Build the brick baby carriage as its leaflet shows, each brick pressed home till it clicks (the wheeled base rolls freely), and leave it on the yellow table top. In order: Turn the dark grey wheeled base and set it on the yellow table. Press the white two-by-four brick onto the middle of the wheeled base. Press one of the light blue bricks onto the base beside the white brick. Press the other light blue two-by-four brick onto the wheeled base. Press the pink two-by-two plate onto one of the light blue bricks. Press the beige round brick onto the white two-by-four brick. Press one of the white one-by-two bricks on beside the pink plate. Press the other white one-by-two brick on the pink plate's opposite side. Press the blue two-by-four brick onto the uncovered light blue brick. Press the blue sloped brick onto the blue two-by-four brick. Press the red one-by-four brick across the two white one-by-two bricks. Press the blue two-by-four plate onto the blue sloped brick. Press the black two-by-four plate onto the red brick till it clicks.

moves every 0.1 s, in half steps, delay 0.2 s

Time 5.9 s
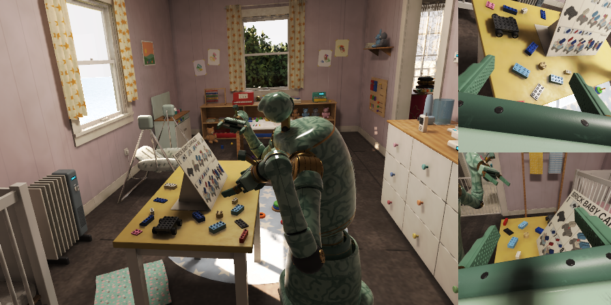C517 R498583628470507405407477528110e549643690 L501602494438549562556473578110e554642444

hold
R503496500 L503496500
R503488500e507486504 L503488500e514486493
R503478500e513474506 L503478500e526472491
R506470500e516464506 L504470501e528464492
R504466501e517458504 L503464500e528456492
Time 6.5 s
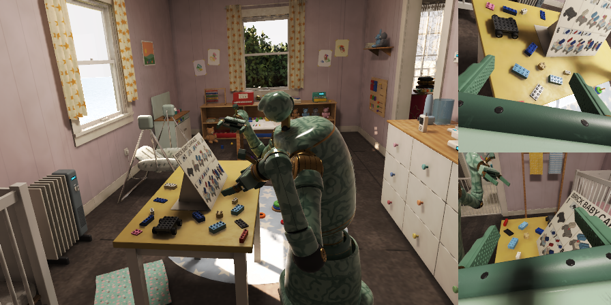C517 R498581628470507405407477528110e549642690 L501600494438549562556473578110e555641443

R502458501499500502500e516450506 L503456500500500503500e528448492
R503448500500500503500e512442508 L503450500e523442488
R503448500e509442508 L503448500e518440489
R502452501e510446506 L501452498e516442490
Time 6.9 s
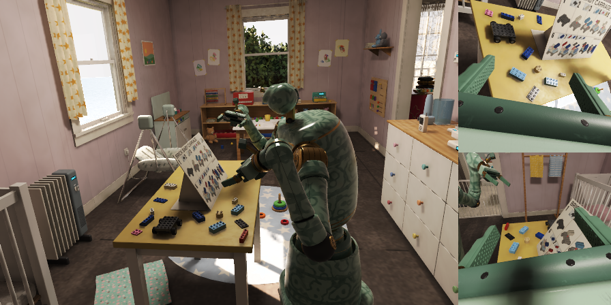C517 R499573628470506405407476528110e553632691 L501591494438548562557474578110e561631441

R501460498e513452503 L502460501e517450496
R501462498e513454501 L502462501e517454499
R502460501e513452501 L501458498e517450496
R502458501e511450502 L501456498e515448495
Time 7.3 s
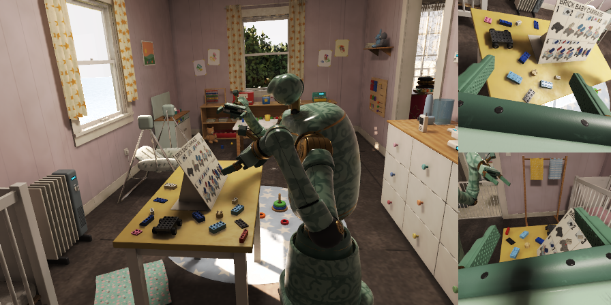C517 R499563628470506405407476528110e555620693 L501581494438548562557474578110e565618439

R500456500e510448504 L500456500e515448495
R500460500e511450502 L500458500e515450497
R501458498e511450502 L503458500e515450497
R501456498e509450502 L503456500e515448495
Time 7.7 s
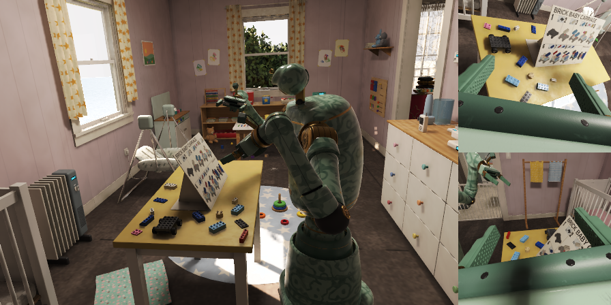C517 R499553628470506405407476528110e557609693 L501572494438548562557474578110e568607438

R500458500e509452502 L500458500e512448495
R502462501e510454501 L498462499e513452498
R502460501e509452502 L500460500e513452498
R500460500e509452502 L502460501e511452496
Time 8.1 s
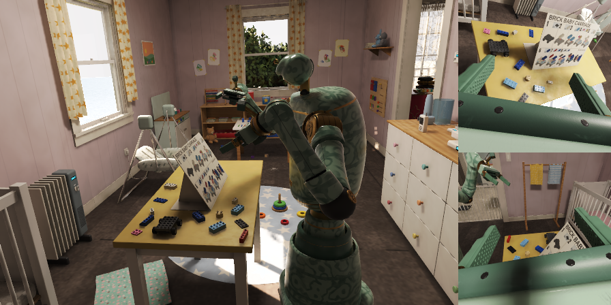C517 R499544628470506405407476528110e559598694 L501563494438548562557474578110e572595437

R500464500e507456501 L500462500e513454498
R500462500e507454501 L501462498e513452498
R500460500e507452501 L501460498e511450496
R500460500e507452501 L500460500e511450496
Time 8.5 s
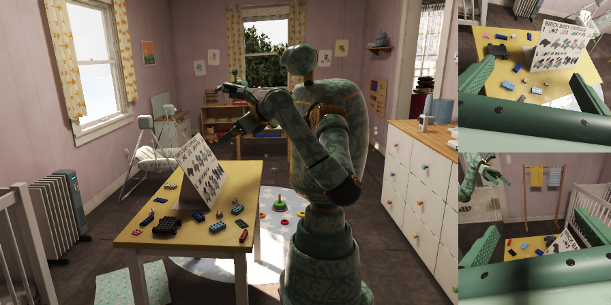C517 R499536628470506405407476528110e561588694 L501554494438548562557474578110e574585437

R500460500e507452501 L500460500500500500500e511448496
R500460500501500498500e507452501 L500460500e511450496
R500458500e506450502 L500456500e510446495
R500460500e509452502 L500460500e510448495
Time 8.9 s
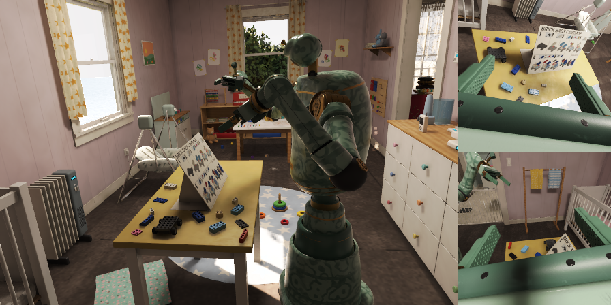C517 R499527628470506405407476528110e563578695 L501546494438549562557474578110e577574436

R500462500e509454502 L500462500e511450496
R499466502e511456502 L500466500501500498500e513454498
R500474500e513460501 L500472500e514458499
R500482500e510472501 L500482500e513470498
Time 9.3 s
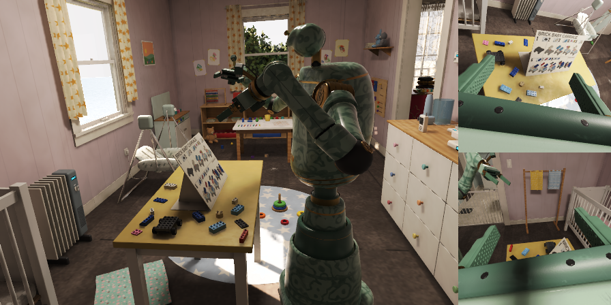C517 R499518628470507405407476528110e564567695 L501537494438549562557473578110e579562435

Re506484502 Le508482497
R497498500
hold
hold
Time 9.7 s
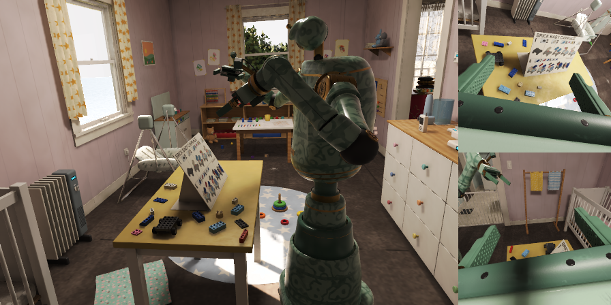C517 R498516628470507405407476528110e566561695 L501534494439549562557473578110e582556434

R503496500
hold
L500498500
R500494497496500502500
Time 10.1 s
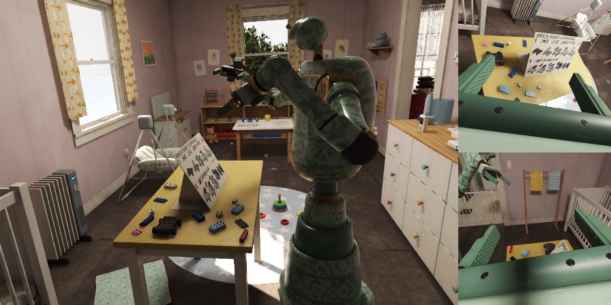C517 R498516628470507405407476528110e566561695 L501534494438549562557473578110e582556434

R501484493493498505500e497496500
R502474489491496508500e497490503
R502464486487496512500e493492502
R502456483483494514500e490494499
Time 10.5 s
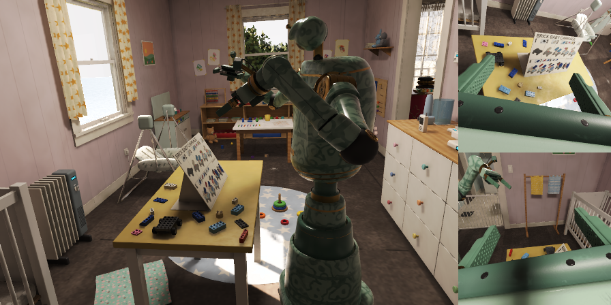C517 R498513627471503404407475528110e566561695 L501534494438549562557473578110e582555434

R502446483478494516500e487492499
R499438483473496516500e487490499
R496432486468500515500e486490498
R489428491466502515500e484488500
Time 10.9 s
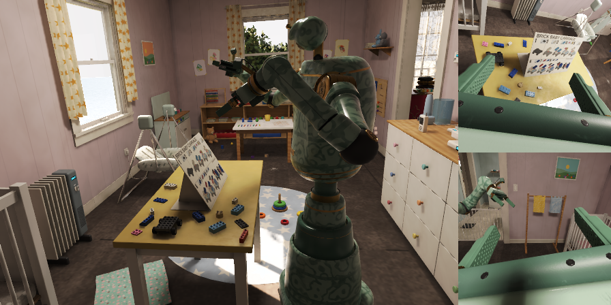C517 R498503623475486404409469528110e564559695 L501534494438549562557473578110e582555434

R483426496464506511500e483486498
R473428501462510507500e483484498
R465434507462514501500e483482498
R453442512464520493500e483482498
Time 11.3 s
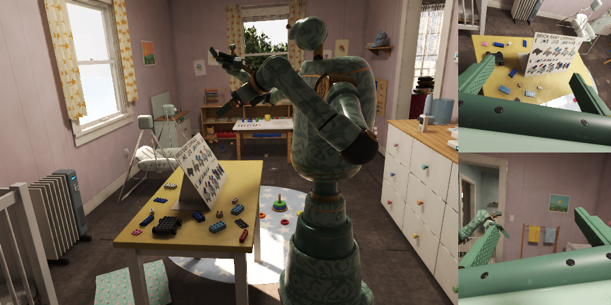C517 R495487621475460412413469538110e560555695 L501534494438549562557473578110e582555434

R439456516468526485500e483478498
R426476515473528479500e484476500
R417498516480532472500e484476500
R412520513487534463500
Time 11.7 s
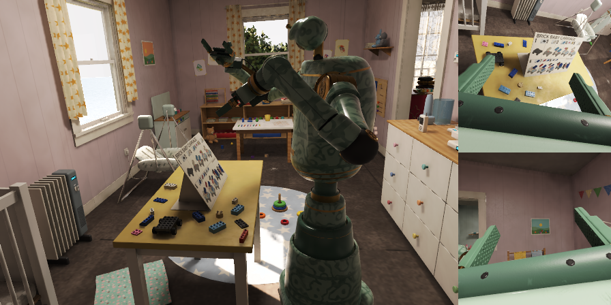C517 R484477624459443429419487557110e556551695 L501534494438549562557473578110e582555434

R411546508500534455500e486470501
R417570505509532450500e489470501
R428596501519530445500e492472501
R446614498526524443500e493470502
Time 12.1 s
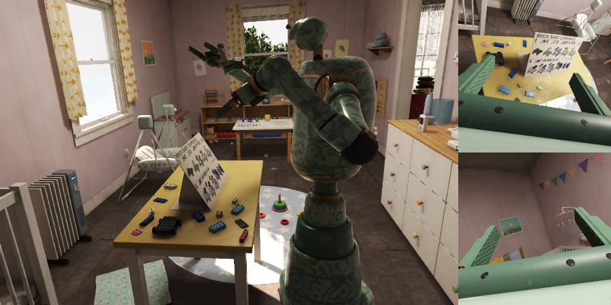C517 R464483626429455446435512575110e552545695 L501534494438549562557473578110e582555434

R464630495535518441500e495468503
R484638497542512439500e494468500
R502646504545506436500e494466500
R517658517546502431500e496462502
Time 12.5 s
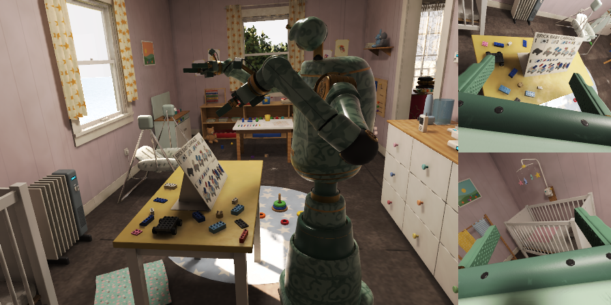C517 R453509625411501454455517588110e550539695 L501534494438549562557473578110e582555434

R529658533545502430500e497464500
R546644545542500433500e499466502
R562624551539498436500e499468502
R569604555535496441500e498472499
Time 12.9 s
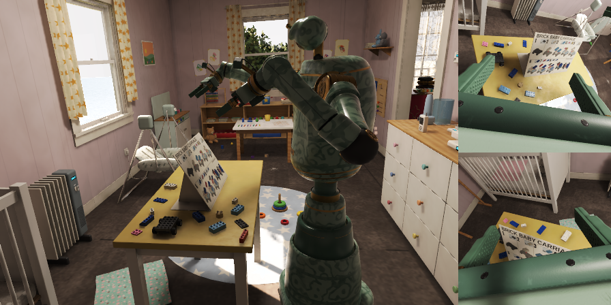C517 R458543630425557466463507593110e550532695 L501534494438549562557473578110e582555434

R570582553532494445500e504468501
R572566552526492451500e504474501
R569550546522492456500e500480500
R560536541518492460500e498484499
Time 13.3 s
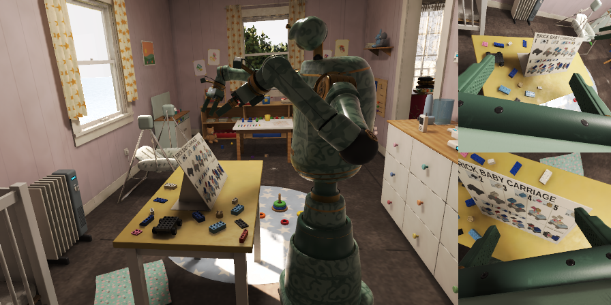C517 R472564642457589483461499592110e551525696 L501534494438549562557473578110e582555434

R549524535515492468500e498486499
R542516525511494475500e504486501
R531510519507496482500e500490500
R521506513505498488500
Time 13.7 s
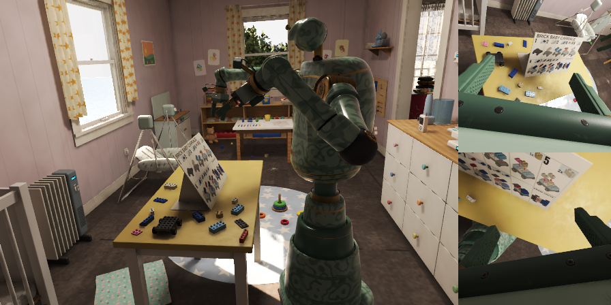C517 R485572650483598493454499589110e552522696 L500534494438549562557473578110e582556434

R509504505
R502500501
hold
hold
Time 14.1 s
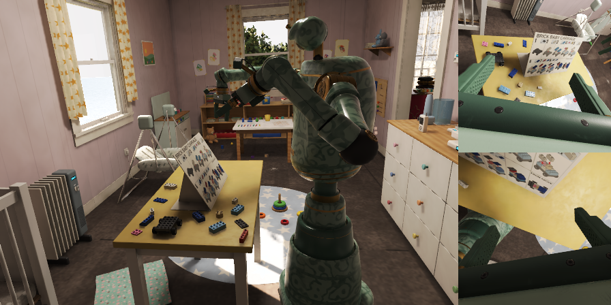C517 R488574652490599495453500588110e553521696 L501534494438549562557473578110e582556434

hold
B501500502
B502499509
B505499518
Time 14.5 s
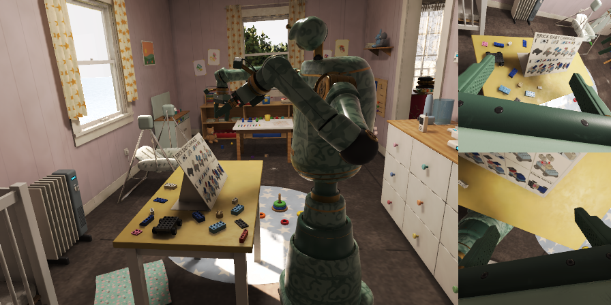C517 R488574653490599495453500588110e553521696 L501534494438549562557473578110e582555434

B508498529
B510497539
B512497548
B515497556
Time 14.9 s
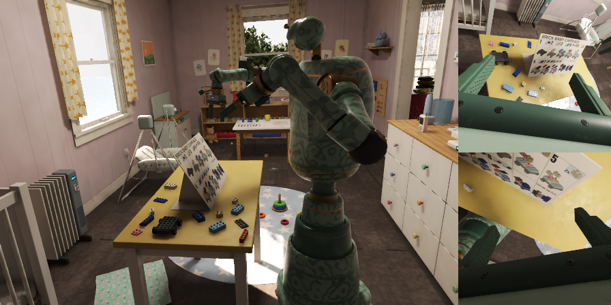C517 R480573645491599494447500585110e544521694 L503534488434549557551473582110e587555434

B517497563
B519496569
B520496574
B520496577
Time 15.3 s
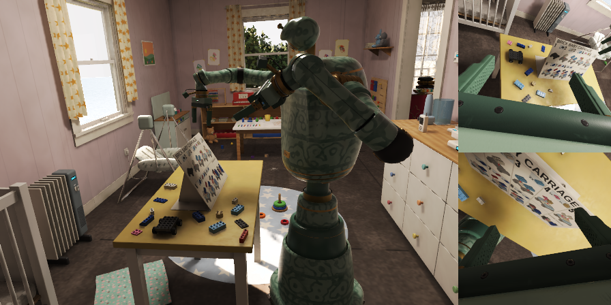C517 R462574623492599493433500574110e517521683 L512534472425549545536473589110e603555434

B521496579
B521496579
B521496578
B520495576
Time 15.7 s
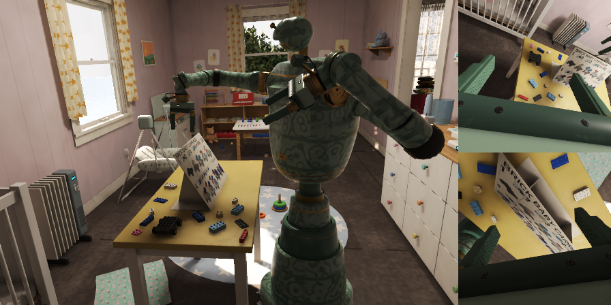C517 R444573590494599491417500556110e484521661 L528534455417549526514473595110e625555439

B519496571
B518496566
B516496559
B514497551
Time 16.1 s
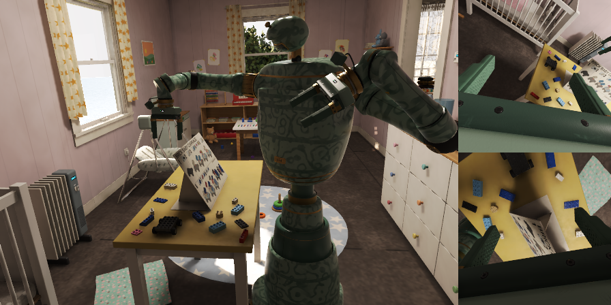C517 R434574554496599490407500536110e456521633 L547534442413549507492473596110e645556449

B511498543
B509498534
B506498524
B503499513
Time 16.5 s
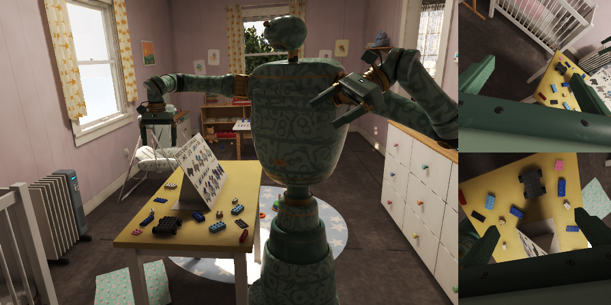C517 R432574530497599490402500522110e442521610 L560534436413549494478473594110e657556458

hold
hold
hold
hold
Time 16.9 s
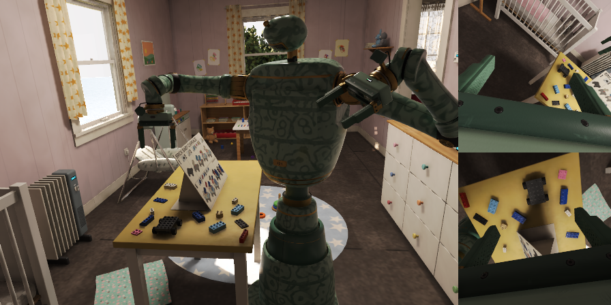C517 R432574525498599489402500519110e438521602 L563534435413549491475473593110e661555461

R500518500
R502540501500500500470
R502570501
R500594500
R500610500
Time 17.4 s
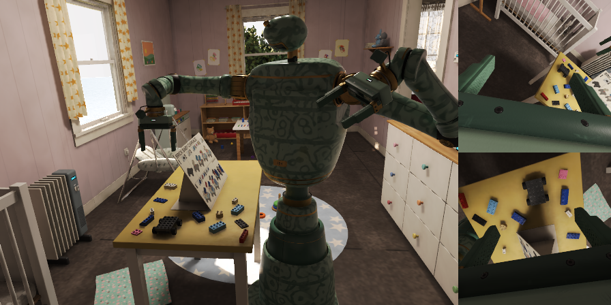C517 R432578525498599490402500519098e438522603 L563534435413549491475473593110e661555461

R502618501
R502620501e499538483
R502622501
R502620501
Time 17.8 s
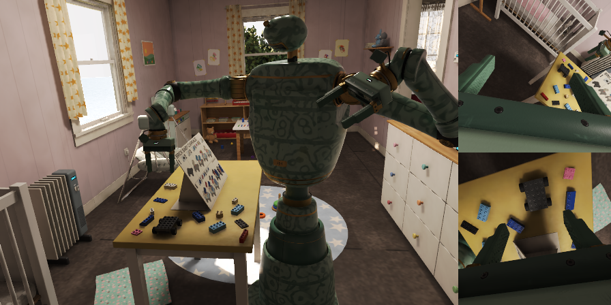C517 R432601525498599490402500519080e438531601 L563534435413549491475473593110e661555461

R502620501498498499500
R502612501
R502602501
R500578500
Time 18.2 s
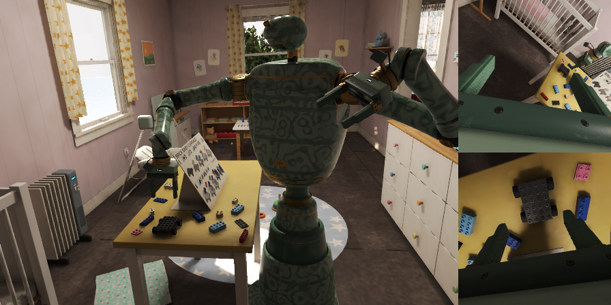C517 R432628525499600490402500519080e438541595 L563534435413549491475473593110e661555461

R500550500e504520483
R500524500
hold
hold
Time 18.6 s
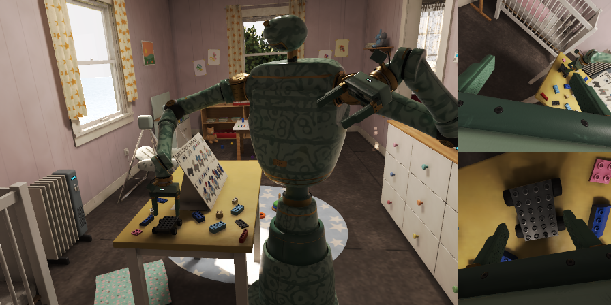C517 R432645525499600490402501518080e440550589 L563534435413549491475473593110e661555461

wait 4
R500498500
hold
hold
hold
R498512499
R498526499500502500500
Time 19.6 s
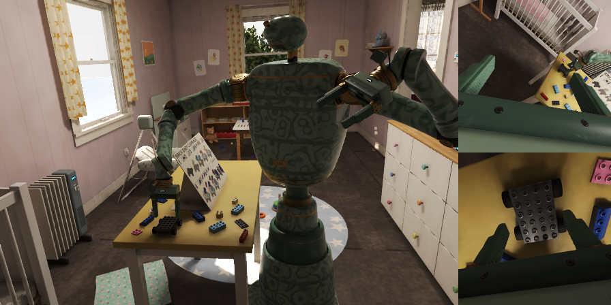C517 R432646525498599490402500519080e440550589 L563534435413549491475473593110e661555461

R500532500
R499530502
R500520500
R502510501500500500460
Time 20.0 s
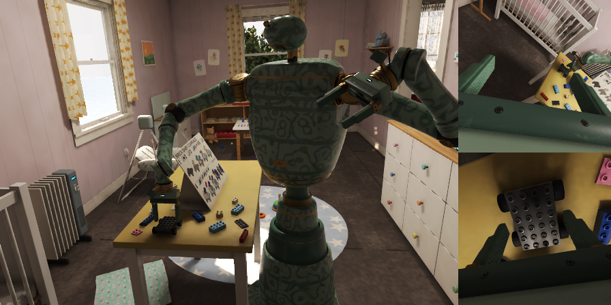C517 R431651525498599490402500519080e440552587 L563534435413549491475473593110e661555461

R500504500500500500460
R502500501500500500460
R502500501500500500490
R500498500500500500490
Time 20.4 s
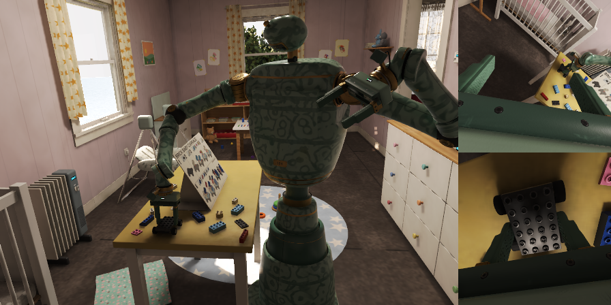C517 R431653524498599490402500519062e441554586 L563534435413549491475473593110e661555461

R500486500500500500490
R500470500500504500500
R503470500500516500500
R508478499500530500500
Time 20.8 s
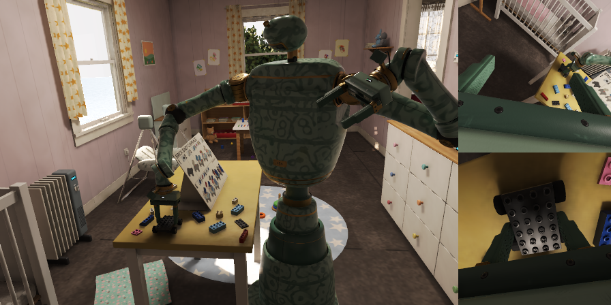C517 R431651525498599490402500520062e441554586 L563534435413549491475473593110e661556461

R510482498500544500500
R513484498500552500500
R515490497500554500500
R515492497500556500500
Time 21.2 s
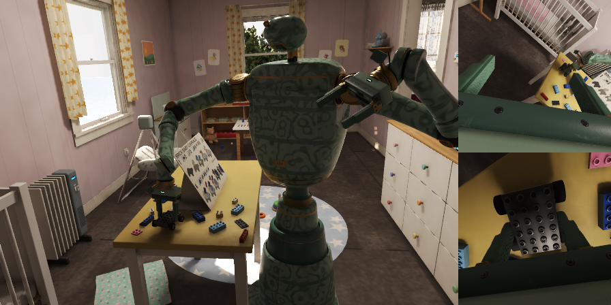C517 R433647524496599491411501545062e440551588 L563534435413549491475473593110e661555461

R515492497500556500500e499494489
R515494497502554501500e499494489
R517496499502554501500e499498489
R517496499500554500500
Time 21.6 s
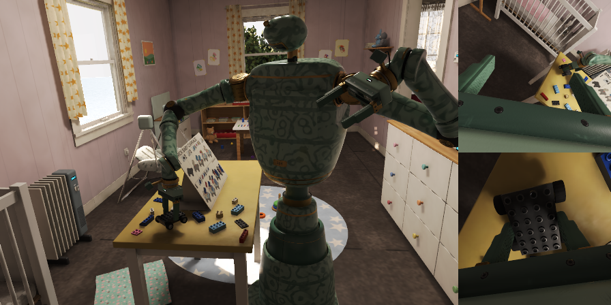C517 R436645524492599493437500578062e440550587 L563534435413549491475473593110e661555461

R515496497500556500500
R517496499500556500500
R517498499500554500500
R517500499500554500500
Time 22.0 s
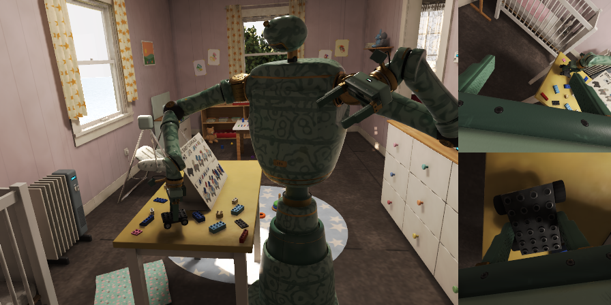C517 R440644523490599497474500597062e440550585 L563534435413549491475473593110e661555461

R520500499500556500500
R521500497500554500500
R520500499500550500500
R518502497500546500500e502500483
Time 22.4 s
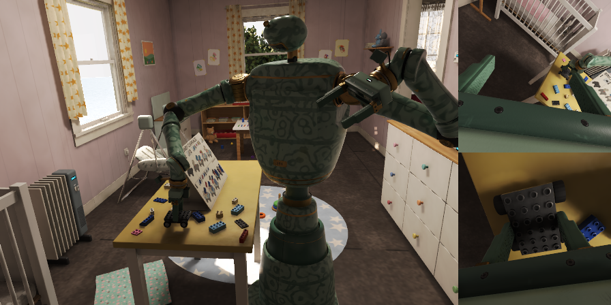C517 R444644523490599502516500599062e440551582 L563534435413549491475473593110e661555461

R517504496500534500500
R513506498500520500500
R508504499500510500500
hold
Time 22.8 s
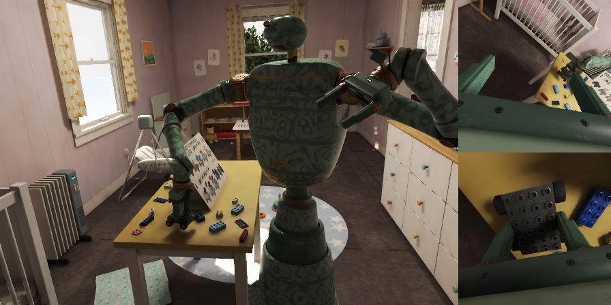C517 R448645522490599505544500590062e441552579 L563534435413549491475473593110e661556461

hold
hold
R499514502
R497530500500502500500
R497532500
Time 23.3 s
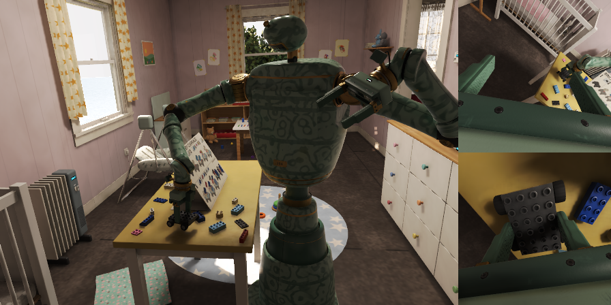C517 R448646522491599505546500589062e441552578 L563534435413549491475473593110e661555461

R500526500
R502516501
R500510500
hold
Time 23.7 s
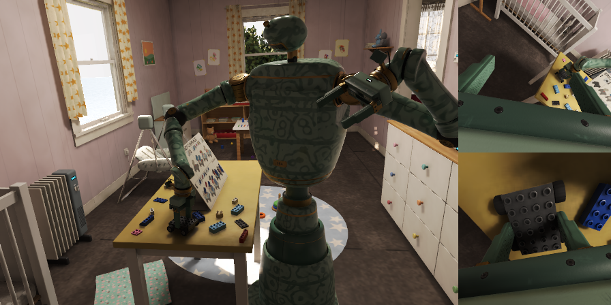C517 R448652522491599505547500588062e443556577 L563534435413549491475473593110e661555461

hold
R499502502
R499502502500500500512
hold
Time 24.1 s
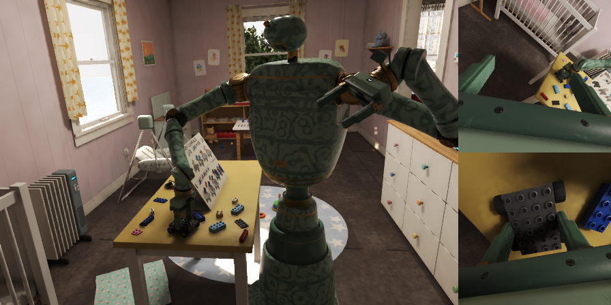C517 R448653522491599505547500588062e443557577 L563534435413549491475473593110e661555461

hold
hold
R502496501
R500482500
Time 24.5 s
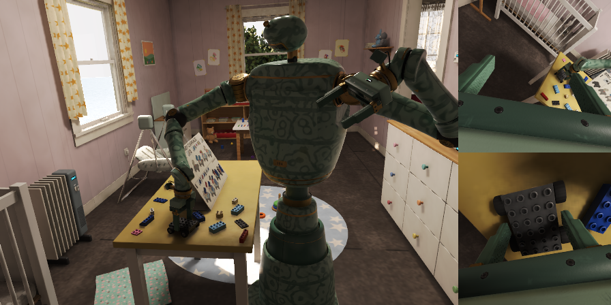C517 R448654522491599505547500588074e443557577 L563534435413549491475473593110e661556461

R497468500500500500505
R477460502502504501500
R454458508503510503500
R433458532505518507500
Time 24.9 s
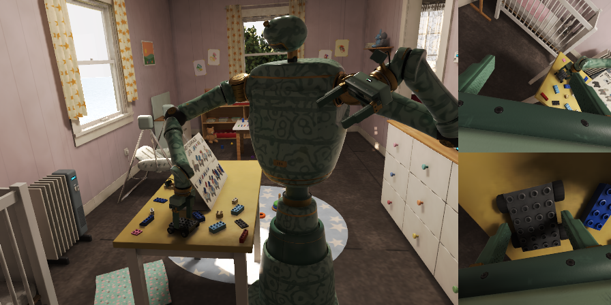C517 R448650522491599505547500588074e442555578 L563534435413549491475473593110e661556461

R423460558506526508500
R425466581508534509500
R431472591511538512500e494472556
R443480596511538512500e496472550
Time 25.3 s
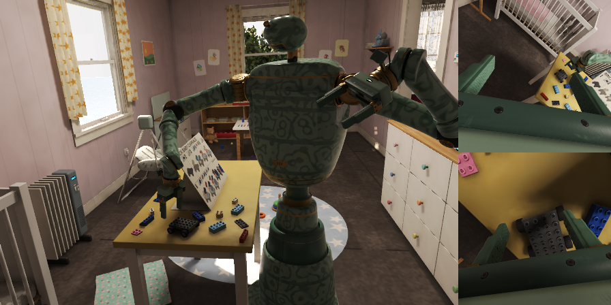C517 R434641529488599509558500581079e439549585 L563534435413549491475473593110e661556461

R449484599512540510500
R453488603515542510500
R459492605516542509500
R465494605516542509500
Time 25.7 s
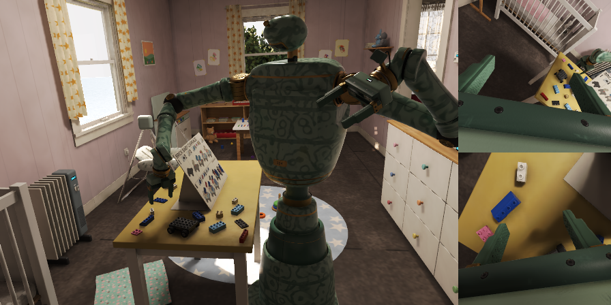C517 R421636549484597521579500561079e438543597 L563534435413549491475473593110e661555461

R468496604518544507500
R472498606517544504500
R476500607517542504500
R481502608516542503500
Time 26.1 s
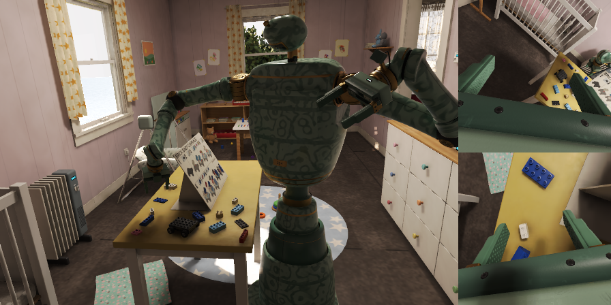C517 R413635572488592537595500532079e440541606 L563534435413549491475473593110e661555461

R485504609517542502500
R489508610518540500500
R494512611517538499500
R502518610514536499500
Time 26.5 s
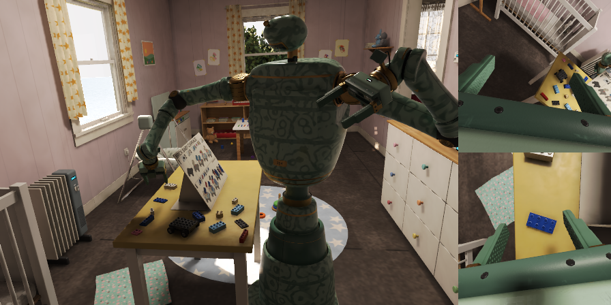C517 R408636596501587550600500499079e441541612 L563534435413549491475473593110e661555461

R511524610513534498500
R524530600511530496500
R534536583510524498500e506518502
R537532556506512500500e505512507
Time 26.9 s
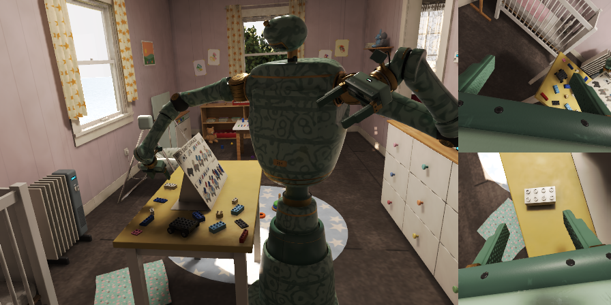C517 R408640620517580557596500471079e443545614 L563534435413549491475473593110e661555461

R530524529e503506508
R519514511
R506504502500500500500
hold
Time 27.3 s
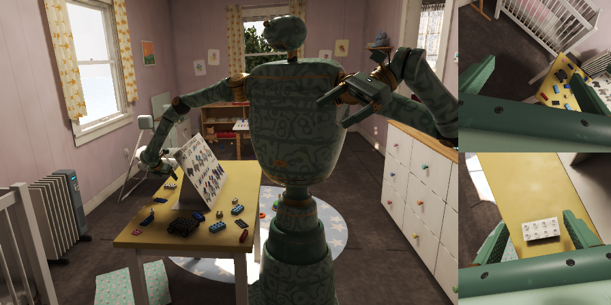C517 R415647633525578558592500461079e444548616 L563534435413549491475473593110e661555461

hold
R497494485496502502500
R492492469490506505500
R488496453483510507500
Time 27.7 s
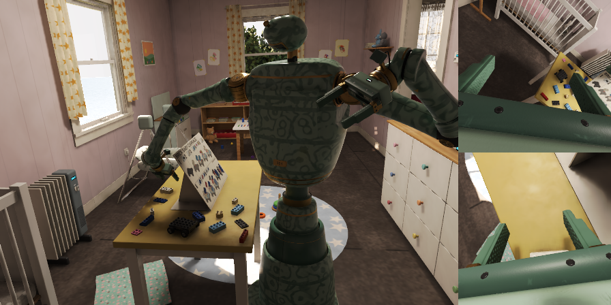C517 R416648634525577558592500460079e444548616 L563534435413549491475473593110e661555461

R486500443479514509500
R486506449482512508500
R490510465489506506500
R496506483
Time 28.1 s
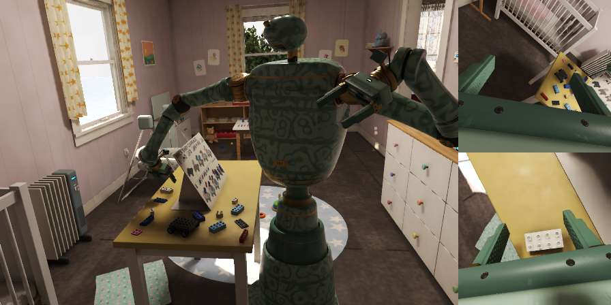C517 R414647624525585547589500454079e444546616 L563534435413549491475473593110e661555461

R498502496
R500500500
hold
R502502501
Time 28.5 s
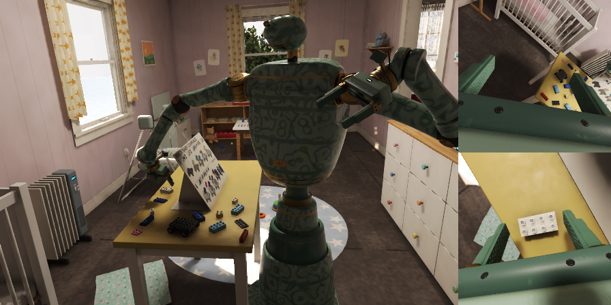C517 R412648619523587543588500452079e443546615 L563534435413549491475473593110e661555461

R502518501
R503534500
R503538500
R500532500
R500520500
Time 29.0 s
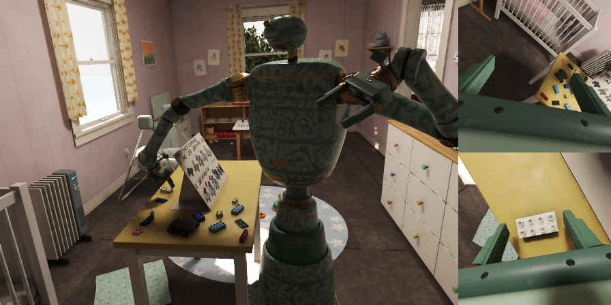C517 R413652619524587543588500452079e443549613 L563534435413549491475473593110e661555461

R500510500499500502460
R500504500499500502460
R500502500500500500460
R500500500500500500490
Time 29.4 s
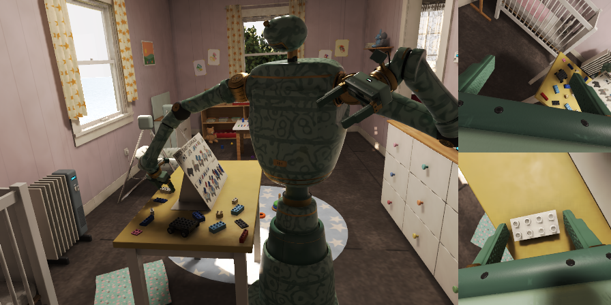C517 R413657619523587542588500452077e444554610 L563534435413549491475473593110e661555461

R500498500500500500490
R500484500500500500490
R495466496500498500500
R479450479500492500500
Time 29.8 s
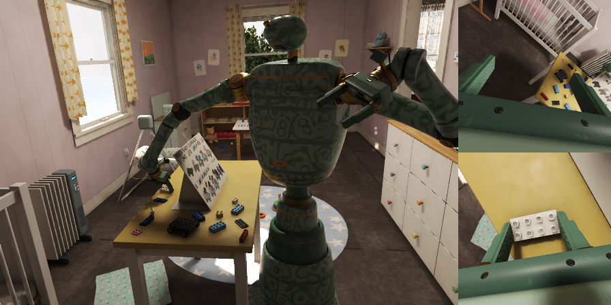C517 R413657619523587542588500452062e444554610 L563534435413549491475473593110e661555461

R464444459500484500500
R465444433501474498500
R475446410501464498500e485474474
R488456397500458500500e485476468
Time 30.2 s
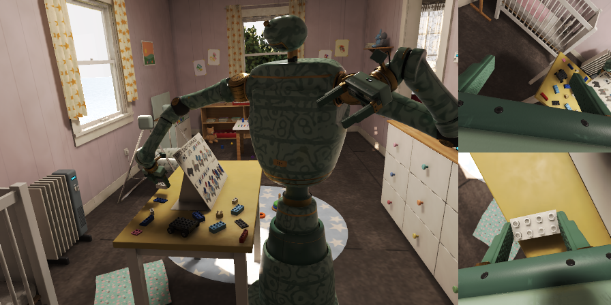C517 R409648614520588543590500457062e443548612 L563534435413549491475473593110e661555461

R501464395500456500500
R511474393500454500500
R518480394500452500500
R524486396501452498500
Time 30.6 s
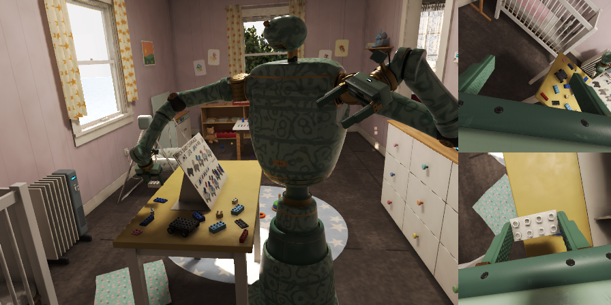C517 R406638594507588548599500486062e440543606 L563534435413549491475473593110e661555461

R527490399501452498500
R531494400500452500500
R535496398500450500500
R540500399500450500500
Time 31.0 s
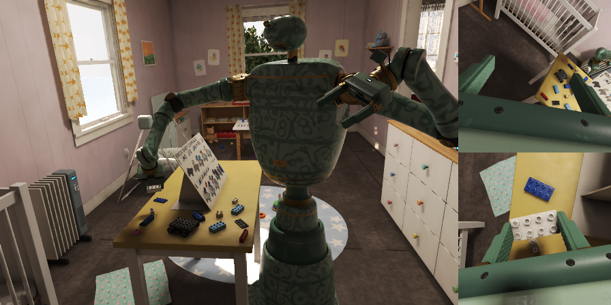C517 R411635571489587548597500523062e438543597 L563534435413549491475473593110e661555461

R545502402498452499500e501502440
R551508404498454499500
R556512405498454499500
R563518409498456499500
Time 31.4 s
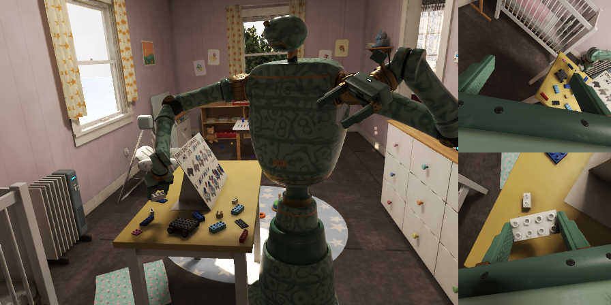C517 R419634549472587540582500557062e438544584 L563534435413549491475473593110e661555461

R572524414500458500500
R579534431499464502500
R579538452497472500500
R565536477498482499500
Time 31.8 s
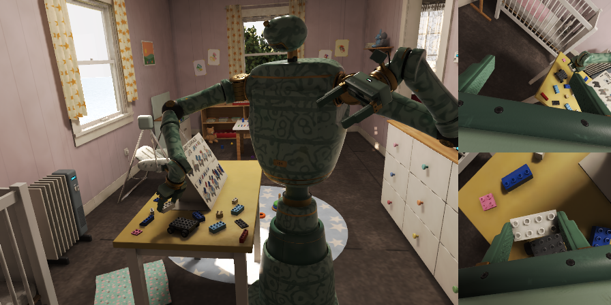C517 R433638529461587529559499581062e442548569 L563534435413549491475473593110e661555461

R544528498
R523514504
hold
hold
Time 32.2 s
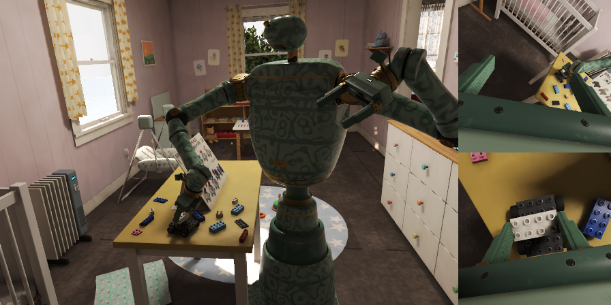C517 R447646522457587523547500588062e446555562 L563534435413549491475473593110e661555461

hold
R497502500
R496504502499502502500
R499506502
hold
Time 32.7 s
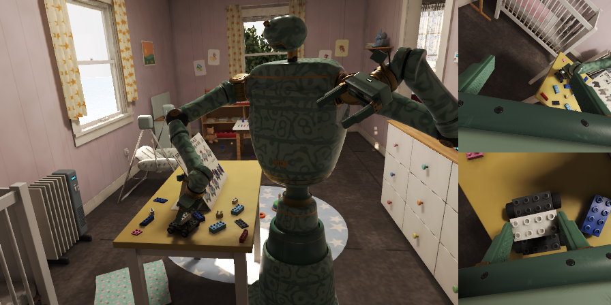C517 R447647522457587523547500588062e447555562 L563534435413549491475473593110e661555461

R500504500
R500504500
R502504501
hold
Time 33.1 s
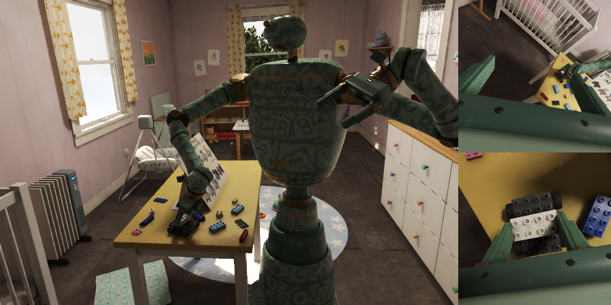C517 R447648523457587523547500588062e447556562 L563534435413549491475473593110e661555461

R500504500
R500506500
R500508500498500499500
R500514500
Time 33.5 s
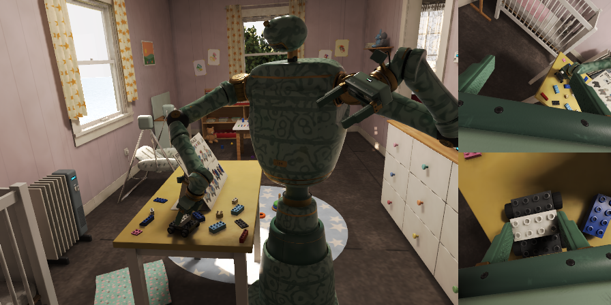C517 R447649523457587523547500588062e447556562 L563534435413549491475473593110e661555461

R499518502500500497500
R499520502498500496500
R499522502
R502524501
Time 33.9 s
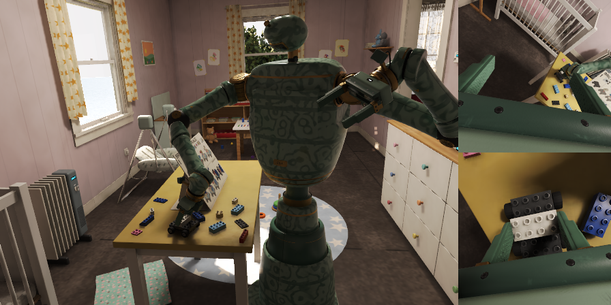C517 R447649523457587523547500588062e448557561 L564534436413549491475473593110e661555461

R499526502
hold
hold
R496516505
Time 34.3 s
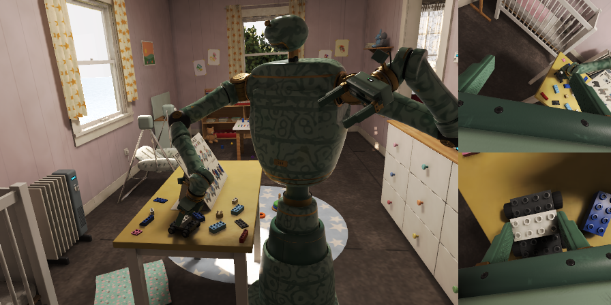C517 R448649522457587523548500588062e448557561 L564534436413548491475473593110e661556461

R495508503498500499500
R496502502
R499500502500500500500
hold
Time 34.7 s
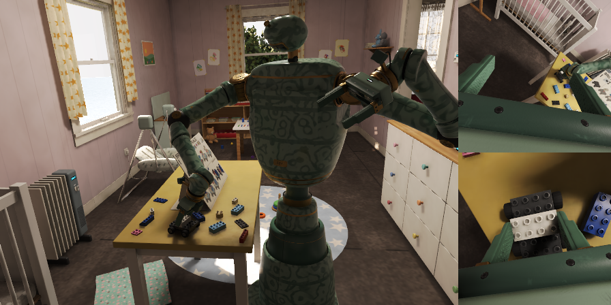C517 R447649522457587523548500588062e447557561 L563534435413549491475473593110e661556461

R500500500500500500510
hold
hold
hold
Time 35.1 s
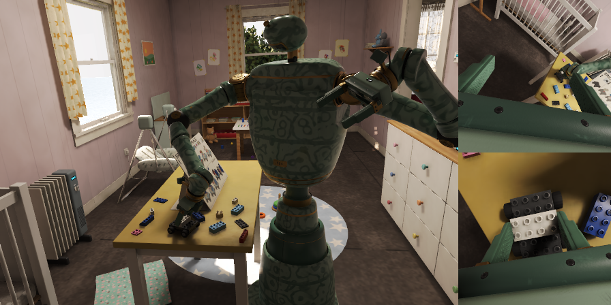C517 R447649523457587523548500588062e447557562 L563534435413549491475473593110e661555461

R500498500
R500486500
R500474503
R500466503e489472504
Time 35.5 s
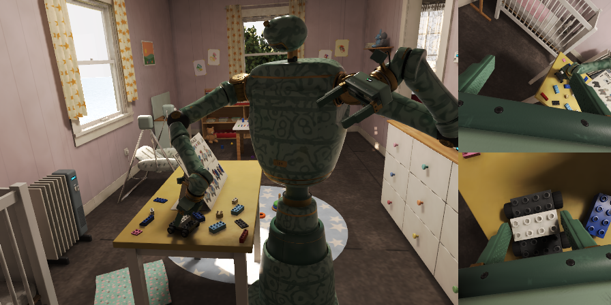C517 R447649523457587523548500588072e447557561 L563534435413549491475473593110e661555461

R503460505502502501508
R517454523503506503500
R531456540503510505500
R541470551505512507500
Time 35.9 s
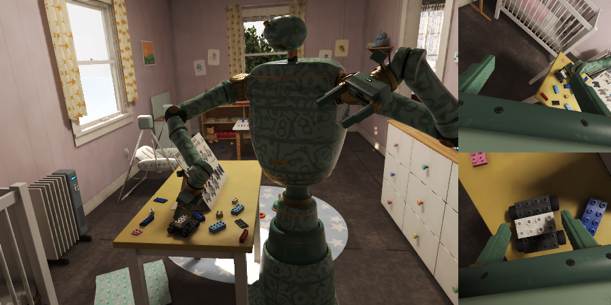C517 R448641524457587524548500587080e445552562 L563534435413549491475473593110e661555461

R544486554506512505500
R534500543505508504500
R522508527503504503500
R512506513
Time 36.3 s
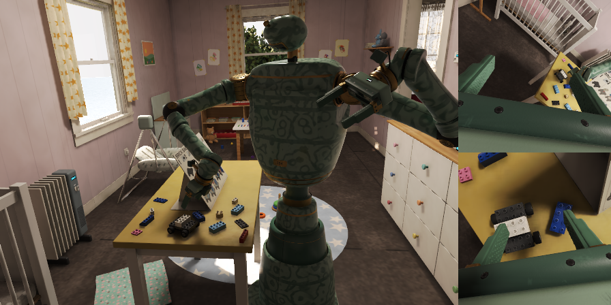C517 R456635534455585529555501584080e444548564 L563534435413549491475473593110e661555461

hold
hold
hold
B501503498
B503511492
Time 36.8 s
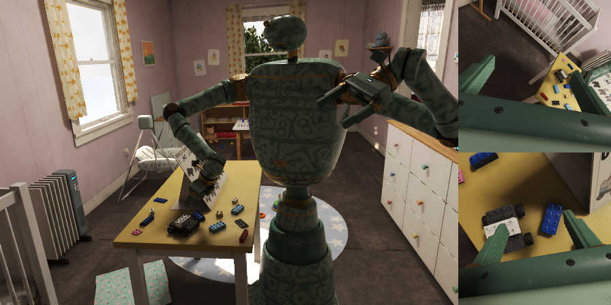C517 R459637537455584530556500583080e444549563 L563534435413549491475473593110e661555461

B506523483
R503500497 B509534475
B512543468
B515550463
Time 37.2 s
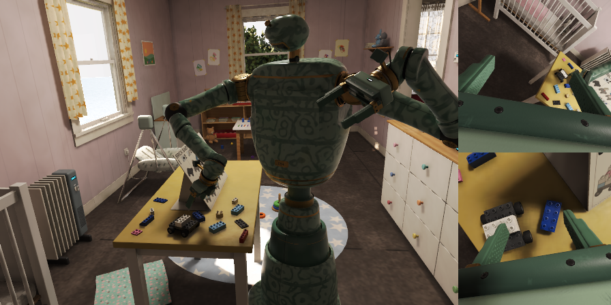C517 R461637536456584531558500581080e447549562 L563534432413549493477473594110e661555454

B516554460
B516555459
B515553461
B513548465
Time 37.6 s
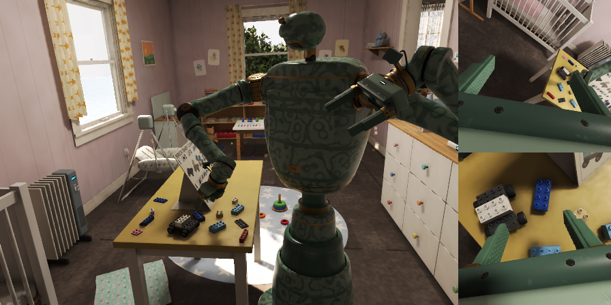C517 R471637529459584536566500575080e460549557 L561534415413549503488473595110e661555427

B511540471
B508530478
B505518486
hold
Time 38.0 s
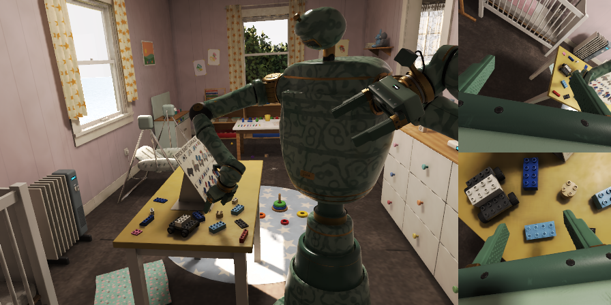C517 R481637522463584540574500567080e473549551 L559534398413549512498473596110e659555401

hold
hold
hold
hold
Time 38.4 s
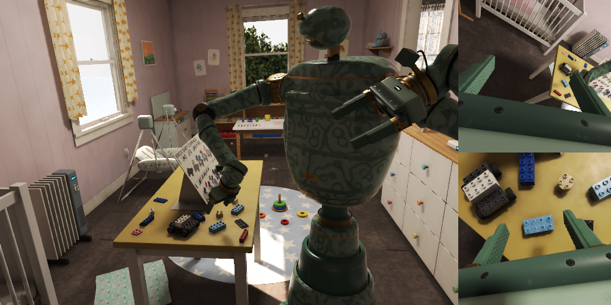C517 R483637521464584541576500565080e476549550 L557534395414549514500473596110e658555395

hold
hold
R499510502
R499524502
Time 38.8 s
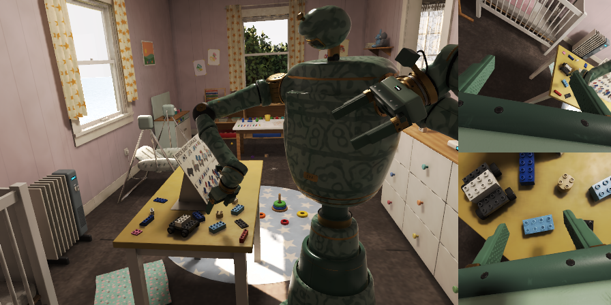C517 R483637520464584541576500565080e476549550 L557534395414549514500473596110e658555395

R497538500
R496546502
R496538502
R499526502
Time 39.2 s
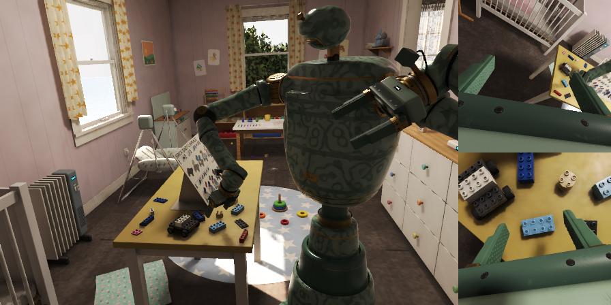C517 R482642521465584542576500565080e477552550 L557534395414549514500473596110e658555395

R500514500
hold
hold
hold
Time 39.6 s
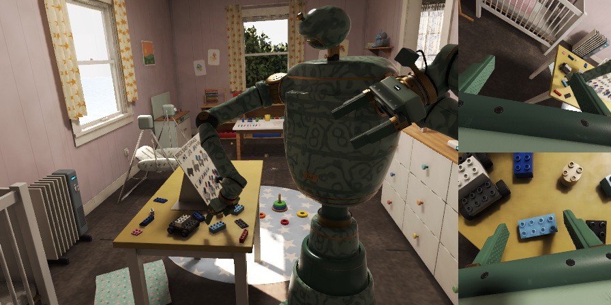C517 R481648521465584542576500565080e478557549 L557534395414549514500473596110e658555395

R500516503500502500500
R500534503
R502538501
R502532501
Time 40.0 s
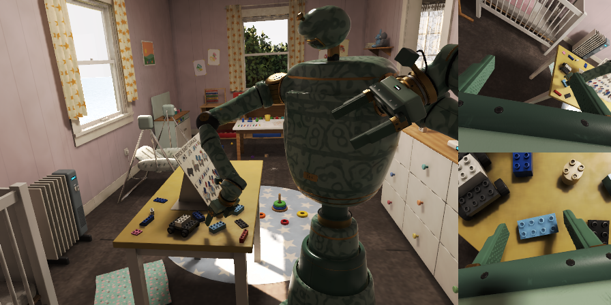C517 R481651521465584542576500565080e479558549 L557534395414549514500473596110e658555395

R502522501
R503510500498500499460
R501502498497500500460
R500500500499500502460
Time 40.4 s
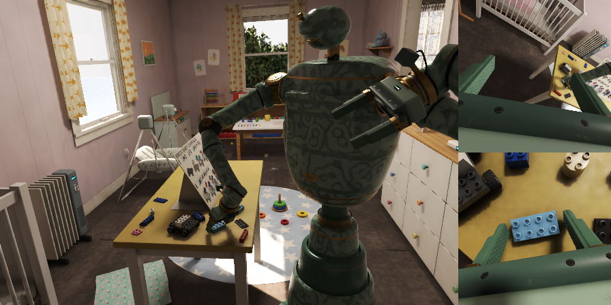C517 R481657521465584542576500564078e481562547 L557534395414549514500473596110e658555395

R500500500500500500490
R500498500500500500490
R499484502500500500490
R497468503
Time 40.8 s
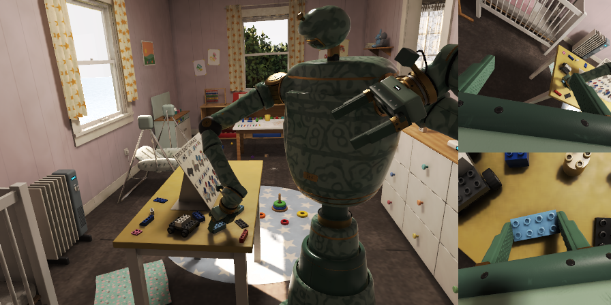C517 R481657521465584541576500564062e481562547 L557534395414549514500473596110e658555395

R486450504500494500500
R469440505500488500500
R437442509503482500500
R408452515502474501500
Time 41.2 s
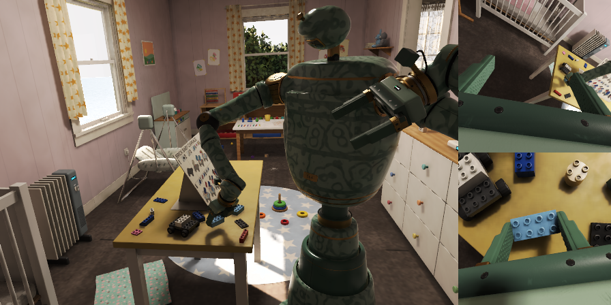C517 R479649522464584540574501567062e479558550 L557534395414549514500473596110e658555395

R392466518500470500500
R388480517500470500500
R391494516499472502500
R405506515499478502500
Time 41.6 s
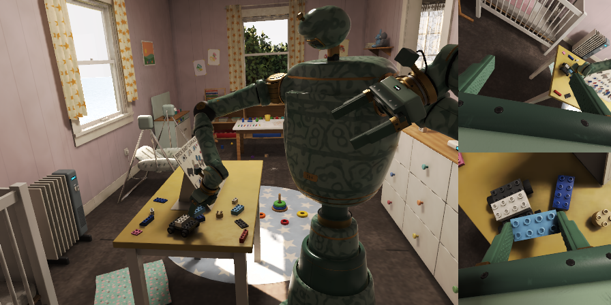C517 R459640525457584533560499580062e475549561 L557534395414549514500473596110e658556395

R433514510499486502500
R461518506499492502500
R483512504
hold
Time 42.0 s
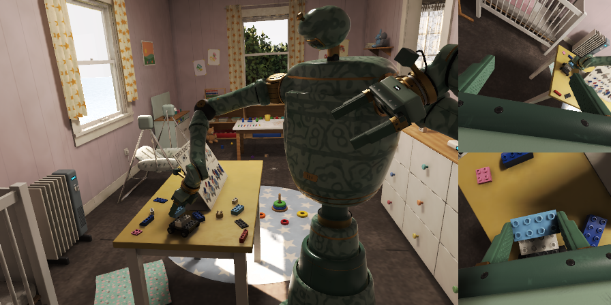C517 R441641527453584526548500588062e476548566 L557534395414549514500473596110e658555395

hold
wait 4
R503500500
hold
hold
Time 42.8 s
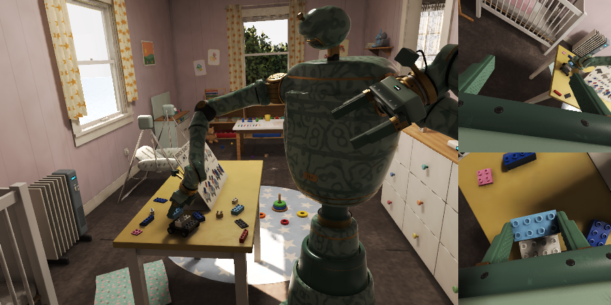C517 R440642528452584526548500588062e476549566 L557534395414549514500473596110e658555395

hold
R500502500
R500504497
R500510497
R501516498
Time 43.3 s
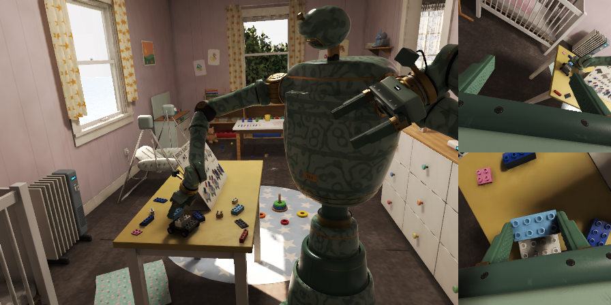C517 R440643527452584526548500588062e476549566 L557534395414549514500473596110e658555395

R502516501
R500514500
R501510498
R504506498
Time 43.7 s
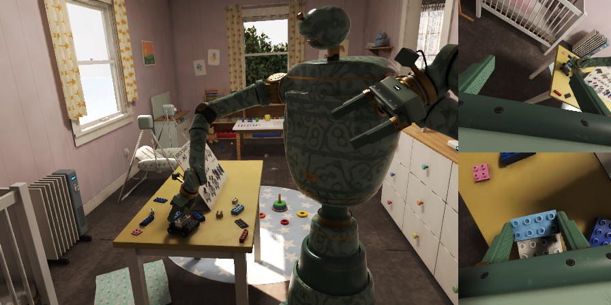C517 R440646527452584526548500588062e476551565 L557534395414549514500473596110e658555395

R503504500
R502504501
R500504500
R500502500
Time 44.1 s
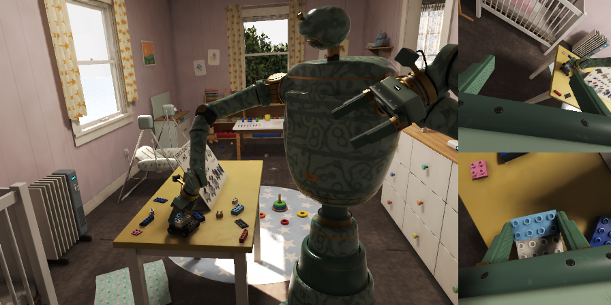C517 R440648527452584526548500588062e477552564 L557534395414549514500473596110e658555395

R500504500
R500506500
R500510500498500499500
R500514500
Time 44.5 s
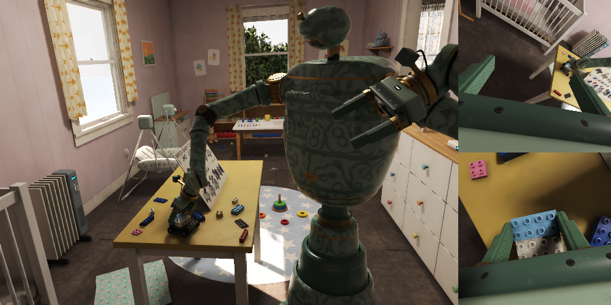C517 R440648527452584526548500588062e477552563 L557534395414549514500473596110e658555395

R503518500498500496500e499502492
R503522500
R500522500
R502524501497500497500
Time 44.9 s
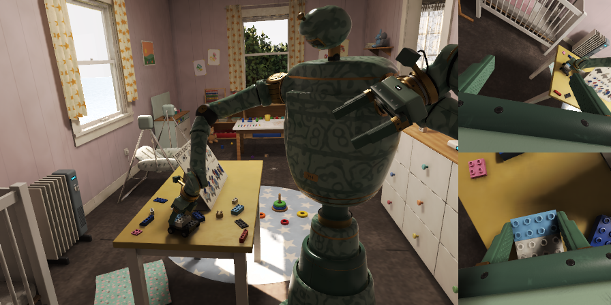C517 R440649527452584526548500588062e477552563 L558534395414549514500473596110e658556395

hold
hold
R500524500
hold
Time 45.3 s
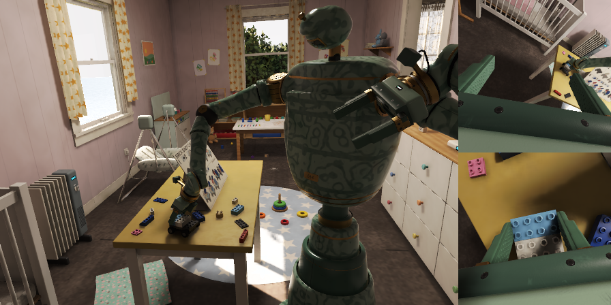C517 R440649527452584526548500588062e477553562 L558534395414549514500473596110e658555395

hold
R500518500
R499508502498500499500
R497504503
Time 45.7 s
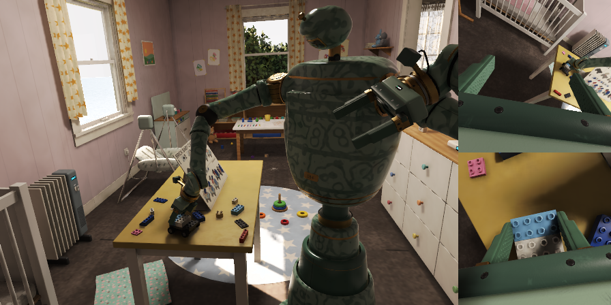C517 R441649527452584526548500588062e477553562 L558534396414549514500473596110e658556395

R499502502500500500500
R501500498
R501500498500500500510
R500500500
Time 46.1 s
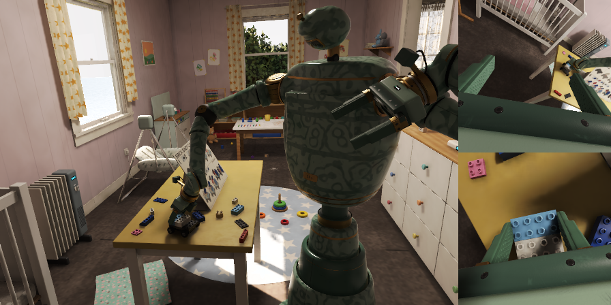C517 R440649527452584526548500588062e476552562 L557534395414549514500473596110e658555395

hold
R502488501
R502472501
R509460505
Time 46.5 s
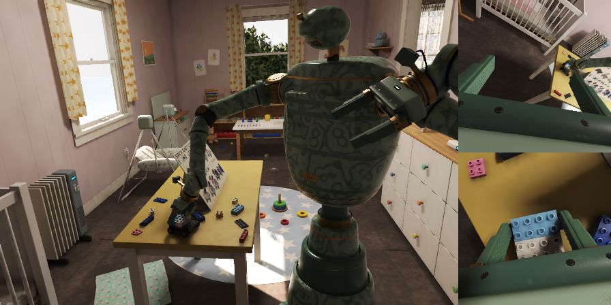C517 R440649527452584526548500588072e476552562 L557534395414549514500473596110e658555395

R521456510500500500508
R550462525500502500500
R582472539500504500500
R601482548498504499500
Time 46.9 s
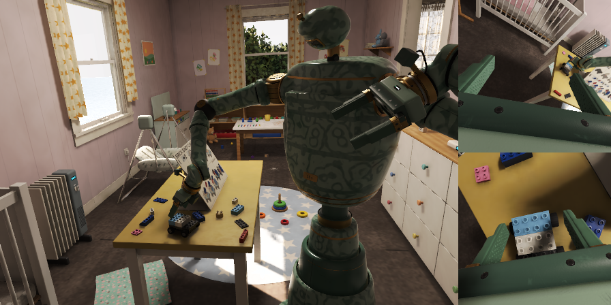C517 R444640528452584526548500588080e476548567 L557534395414549514500473596110e658555395

R610490550500504497500e510496540
R614498551501504498500e516514540
R613504553501506498500e520528538
R613512553e517530526
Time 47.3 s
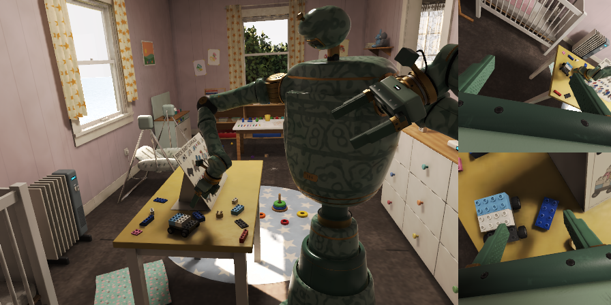C517 R466637538453584526550501587080e477545578 L557534396414549514500473596110e658555395

R613518553501504498500e522540524
R607526548501504498500e525552519
R595534543498504499500e522550506
R569538531e515542495
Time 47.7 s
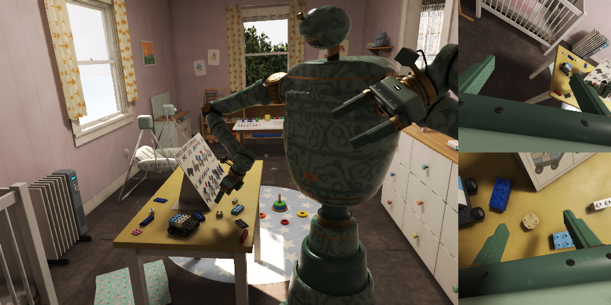C517 R490640550455585528553500585080e482552585 L557534395414549514500473596110e658555395

R540538518e515536495
R518526507e511522499
hold
hold
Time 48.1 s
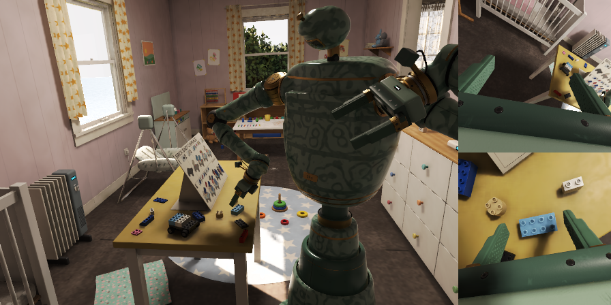C517 R502648556455585528553501584080e486562585 L557534395414549514500473596110e658555395

R500500500
hold
R499506502
R496522502
R496536502
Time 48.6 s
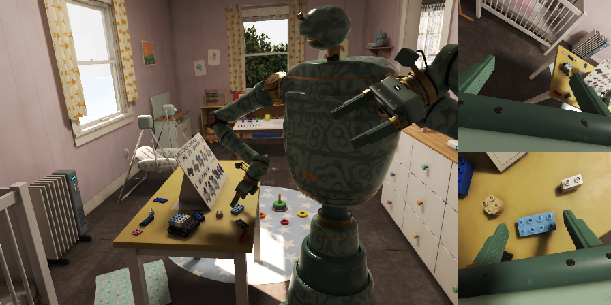C517 R503648556455585528554500584080e487563585 L557534395414549514500473596110e658555395

R499538502
R499530502
R500518500
R500508500500500500460
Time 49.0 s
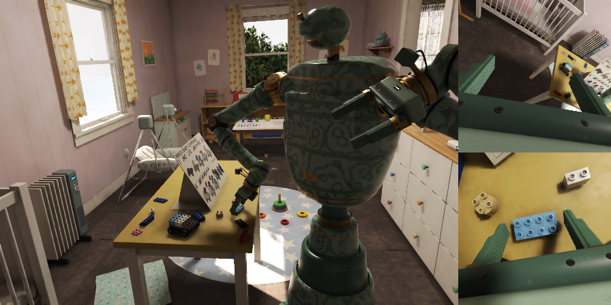C517 R502656556455585528554500584080e487566583 L557534395414549514500473596110e658555395

R502504501500500500460
R502500501500500500460
R502500501500500500490
R500496500500500500490
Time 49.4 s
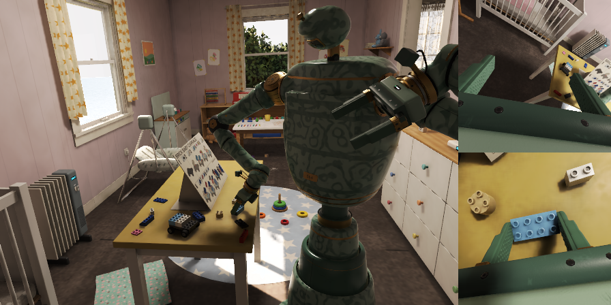C517 R502657556455585528553500584062e488567582 L557534395414549514500473596110e658555395

R500480500500500500490
R495460496
R482444487
R463436473
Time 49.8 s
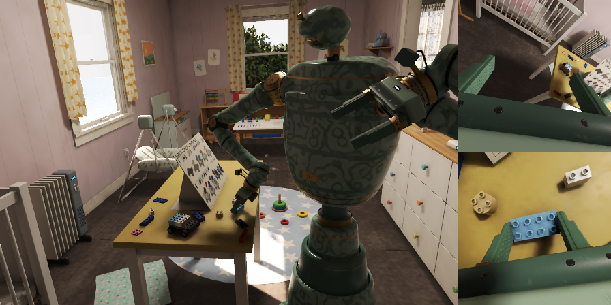C517 R502654556455585528553500585062e487566583 L557534395414549514500473596110e658555395

R436440452500498500500
R413450435500496500500e473456479
R403464426502494501500
R402478423
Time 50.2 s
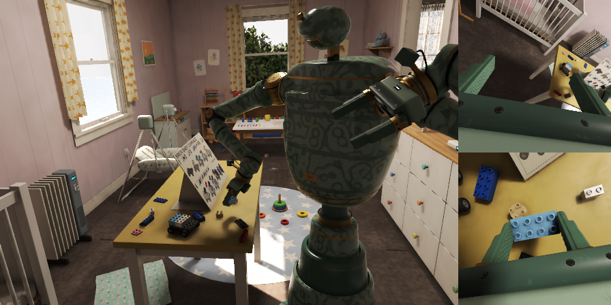C517 R492642548455585527552500585062e484559585 L557534396414549514500473596110e658555395

R402488423500496500500
R402498423499494502500
R407508427499494502500
R422516438
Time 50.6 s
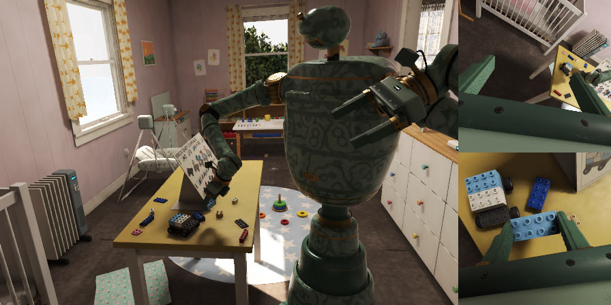C517 R470638531454585527550499587062e479553576 L557534395414549514500473596110e658555395

R446520459
R471522478499498502500
hold
R500504500
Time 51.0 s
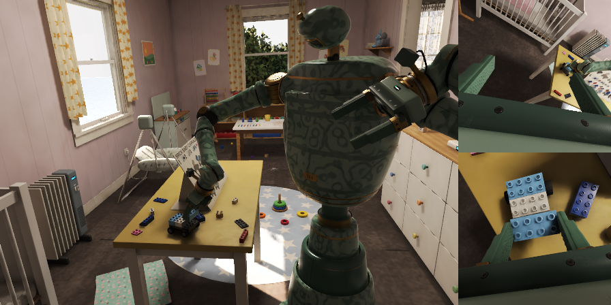C517 R455641519454585526548499588062e478555566 L557534395414549514500473596110e658555395

hold
hold
R500510503
R500520503498498499500
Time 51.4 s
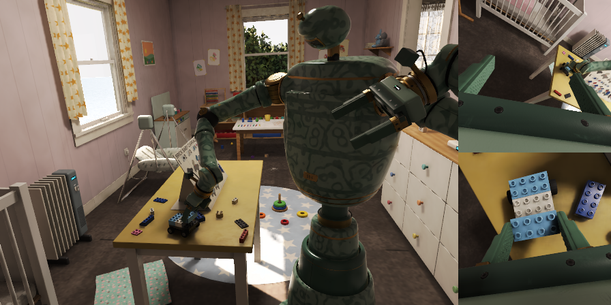C517 R455643519453585525548500588062e478556564 L557534395414549514500473596110e658555395

R500520503
R500516500
R499512502
R499506502
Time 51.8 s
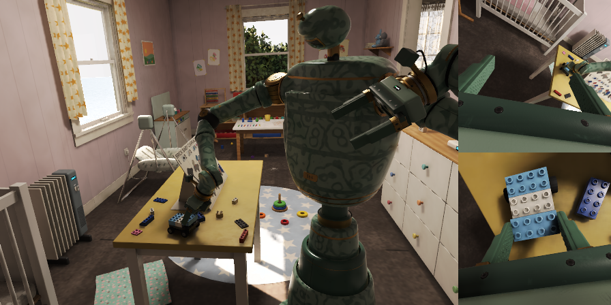C517 R455646519454585524547500588062e479557564 L557534395414549514500473596110e658555395

R499504502
R500504500
hold
R500502500
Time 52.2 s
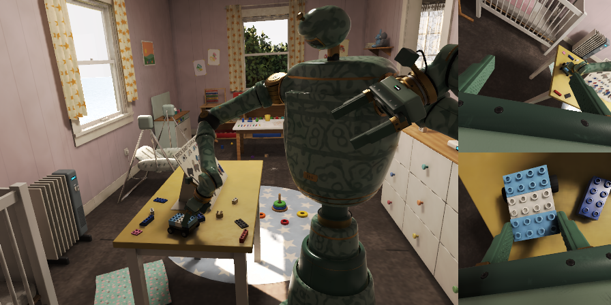C517 R454648520454585524547500588062e479558564 L557534395414549514500473596110e658555395

R500504500
R502506501e498498496
R502510501
R502514501500500497500
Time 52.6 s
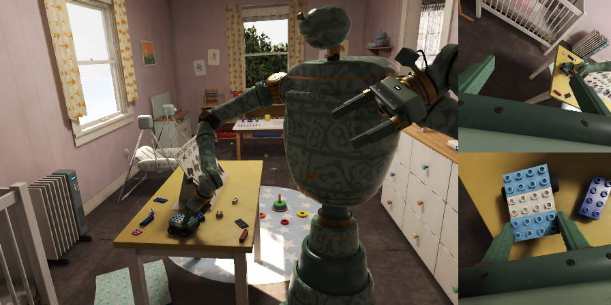C517 R454648519453585525547500588062e479559564 L557534395414549514500473596110e658555395

R502518501
R502522501498500496500
R502524501
R503524500498500496500
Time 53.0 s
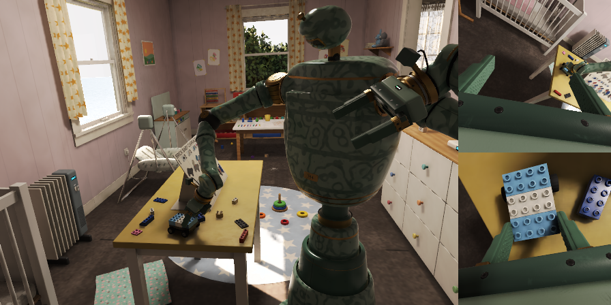C517 R454649519453585525547500588062e479559563 L558534396414549514500473596110e658555395

hold
hold
hold
hold
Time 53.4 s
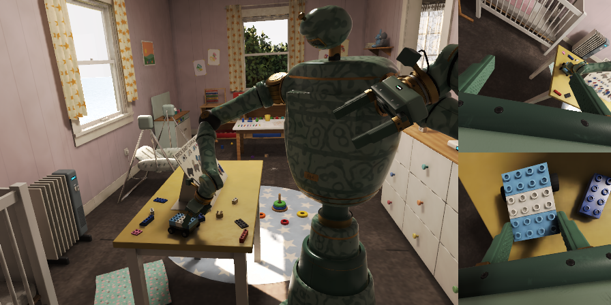C517 R455649519453585525547500588062e479559562 L558534396414549514500473596110e658555395

hold
R499514502
R497506503498500499500
R497502503500500500500
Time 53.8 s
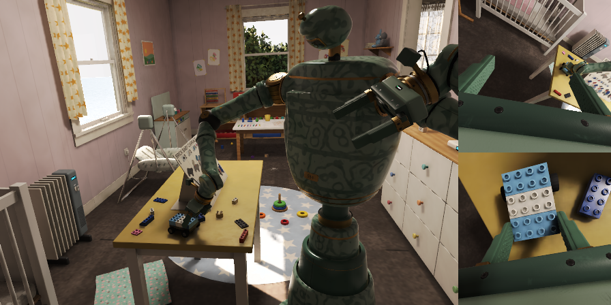C517 R455649519453585525547500588062e479559562 L558534396414549514500473596110e658556395

R499500502
hold
R500500500500500500510
hold
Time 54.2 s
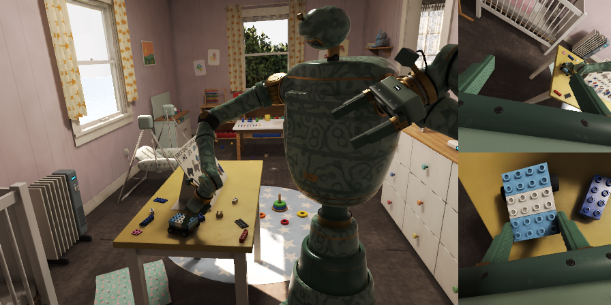C517 R454649519453585525547500588062e479559563 L557534395414549514500473596110e658555395

hold
hold
R502498501
R502486501
R500472500
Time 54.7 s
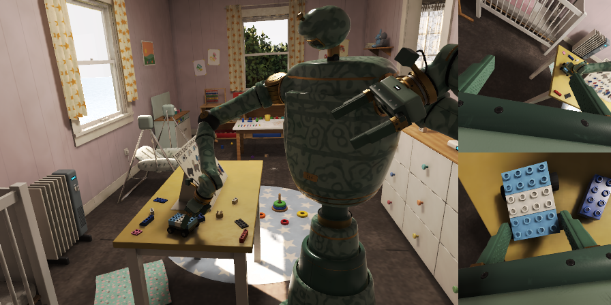C517 R454649519453585525547500588072e479559563 L557534395414549514500473596110e658555395

R500460500
R499456502500500500476
R499460502
R500468500
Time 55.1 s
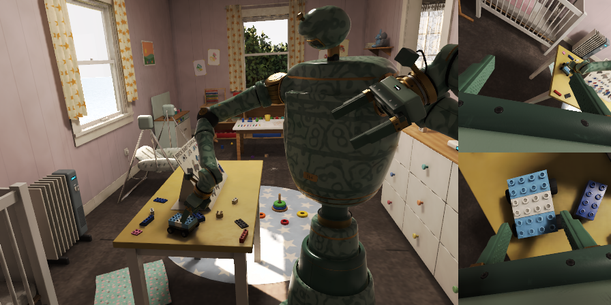C517 R454642519453585524547500588072e478556565 L557534395414549514500473596110e658555395

R500480500
hold
hold
hold
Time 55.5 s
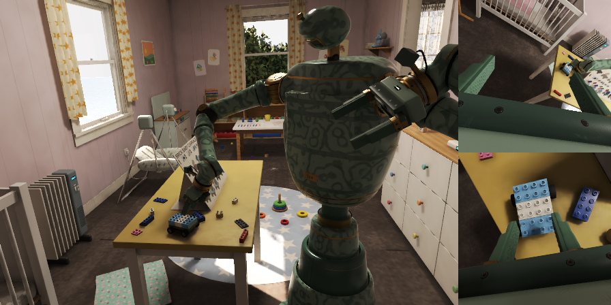C517 R454637520453585524547500588048e477552567 L557534395414549514500473596110e658555395

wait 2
B499499503
B495494513
B490487528
B486480541
B482473553
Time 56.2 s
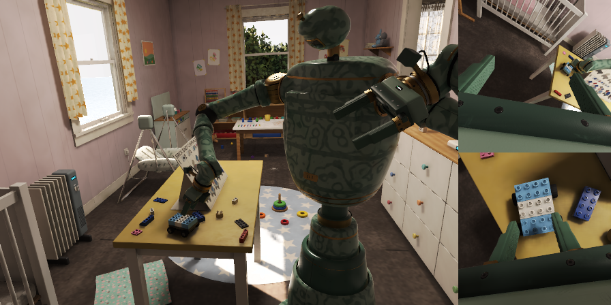C517 R454637518453585524545500589048e476552567 L559534395414549513499473596110e660555397

B479468562
B477465569
B476464572
B476464572
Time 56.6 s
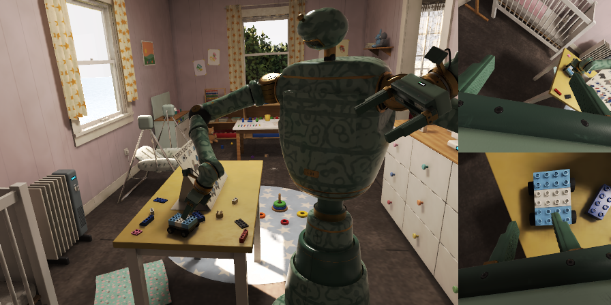C517 R455637510450585516531500595048e469552561 L577534405413549499484473595110e676555422

B477466569
B479469562
B482473552
B486479541
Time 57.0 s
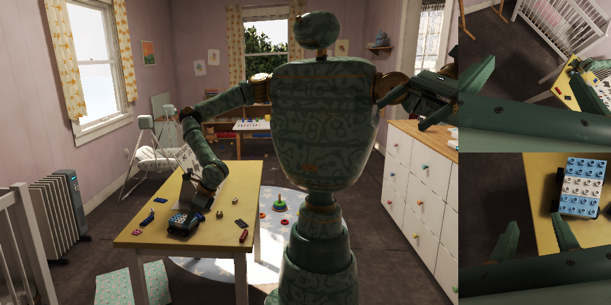C517 R457637498448585505510500600048e460552551 L600534422415549480464473589110e693556460

B491487528
B496494513
hold
hold
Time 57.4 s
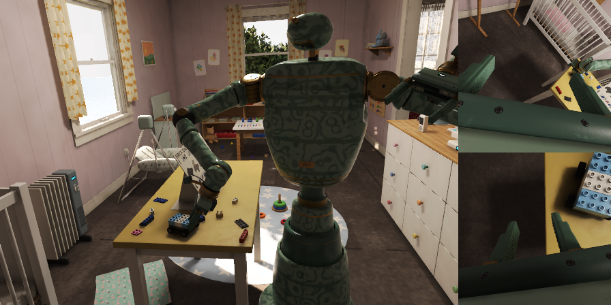C517 R460637492448585498497500600048e456552544 L610534435418549469453473584110e699556483

hold
hold
hold
hold
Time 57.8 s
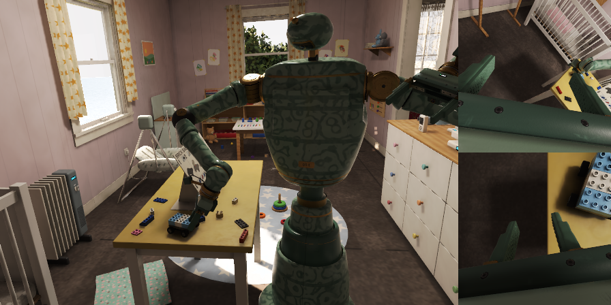C517 R460637491448585498497500600048e456552544 L611534435418549469452473584110e699555484

R490488505500502500500
R477478512500504500500
R452476525500508503500
R430478535500514503500
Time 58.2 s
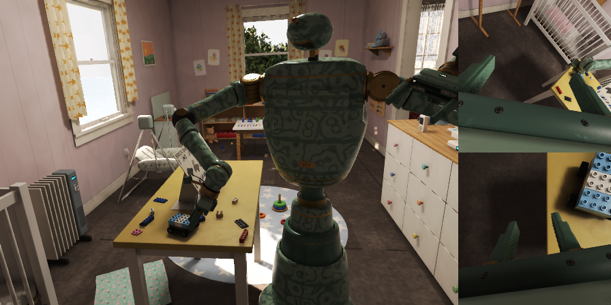C517 R459636491448585498497500600048e456552544 L611534434418549469452473584110e699555484

R412484543502520504500
R404492547500526506500
R401498550500528506500
R403504551502528507500
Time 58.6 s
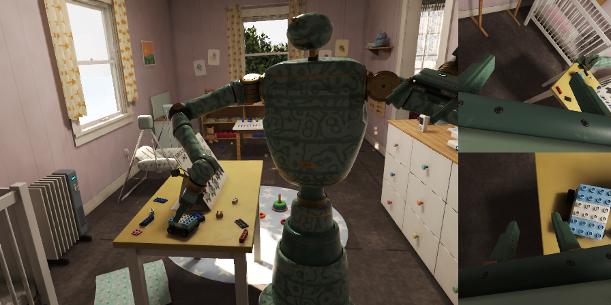C517 R445631498446584504507500600048e452548553 L611534435418549469452473584110e699555484

R403510551502528507500
R403514551502528507500
R406524548500528506500e503506497
R413534546502524504500
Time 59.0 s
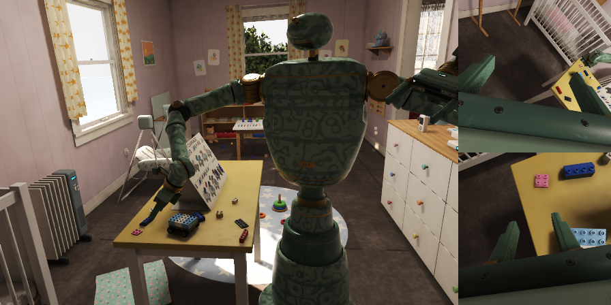C517 R424632509445582517529500596048e450547559 L611534435418549469452473584110e699555484

R425544538502520504500
R443552530502516504500
R467548517
R488536508500502503500
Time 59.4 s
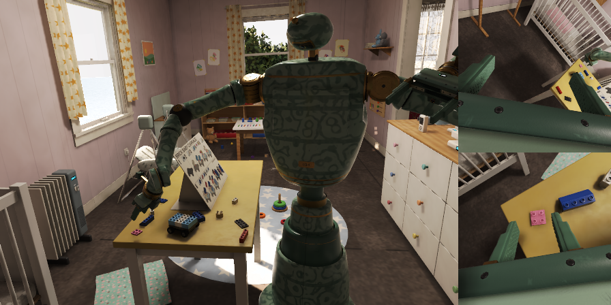C517 R404640519447580528547500589048e452551556 L611534435418549469452473584110e699555484

R499520502
R501506498
hold
hold
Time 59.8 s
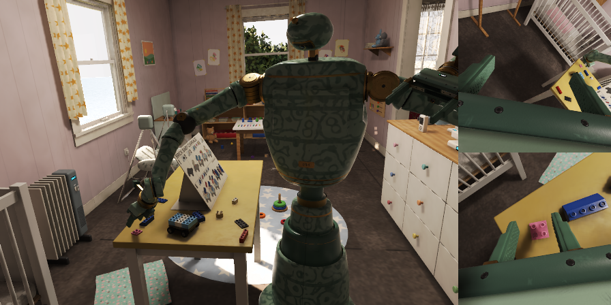C517 R399648521447579531550500586048e455557552 L611534435418549469452473584110e699555484

R502520501498502499500
R502538504
R502542501
R500534500
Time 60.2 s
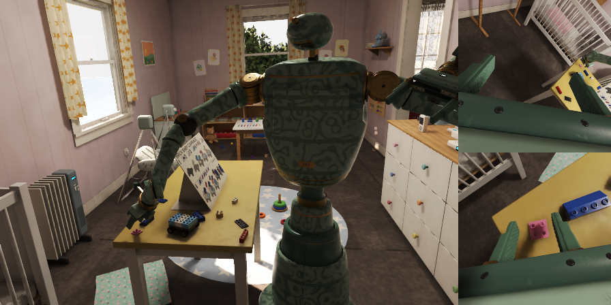C517 R400651521447579531551500586048e456559551 L611534435418549469452473584110e699555484

R502522501
R502508501
R501502498
R500500500500500500460
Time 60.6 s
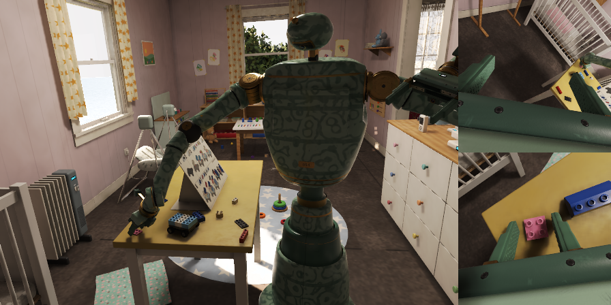C517 R400657522447579531551500586048e460565547 L611534435418549469452473584110e699555484

R500500500500500500460
R500500500500500500463
hold
R502496501
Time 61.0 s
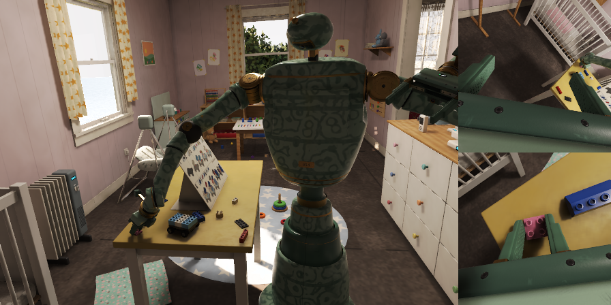C517 R400658521447579531551500586030e461565547 L611534435418549469452473584110e699555484

R502484501
R502468501
R513450501
R530436499e466444536
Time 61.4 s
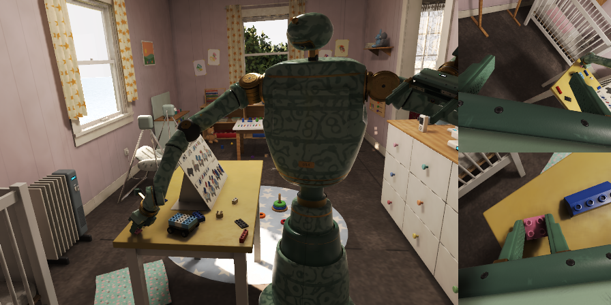C517 R400655521447579531551500586030e460564548 L611534434418549469452473584110e699555484

R561436497e470444538
R590446496501498498500e477456533
R609460496
R616472495503498500500
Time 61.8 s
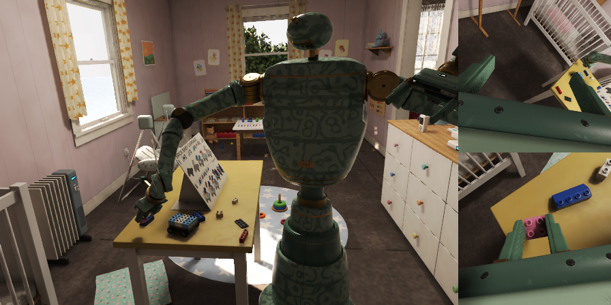C517 R410642521447579530550501587030e453553556 L611534435418549469452473584110e699555484

R619486494
R616496495500498500500
R610506495
R599514496501500498500
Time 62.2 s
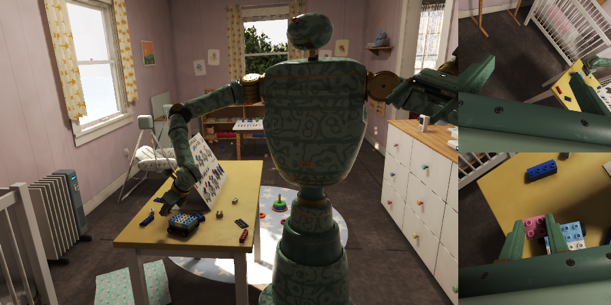C517 R435637520446579529548500588030e451549559 L611534435418549469452473584110e699555484

R572522496
R541524498
R518514500
hold
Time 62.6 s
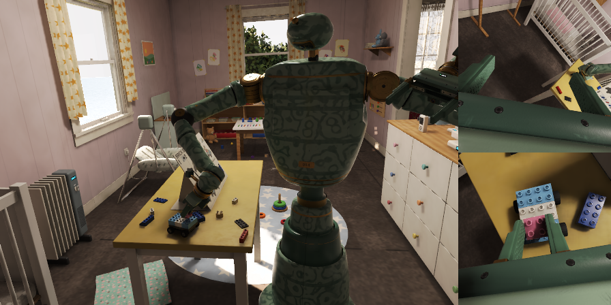C517 R453641519446579529547500588030e453553553 L611534434418549469452473584110e699555484

hold
R500500500
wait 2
R499502502
R497506503e500498497
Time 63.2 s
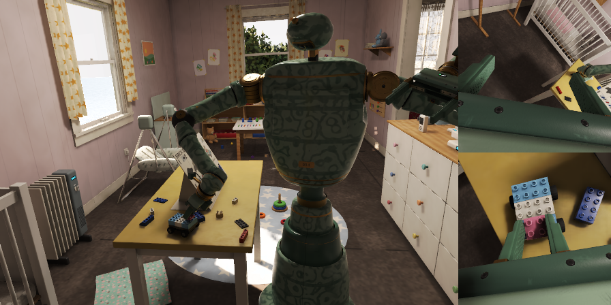C517 R454642519446579529547500588030e454555551 L611534435418549469452473584110e699555484

R497506503e501498496
R499504502
R502504501
R502504501
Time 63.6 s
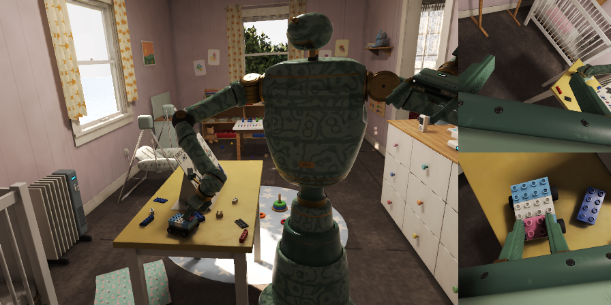C517 R454643519446579529547500588030e454555551 L611534435418549469452473584110e699555484

R500504500
R499504502
R499504502
R500504500
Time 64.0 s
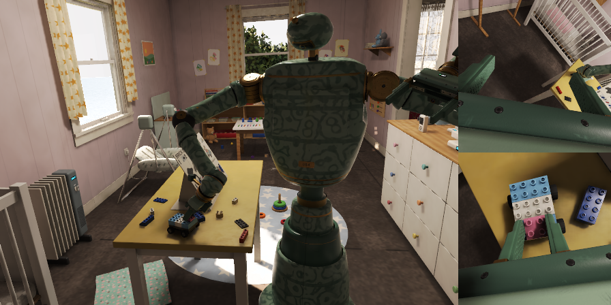C517 R454644519446579529547500588030e455555551 L611534435418549469452473584110e699555484

R502508501498498499500
R500512500
R499514502
R499512502500500497500
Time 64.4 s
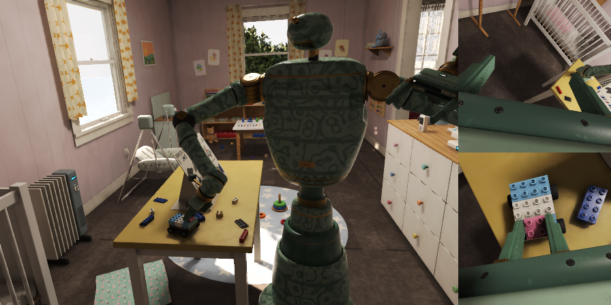C517 R454644519446579528547500588030e455555551 L611534435418549469452473584110e699555484

hold
R499512502
hold
hold
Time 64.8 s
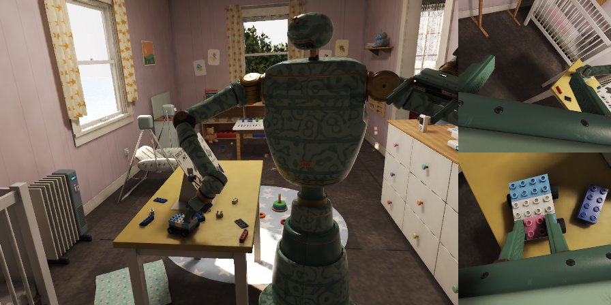C517 R454645519446579529547500588030e455556550 L611534435418549469452473584110e699555484

R499508502498500499500
R499504502500500500500
R497502503
hold
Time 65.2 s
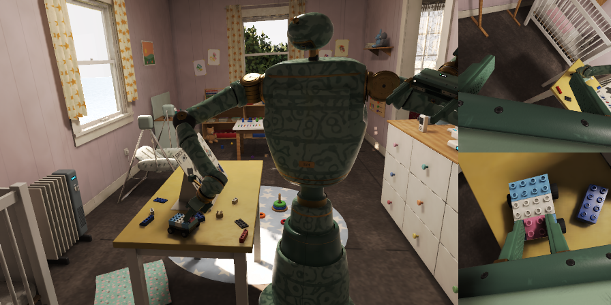C517 R454645519446579529547500588030e455556550 L611534435418549469452473584110e699556484

R499500502
R500500500500500500510
hold
hold
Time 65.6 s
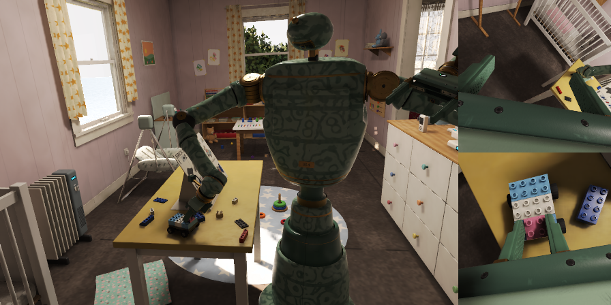C517 R454645519446579529547500588033e455556551 L611534435418549469452473584110e699555484

hold
R500498500
R499486502
R503472505500500500507
R520468520500496500500
R540472537500490497500
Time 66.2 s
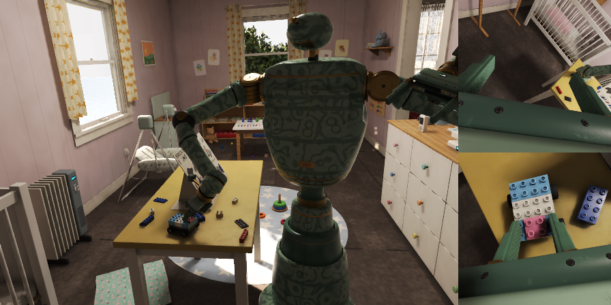C517 R454644519446579529547500588040e455555551 L611534435418549469452473584110e699555484

R558482553498480496500
R573494566497474495500
R578506572498472493500
R578516572499470492500
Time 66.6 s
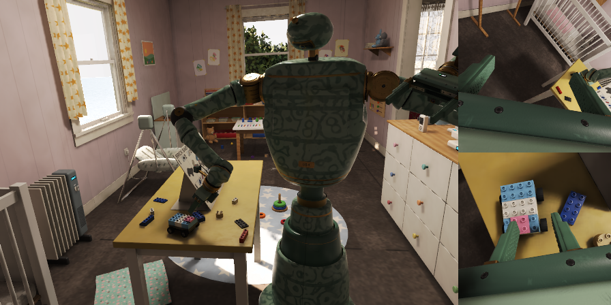C517 R461638526445580523539500592047e452552557 L611534435418549469452473584110e699555484

R570528563498474493500e511532509
R559538554500480494500
R539538534501486496500
R518532516
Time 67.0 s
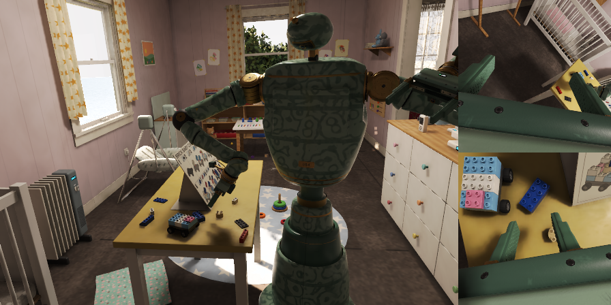C517 R477641541445583510519501598047e453557562 L611534435418549469452473584110e699555484

R505518507
hold
R502500501
hold
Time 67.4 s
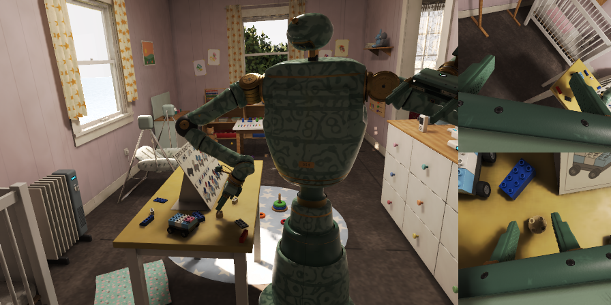C517 R483648546446584507513500599047e456563561 L611534435418549469452473584110e699555484

R500502500
R497516500
R494530500
R497534500
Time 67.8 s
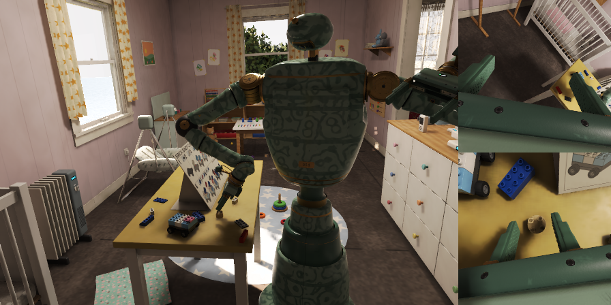C517 R483648546446584507513500599047e456563561 L611534435418549469452473584110e699555484

R500532500
R502522501e508514509
R500510500498500499460e504510517
R499504502500500500460
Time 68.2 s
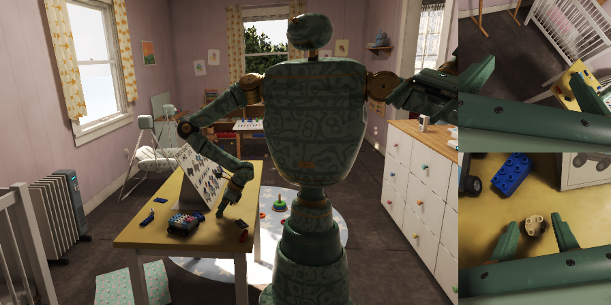C517 R482655546446584507513500599047e457566560 L611534435418549469452473584110e699555484

R500500500500500500464
hold
R500498500
R500484500
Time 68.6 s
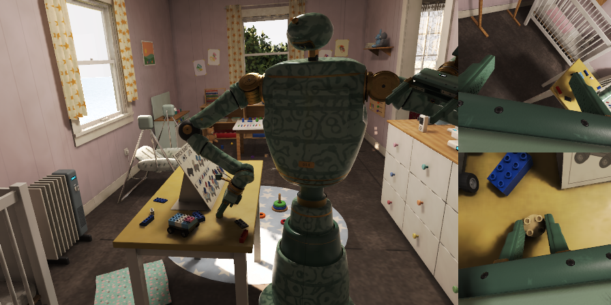C517 R482657546446584507513500599030e458567562 L611534435418549469452473584110e699555484

R498466499
R487446494500504500500
R473434485500512500500
R447436467502520501500
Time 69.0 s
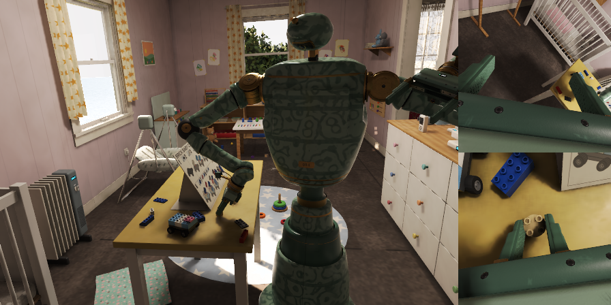C517 R482653546446584507513500599030e457565563 L611534435418549469452473584110e699555484

R420446452502526501500
R407462443502528501500
R402478439500530503500
R406492440499526502500
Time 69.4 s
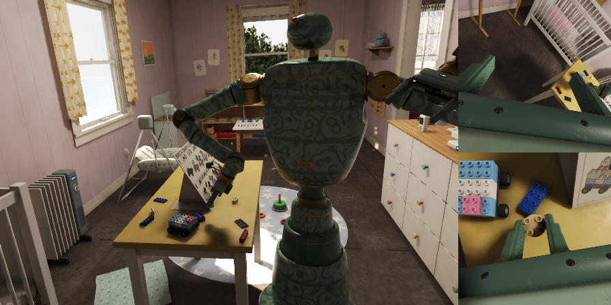C517 R471640539448584514526500597030e452554567 L611534435418549469452473584110e699556484

R418502445500520500500
R442512460500512500500
R464518477499506502500
R484512491
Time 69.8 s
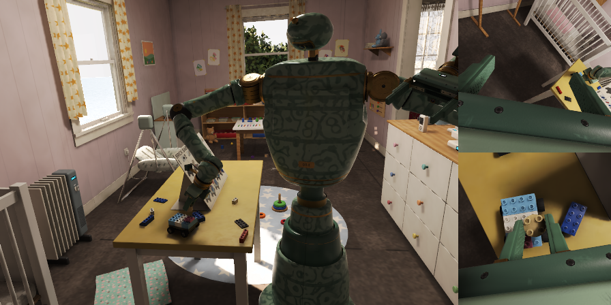C517 R451638526452584525545499589030e450550564 L611534435418549469452473584110e699555484

R497504497
hold
hold
R503504500500502500500
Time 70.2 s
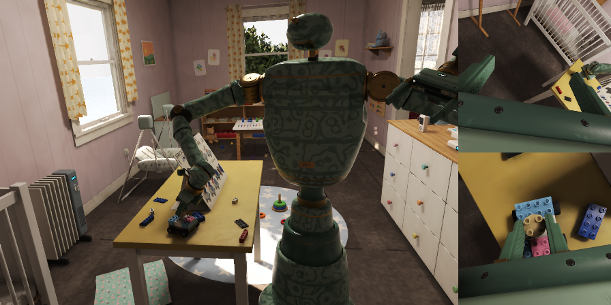C517 R446640523452584526547500588030e451551562 L611534435418549469452473584110e699555484

R504510501
R504510501
R503506500
R501504498
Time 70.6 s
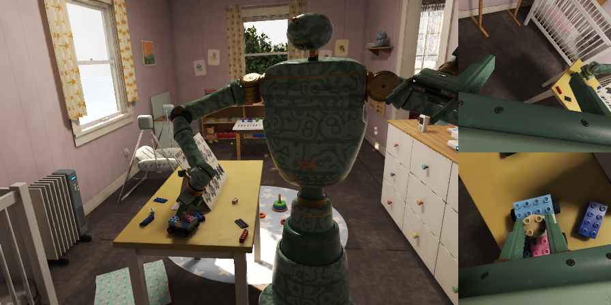C517 R447642523452584526548500588030e451552561 L611534435418549469452473584110e699555484

hold
R500502500
R500504500
R502504501
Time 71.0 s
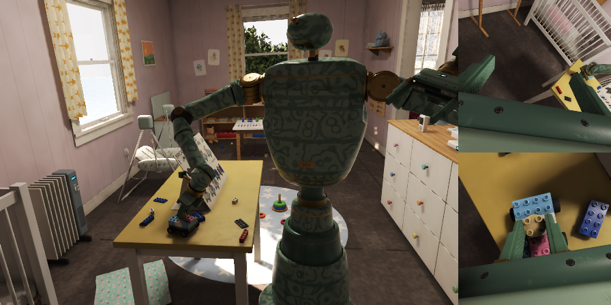C517 R447643523452584526548500588030e452553561 L611534435418549469452473584110e699555484

R502504501498500499500
R502508501e500498494
R500510500
R500512500
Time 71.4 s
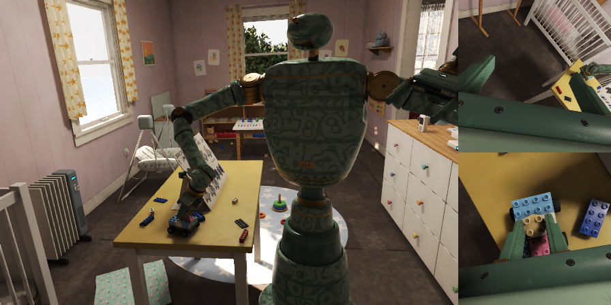C517 R447643523452584526548500588030e452553561 L611534435418549469452473584110e699555484

R499514502
R499512502497500497500
hold
hold
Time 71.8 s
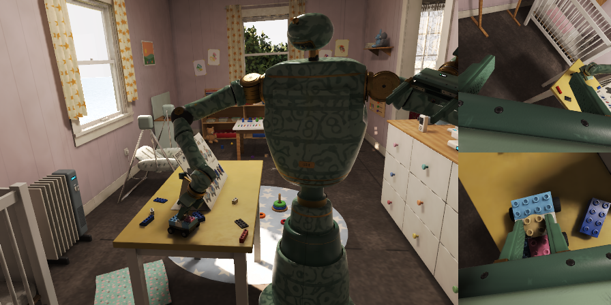C517 R448644522452584526548500588030e452553559 L612534435418549469452473584110e699555484

R499508502500500500500
R499504502
R497502503
hold
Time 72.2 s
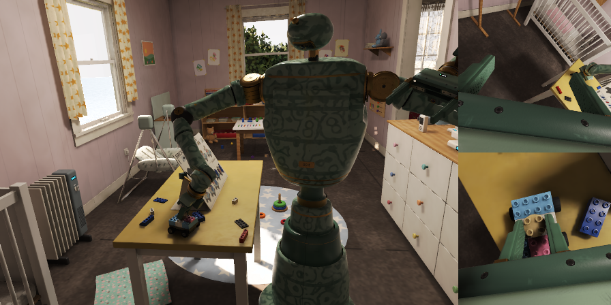C517 R448644522452584526548500588030e452553560 L611534435418549469452473584110e699556484

R499500502
R500500500500500500510
hold
hold
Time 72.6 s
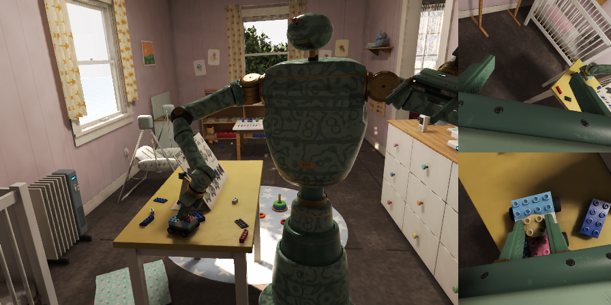C517 R447644523452584526548500588031e452553560 L611534435418549469452473584110e699556484

hold
R502498501
R502484501
R500468503500502500500
R508460509500506500500
R519460521500512500492
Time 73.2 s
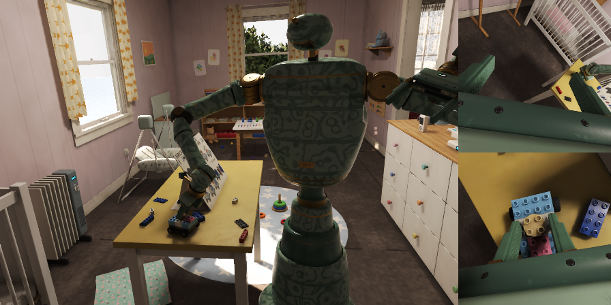C517 R447643523452584526548500588040e451552560 L611534435418549469452473584110e699555484

R537468543500524500500
R555478561500538500500
R562486569501546498500
R562492569503552500500
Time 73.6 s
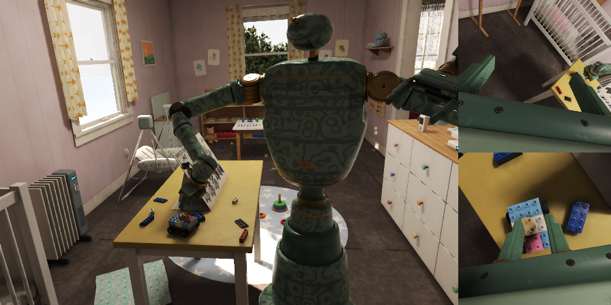C517 R452634528455584530556501583032e450548565 L611534435418549469452473584110e699556484

R561496566503554500500
R561500564501554498500
R560502562501554498500
R560504560500554500500
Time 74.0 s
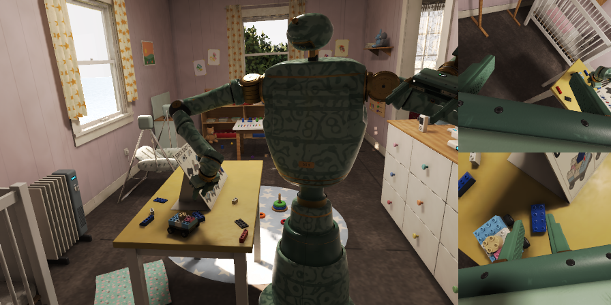C517 R465632542469584544582501557032e449547568 L611534435418549469452473584110e699556484

R558506558500554500500
R558508558501554498500
R561510558500554497500
R561514558498552499500
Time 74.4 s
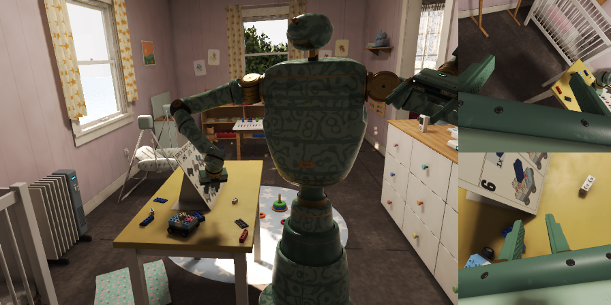C517 R478633555489585552598501520032e449546574 L611534435418549469452473584110e699556484

R561520558498552499500
R562526557498550499500
R558536553500546500500
R550542546500538500500
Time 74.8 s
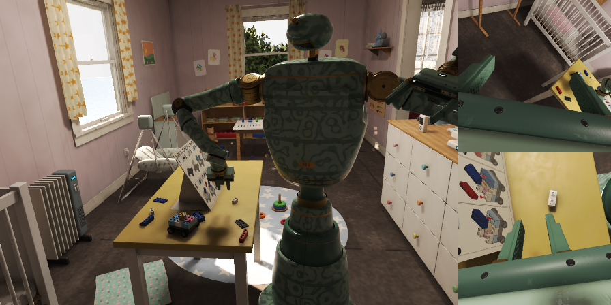C517 R491637568510585552598500480032e450546583 L611534435418549469452473584110e699556484

R532542530498524499500e504514498
R515536516498510499500
R505520504
R502506501
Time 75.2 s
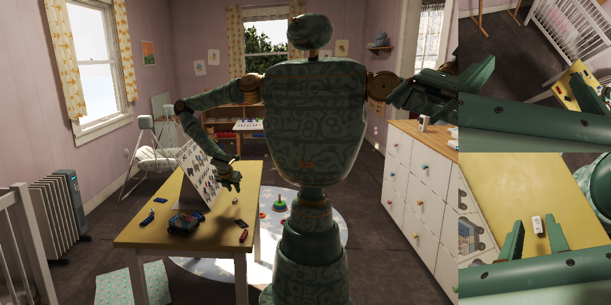C517 R501646577524585547589501454032e451548586 L611534435418549469452473584110e699555484

hold
hold
hold
hold
R497498500
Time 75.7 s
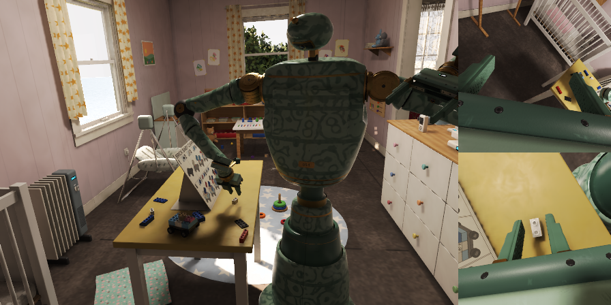C517 R502648578525585547588500453032e451549585 L611534435418549469452473584110e699555484

hold
hold
hold
R499512502
R497526503500502500500
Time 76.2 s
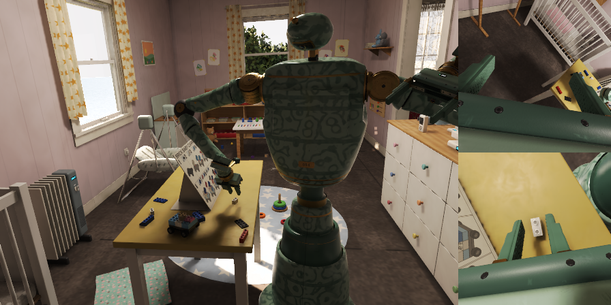C517 R501648578525585547588500453032e451549585 L611534435418549469452473584110e699555484

R499530502
R500530500
R500522500
R500510500
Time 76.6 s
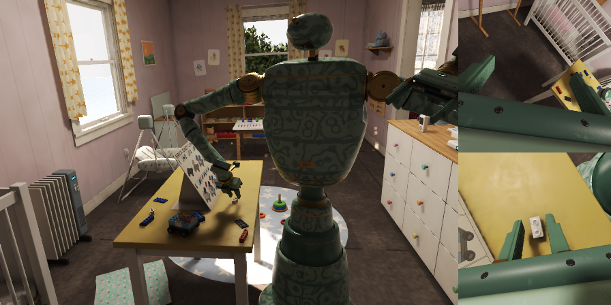C517 R501653578525585547588500452032e452552583 L611534435418549469452473584110e699555484

R500502500
R500500500500500500468
hold
hold
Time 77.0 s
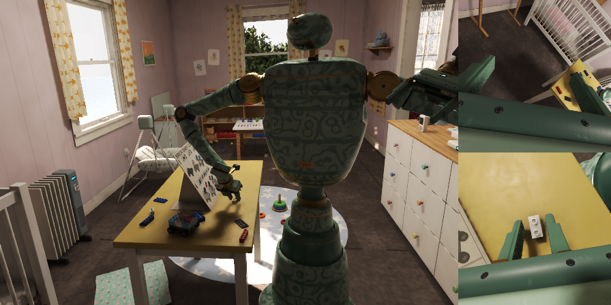C517 R501656578525585547588500452027e452554582 L611534435418549469452473584110e699555484

hold
R500498500
R500484500
R498468499500498500500
R494452495500492500500
R486440485500482500500
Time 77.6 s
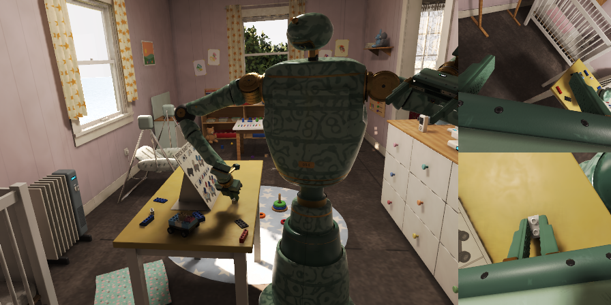C517 R501654578525585547588500452014e452553583 L611534435418549469452473584110e699555484

R469438465500470500500
R455444448501458498500
R449454440503452500500
R444464436502450501500
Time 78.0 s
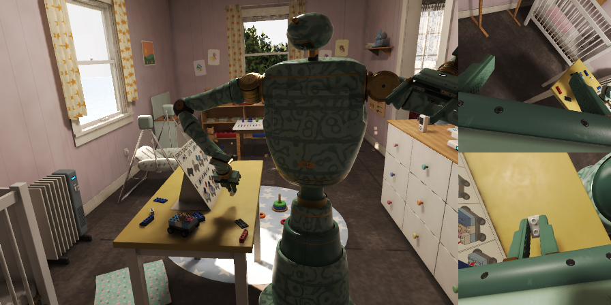C517 R497642574519585549593500464014e451547585 L611534435418549469452473584110e699555484

R444474433502448501500
R444480433502446501500
R446484434499446502500e496496449
R446488434499448502500e498496453
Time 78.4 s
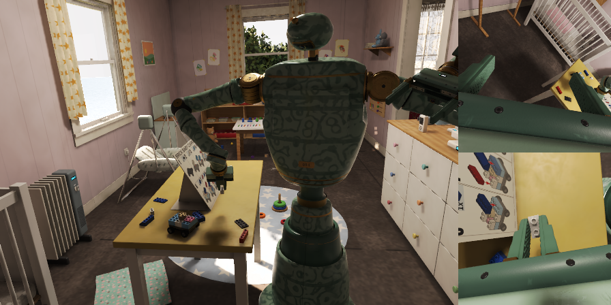C517 R486634560500585553600500501014e449546578 L611534435418549469452473584110e699555484

R447490433500448500500
R447492433500448500500
R445496429499448502500
R445498426499448502500
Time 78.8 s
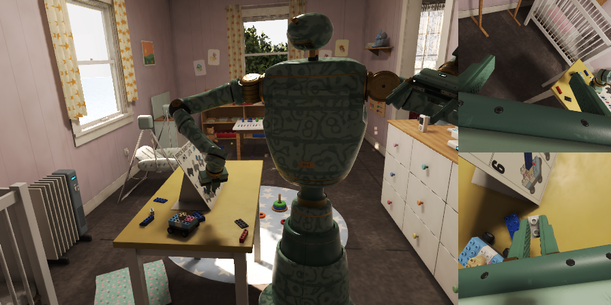C517 R474631546480585549592499540014e449546568 L611534435418549469452473584110e699555484

R444502425499450502500
R443506422499452502500
R445510423499456502500
R450516430497462500500
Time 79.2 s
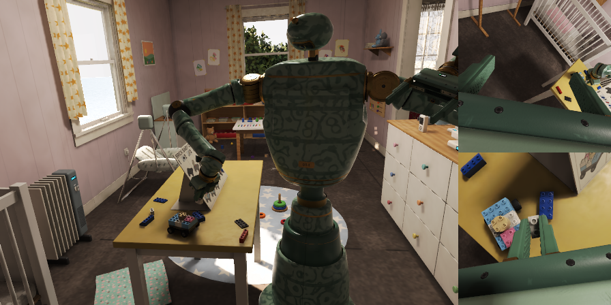C517 R462631530462585538570499572014e450547561 L611534435418549469452473584110e699555484

R462522449497476500500
R478522470
R492514485
hold
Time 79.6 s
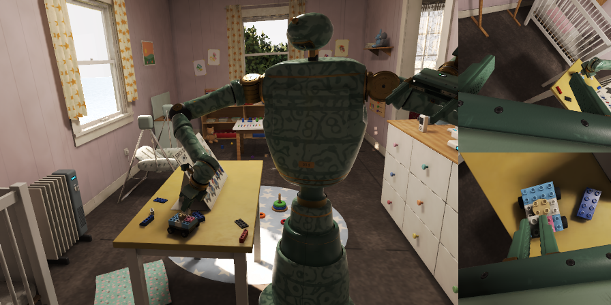C517 R452634515454585526549499587014e451550556 L611534435418549469452473584110e699555484

hold
hold
hold
hold
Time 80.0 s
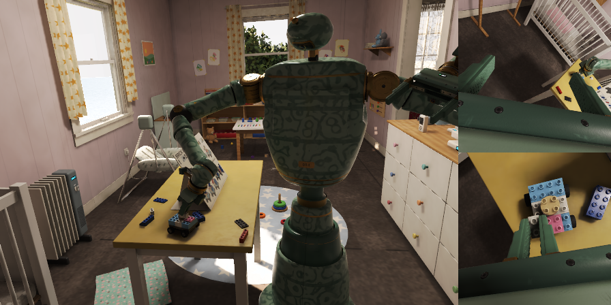C517 R450636513453585525548500588014e452551555 L611534435418549469452473584110e699555484

R502512504500498500500
R503522505
R503522503
R503516500
R500510500
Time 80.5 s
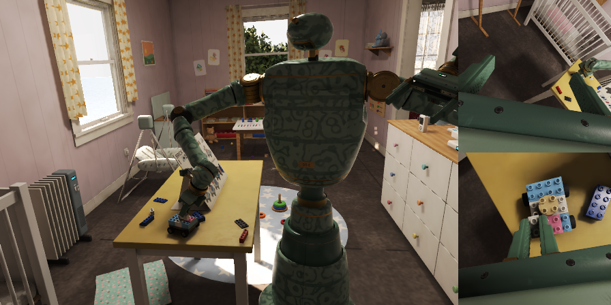C517 R451638514453585525547500588014e452552555 L611534435418549469452473584110e699555484

R499506502
R502504501
R502504501
hold
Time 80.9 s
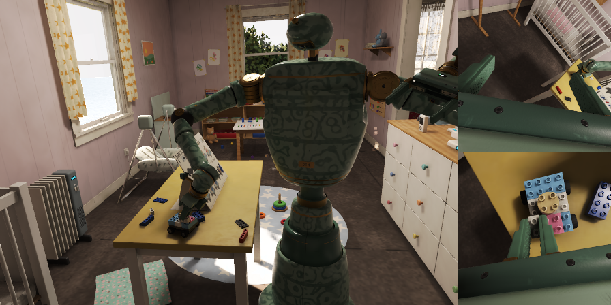C517 R451641514453585525547500588014e453554554 L611534435418549469452473584110e699555484

R502502501
R500504500
R500506500
R500508500498500499500
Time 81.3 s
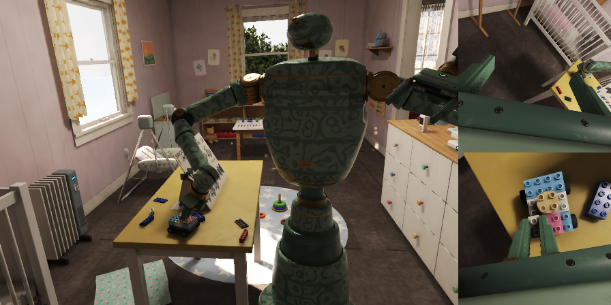C517 R451642514453585525547500588014e453554554 L611534435418549469452473584110e699555484

R500512500
R499514502
R499516502
R497516503500500497500
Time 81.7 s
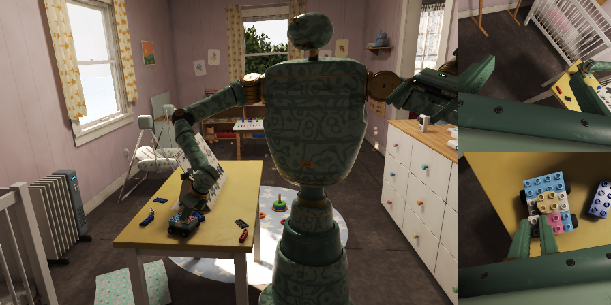C517 R451642514453585525547501588014e453554554 L611534435418549469452473584110e699555484

R497516503
hold
hold
R497510503
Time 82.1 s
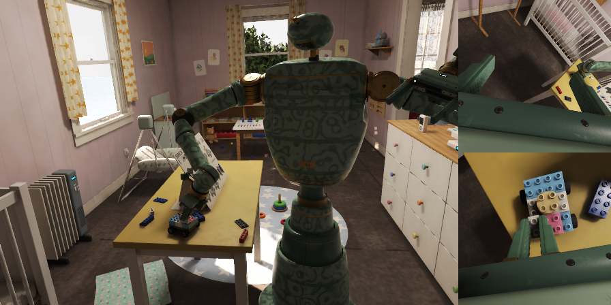C517 R451642514453585525547500588014e453554554 L612534435418549469452473584110e699556484

R497502503500500500500
R497500503
R499496502
R500494500
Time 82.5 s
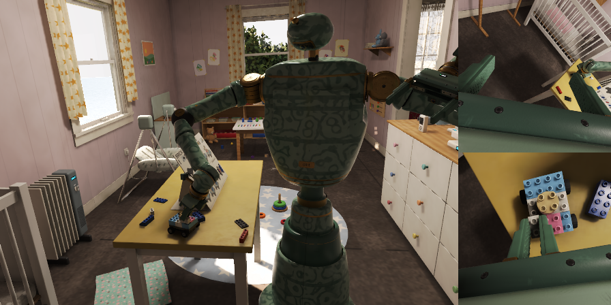C517 R451642514453585525547500588014e453554554 L611534435418549469452473584110e699556484

R500492500
hold
hold
hold
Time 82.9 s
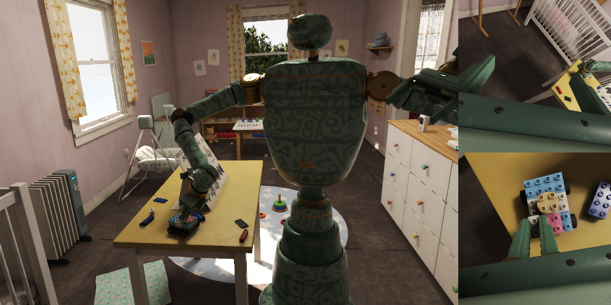C517 R451641514453585525547500588014e453553555 L611534435418549469452473584110e699555484

R500502500
R500504500
R500504500498500499500
R502504501
R502504501
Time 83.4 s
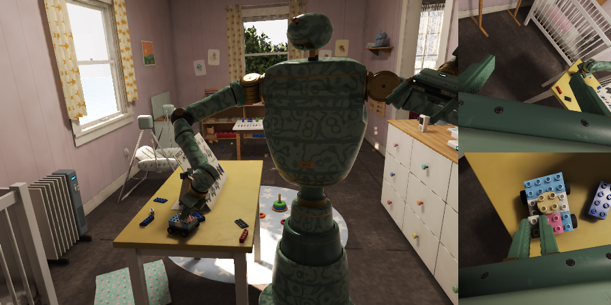C517 R451641514453585525547500588014e453554555 L611534435418549469452473584110e699555484

hold
R500504500
hold
R500506500
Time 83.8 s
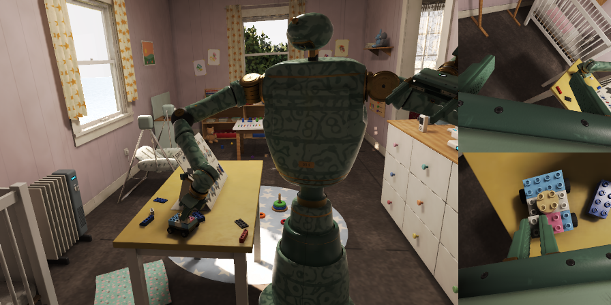C517 R451642514454585524547501588014e453554555 L611534435418549469452473584110e699555484

R499508502
R499508502
R500508500
R500508500500502497500
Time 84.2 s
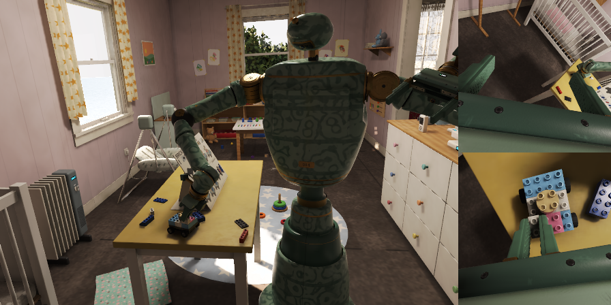C517 R451642514454585524547501588014e453554555 L611534435418549469452473584110e699555484

hold
R499508502498500499500
hold
hold
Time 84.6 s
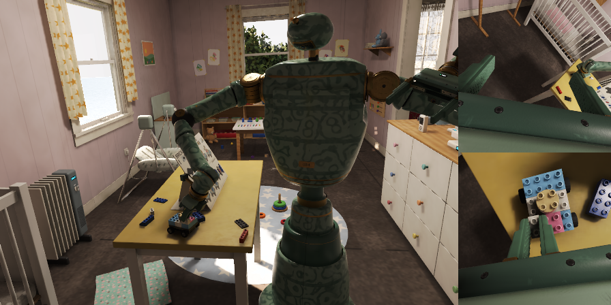C517 R451643514454585525548500588014e454554554 L611534435418549469452473584110e699555484

R499504502
R499502502
hold
R500500500
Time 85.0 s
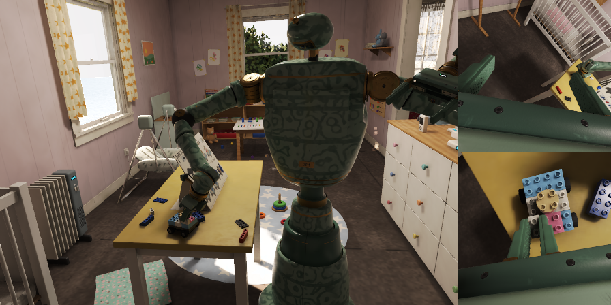C517 R451643514454585525547500588014e453554554 L611534435418549469452473584110e699556484

R500500500500500500500
R500500500500500500510
hold
hold
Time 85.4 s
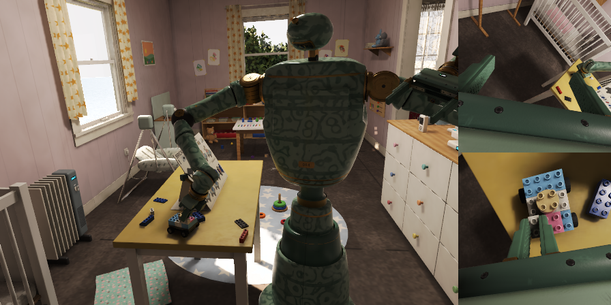C517 R451643514454585525547500588014e453554554 L611534435418549469452473584110e699555484

hold
R500496503
R500484503
R497470503500502500508
R481462518502506501500
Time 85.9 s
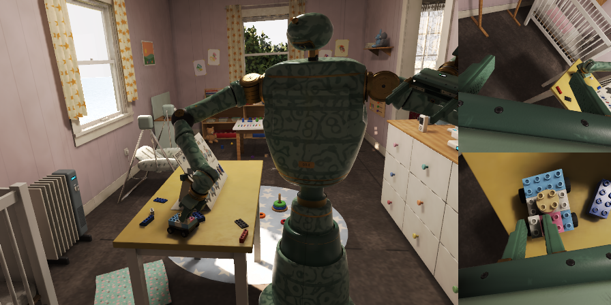C517 R451642514454585525547500588024e453554555 L611534435418549469452473584110e699555484

R463460537500512503500
R443470562500522503500
R429482579503530503500
R423492586505536504500
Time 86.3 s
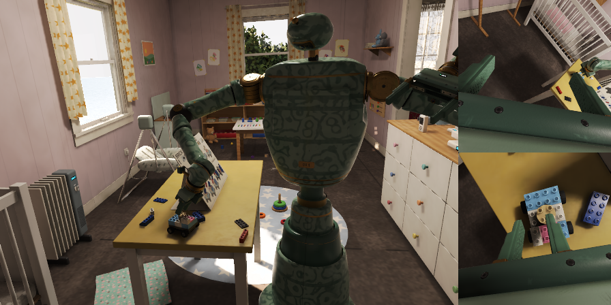C517 R447635518454585527552501586032e451550560 L611534434418549469452473584110e699555484

R424498585506540505500
R425504583506542505500
R425510583506540505500e500494521
R426518582505538504500e499498507
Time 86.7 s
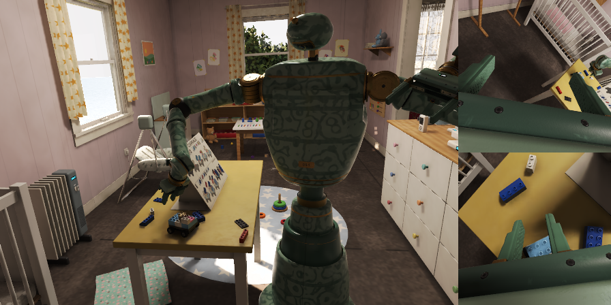C517 R431633536461583540572500569032e449545572 L611534435418549469452473584110e699556484

R429528582505538504500
R437540573505532504500
R447548558504524501500
R467548535502514501500
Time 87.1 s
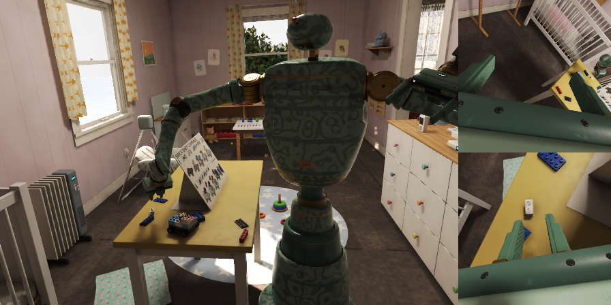C517 R415637554474580554590500544032e449545574 L611534435418549469452473584110e699556484

R487540515
R499522504500500500500
R500506500
hold
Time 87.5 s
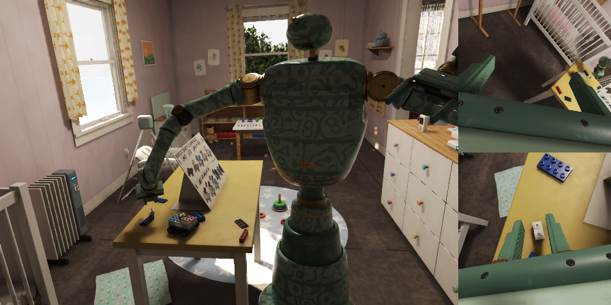C517 R407647563480579558595500533032e451553569 L611534435418549469452473584110e699555484

hold
hold
hold
R501510498
R501524498
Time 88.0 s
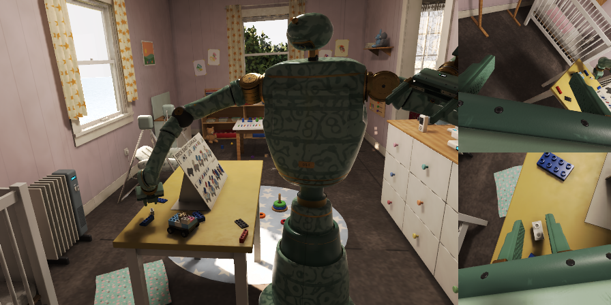C517 R406648563480579558595500533032e451554569 L611534435418549469452473584110e699555484

R501530498
R501530498
R501522498
R500510500
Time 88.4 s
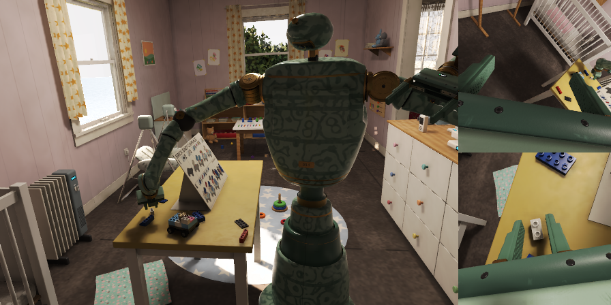C517 R407653562480579558595500533032e453557566 L611534435418549469452473584110e699555484

R500504500
R500500500499500502468
hold
hold
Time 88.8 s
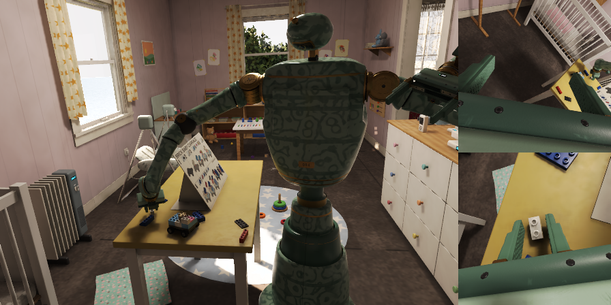C517 R407656562480579558595500533032e454560564 L611534435418549469452473584110e699555484

hold
R500496500
R500484500
R501466498
R508446494501494498500
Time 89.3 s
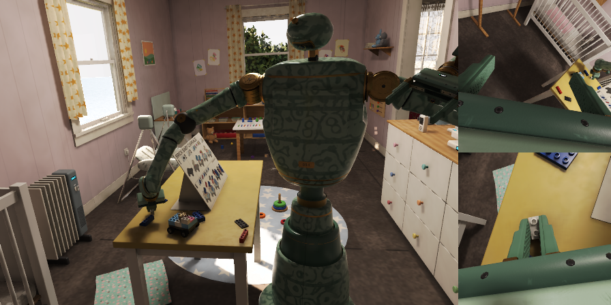C517 R407655562480579558595500533014e454560565 L611534435418549469452473584110e699555484

R520434486501486498500
R542430470500478500500
R563434454500470500500
R575446444501466498500
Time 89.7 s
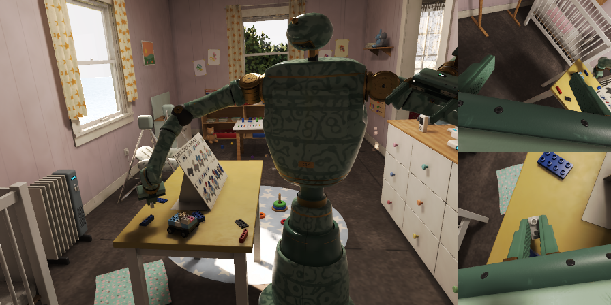C517 R409645560477579557593500538014e450551572 L611534435418549469452473584110e699556484

R582462439501462498500
R586474434503460500500e497494482
R589484434501460498500
R590492433501462498500
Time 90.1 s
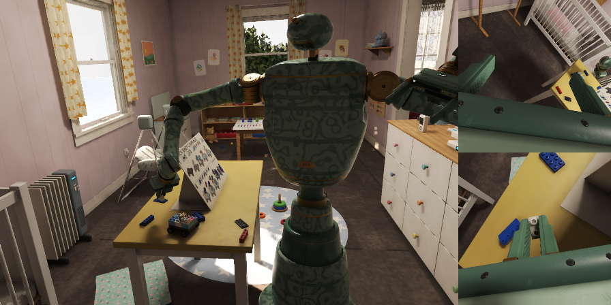C517 R424633549463579548580501560014e449544578 L611534435418549469452473584110e699555484

R593500432500464500500
R588510436500468500500
R578518443500474500500
R557522462500484500500
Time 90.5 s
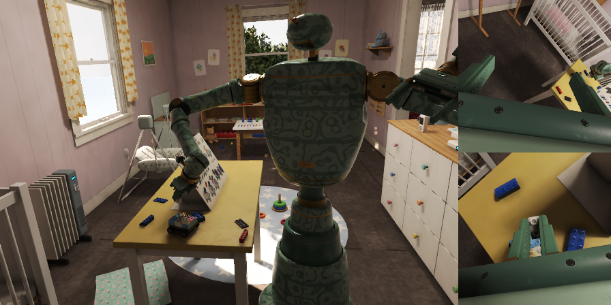C517 R444630534450579536559500581014e449546569 L611534435418549469452473584110e699555484

R532524478
R513516491500498497500
hold
hold
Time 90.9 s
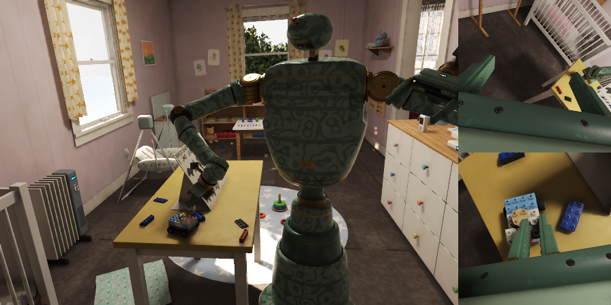C517 R456635525445578530548500588014e452552558 L611534434418549469452473584110e699555484

R499510502
R497522500
R498522499
R500516500
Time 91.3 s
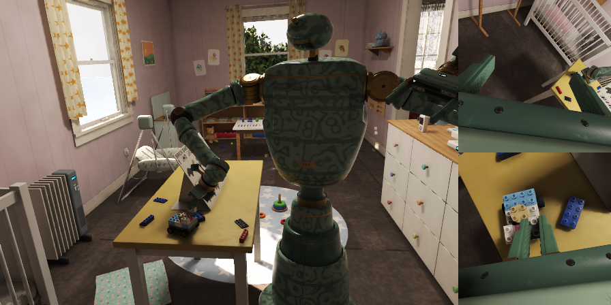C517 R457637525446579529547500588014e452553558 L611534435418549469452473584110e699555484

R502510501
R500506500
R500504500
R500504500
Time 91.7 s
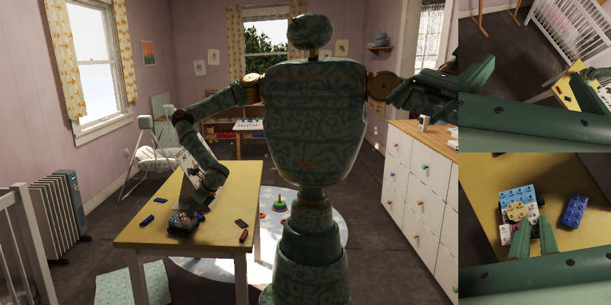C517 R456640525446579529547500588014e453555557 L611534435418549469452473584110e699556484

R500504500
R500504500
hold
R500504500
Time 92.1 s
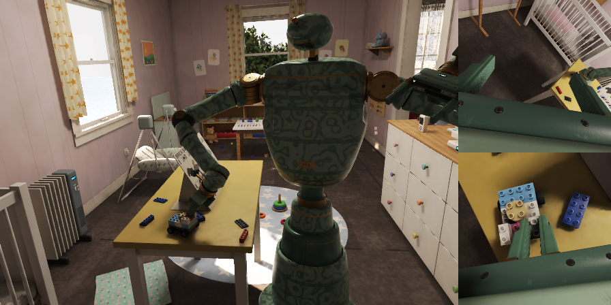C517 R456642525446579529547500588014e453556556 L611534435418549469452473584110e699555484

R500506500
R500506500498498499500
R499508502
R499508502
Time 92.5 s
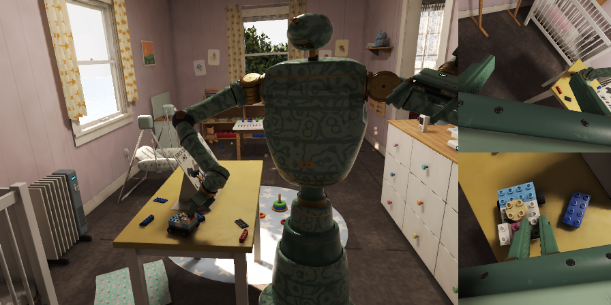C517 R456642525446579529547500588014e454556556 L611534435418549469452473584110e699555484

hold
hold
hold
R499502502
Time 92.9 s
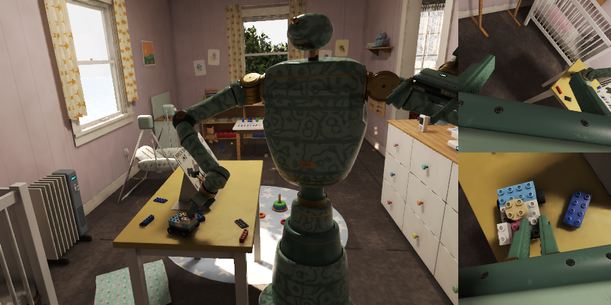C517 R456643525446579528547500588014e454556556 L611534435418549469452473584110e699556484

R499500502
R499500502500500500500
R500500500500500500510
hold
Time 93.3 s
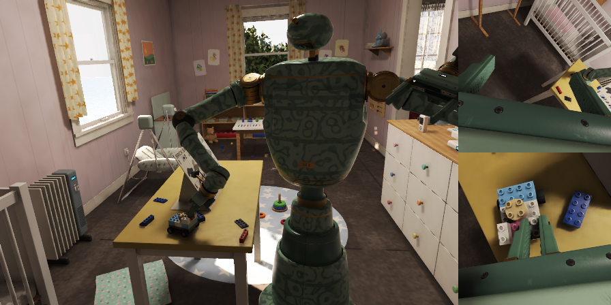C517 R456643525446579528547500588014e454556556 L611534435418549469452473584110e699556484

hold
hold
R502496501
R502484501
R500470500500504500500
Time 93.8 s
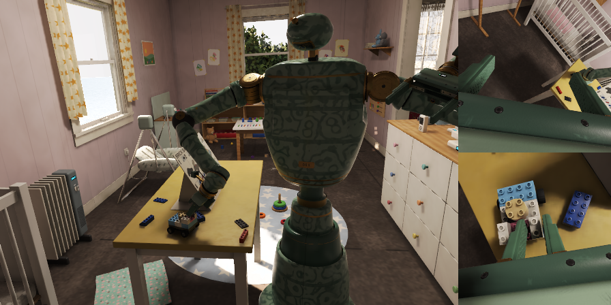C517 R456643525446579529547500588024e454556556 L611534435418549469452473584110e699555484

R500470500498514499500
R502476501498526496500
R500480500495540493500e495480493
R501482498494550492540
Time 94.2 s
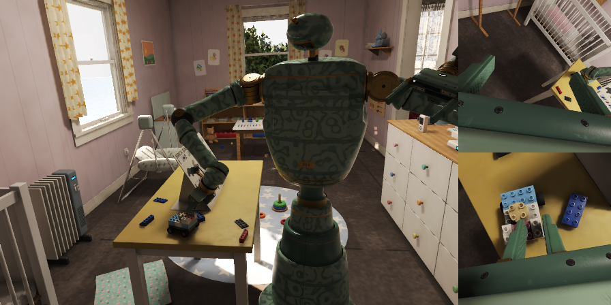C517 R457638525448580530551500586024e452554557 L611534435418549469452473584110e699555484

R501486496492554493540
R501488493492554493540
R502490491491554495517
R501492490490556494500
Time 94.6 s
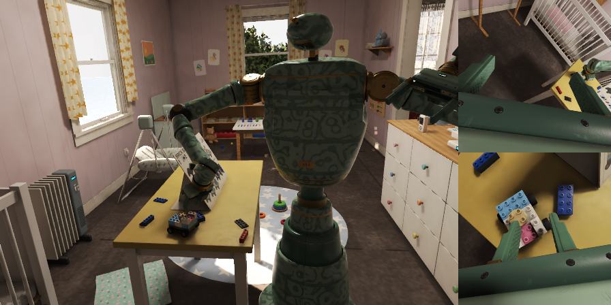C517 R457634524465584542577501564057e451550557 L611534435418549469452473584110e699555484

R499494489488554495500
R501496487489554498500
R499498486490554499500
R497496485489554498500
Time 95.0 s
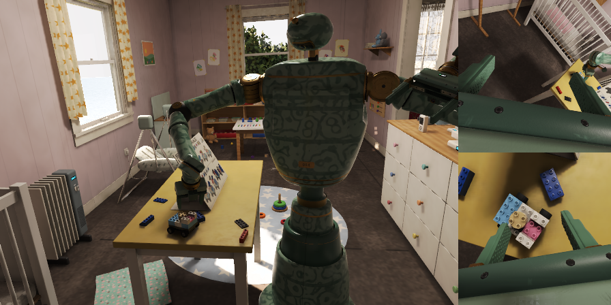C517 R457632522487588545596500527074e451548557 L611534435418549469452473584110e699555484

R497498485489554501500
R497500482489554504500
R494500482489550504500
R494502482490546502500
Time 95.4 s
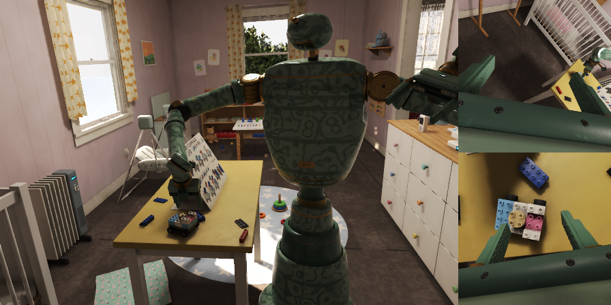C517 R457632518506592540599500485074e450547559 L611534435418549469452473584110e699555484

R495504485493534502500
R495506488496520502500
hold
R500500500499502502500
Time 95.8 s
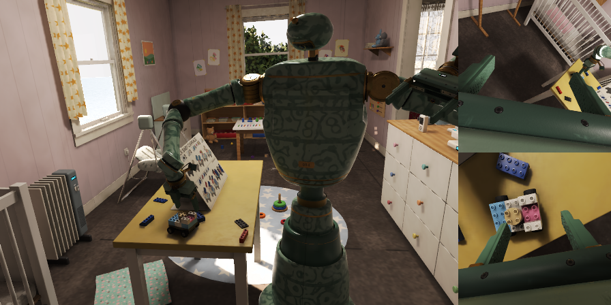C517 R456632514516594530588500453074e450547561 L611534435418549469452473584110e699555484

hold
R500500500
hold
B503503493
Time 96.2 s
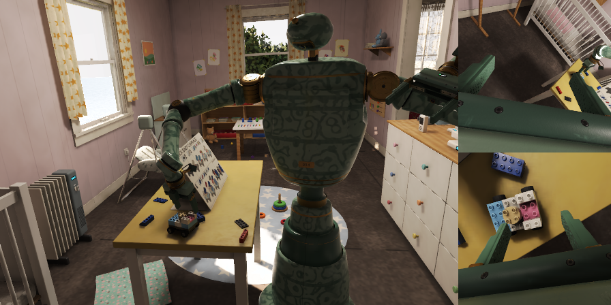C517 R455633514516595528586500450074e450547561 L611534435418549469452473584110e699555484

B508510479
B513517465
B518523452
R501498498 B523527442
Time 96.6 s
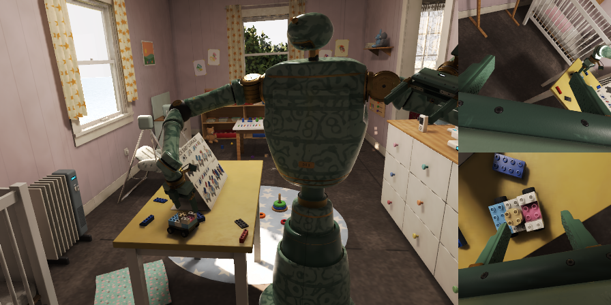C517 R455633515517595527585500447074e451547563 L608534432418549471455473585110e698555479

B526531434
B528533429
B529533427
B529532430
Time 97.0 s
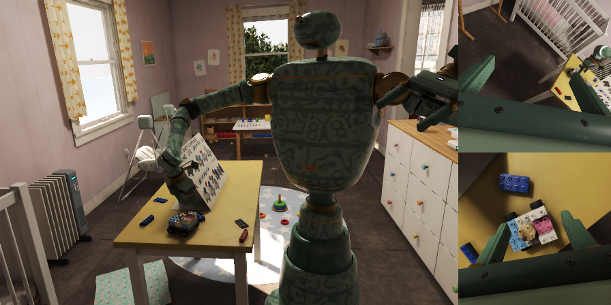C517 R456633524521595524575500434074e460547572 L593534416414549486470473591110e689555447

B526530436
B522527443
B517522455
B513516468
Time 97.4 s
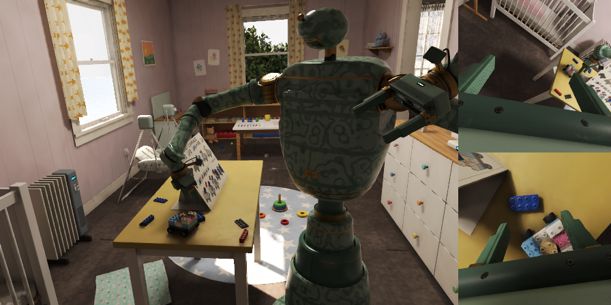C517 R459633535526595519559500419074e473547581 L570534400413549505490473596110e670555411

B507508483
hold
hold
hold
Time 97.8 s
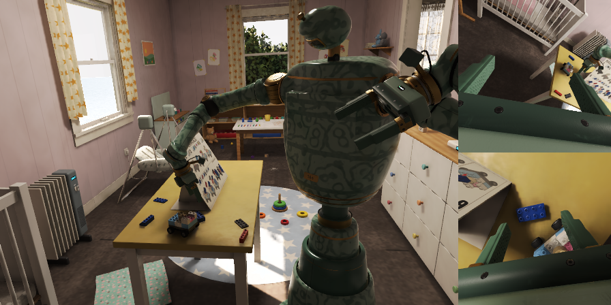C517 R461633540528595517551500414074e480547584 L558534394414549513500473596110e659555395

hold
hold
hold
hold
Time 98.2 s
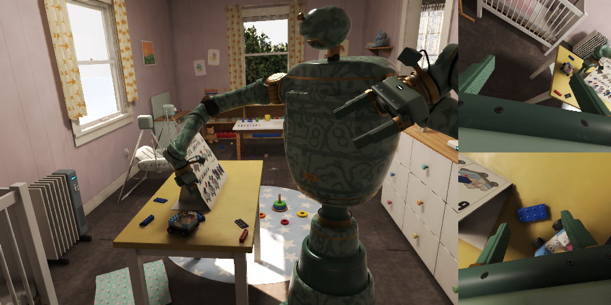C517 R461633540528595517551500414074e480547584 L558534395414549513500473596110e659555395

R502514504
R503532508
R504552514
R504564517
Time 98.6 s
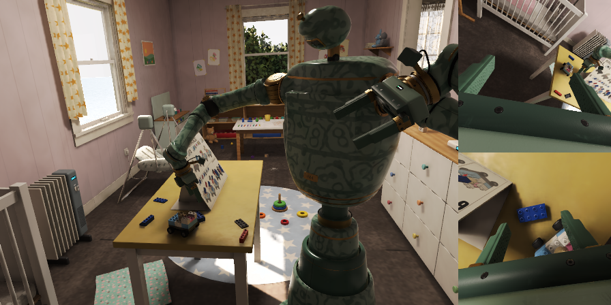C517 R461634540528595517551500414074e480547584 L558534395414549513500473596110e659555395

R503554515500502500500
R502536510
R500518506
hold
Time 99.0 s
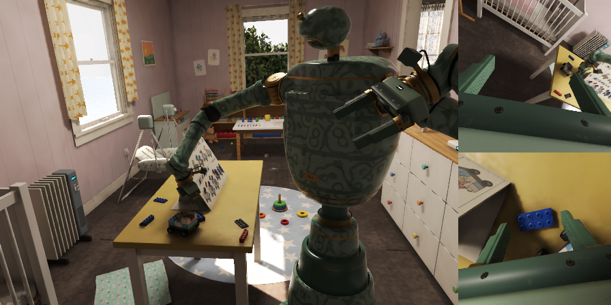C517 R462646544528594517550500414074e481553582 L558534395414549513499473596110e659555395

hold
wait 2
R503498500
hold
hold
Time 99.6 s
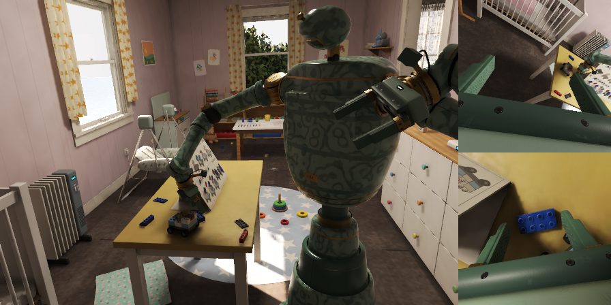C517 R462649544528595517550500413074e481554582 L558534395414549513500473596110e659555395

hold
R498518499
R497536500
R500538500
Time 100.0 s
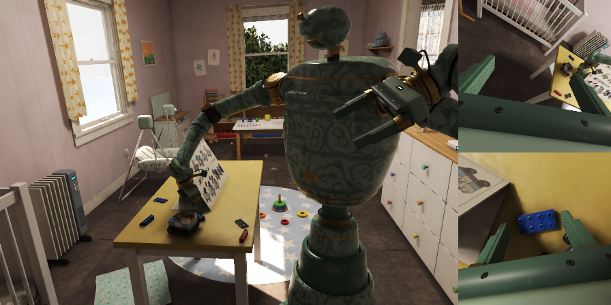C517 R462649544528595517550500413074e481554582 L558534395414549513500473596110e659555395

R500532500499498502500
R500522500
R500510500500500500460
R500502500500500500460
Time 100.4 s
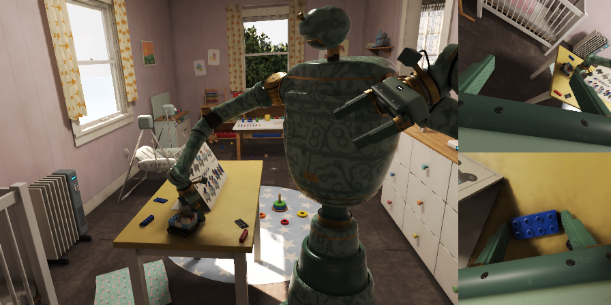C517 R462657544528595517551500414074e482559578 L558534395414549513500473596110e659555395

R499500502500500500460
R500500503500500500490
R502496501500500500490
R500484500500500500490
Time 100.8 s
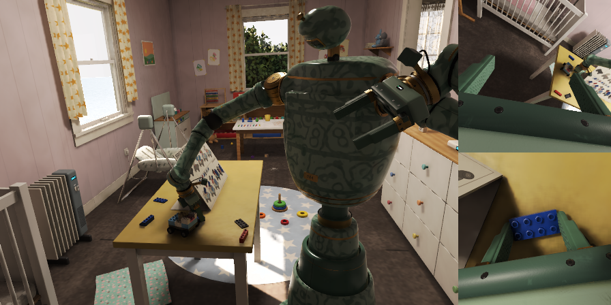C517 R461658544528595516550500414062e482560577 L558534395414549513500473596110e659555395

R498468499500496500500
R498462496500484500500
R497460492500468500500
R494460489500456500500
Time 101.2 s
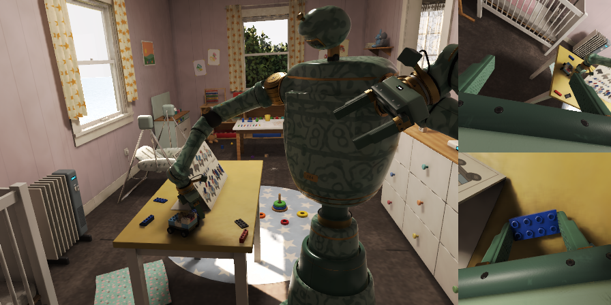C517 R461653544527595517553500415062e482558579 L558534395414549513500473596110e659555395

R491460489500448500500
R489464491501444498500
R488468490501444498500
R486470488500444500500
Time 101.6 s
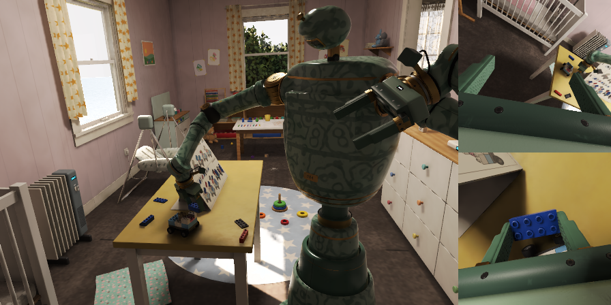C517 R460644542519595525579500439062e480554580 L558534395414549513500473596110e659556395

R485470487500442500500e494482498
R484472488500442500500
R483474486500444500500
R482476484500444500500
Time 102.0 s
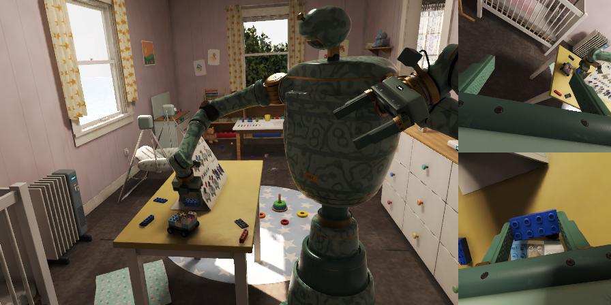C517 R457638539507595531598500478062e479551579 L558534395414549513500473596110e659556395

R479478484500444500500
R478480483500444500500
R476482482500444500500
R473486479500444500500
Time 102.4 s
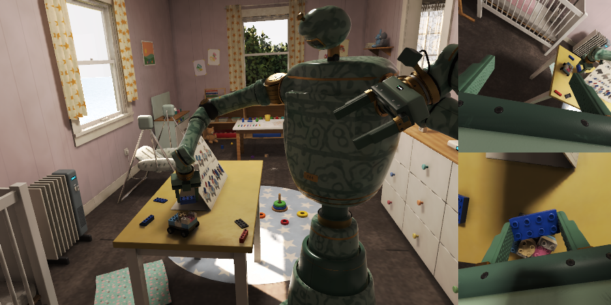C517 R452633536493595532598500521062e478549579 L558534395414549513500473596110e659555395

R471492478499444502500
R470500477499444502500
R467506477500444500500
R472518481500446500500
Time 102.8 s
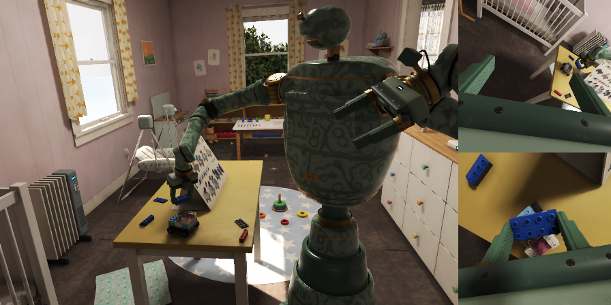C517 R446631531480595526580500560062e478549579 L558534395414549513500473596110e659555395

R479528484499452502500
R486530488499466502500
R494526495499482502500
R498516499499492502500
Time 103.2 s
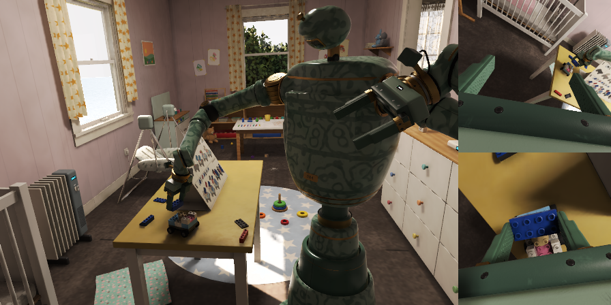C517 R440635527472595517552500586062e479551578 L558534395414549513500473596110e659555395

R500506500500498500500
hold
hold
R500500503
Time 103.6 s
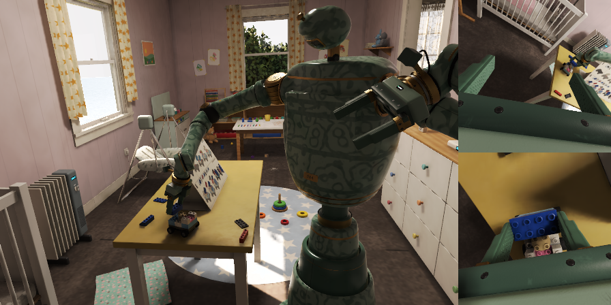C517 R440638526471594515547500588062e479553577 L558534395414549513500473596110e659555395

R502502504
R502510504
R502516501
R500518500
R500516500
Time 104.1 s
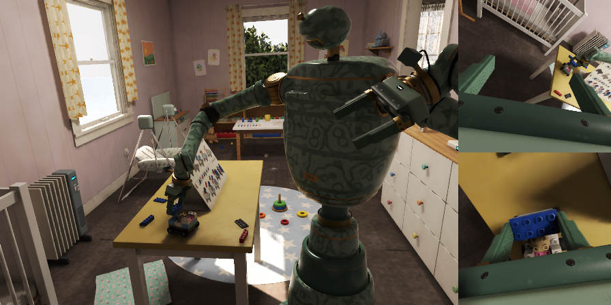C517 R440639527471594515547500588062e479554577 L558534395414549513500473596110e659555395

R503512500
R504506498
R503504500
hold
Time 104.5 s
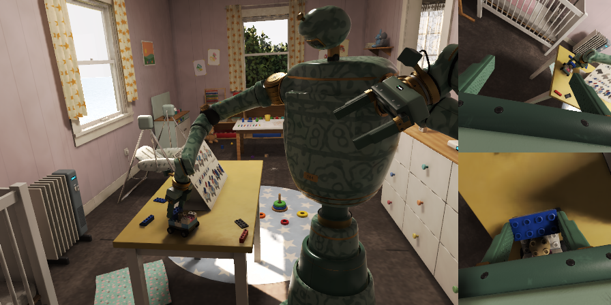C517 R440643527471594515547500588062e480555576 L558534395414549513500473596110e659555395

R500502500
R500504500
hold
R502504501
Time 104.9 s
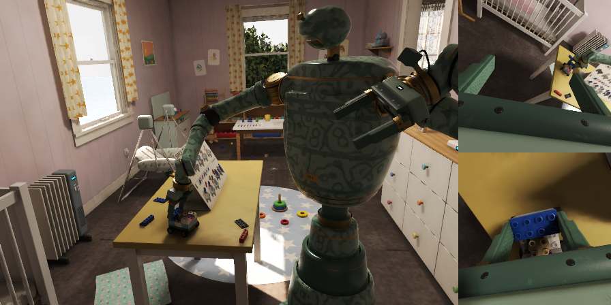C517 R440644527471594515547500588062e480556576 L558534395414549513500473596110e659555395

R502508501498500499500
R503510500
R502514501500500497500e498500493
R502518501
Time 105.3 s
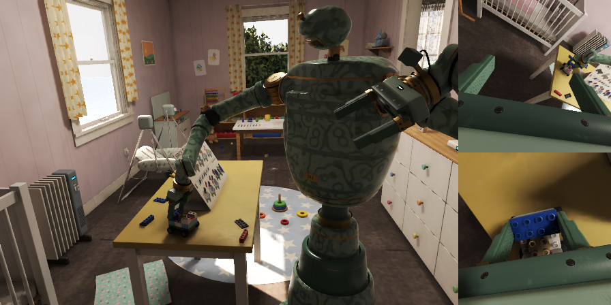C517 R440644527471595515547501588062e480556576 L558534395414549513500473596110e659555395

R502522501
R503524500498500496500
R502520501
hold
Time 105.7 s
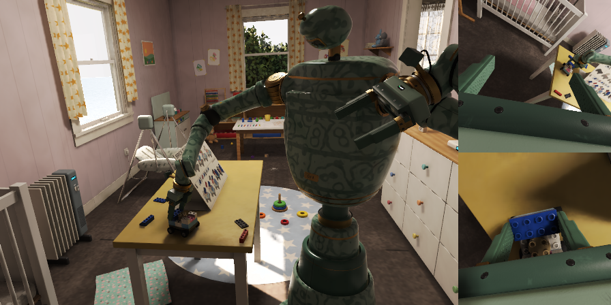C517 R440645527471595515547500588062e480556575 L559534395414549513500473596110e659556395

hold
hold
R502512501500500500500
R500504503
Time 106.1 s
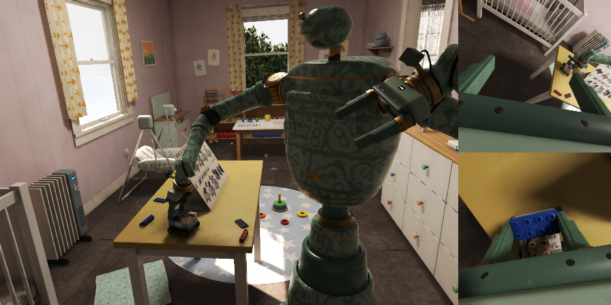C517 R440645527472595515547501588062e480556575 L559534395414549513500473596110e659556395

R499502502
R499500502500500500500
hold
R500500500500500500510
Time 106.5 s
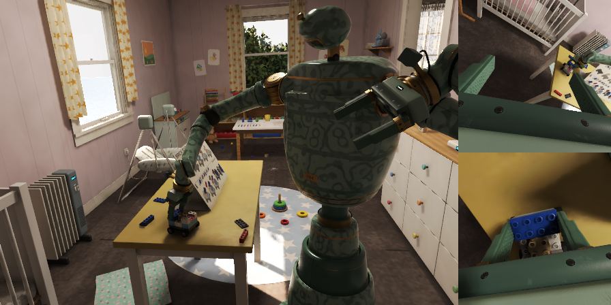C517 R440645527471595515547501588062e480556575 L558534395414549513499473596110e659556395

hold
hold
hold
R502496501
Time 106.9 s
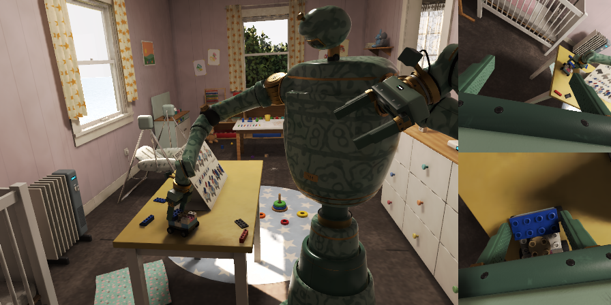C517 R440645527471595515547501588072e480556575 L558534395414549513499473596110e659555395

R502482501
R499468502
R488462505502498501500
R470462514503498505508
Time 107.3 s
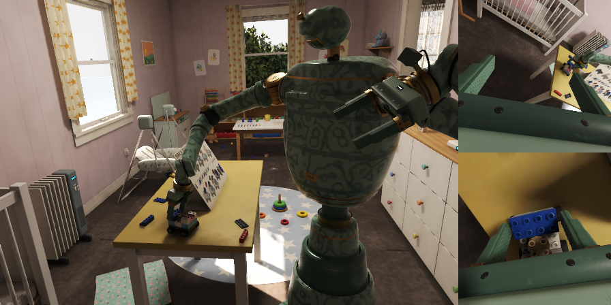C517 R440643527471595515547501588072e480555576 L558534395414549513500473596110e659555395

R441474528506496511500
R412488540510494519500
R396502547513492525500
R393516547513490527500
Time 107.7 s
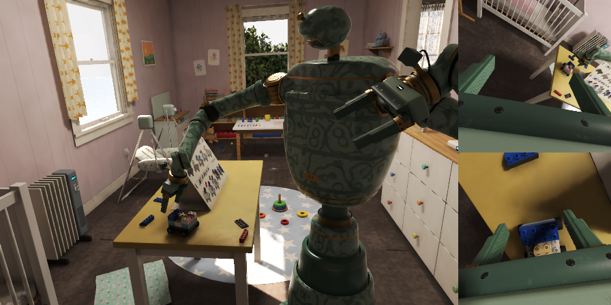C517 R433636530467593517545500589080e479552578 L558534395414549513500473596110e659555395

R405534542512490526500
R426548534509490523500
R455546522505492515500
R481538510503496508500
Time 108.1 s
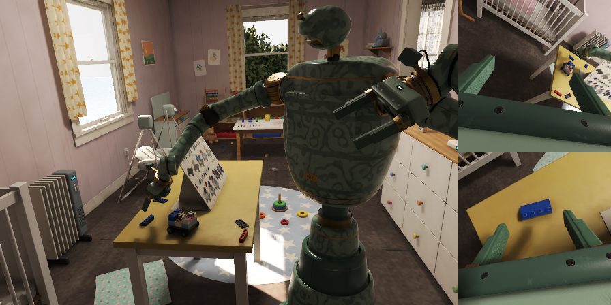C517 R411640540450584522540500592080e479556573 L558534395414549513499473596110e659555395

R496522502
hold
R502500501499500502500
hold
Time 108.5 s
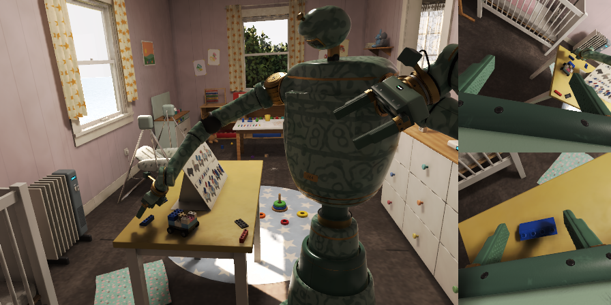C517 R405648543443579523537500593080e480562567 L558534395414549513499473596110e659555395

hold
R498518499
R498534499
R501538498
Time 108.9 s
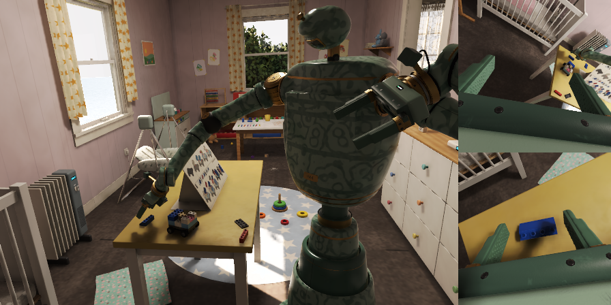C517 R405648543443579523537500593080e481562568 L558534395414549513500473596110e659555395

R502532501
R502522501
R501510498500500500460
R500502500500500500460
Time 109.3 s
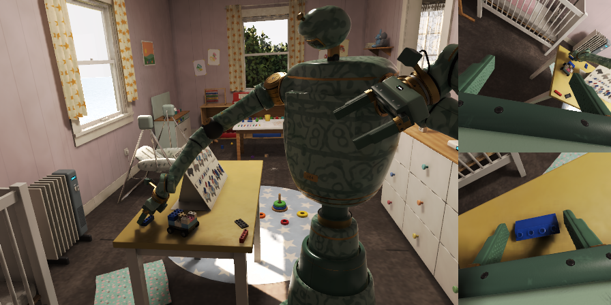C517 R404656543443579523537500593080e483567562 L558534395414549513499473596110e659555395

R500500500500500500460
R500500500500500500490
R501498498500500500490
R502484501500500500490
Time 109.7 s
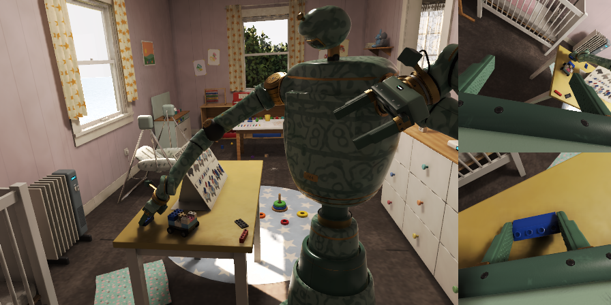C517 R404657543443579523537500593062e483568560 L558534395414549513500473596110e659555395

R502466501e486470525
R507446498500502500500
R519432493500504500500
R545426481498506499500
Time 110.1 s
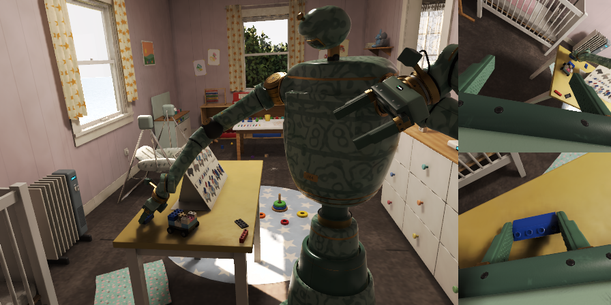C517 R405653543443579523537500593062e482565563 L558534395414549513500473596110e659555395

R570428468498508499500
R589446461501510498500
R599466456501510498500
R597484455501508498500
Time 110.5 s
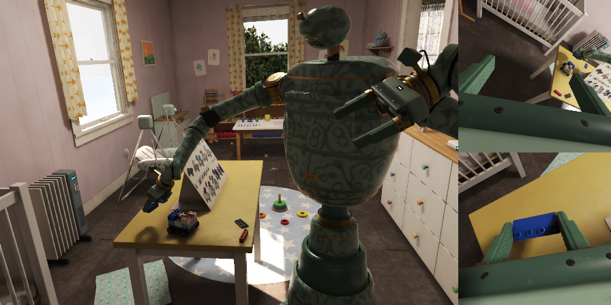C517 R414638538444579524541501591062e479555575 L558534395414549513500473596110e659555395

R588498460501506498500e497508482
R565512471500504500500
R538518483
R518512492
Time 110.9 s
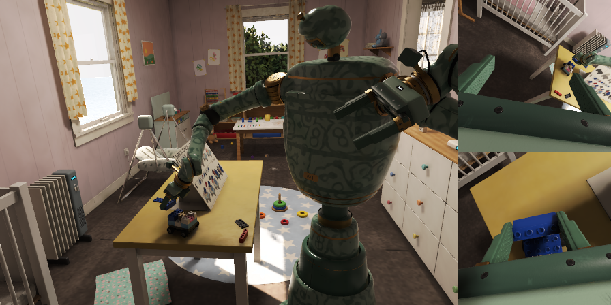C517 R435634529445579527545500589062e479555575 L558534395414549513500473596110e659555395

R505504497
hold
hold
R500502503
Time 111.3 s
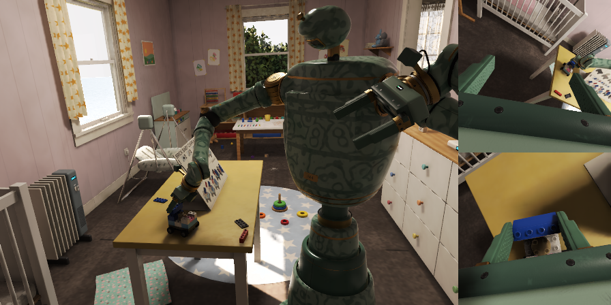C517 R440636527446579528546500589062e480557573 L558534395414549513500473596110e659555395

R499504504
R500506503
R500506500
R500504500
R502504501
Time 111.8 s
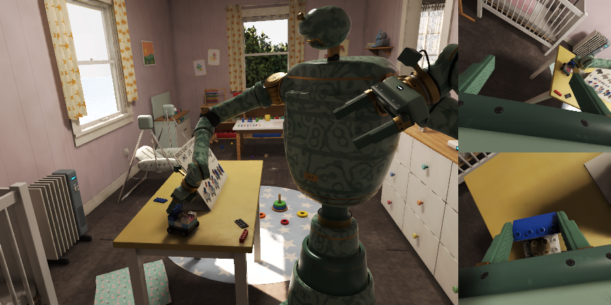C517 R440637527446579528546500589062e480558573 L558534395414549513500473596110e659555395

hold
R500502500
R500504500
R500504500
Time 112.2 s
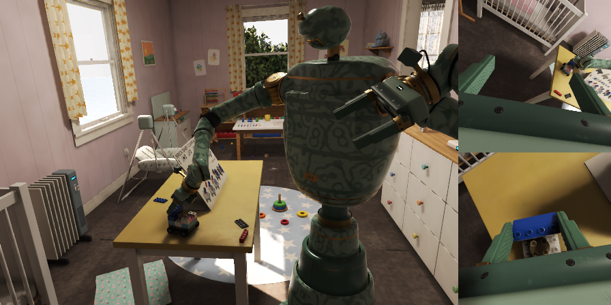C517 R440638527446579528546500589062e480558573 L558534395414549513500473596110e659555395

R503508500
R503512500500500497500
R503516500
R502520501498500496500
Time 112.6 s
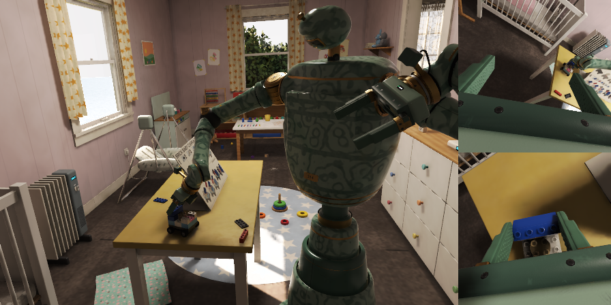C517 R439639527445579528546501589062e480558572 L558534395414549513500473596110e659555395

R502524501
R502524501497500495500
R503524500
hold
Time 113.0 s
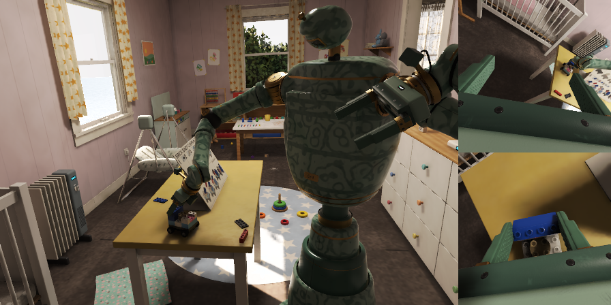C517 R439639527445579528546500589062e480559572 L559534395414549513500473596110e659555395

hold
hold
R502514501498500496500
R502506501498500499500
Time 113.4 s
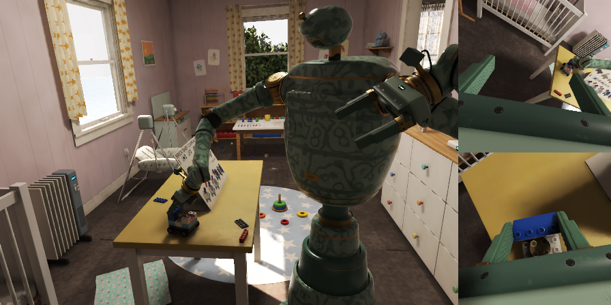C517 R440639527446579528546500589062e480559572 L559534395414549513500473596110e659556395

R497502503500500500500
R499500502
hold
R500500500500500500510
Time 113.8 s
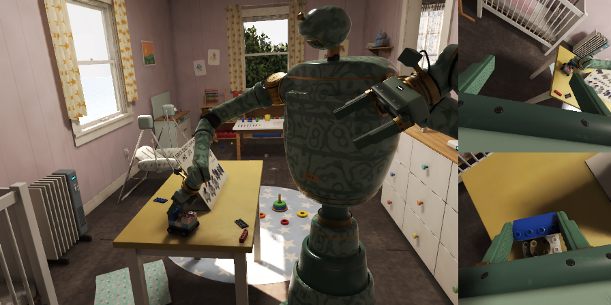C517 R440639527445579528546500589062e480559572 L558534395414549513499473596110e659556395

hold
hold
hold
R500496500
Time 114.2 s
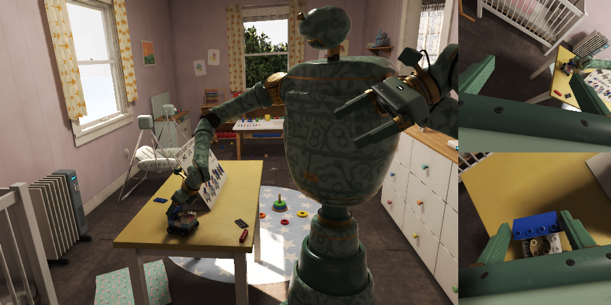C517 R439639527446579528546500589072e480559572 L558534395414549513499473596110e659555395

R500484500
R503470500
R510460498
R522458493500500500507
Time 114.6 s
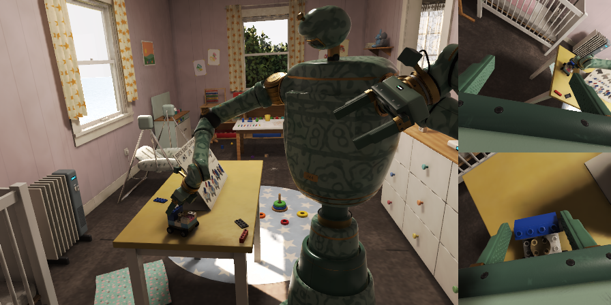C517 R439637527445579528546500589072e480558573 L558534395414549513500473596110e659555395

R551464481498500499500
R580476469498498496500
R599486462498496496500e497508476
R608494458500494494500e496512465
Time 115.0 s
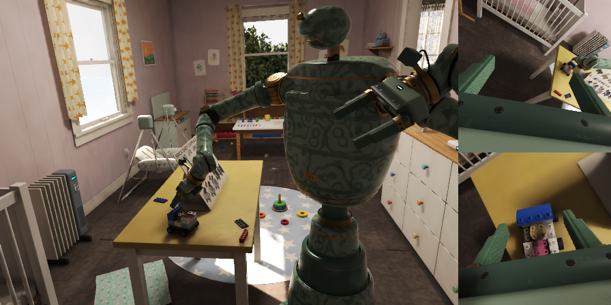C517 R448629524446580527546501589079e479555575 L558534395414549513500473596110e659555395

R610502458498494493500
R610510458498494493500
R610516458498494493500
R609522460498496493500
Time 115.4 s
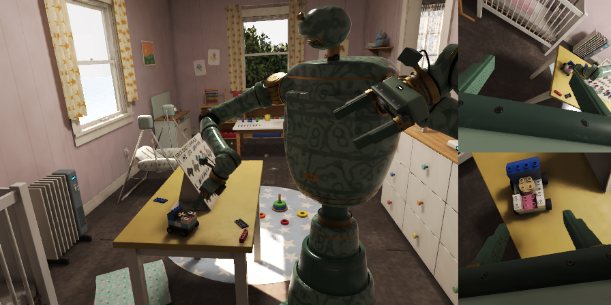C517 R471628515448582523541501591079e479558568 L558534395414549513500473596110e659555395

R605532461498496496500
R599542462498494496500
R584554467498494496500
R566560475498496496500
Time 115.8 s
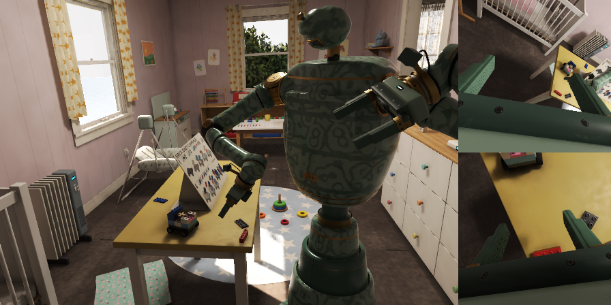C517 R494634506450584520537500593079e482567555 L558534395414549513499473596110e659555395

R542554486498498496500
R518540494
R506522500
hold
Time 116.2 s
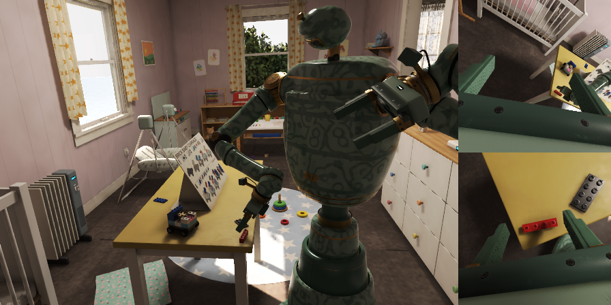C517 R506646502452586518535500594079e490577545 L558534395414549513499473596110e659555395

hold
hold
R497504503
R498510506
R499518507
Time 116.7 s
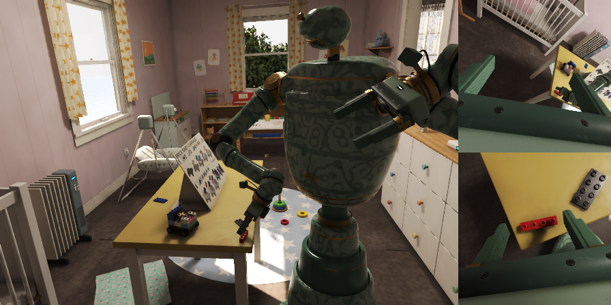C517 R507648502452586518535500594079e491578545 L558534395414549513500473596110e659555395

R500526503
R500530500
R500530500
R502520501
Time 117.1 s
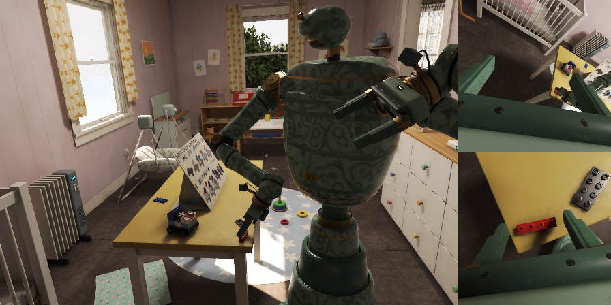C517 R506652503452586518535500594079e492579546 L558534395414549513500473596110e659555395

R502510501500500500460
R500504500500500500460
R500500500500500500460
R500500500500500500490
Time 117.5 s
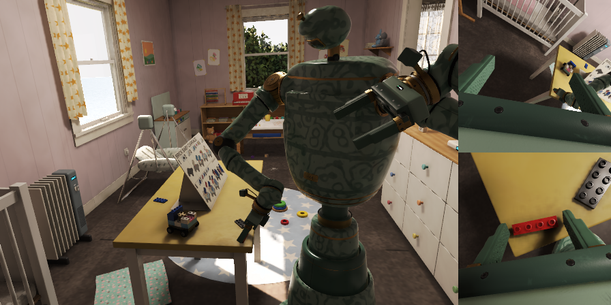C517 R506657503452586518535500594065e493581545 L558534395414549513500473596110e659555395

R500498500500500500490
R500484500500500500490
R497466500
R496444502500506500500
R492428503500512500500
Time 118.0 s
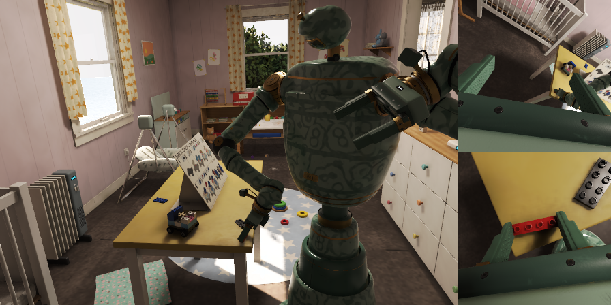C517 R506655502452586518535500594062e493581546 L558534395414549513500473596110e659555395

R473412503500520500500e461450496
R454404505502528501500
R429412505503532500500
R412430503503532500500
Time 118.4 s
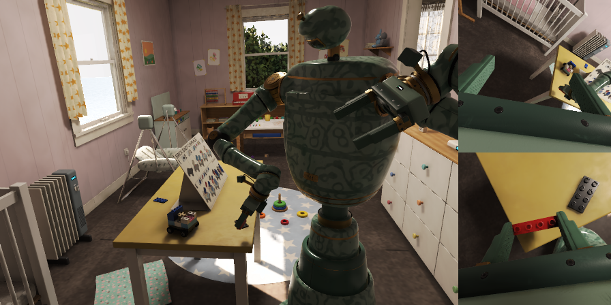C517 R504640503454586521543501590062e487574546 L558534395414549513500473596110e659556395

R402454503502530501500
R406478501502524501500
R429498502500514500500
R456510502
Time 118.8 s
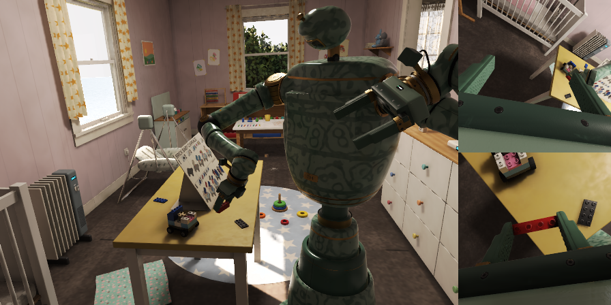C517 R486625503460586532562500578062e479560549 L558534395414549513500473596110e659556395

R480510501499500502500
hold
hold
hold
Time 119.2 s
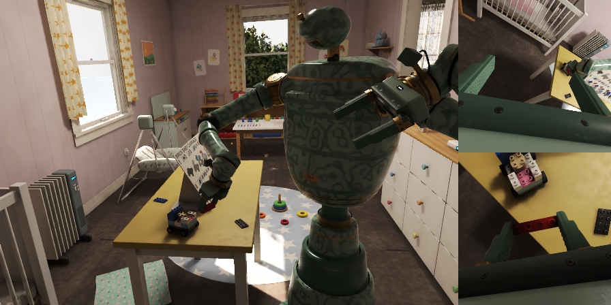C517 R475626504462586535567500574062e479560552 L558534395414549513500473596110e659556395

B499495503
B497487510
B495478517
B493469522
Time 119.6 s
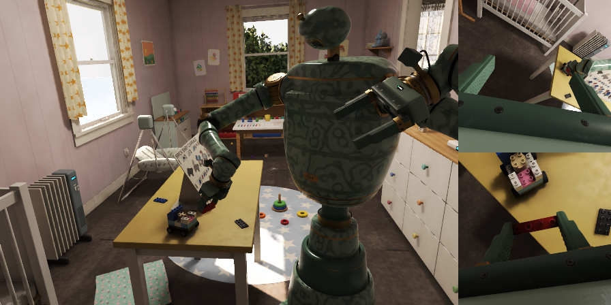C517 R475626504462586534567500574062e478560552 L558534395414549513499473596110e659556396

B491461527
B490456531
B489453533
B489452535
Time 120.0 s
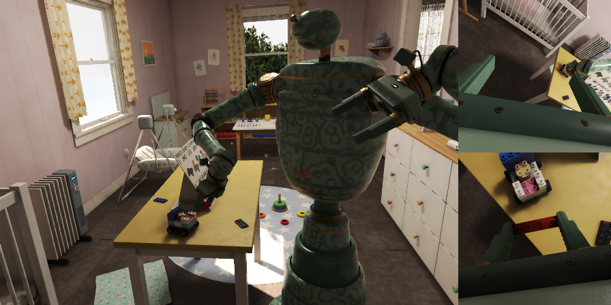C517 R470626508460586532562500578062e471560557 L561534405413549507493473596110e661556412

B489453534
B490455532
B491460528
B492467524
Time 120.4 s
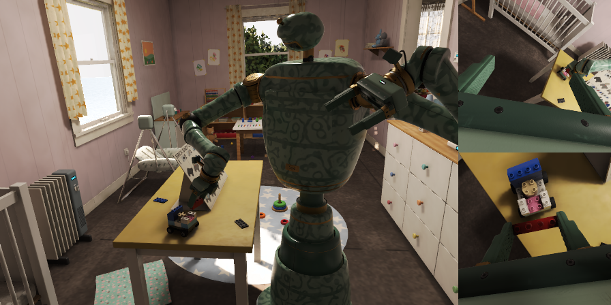C517 R463626514457586527554500584062e458560563 L563534422413549498483473595110e662556439

B494474518
B496483511
B498493505
hold
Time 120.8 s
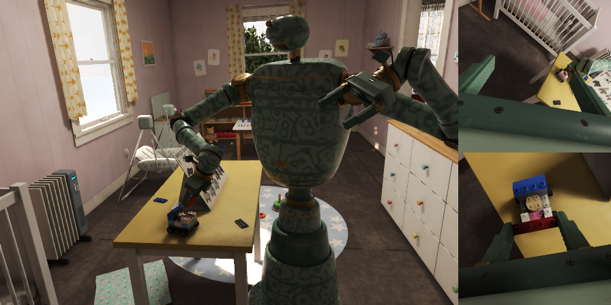C517 R457626518455586524547500588062e449560566 L563534433413549492476473593110e661556458

hold
hold
hold
hold
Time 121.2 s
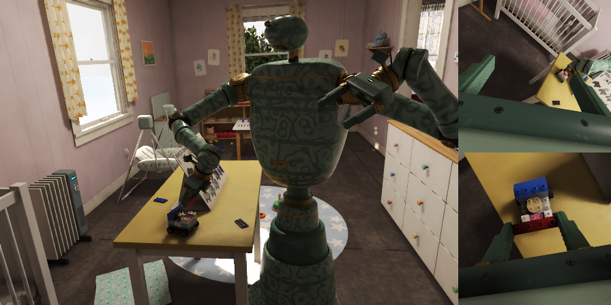C517 R456626518455586524546500589062e447560567 L564534434413549491475473593110e661556460

hold
R501512498
R500524497
R500528497
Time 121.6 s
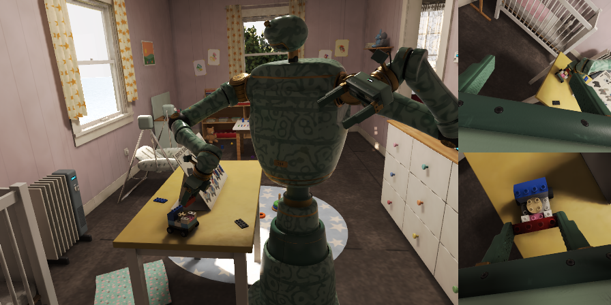C517 R456626519455586524546500589062e447560567 L564534434413549491475473593110e661556460

R500524497
R501514498
hold
hold
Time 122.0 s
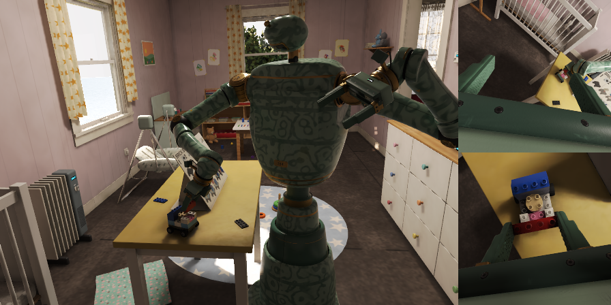C517 R456631518455586524547500588062e449564566 L564534434413549491475473593110e661556460

R499500504
R498504506502500501500
R499512504
R499520502
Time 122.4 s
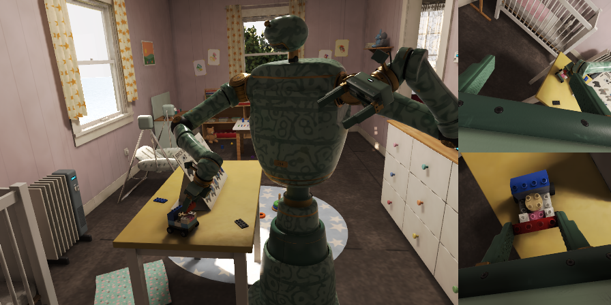C517 R456632518455586524547500589062e449564566 L564534434413549491475473593110e661556460

R500520500
R502516501
R500510500
R500506500
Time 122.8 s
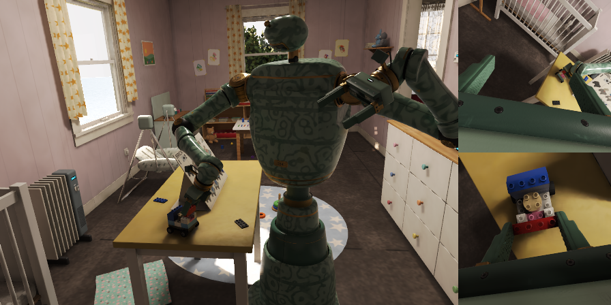C517 R455636519454585525547499588062e451566566 L564534434413549491475473593110e661556460

R500504500
R499504502
R500504503
R502504501
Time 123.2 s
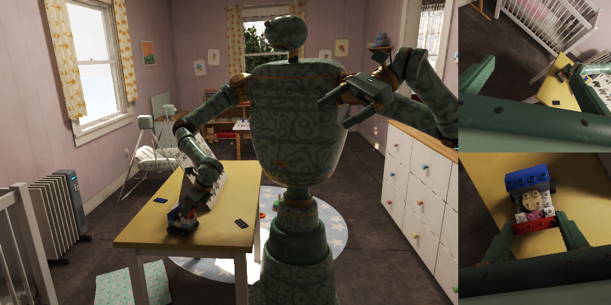C517 R455638518454585525547500588062e451567566 L564534434413549491475473593110e661556460

hold
R500506503
hold
hold
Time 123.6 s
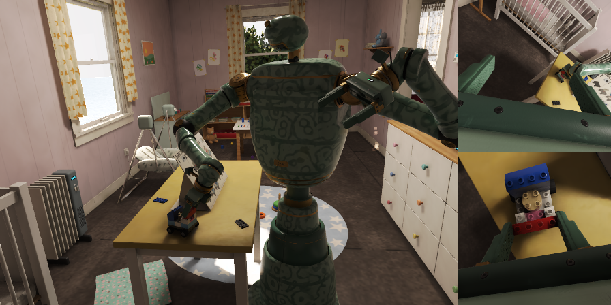C517 R455638518454585524547500589062e451567566 L564534434413549491475473593110e661556460

hold
R502504501
R500502503
R500500503
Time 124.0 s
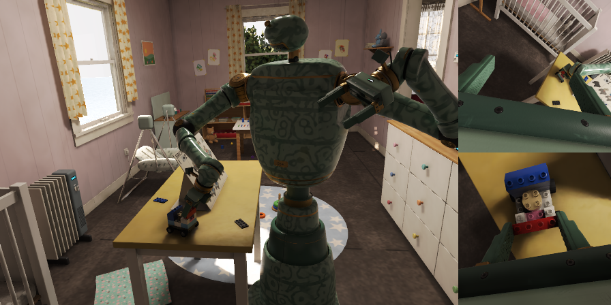C517 R455638518454585524547500589062e451567566 L564534434413549491475473593110e661556460

R500496503
R502494501
R500494500
hold
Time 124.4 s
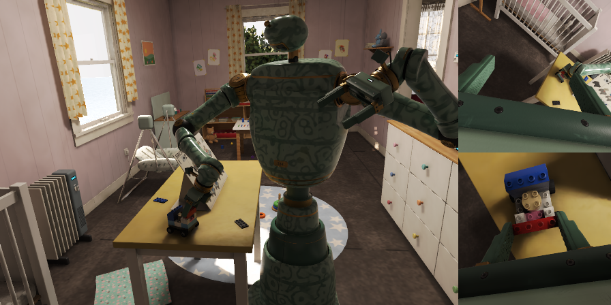C517 R455638519454585524547500589062e451567566 L564534434413549491475473593110e661556460

hold
R500498500
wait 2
R499502502502500501500
hold
R500504503500500503500
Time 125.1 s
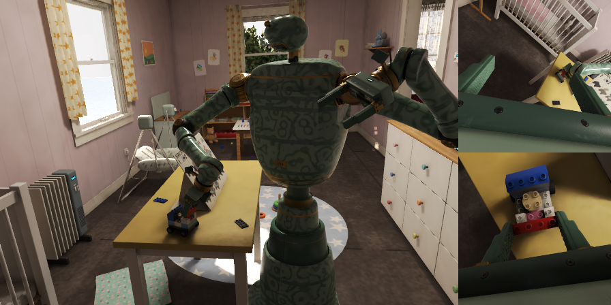C517 R455637519454585524547500588062e451567566 L564534434413549491475473593110e661556460

R502504501
hold
R500502500
R500504500
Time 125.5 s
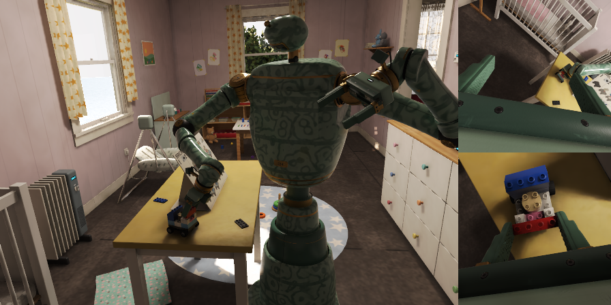C517 R455638519453585525547500588062e451567566 L564534434413549491475473593110e661556460

hold
hold
R500504500500500497500
R500506500
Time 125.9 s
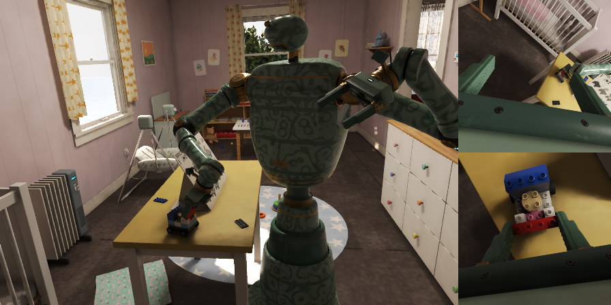C517 R455638519453584525547500588062e452568566 L564534434413549491475473593110e661556460

R499506502497500500500
hold
R502504501
R500504500501500498500
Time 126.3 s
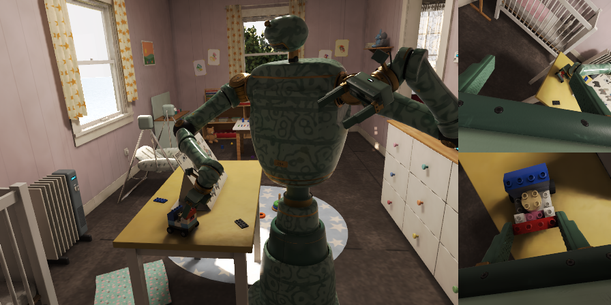C517 R455639519453585525547500588062e452568566 L564534434413549491475473593110e661556460

R500504500
hold
R499506502
hold
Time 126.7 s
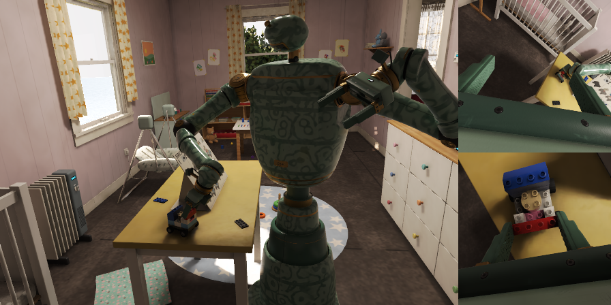C517 R455639519454585525547500588062e452568566 L564534434413549491475473593110e661556460

hold
R500502500
R499500502500500500500
R499500502
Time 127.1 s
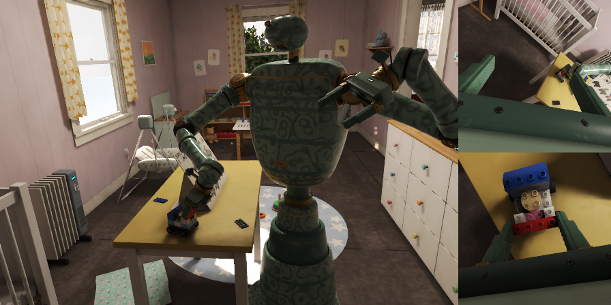C517 R455639519453585525547500588062e452568566 L564534435413549491475473593110e661556460

R500500500502500501510
hold
hold
hold
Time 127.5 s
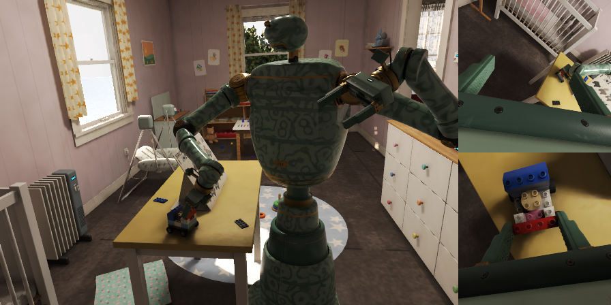C517 R455639519453585525547500588072e452568566 L564534434413549491475473593110e661556460

R500496503
R500482503
R497466500
R481458494500504500500
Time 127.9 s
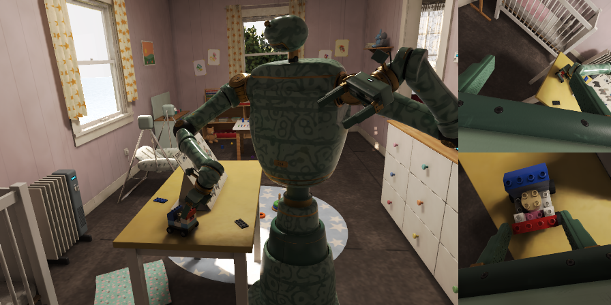C517 R455638519453584525547500588072e452568566 L564534434413549491475473593110e661556460

R461456493500510500508
R437456506500520500500
R415458525498532499500
R411464547498540499500
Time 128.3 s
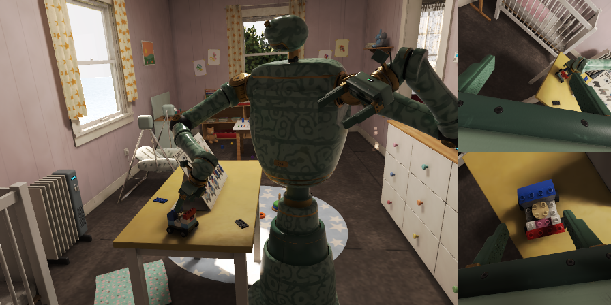C517 R450629518454585527551500586080e449563566 L564534434413549491475473593110e661556460

R417474566500542500500
R425484575500546500500
R432488579498548499500
R439494582498548499500
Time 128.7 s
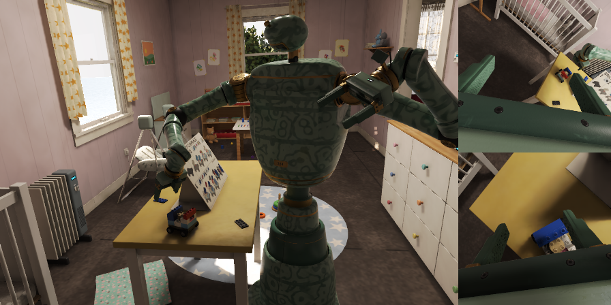C517 R431623529465585539575500567080e443555575 L564534434413549491475473593110e661556460

R442500585499548502500
R449506586499548502500
R452510588498550499500
R458516591498550499500
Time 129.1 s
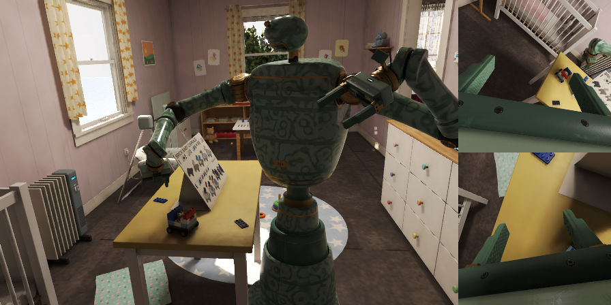C517 R417622547482586548594500535080e441551586 L564534434413549491475473593110e661556460

R463520592499548502500
R468526592499546502500
R474534594499546502500
R484546595499544502500
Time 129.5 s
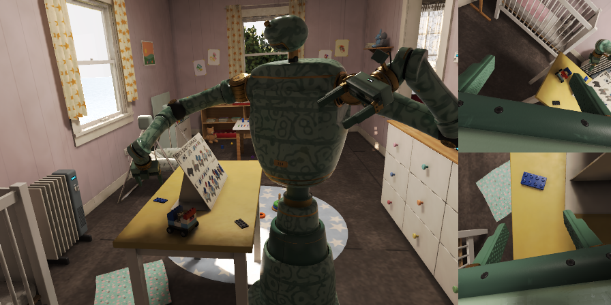C517 R408626567501587550600500498080e441550596 L564534434413549491475473593110e661556460

R495556591499542502500
R512564581499536502500
R525566566499528502500
R526554546499518502500
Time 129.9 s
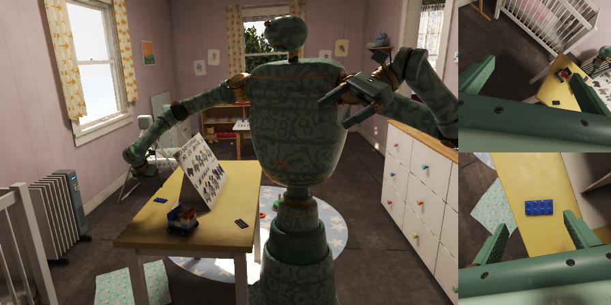C517 R406637587517587546594500465080e443553603 L564534434413549491475473593110e661556460

R520538525
R512520510
hold
hold
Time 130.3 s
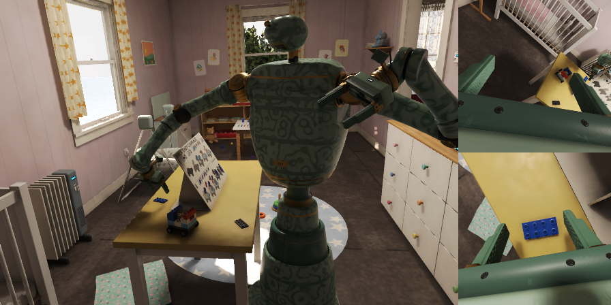C517 R411648595522588543589500455080e445557606 L564534434413549491475473593110e661556460

hold
R500520500500502500500
R501540498
R503544497
R501534498500500500500
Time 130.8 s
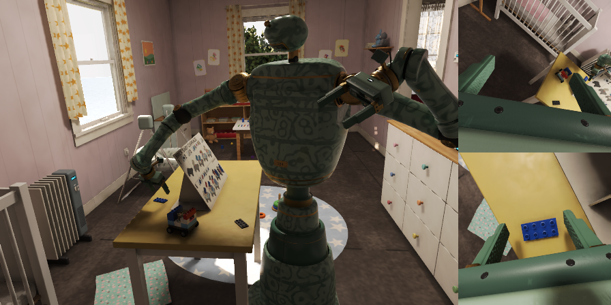C517 R411650596522588543589500455080e445558606 L564534435413549491475473593110e661555460

R502522501
R500510500
hold
R500500500500500500460
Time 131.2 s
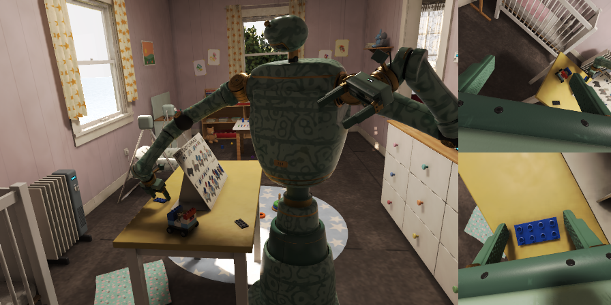C517 R411658595522587543589500454080e447564600 L564534434413549491475473593110e661556460

R499500502500500500460
R500500500500500500460
R502498501500500500490
R502496501500500500490
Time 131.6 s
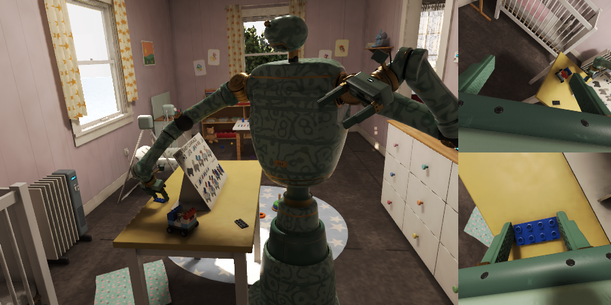C517 R411658595522587543589500454063e447565600 L564534434413549491475473593110e661556460

R499482502500500500490
R495464496500498500500
R482446484500490500500
R467432471500480500500
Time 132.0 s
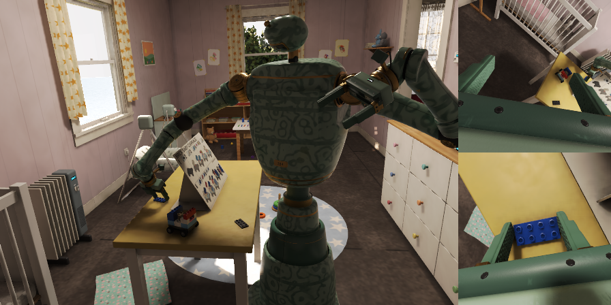C517 R411656595522587543589500454062e447563601 L563534434413549491475473593110e661556460

R466422454500470500500
R470418437501460498500
R480426425501454498500
R493436417500450500500
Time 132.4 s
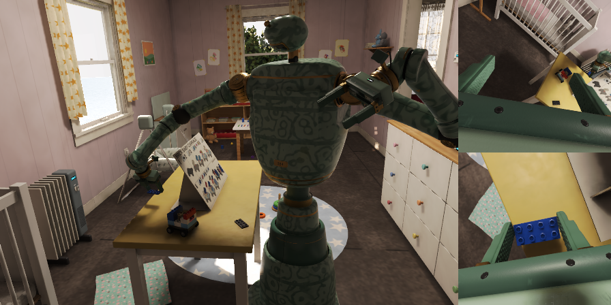C517 R405642589515588545595500467062e444556603 L563534434413549491475473593110e661556460

R504446413500448500500
R512456410500448500500
R522468408501448498500
R530476407501448498500e495496464
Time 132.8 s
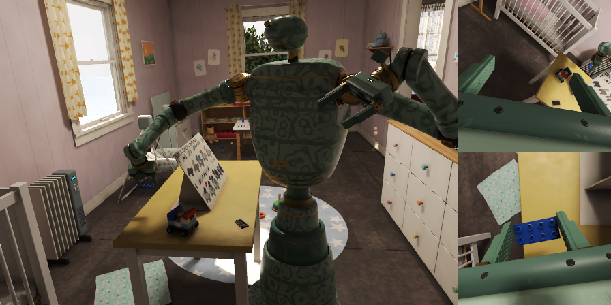C517 R403628572498588548600500504062e442551600 L563534434413549491475473593110e661556460

R535482408500446500500
R542488409500448500500
R549496413500450500500
R558504415498450499500
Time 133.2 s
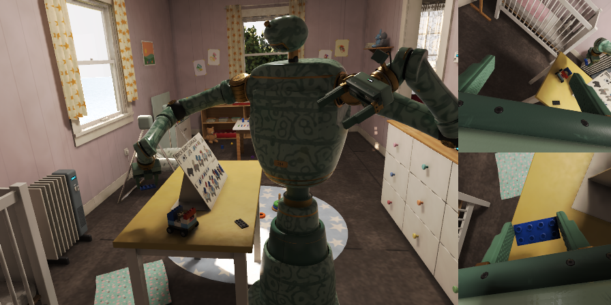C517 R409622552479587544590500543062e441551593 L563534434413549491475473593110e661556460

R567514420498450499500
R576522428500452500500
R581534449500458500500
R582542470498466499500
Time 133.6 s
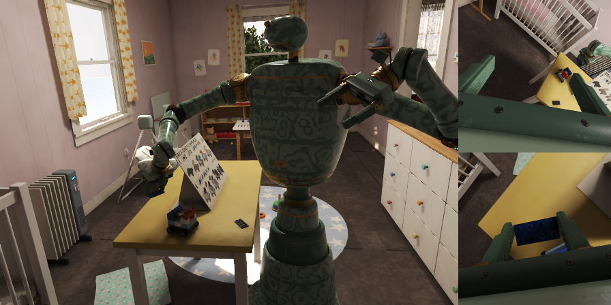C517 R422623533464587533567500574062e442554584 L564534434413549491475473593110e661556460

R566538491498480499500
R544528504
R523514507
hold
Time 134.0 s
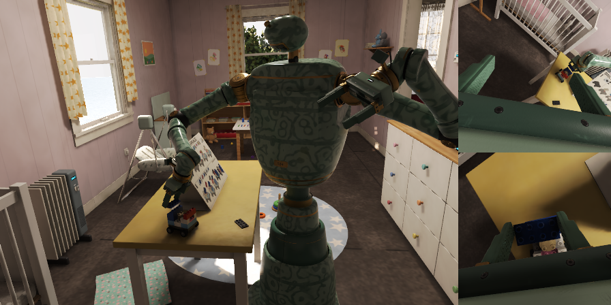C517 R438631525457587523547500588062e445561579 L564534434413549491475473593110e661556460

hold
hold
hold
R499500502500498500500
hold
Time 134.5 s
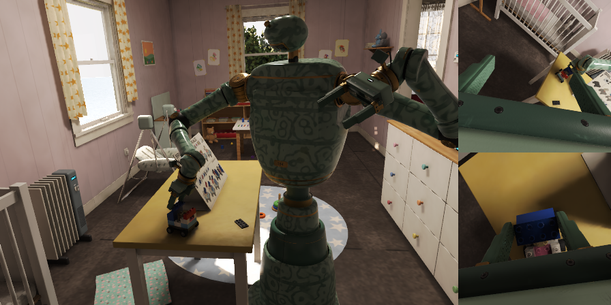C517 R441633526457587523547500588062e445562579 L564534434413549491475473593110e661556460

hold
hold
R500502500
R500504500
R502504501
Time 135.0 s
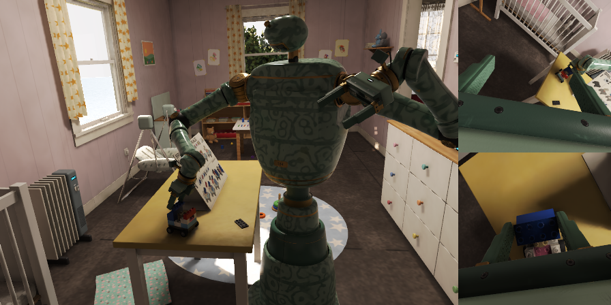C517 R441633526457587522546500589062e445562579 L564534434413549491475473593110e661556460

R502504501
R502506501
hold
R500502500
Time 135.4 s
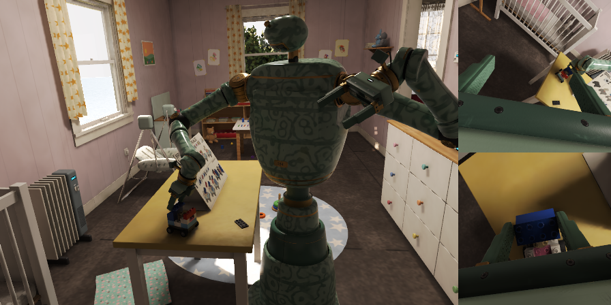C517 R441634526457587522546500589062e445562579 L564534434413549491475473593110e661556460

R500502500
R500504500
R500506500
R500510500
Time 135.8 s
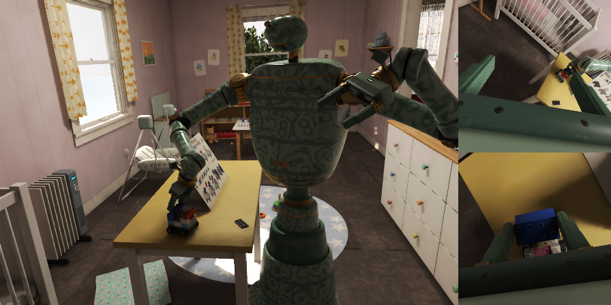C517 R441635526457587522546500589062e446563579 L564534434413549491475473593110e661556460

R502512501
R502516501498500499500
R499516502
R499516502
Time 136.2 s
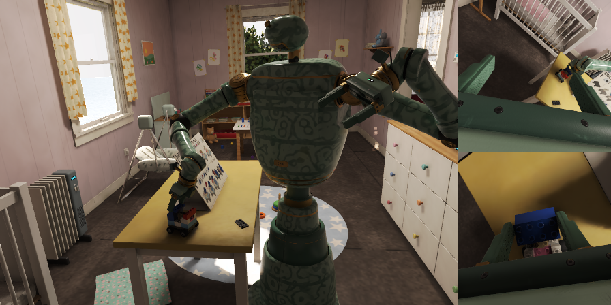C517 R441636526456587522546500589062e446563579 L564534435413549491475473593110e661556460

hold
hold
R499510502
R499504502500500500500
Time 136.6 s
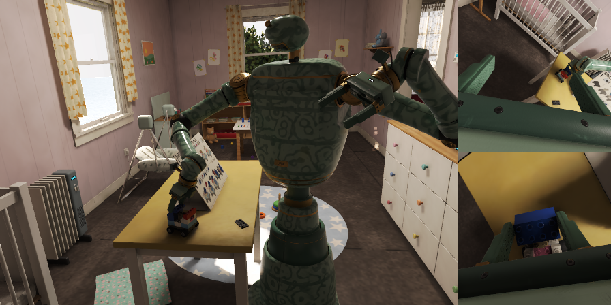C517 R441636526456587522546500589062e446564579 L564534435413549491475473593110e661556460

R499500502
hold
R499500502
R499500502500500500510
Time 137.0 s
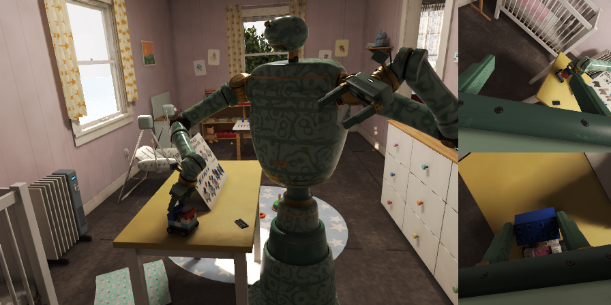C517 R441636526456587522546500589062e446563579 L564534434413549491475473593110e661556460

hold
hold
hold
R500496500
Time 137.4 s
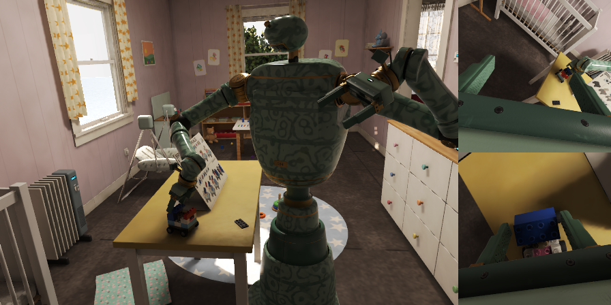C517 R441636526456587522546500589072e446563579 L564534434413549491475473593110e661556460

R501482498
R502466494500498500475
R508460472500486500500
R516462451500472500500
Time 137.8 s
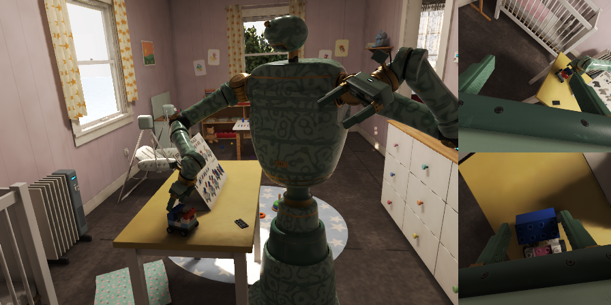C517 R441633526456587522546500589072e446563579 L564534434413549491475473593110e661556460

R530464444502458501500
R544466446502448501500
R554472456500444500500
R559478466500444500500
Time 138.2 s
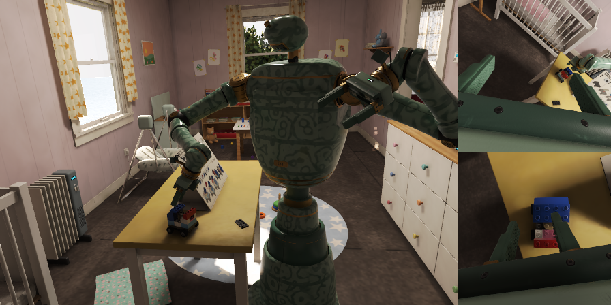C517 R446625516452587511522500597047e445560575 L564534434413549491475473593110e661556460

R560484473499442502500
R562490477497442500500
R561496484500444500500
R562498490500442500500
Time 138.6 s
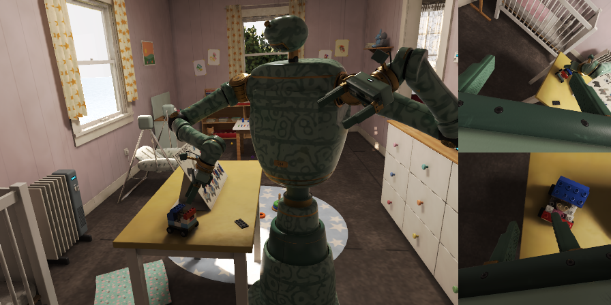C517 R459621509451587489479500598047e446561573 L564534434413549491475473593110e661556460

R562502493498442499500
R561506497498442499500
R562508501500442500500
R563510504500442500500
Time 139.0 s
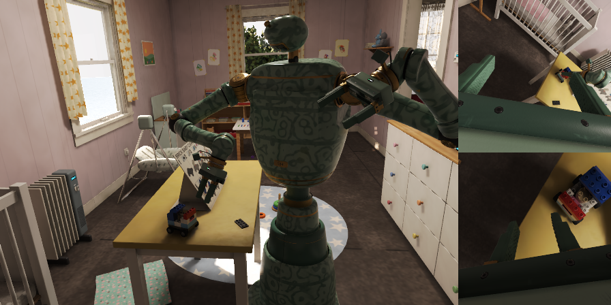C517 R472621506460587470439500579047e446562575 L564534434413549491475473593110e661556460

R562514508498442499500
R559518511498444499500
R559522517498442499500
R555526522498442499500e496492517
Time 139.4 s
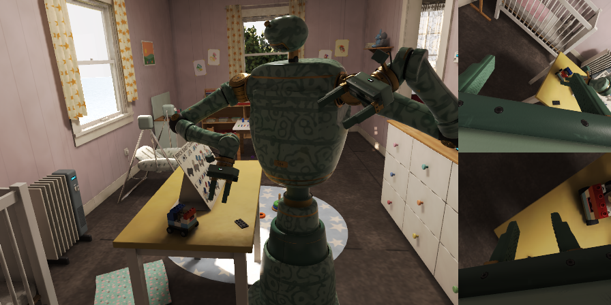C517 R486624507477586455411500546047e446563578 L564534434413549491475473593110e661556460

R554532526498442499500e496490517
R550538530498442499500
R545544536498444499500
R540550543498444499500
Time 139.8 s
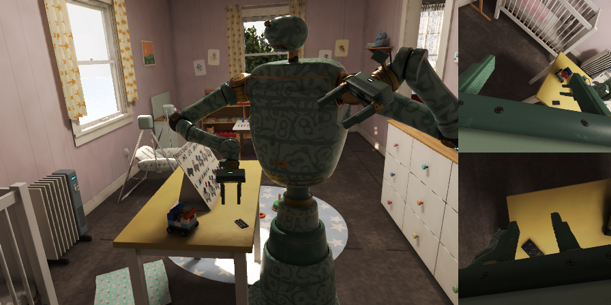C517 R498630512498586449400500504047e445562582 L564534434413549491475473593110e661555460

R530554547500448500500
R522556548500454500500
R511550542501470498500
R505538531501486498500
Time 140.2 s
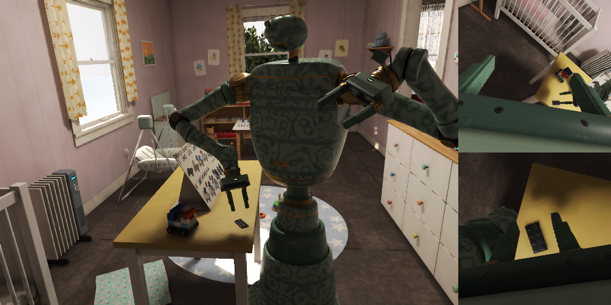C517 R506641521518586452407499464047e445561585 L564534434413549491475473593110e661556460

R501520517
R500506506
R499500502500500500500
hold
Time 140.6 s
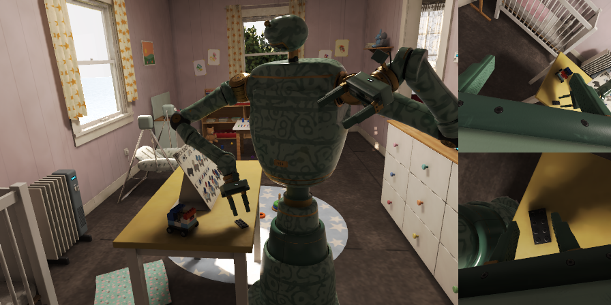C517 R507648527523586454411500454047e445562587 L564534434413549491475473593110e661555460

R498504499
R497524497500502500500
R496542499
R497544500
R497534500
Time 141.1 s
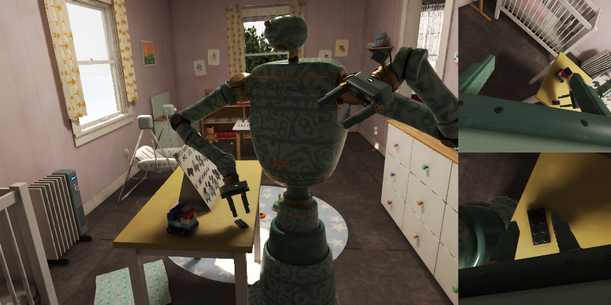C517 R506650526523586454411500455047e446563587 L564534434413549491475473593110e661555460

R500520500
R500510500
R500504500
R499500502500500500460
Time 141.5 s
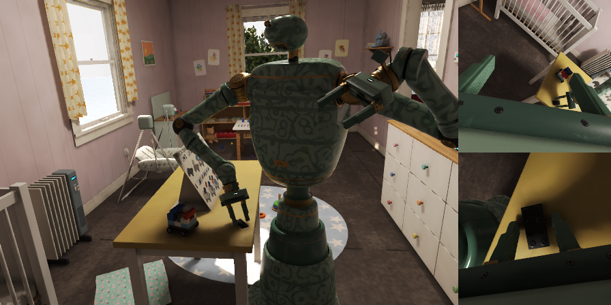C517 R506658526523586454411500455047e448568586 L564534434413549491475473593110e661555460

R499500502500500500460
R500500500500500500460
R500500500500500500490
R500496500500502500490
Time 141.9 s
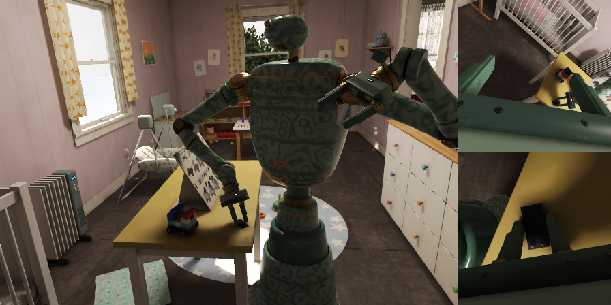C517 R506659526523586454411500455030e448568586 L564534434413549491475473593110e661555460

R500484500500502500490
R500470500
R496452499500506500500
R487438497500516500500
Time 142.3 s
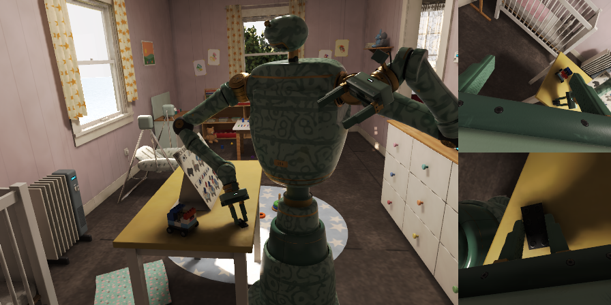C517 R506657526523586454410500456030e448567587 L564534434413549491475473593110e661555460

R470428492500530500500
R451424489500540500500
R434432485500546500500
R424446481500548500500
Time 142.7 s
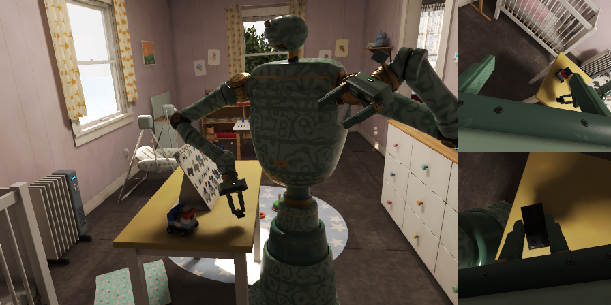C517 R503644525517586451406500467030e445561591 L564534434413549491475473593110e661556460

R416460480502550501500
R412470482502550501500
R407480483499550502500
R404488483499548502500
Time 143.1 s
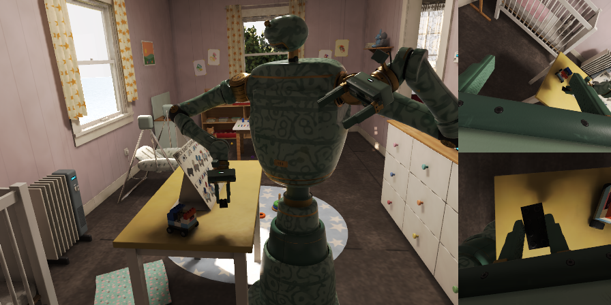C517 R487632522499586449400501502030e443555598 L564534434413549491475473593110e661556460

R408498484502542501500
R415506485502534501500
R440514487499522502500
R464516493499510502500
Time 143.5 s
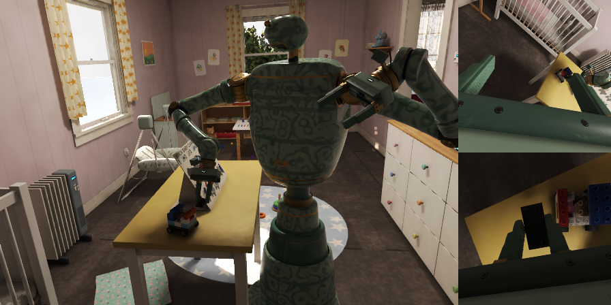C517 R466629518481586452407500537030e442552600 L564534434413549491475473593110e661555460

R483510498
hold
hold
hold
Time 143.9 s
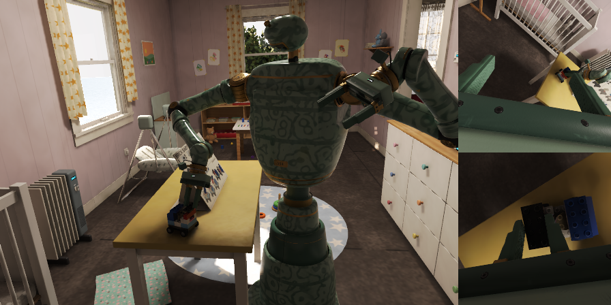C517 R457632516476586454411500546030e442552599 L564534434413549491475473593110e661555460

hold
hold
R503500500
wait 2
R500500500
hold
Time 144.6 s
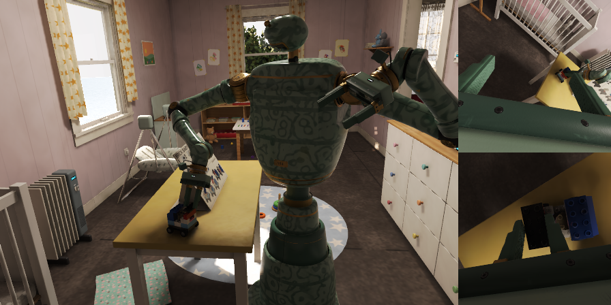C517 R457632516476586454411500546030e442552599 L564534434413549491475473593110e661555460

hold
R500504503
R500510503502502501500
R499510502
R500506500499500502500
R500504500
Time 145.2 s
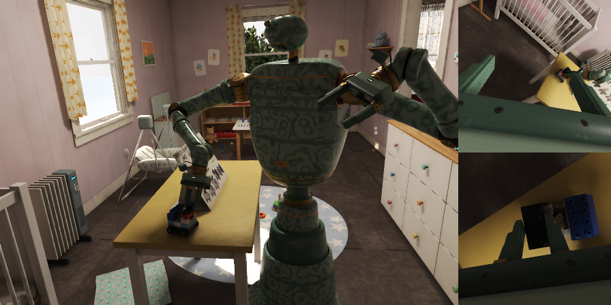C517 R457634516475586455412499547030e442553598 L564534434413549491475473593110e661555460

R500502500
R500502500
R500504500
hold
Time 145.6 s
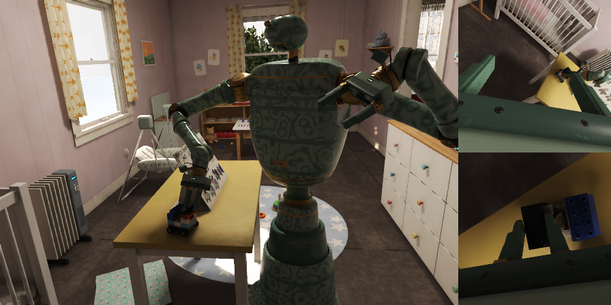C517 R457635516475585454412499547030e442554598 L564534434413549491475473593110e661555460

R502502501
hold
R502502501501500498500
hold
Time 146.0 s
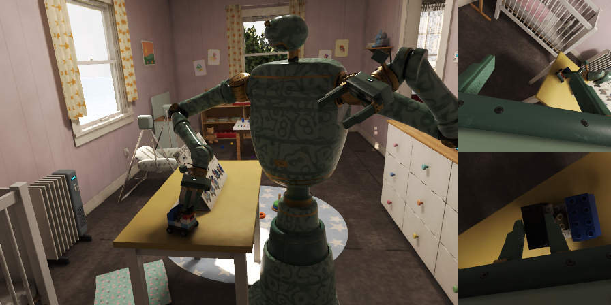C517 R457635516475585454412499547030e442554598 L564534434413549491475473593110e661555460

hold
R502502501500500500500
R502502501499500502500
R500502503501500498500
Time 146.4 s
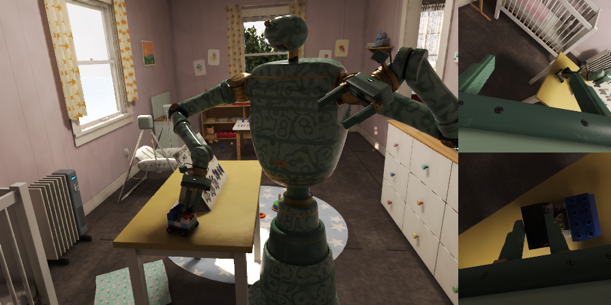C517 R457635516475585454412499547030e442554598 L564534434413549491475473593110e661555460

hold
hold
R502500501500500500500
hold
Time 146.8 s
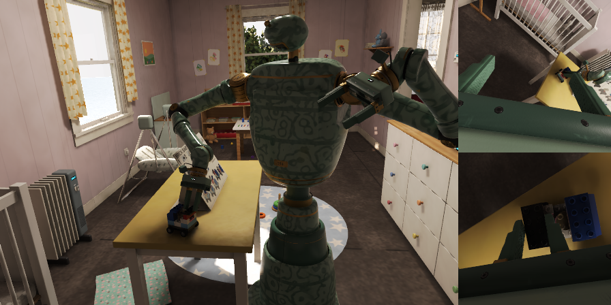C517 R457635516475585454412499547030e442554598 L564534434413549491475473593110e661555460

R502500501500500500510
hold
R500496500
R498482499
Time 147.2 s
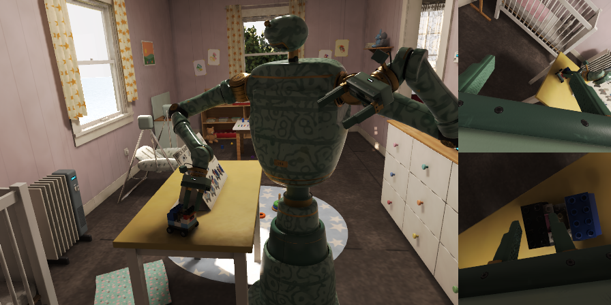C517 R457635516475585454412499547040e442554598 L564534434413549491475473593110e661555460

R497470500500504500500
R495476503504520498500
R493490505505536497500
R490498505507548495500
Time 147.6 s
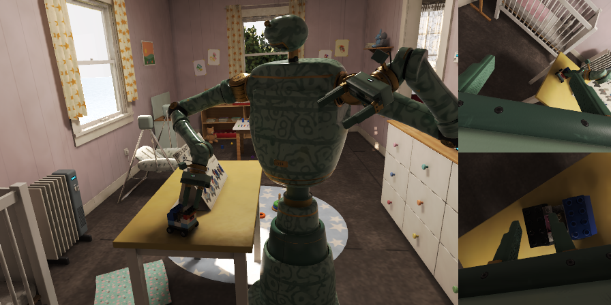C517 R457631517474586455413499549040e442553599 L564534434413549491475473593110e661555460

R489500506508556494500e499510462
R489500509507558492500
R489498509507558492500
R492500509505560491500
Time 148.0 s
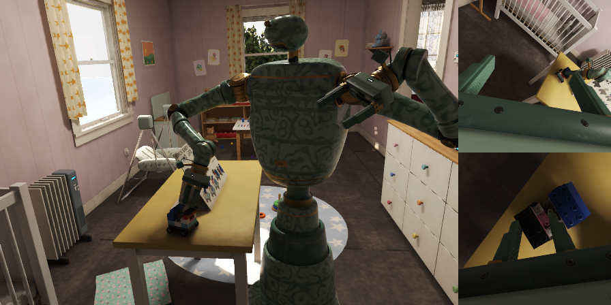C517 R454631518464589471437500578040e442555593 L564534434413549491475473593110e661555460

R493500508505560491500
R495500509505560491500
R496500507502558491500
R496500507501558490500
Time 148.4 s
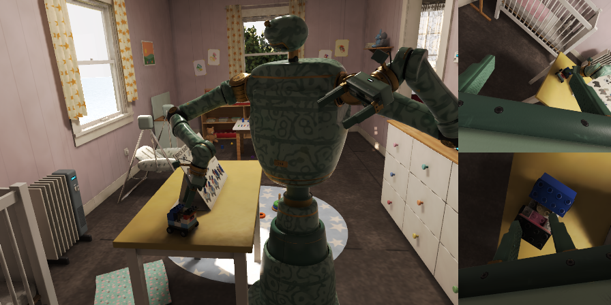C517 R453631520462592491477500597040e443557586 L564534434413549491475473593110e661555460

R496498507499560489500
R498500506498560490500
R499500504497558492500e497492485
R499500504497558492500
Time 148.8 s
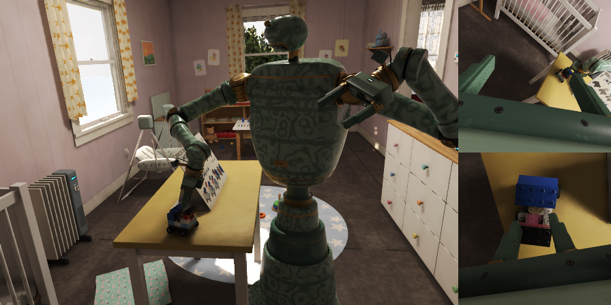C517 R452631521470595507522500597040e443557581 L564534434413549491475473593110e661555460

R499500504495558490500
R497500503494558492500
R497500503494558492500
R499500502492558493500
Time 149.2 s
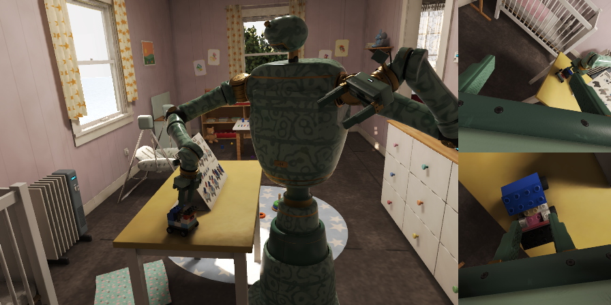C517 R452631522481597515562500578040e443556580 L564534434413549491475473593110e661556460

R499500502491558495500
R499500502491558495500
R499500502490558496513
R497500500490558496500
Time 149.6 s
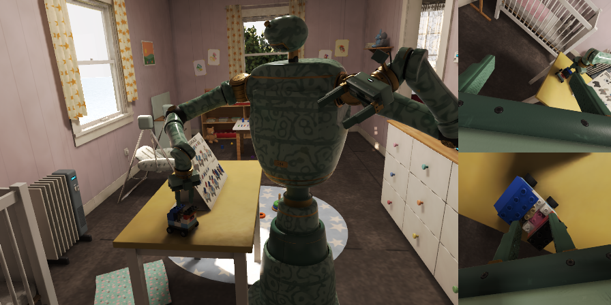C517 R451631522493599515590500543040e442555581 L564534434413549491475473593110e661556460

R494500500489558498500
R494502500490558499500
R494502500492558501500
R493502499490554502500
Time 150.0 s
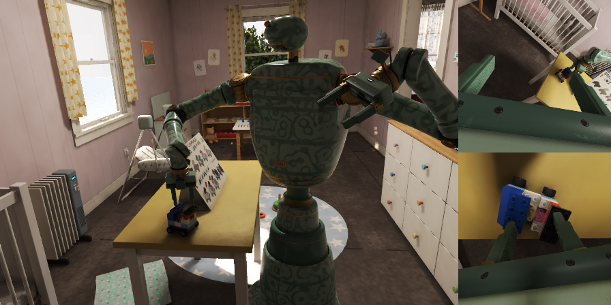C517 R451631522500600508600500500053e442555585 L564534434413549491475473593110e661556460

R494502498490550502500
R494502500493538502500
R496502502496526502500
R497502500
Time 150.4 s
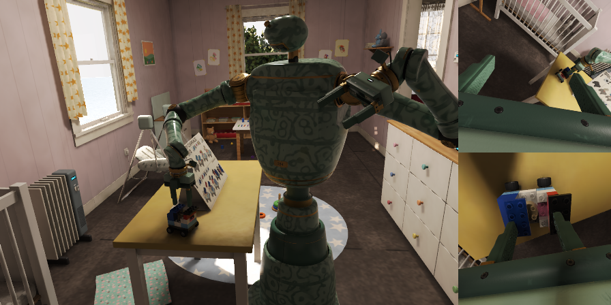C517 R449632522501600502592500461053e442554589 L564534434413549491475473593110e661556460

R499502502499504502500
R500500500
hold
hold
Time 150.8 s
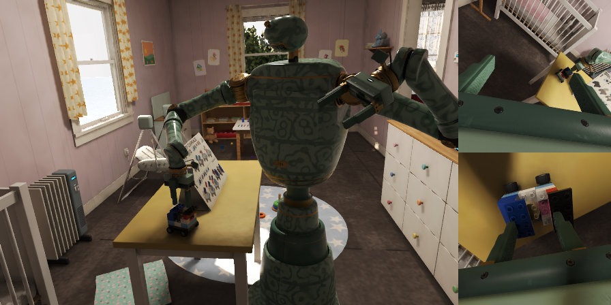C517 R449632522500600500588500453053e442555590 L564534434413549491475473593110e661556460

hold
R502504501500498500500
R502508501
R502510501
R503508500
R501510498
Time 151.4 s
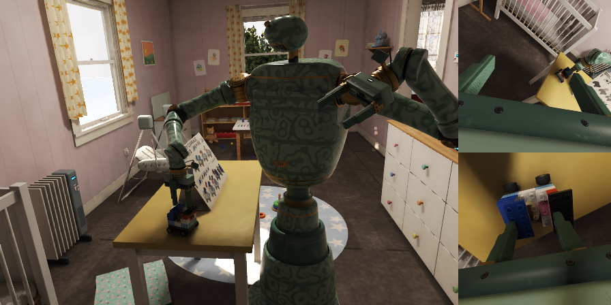C517 R449633522500600500589500454053e442555590 L564534434413549491475473593110e661556460

R500514500
R499518502
R497518503
hold
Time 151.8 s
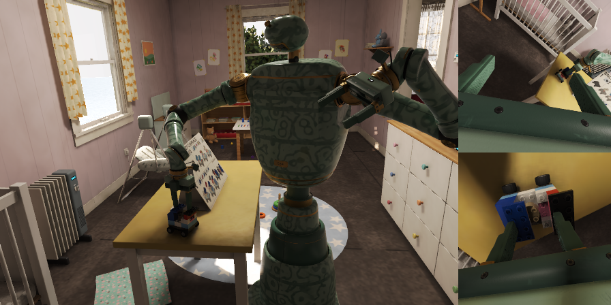C517 R449635522500600500589500454053e442556589 L564534435413549491475473593110e661556460

hold
hold
R499518502
R499514502
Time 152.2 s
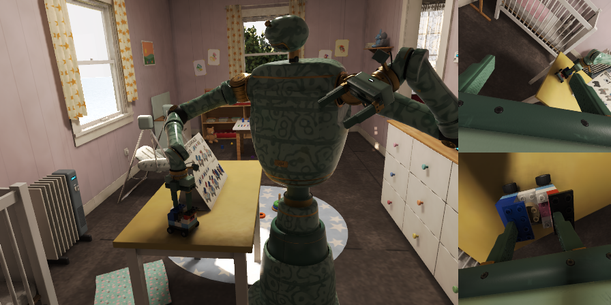C517 R449635522500600500589500454053e442556589 L564534435413549491475473593110e661556460

R499508502
R497502503
R499496502
R499488502
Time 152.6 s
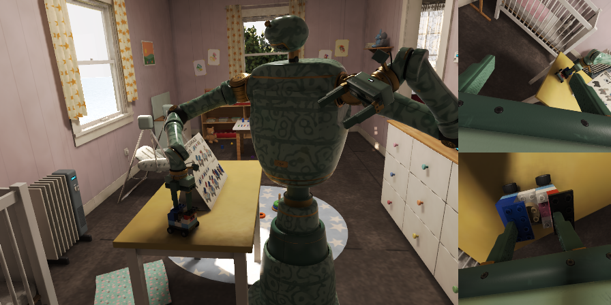C517 R449635522500600500589500454053e442556589 L564534435413549491475473593110e661556460

R502474501503500500500
R505456504508500497536
R509438508515500492500
R522424511522500487500
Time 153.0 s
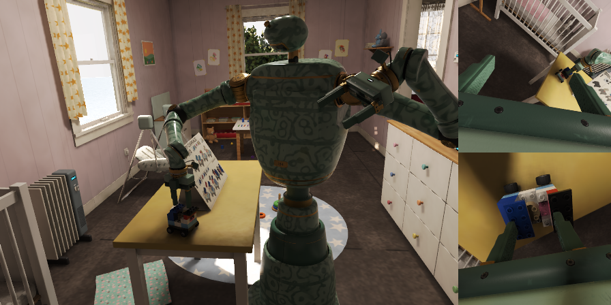C517 R449632522500600501589500454053e442555590 L564534434413549491475473593110e661556460

R538418517529500485500
R553426522532500485500
R561444524527500487500
R557466523519500490500
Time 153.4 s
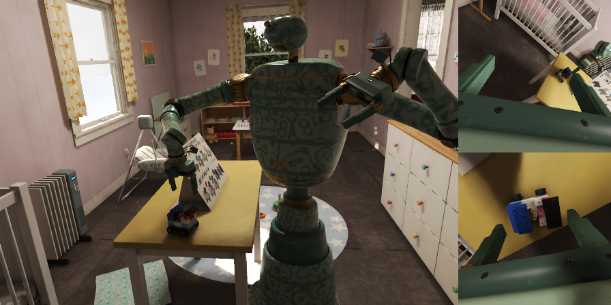C517 R454616525508598515589500454089e440547586 L563534434413549491475473593110e661556460

R542486518511500494500
R526496509507500495500
hold
hold
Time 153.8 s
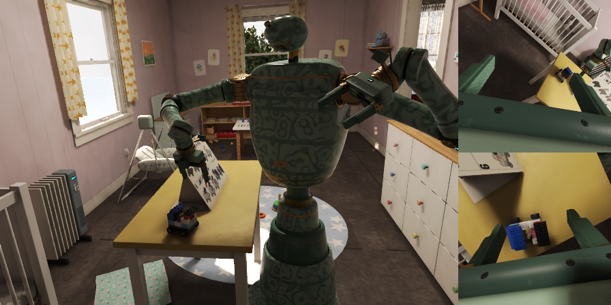C517 R465609529515595529589500454089e439543581 L564534434413549491475473593110e661556460

R502500501
hold
hold
hold
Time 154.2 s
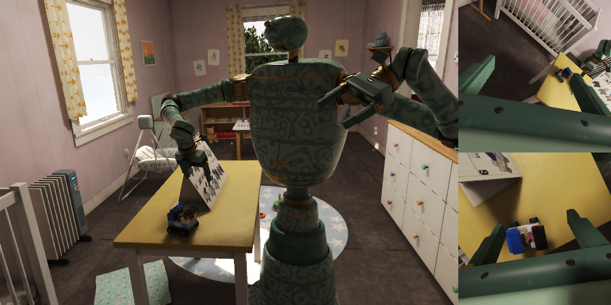C517 R467608529516594530589500454089e439543581 L564534434413549491475473593110e661556460

hold
hold
hold
hold
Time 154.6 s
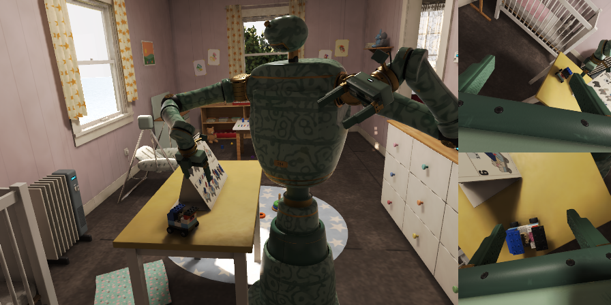C517 R467608529516594530589500454089e439543581 L564534434413549491475473593110e661556460

hold
hold
hold
hold
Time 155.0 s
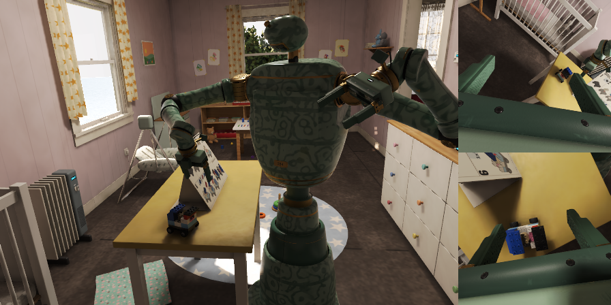C517 R467608529516594530589500454089e439543581 L564534434413549491475473593110e661556460

done
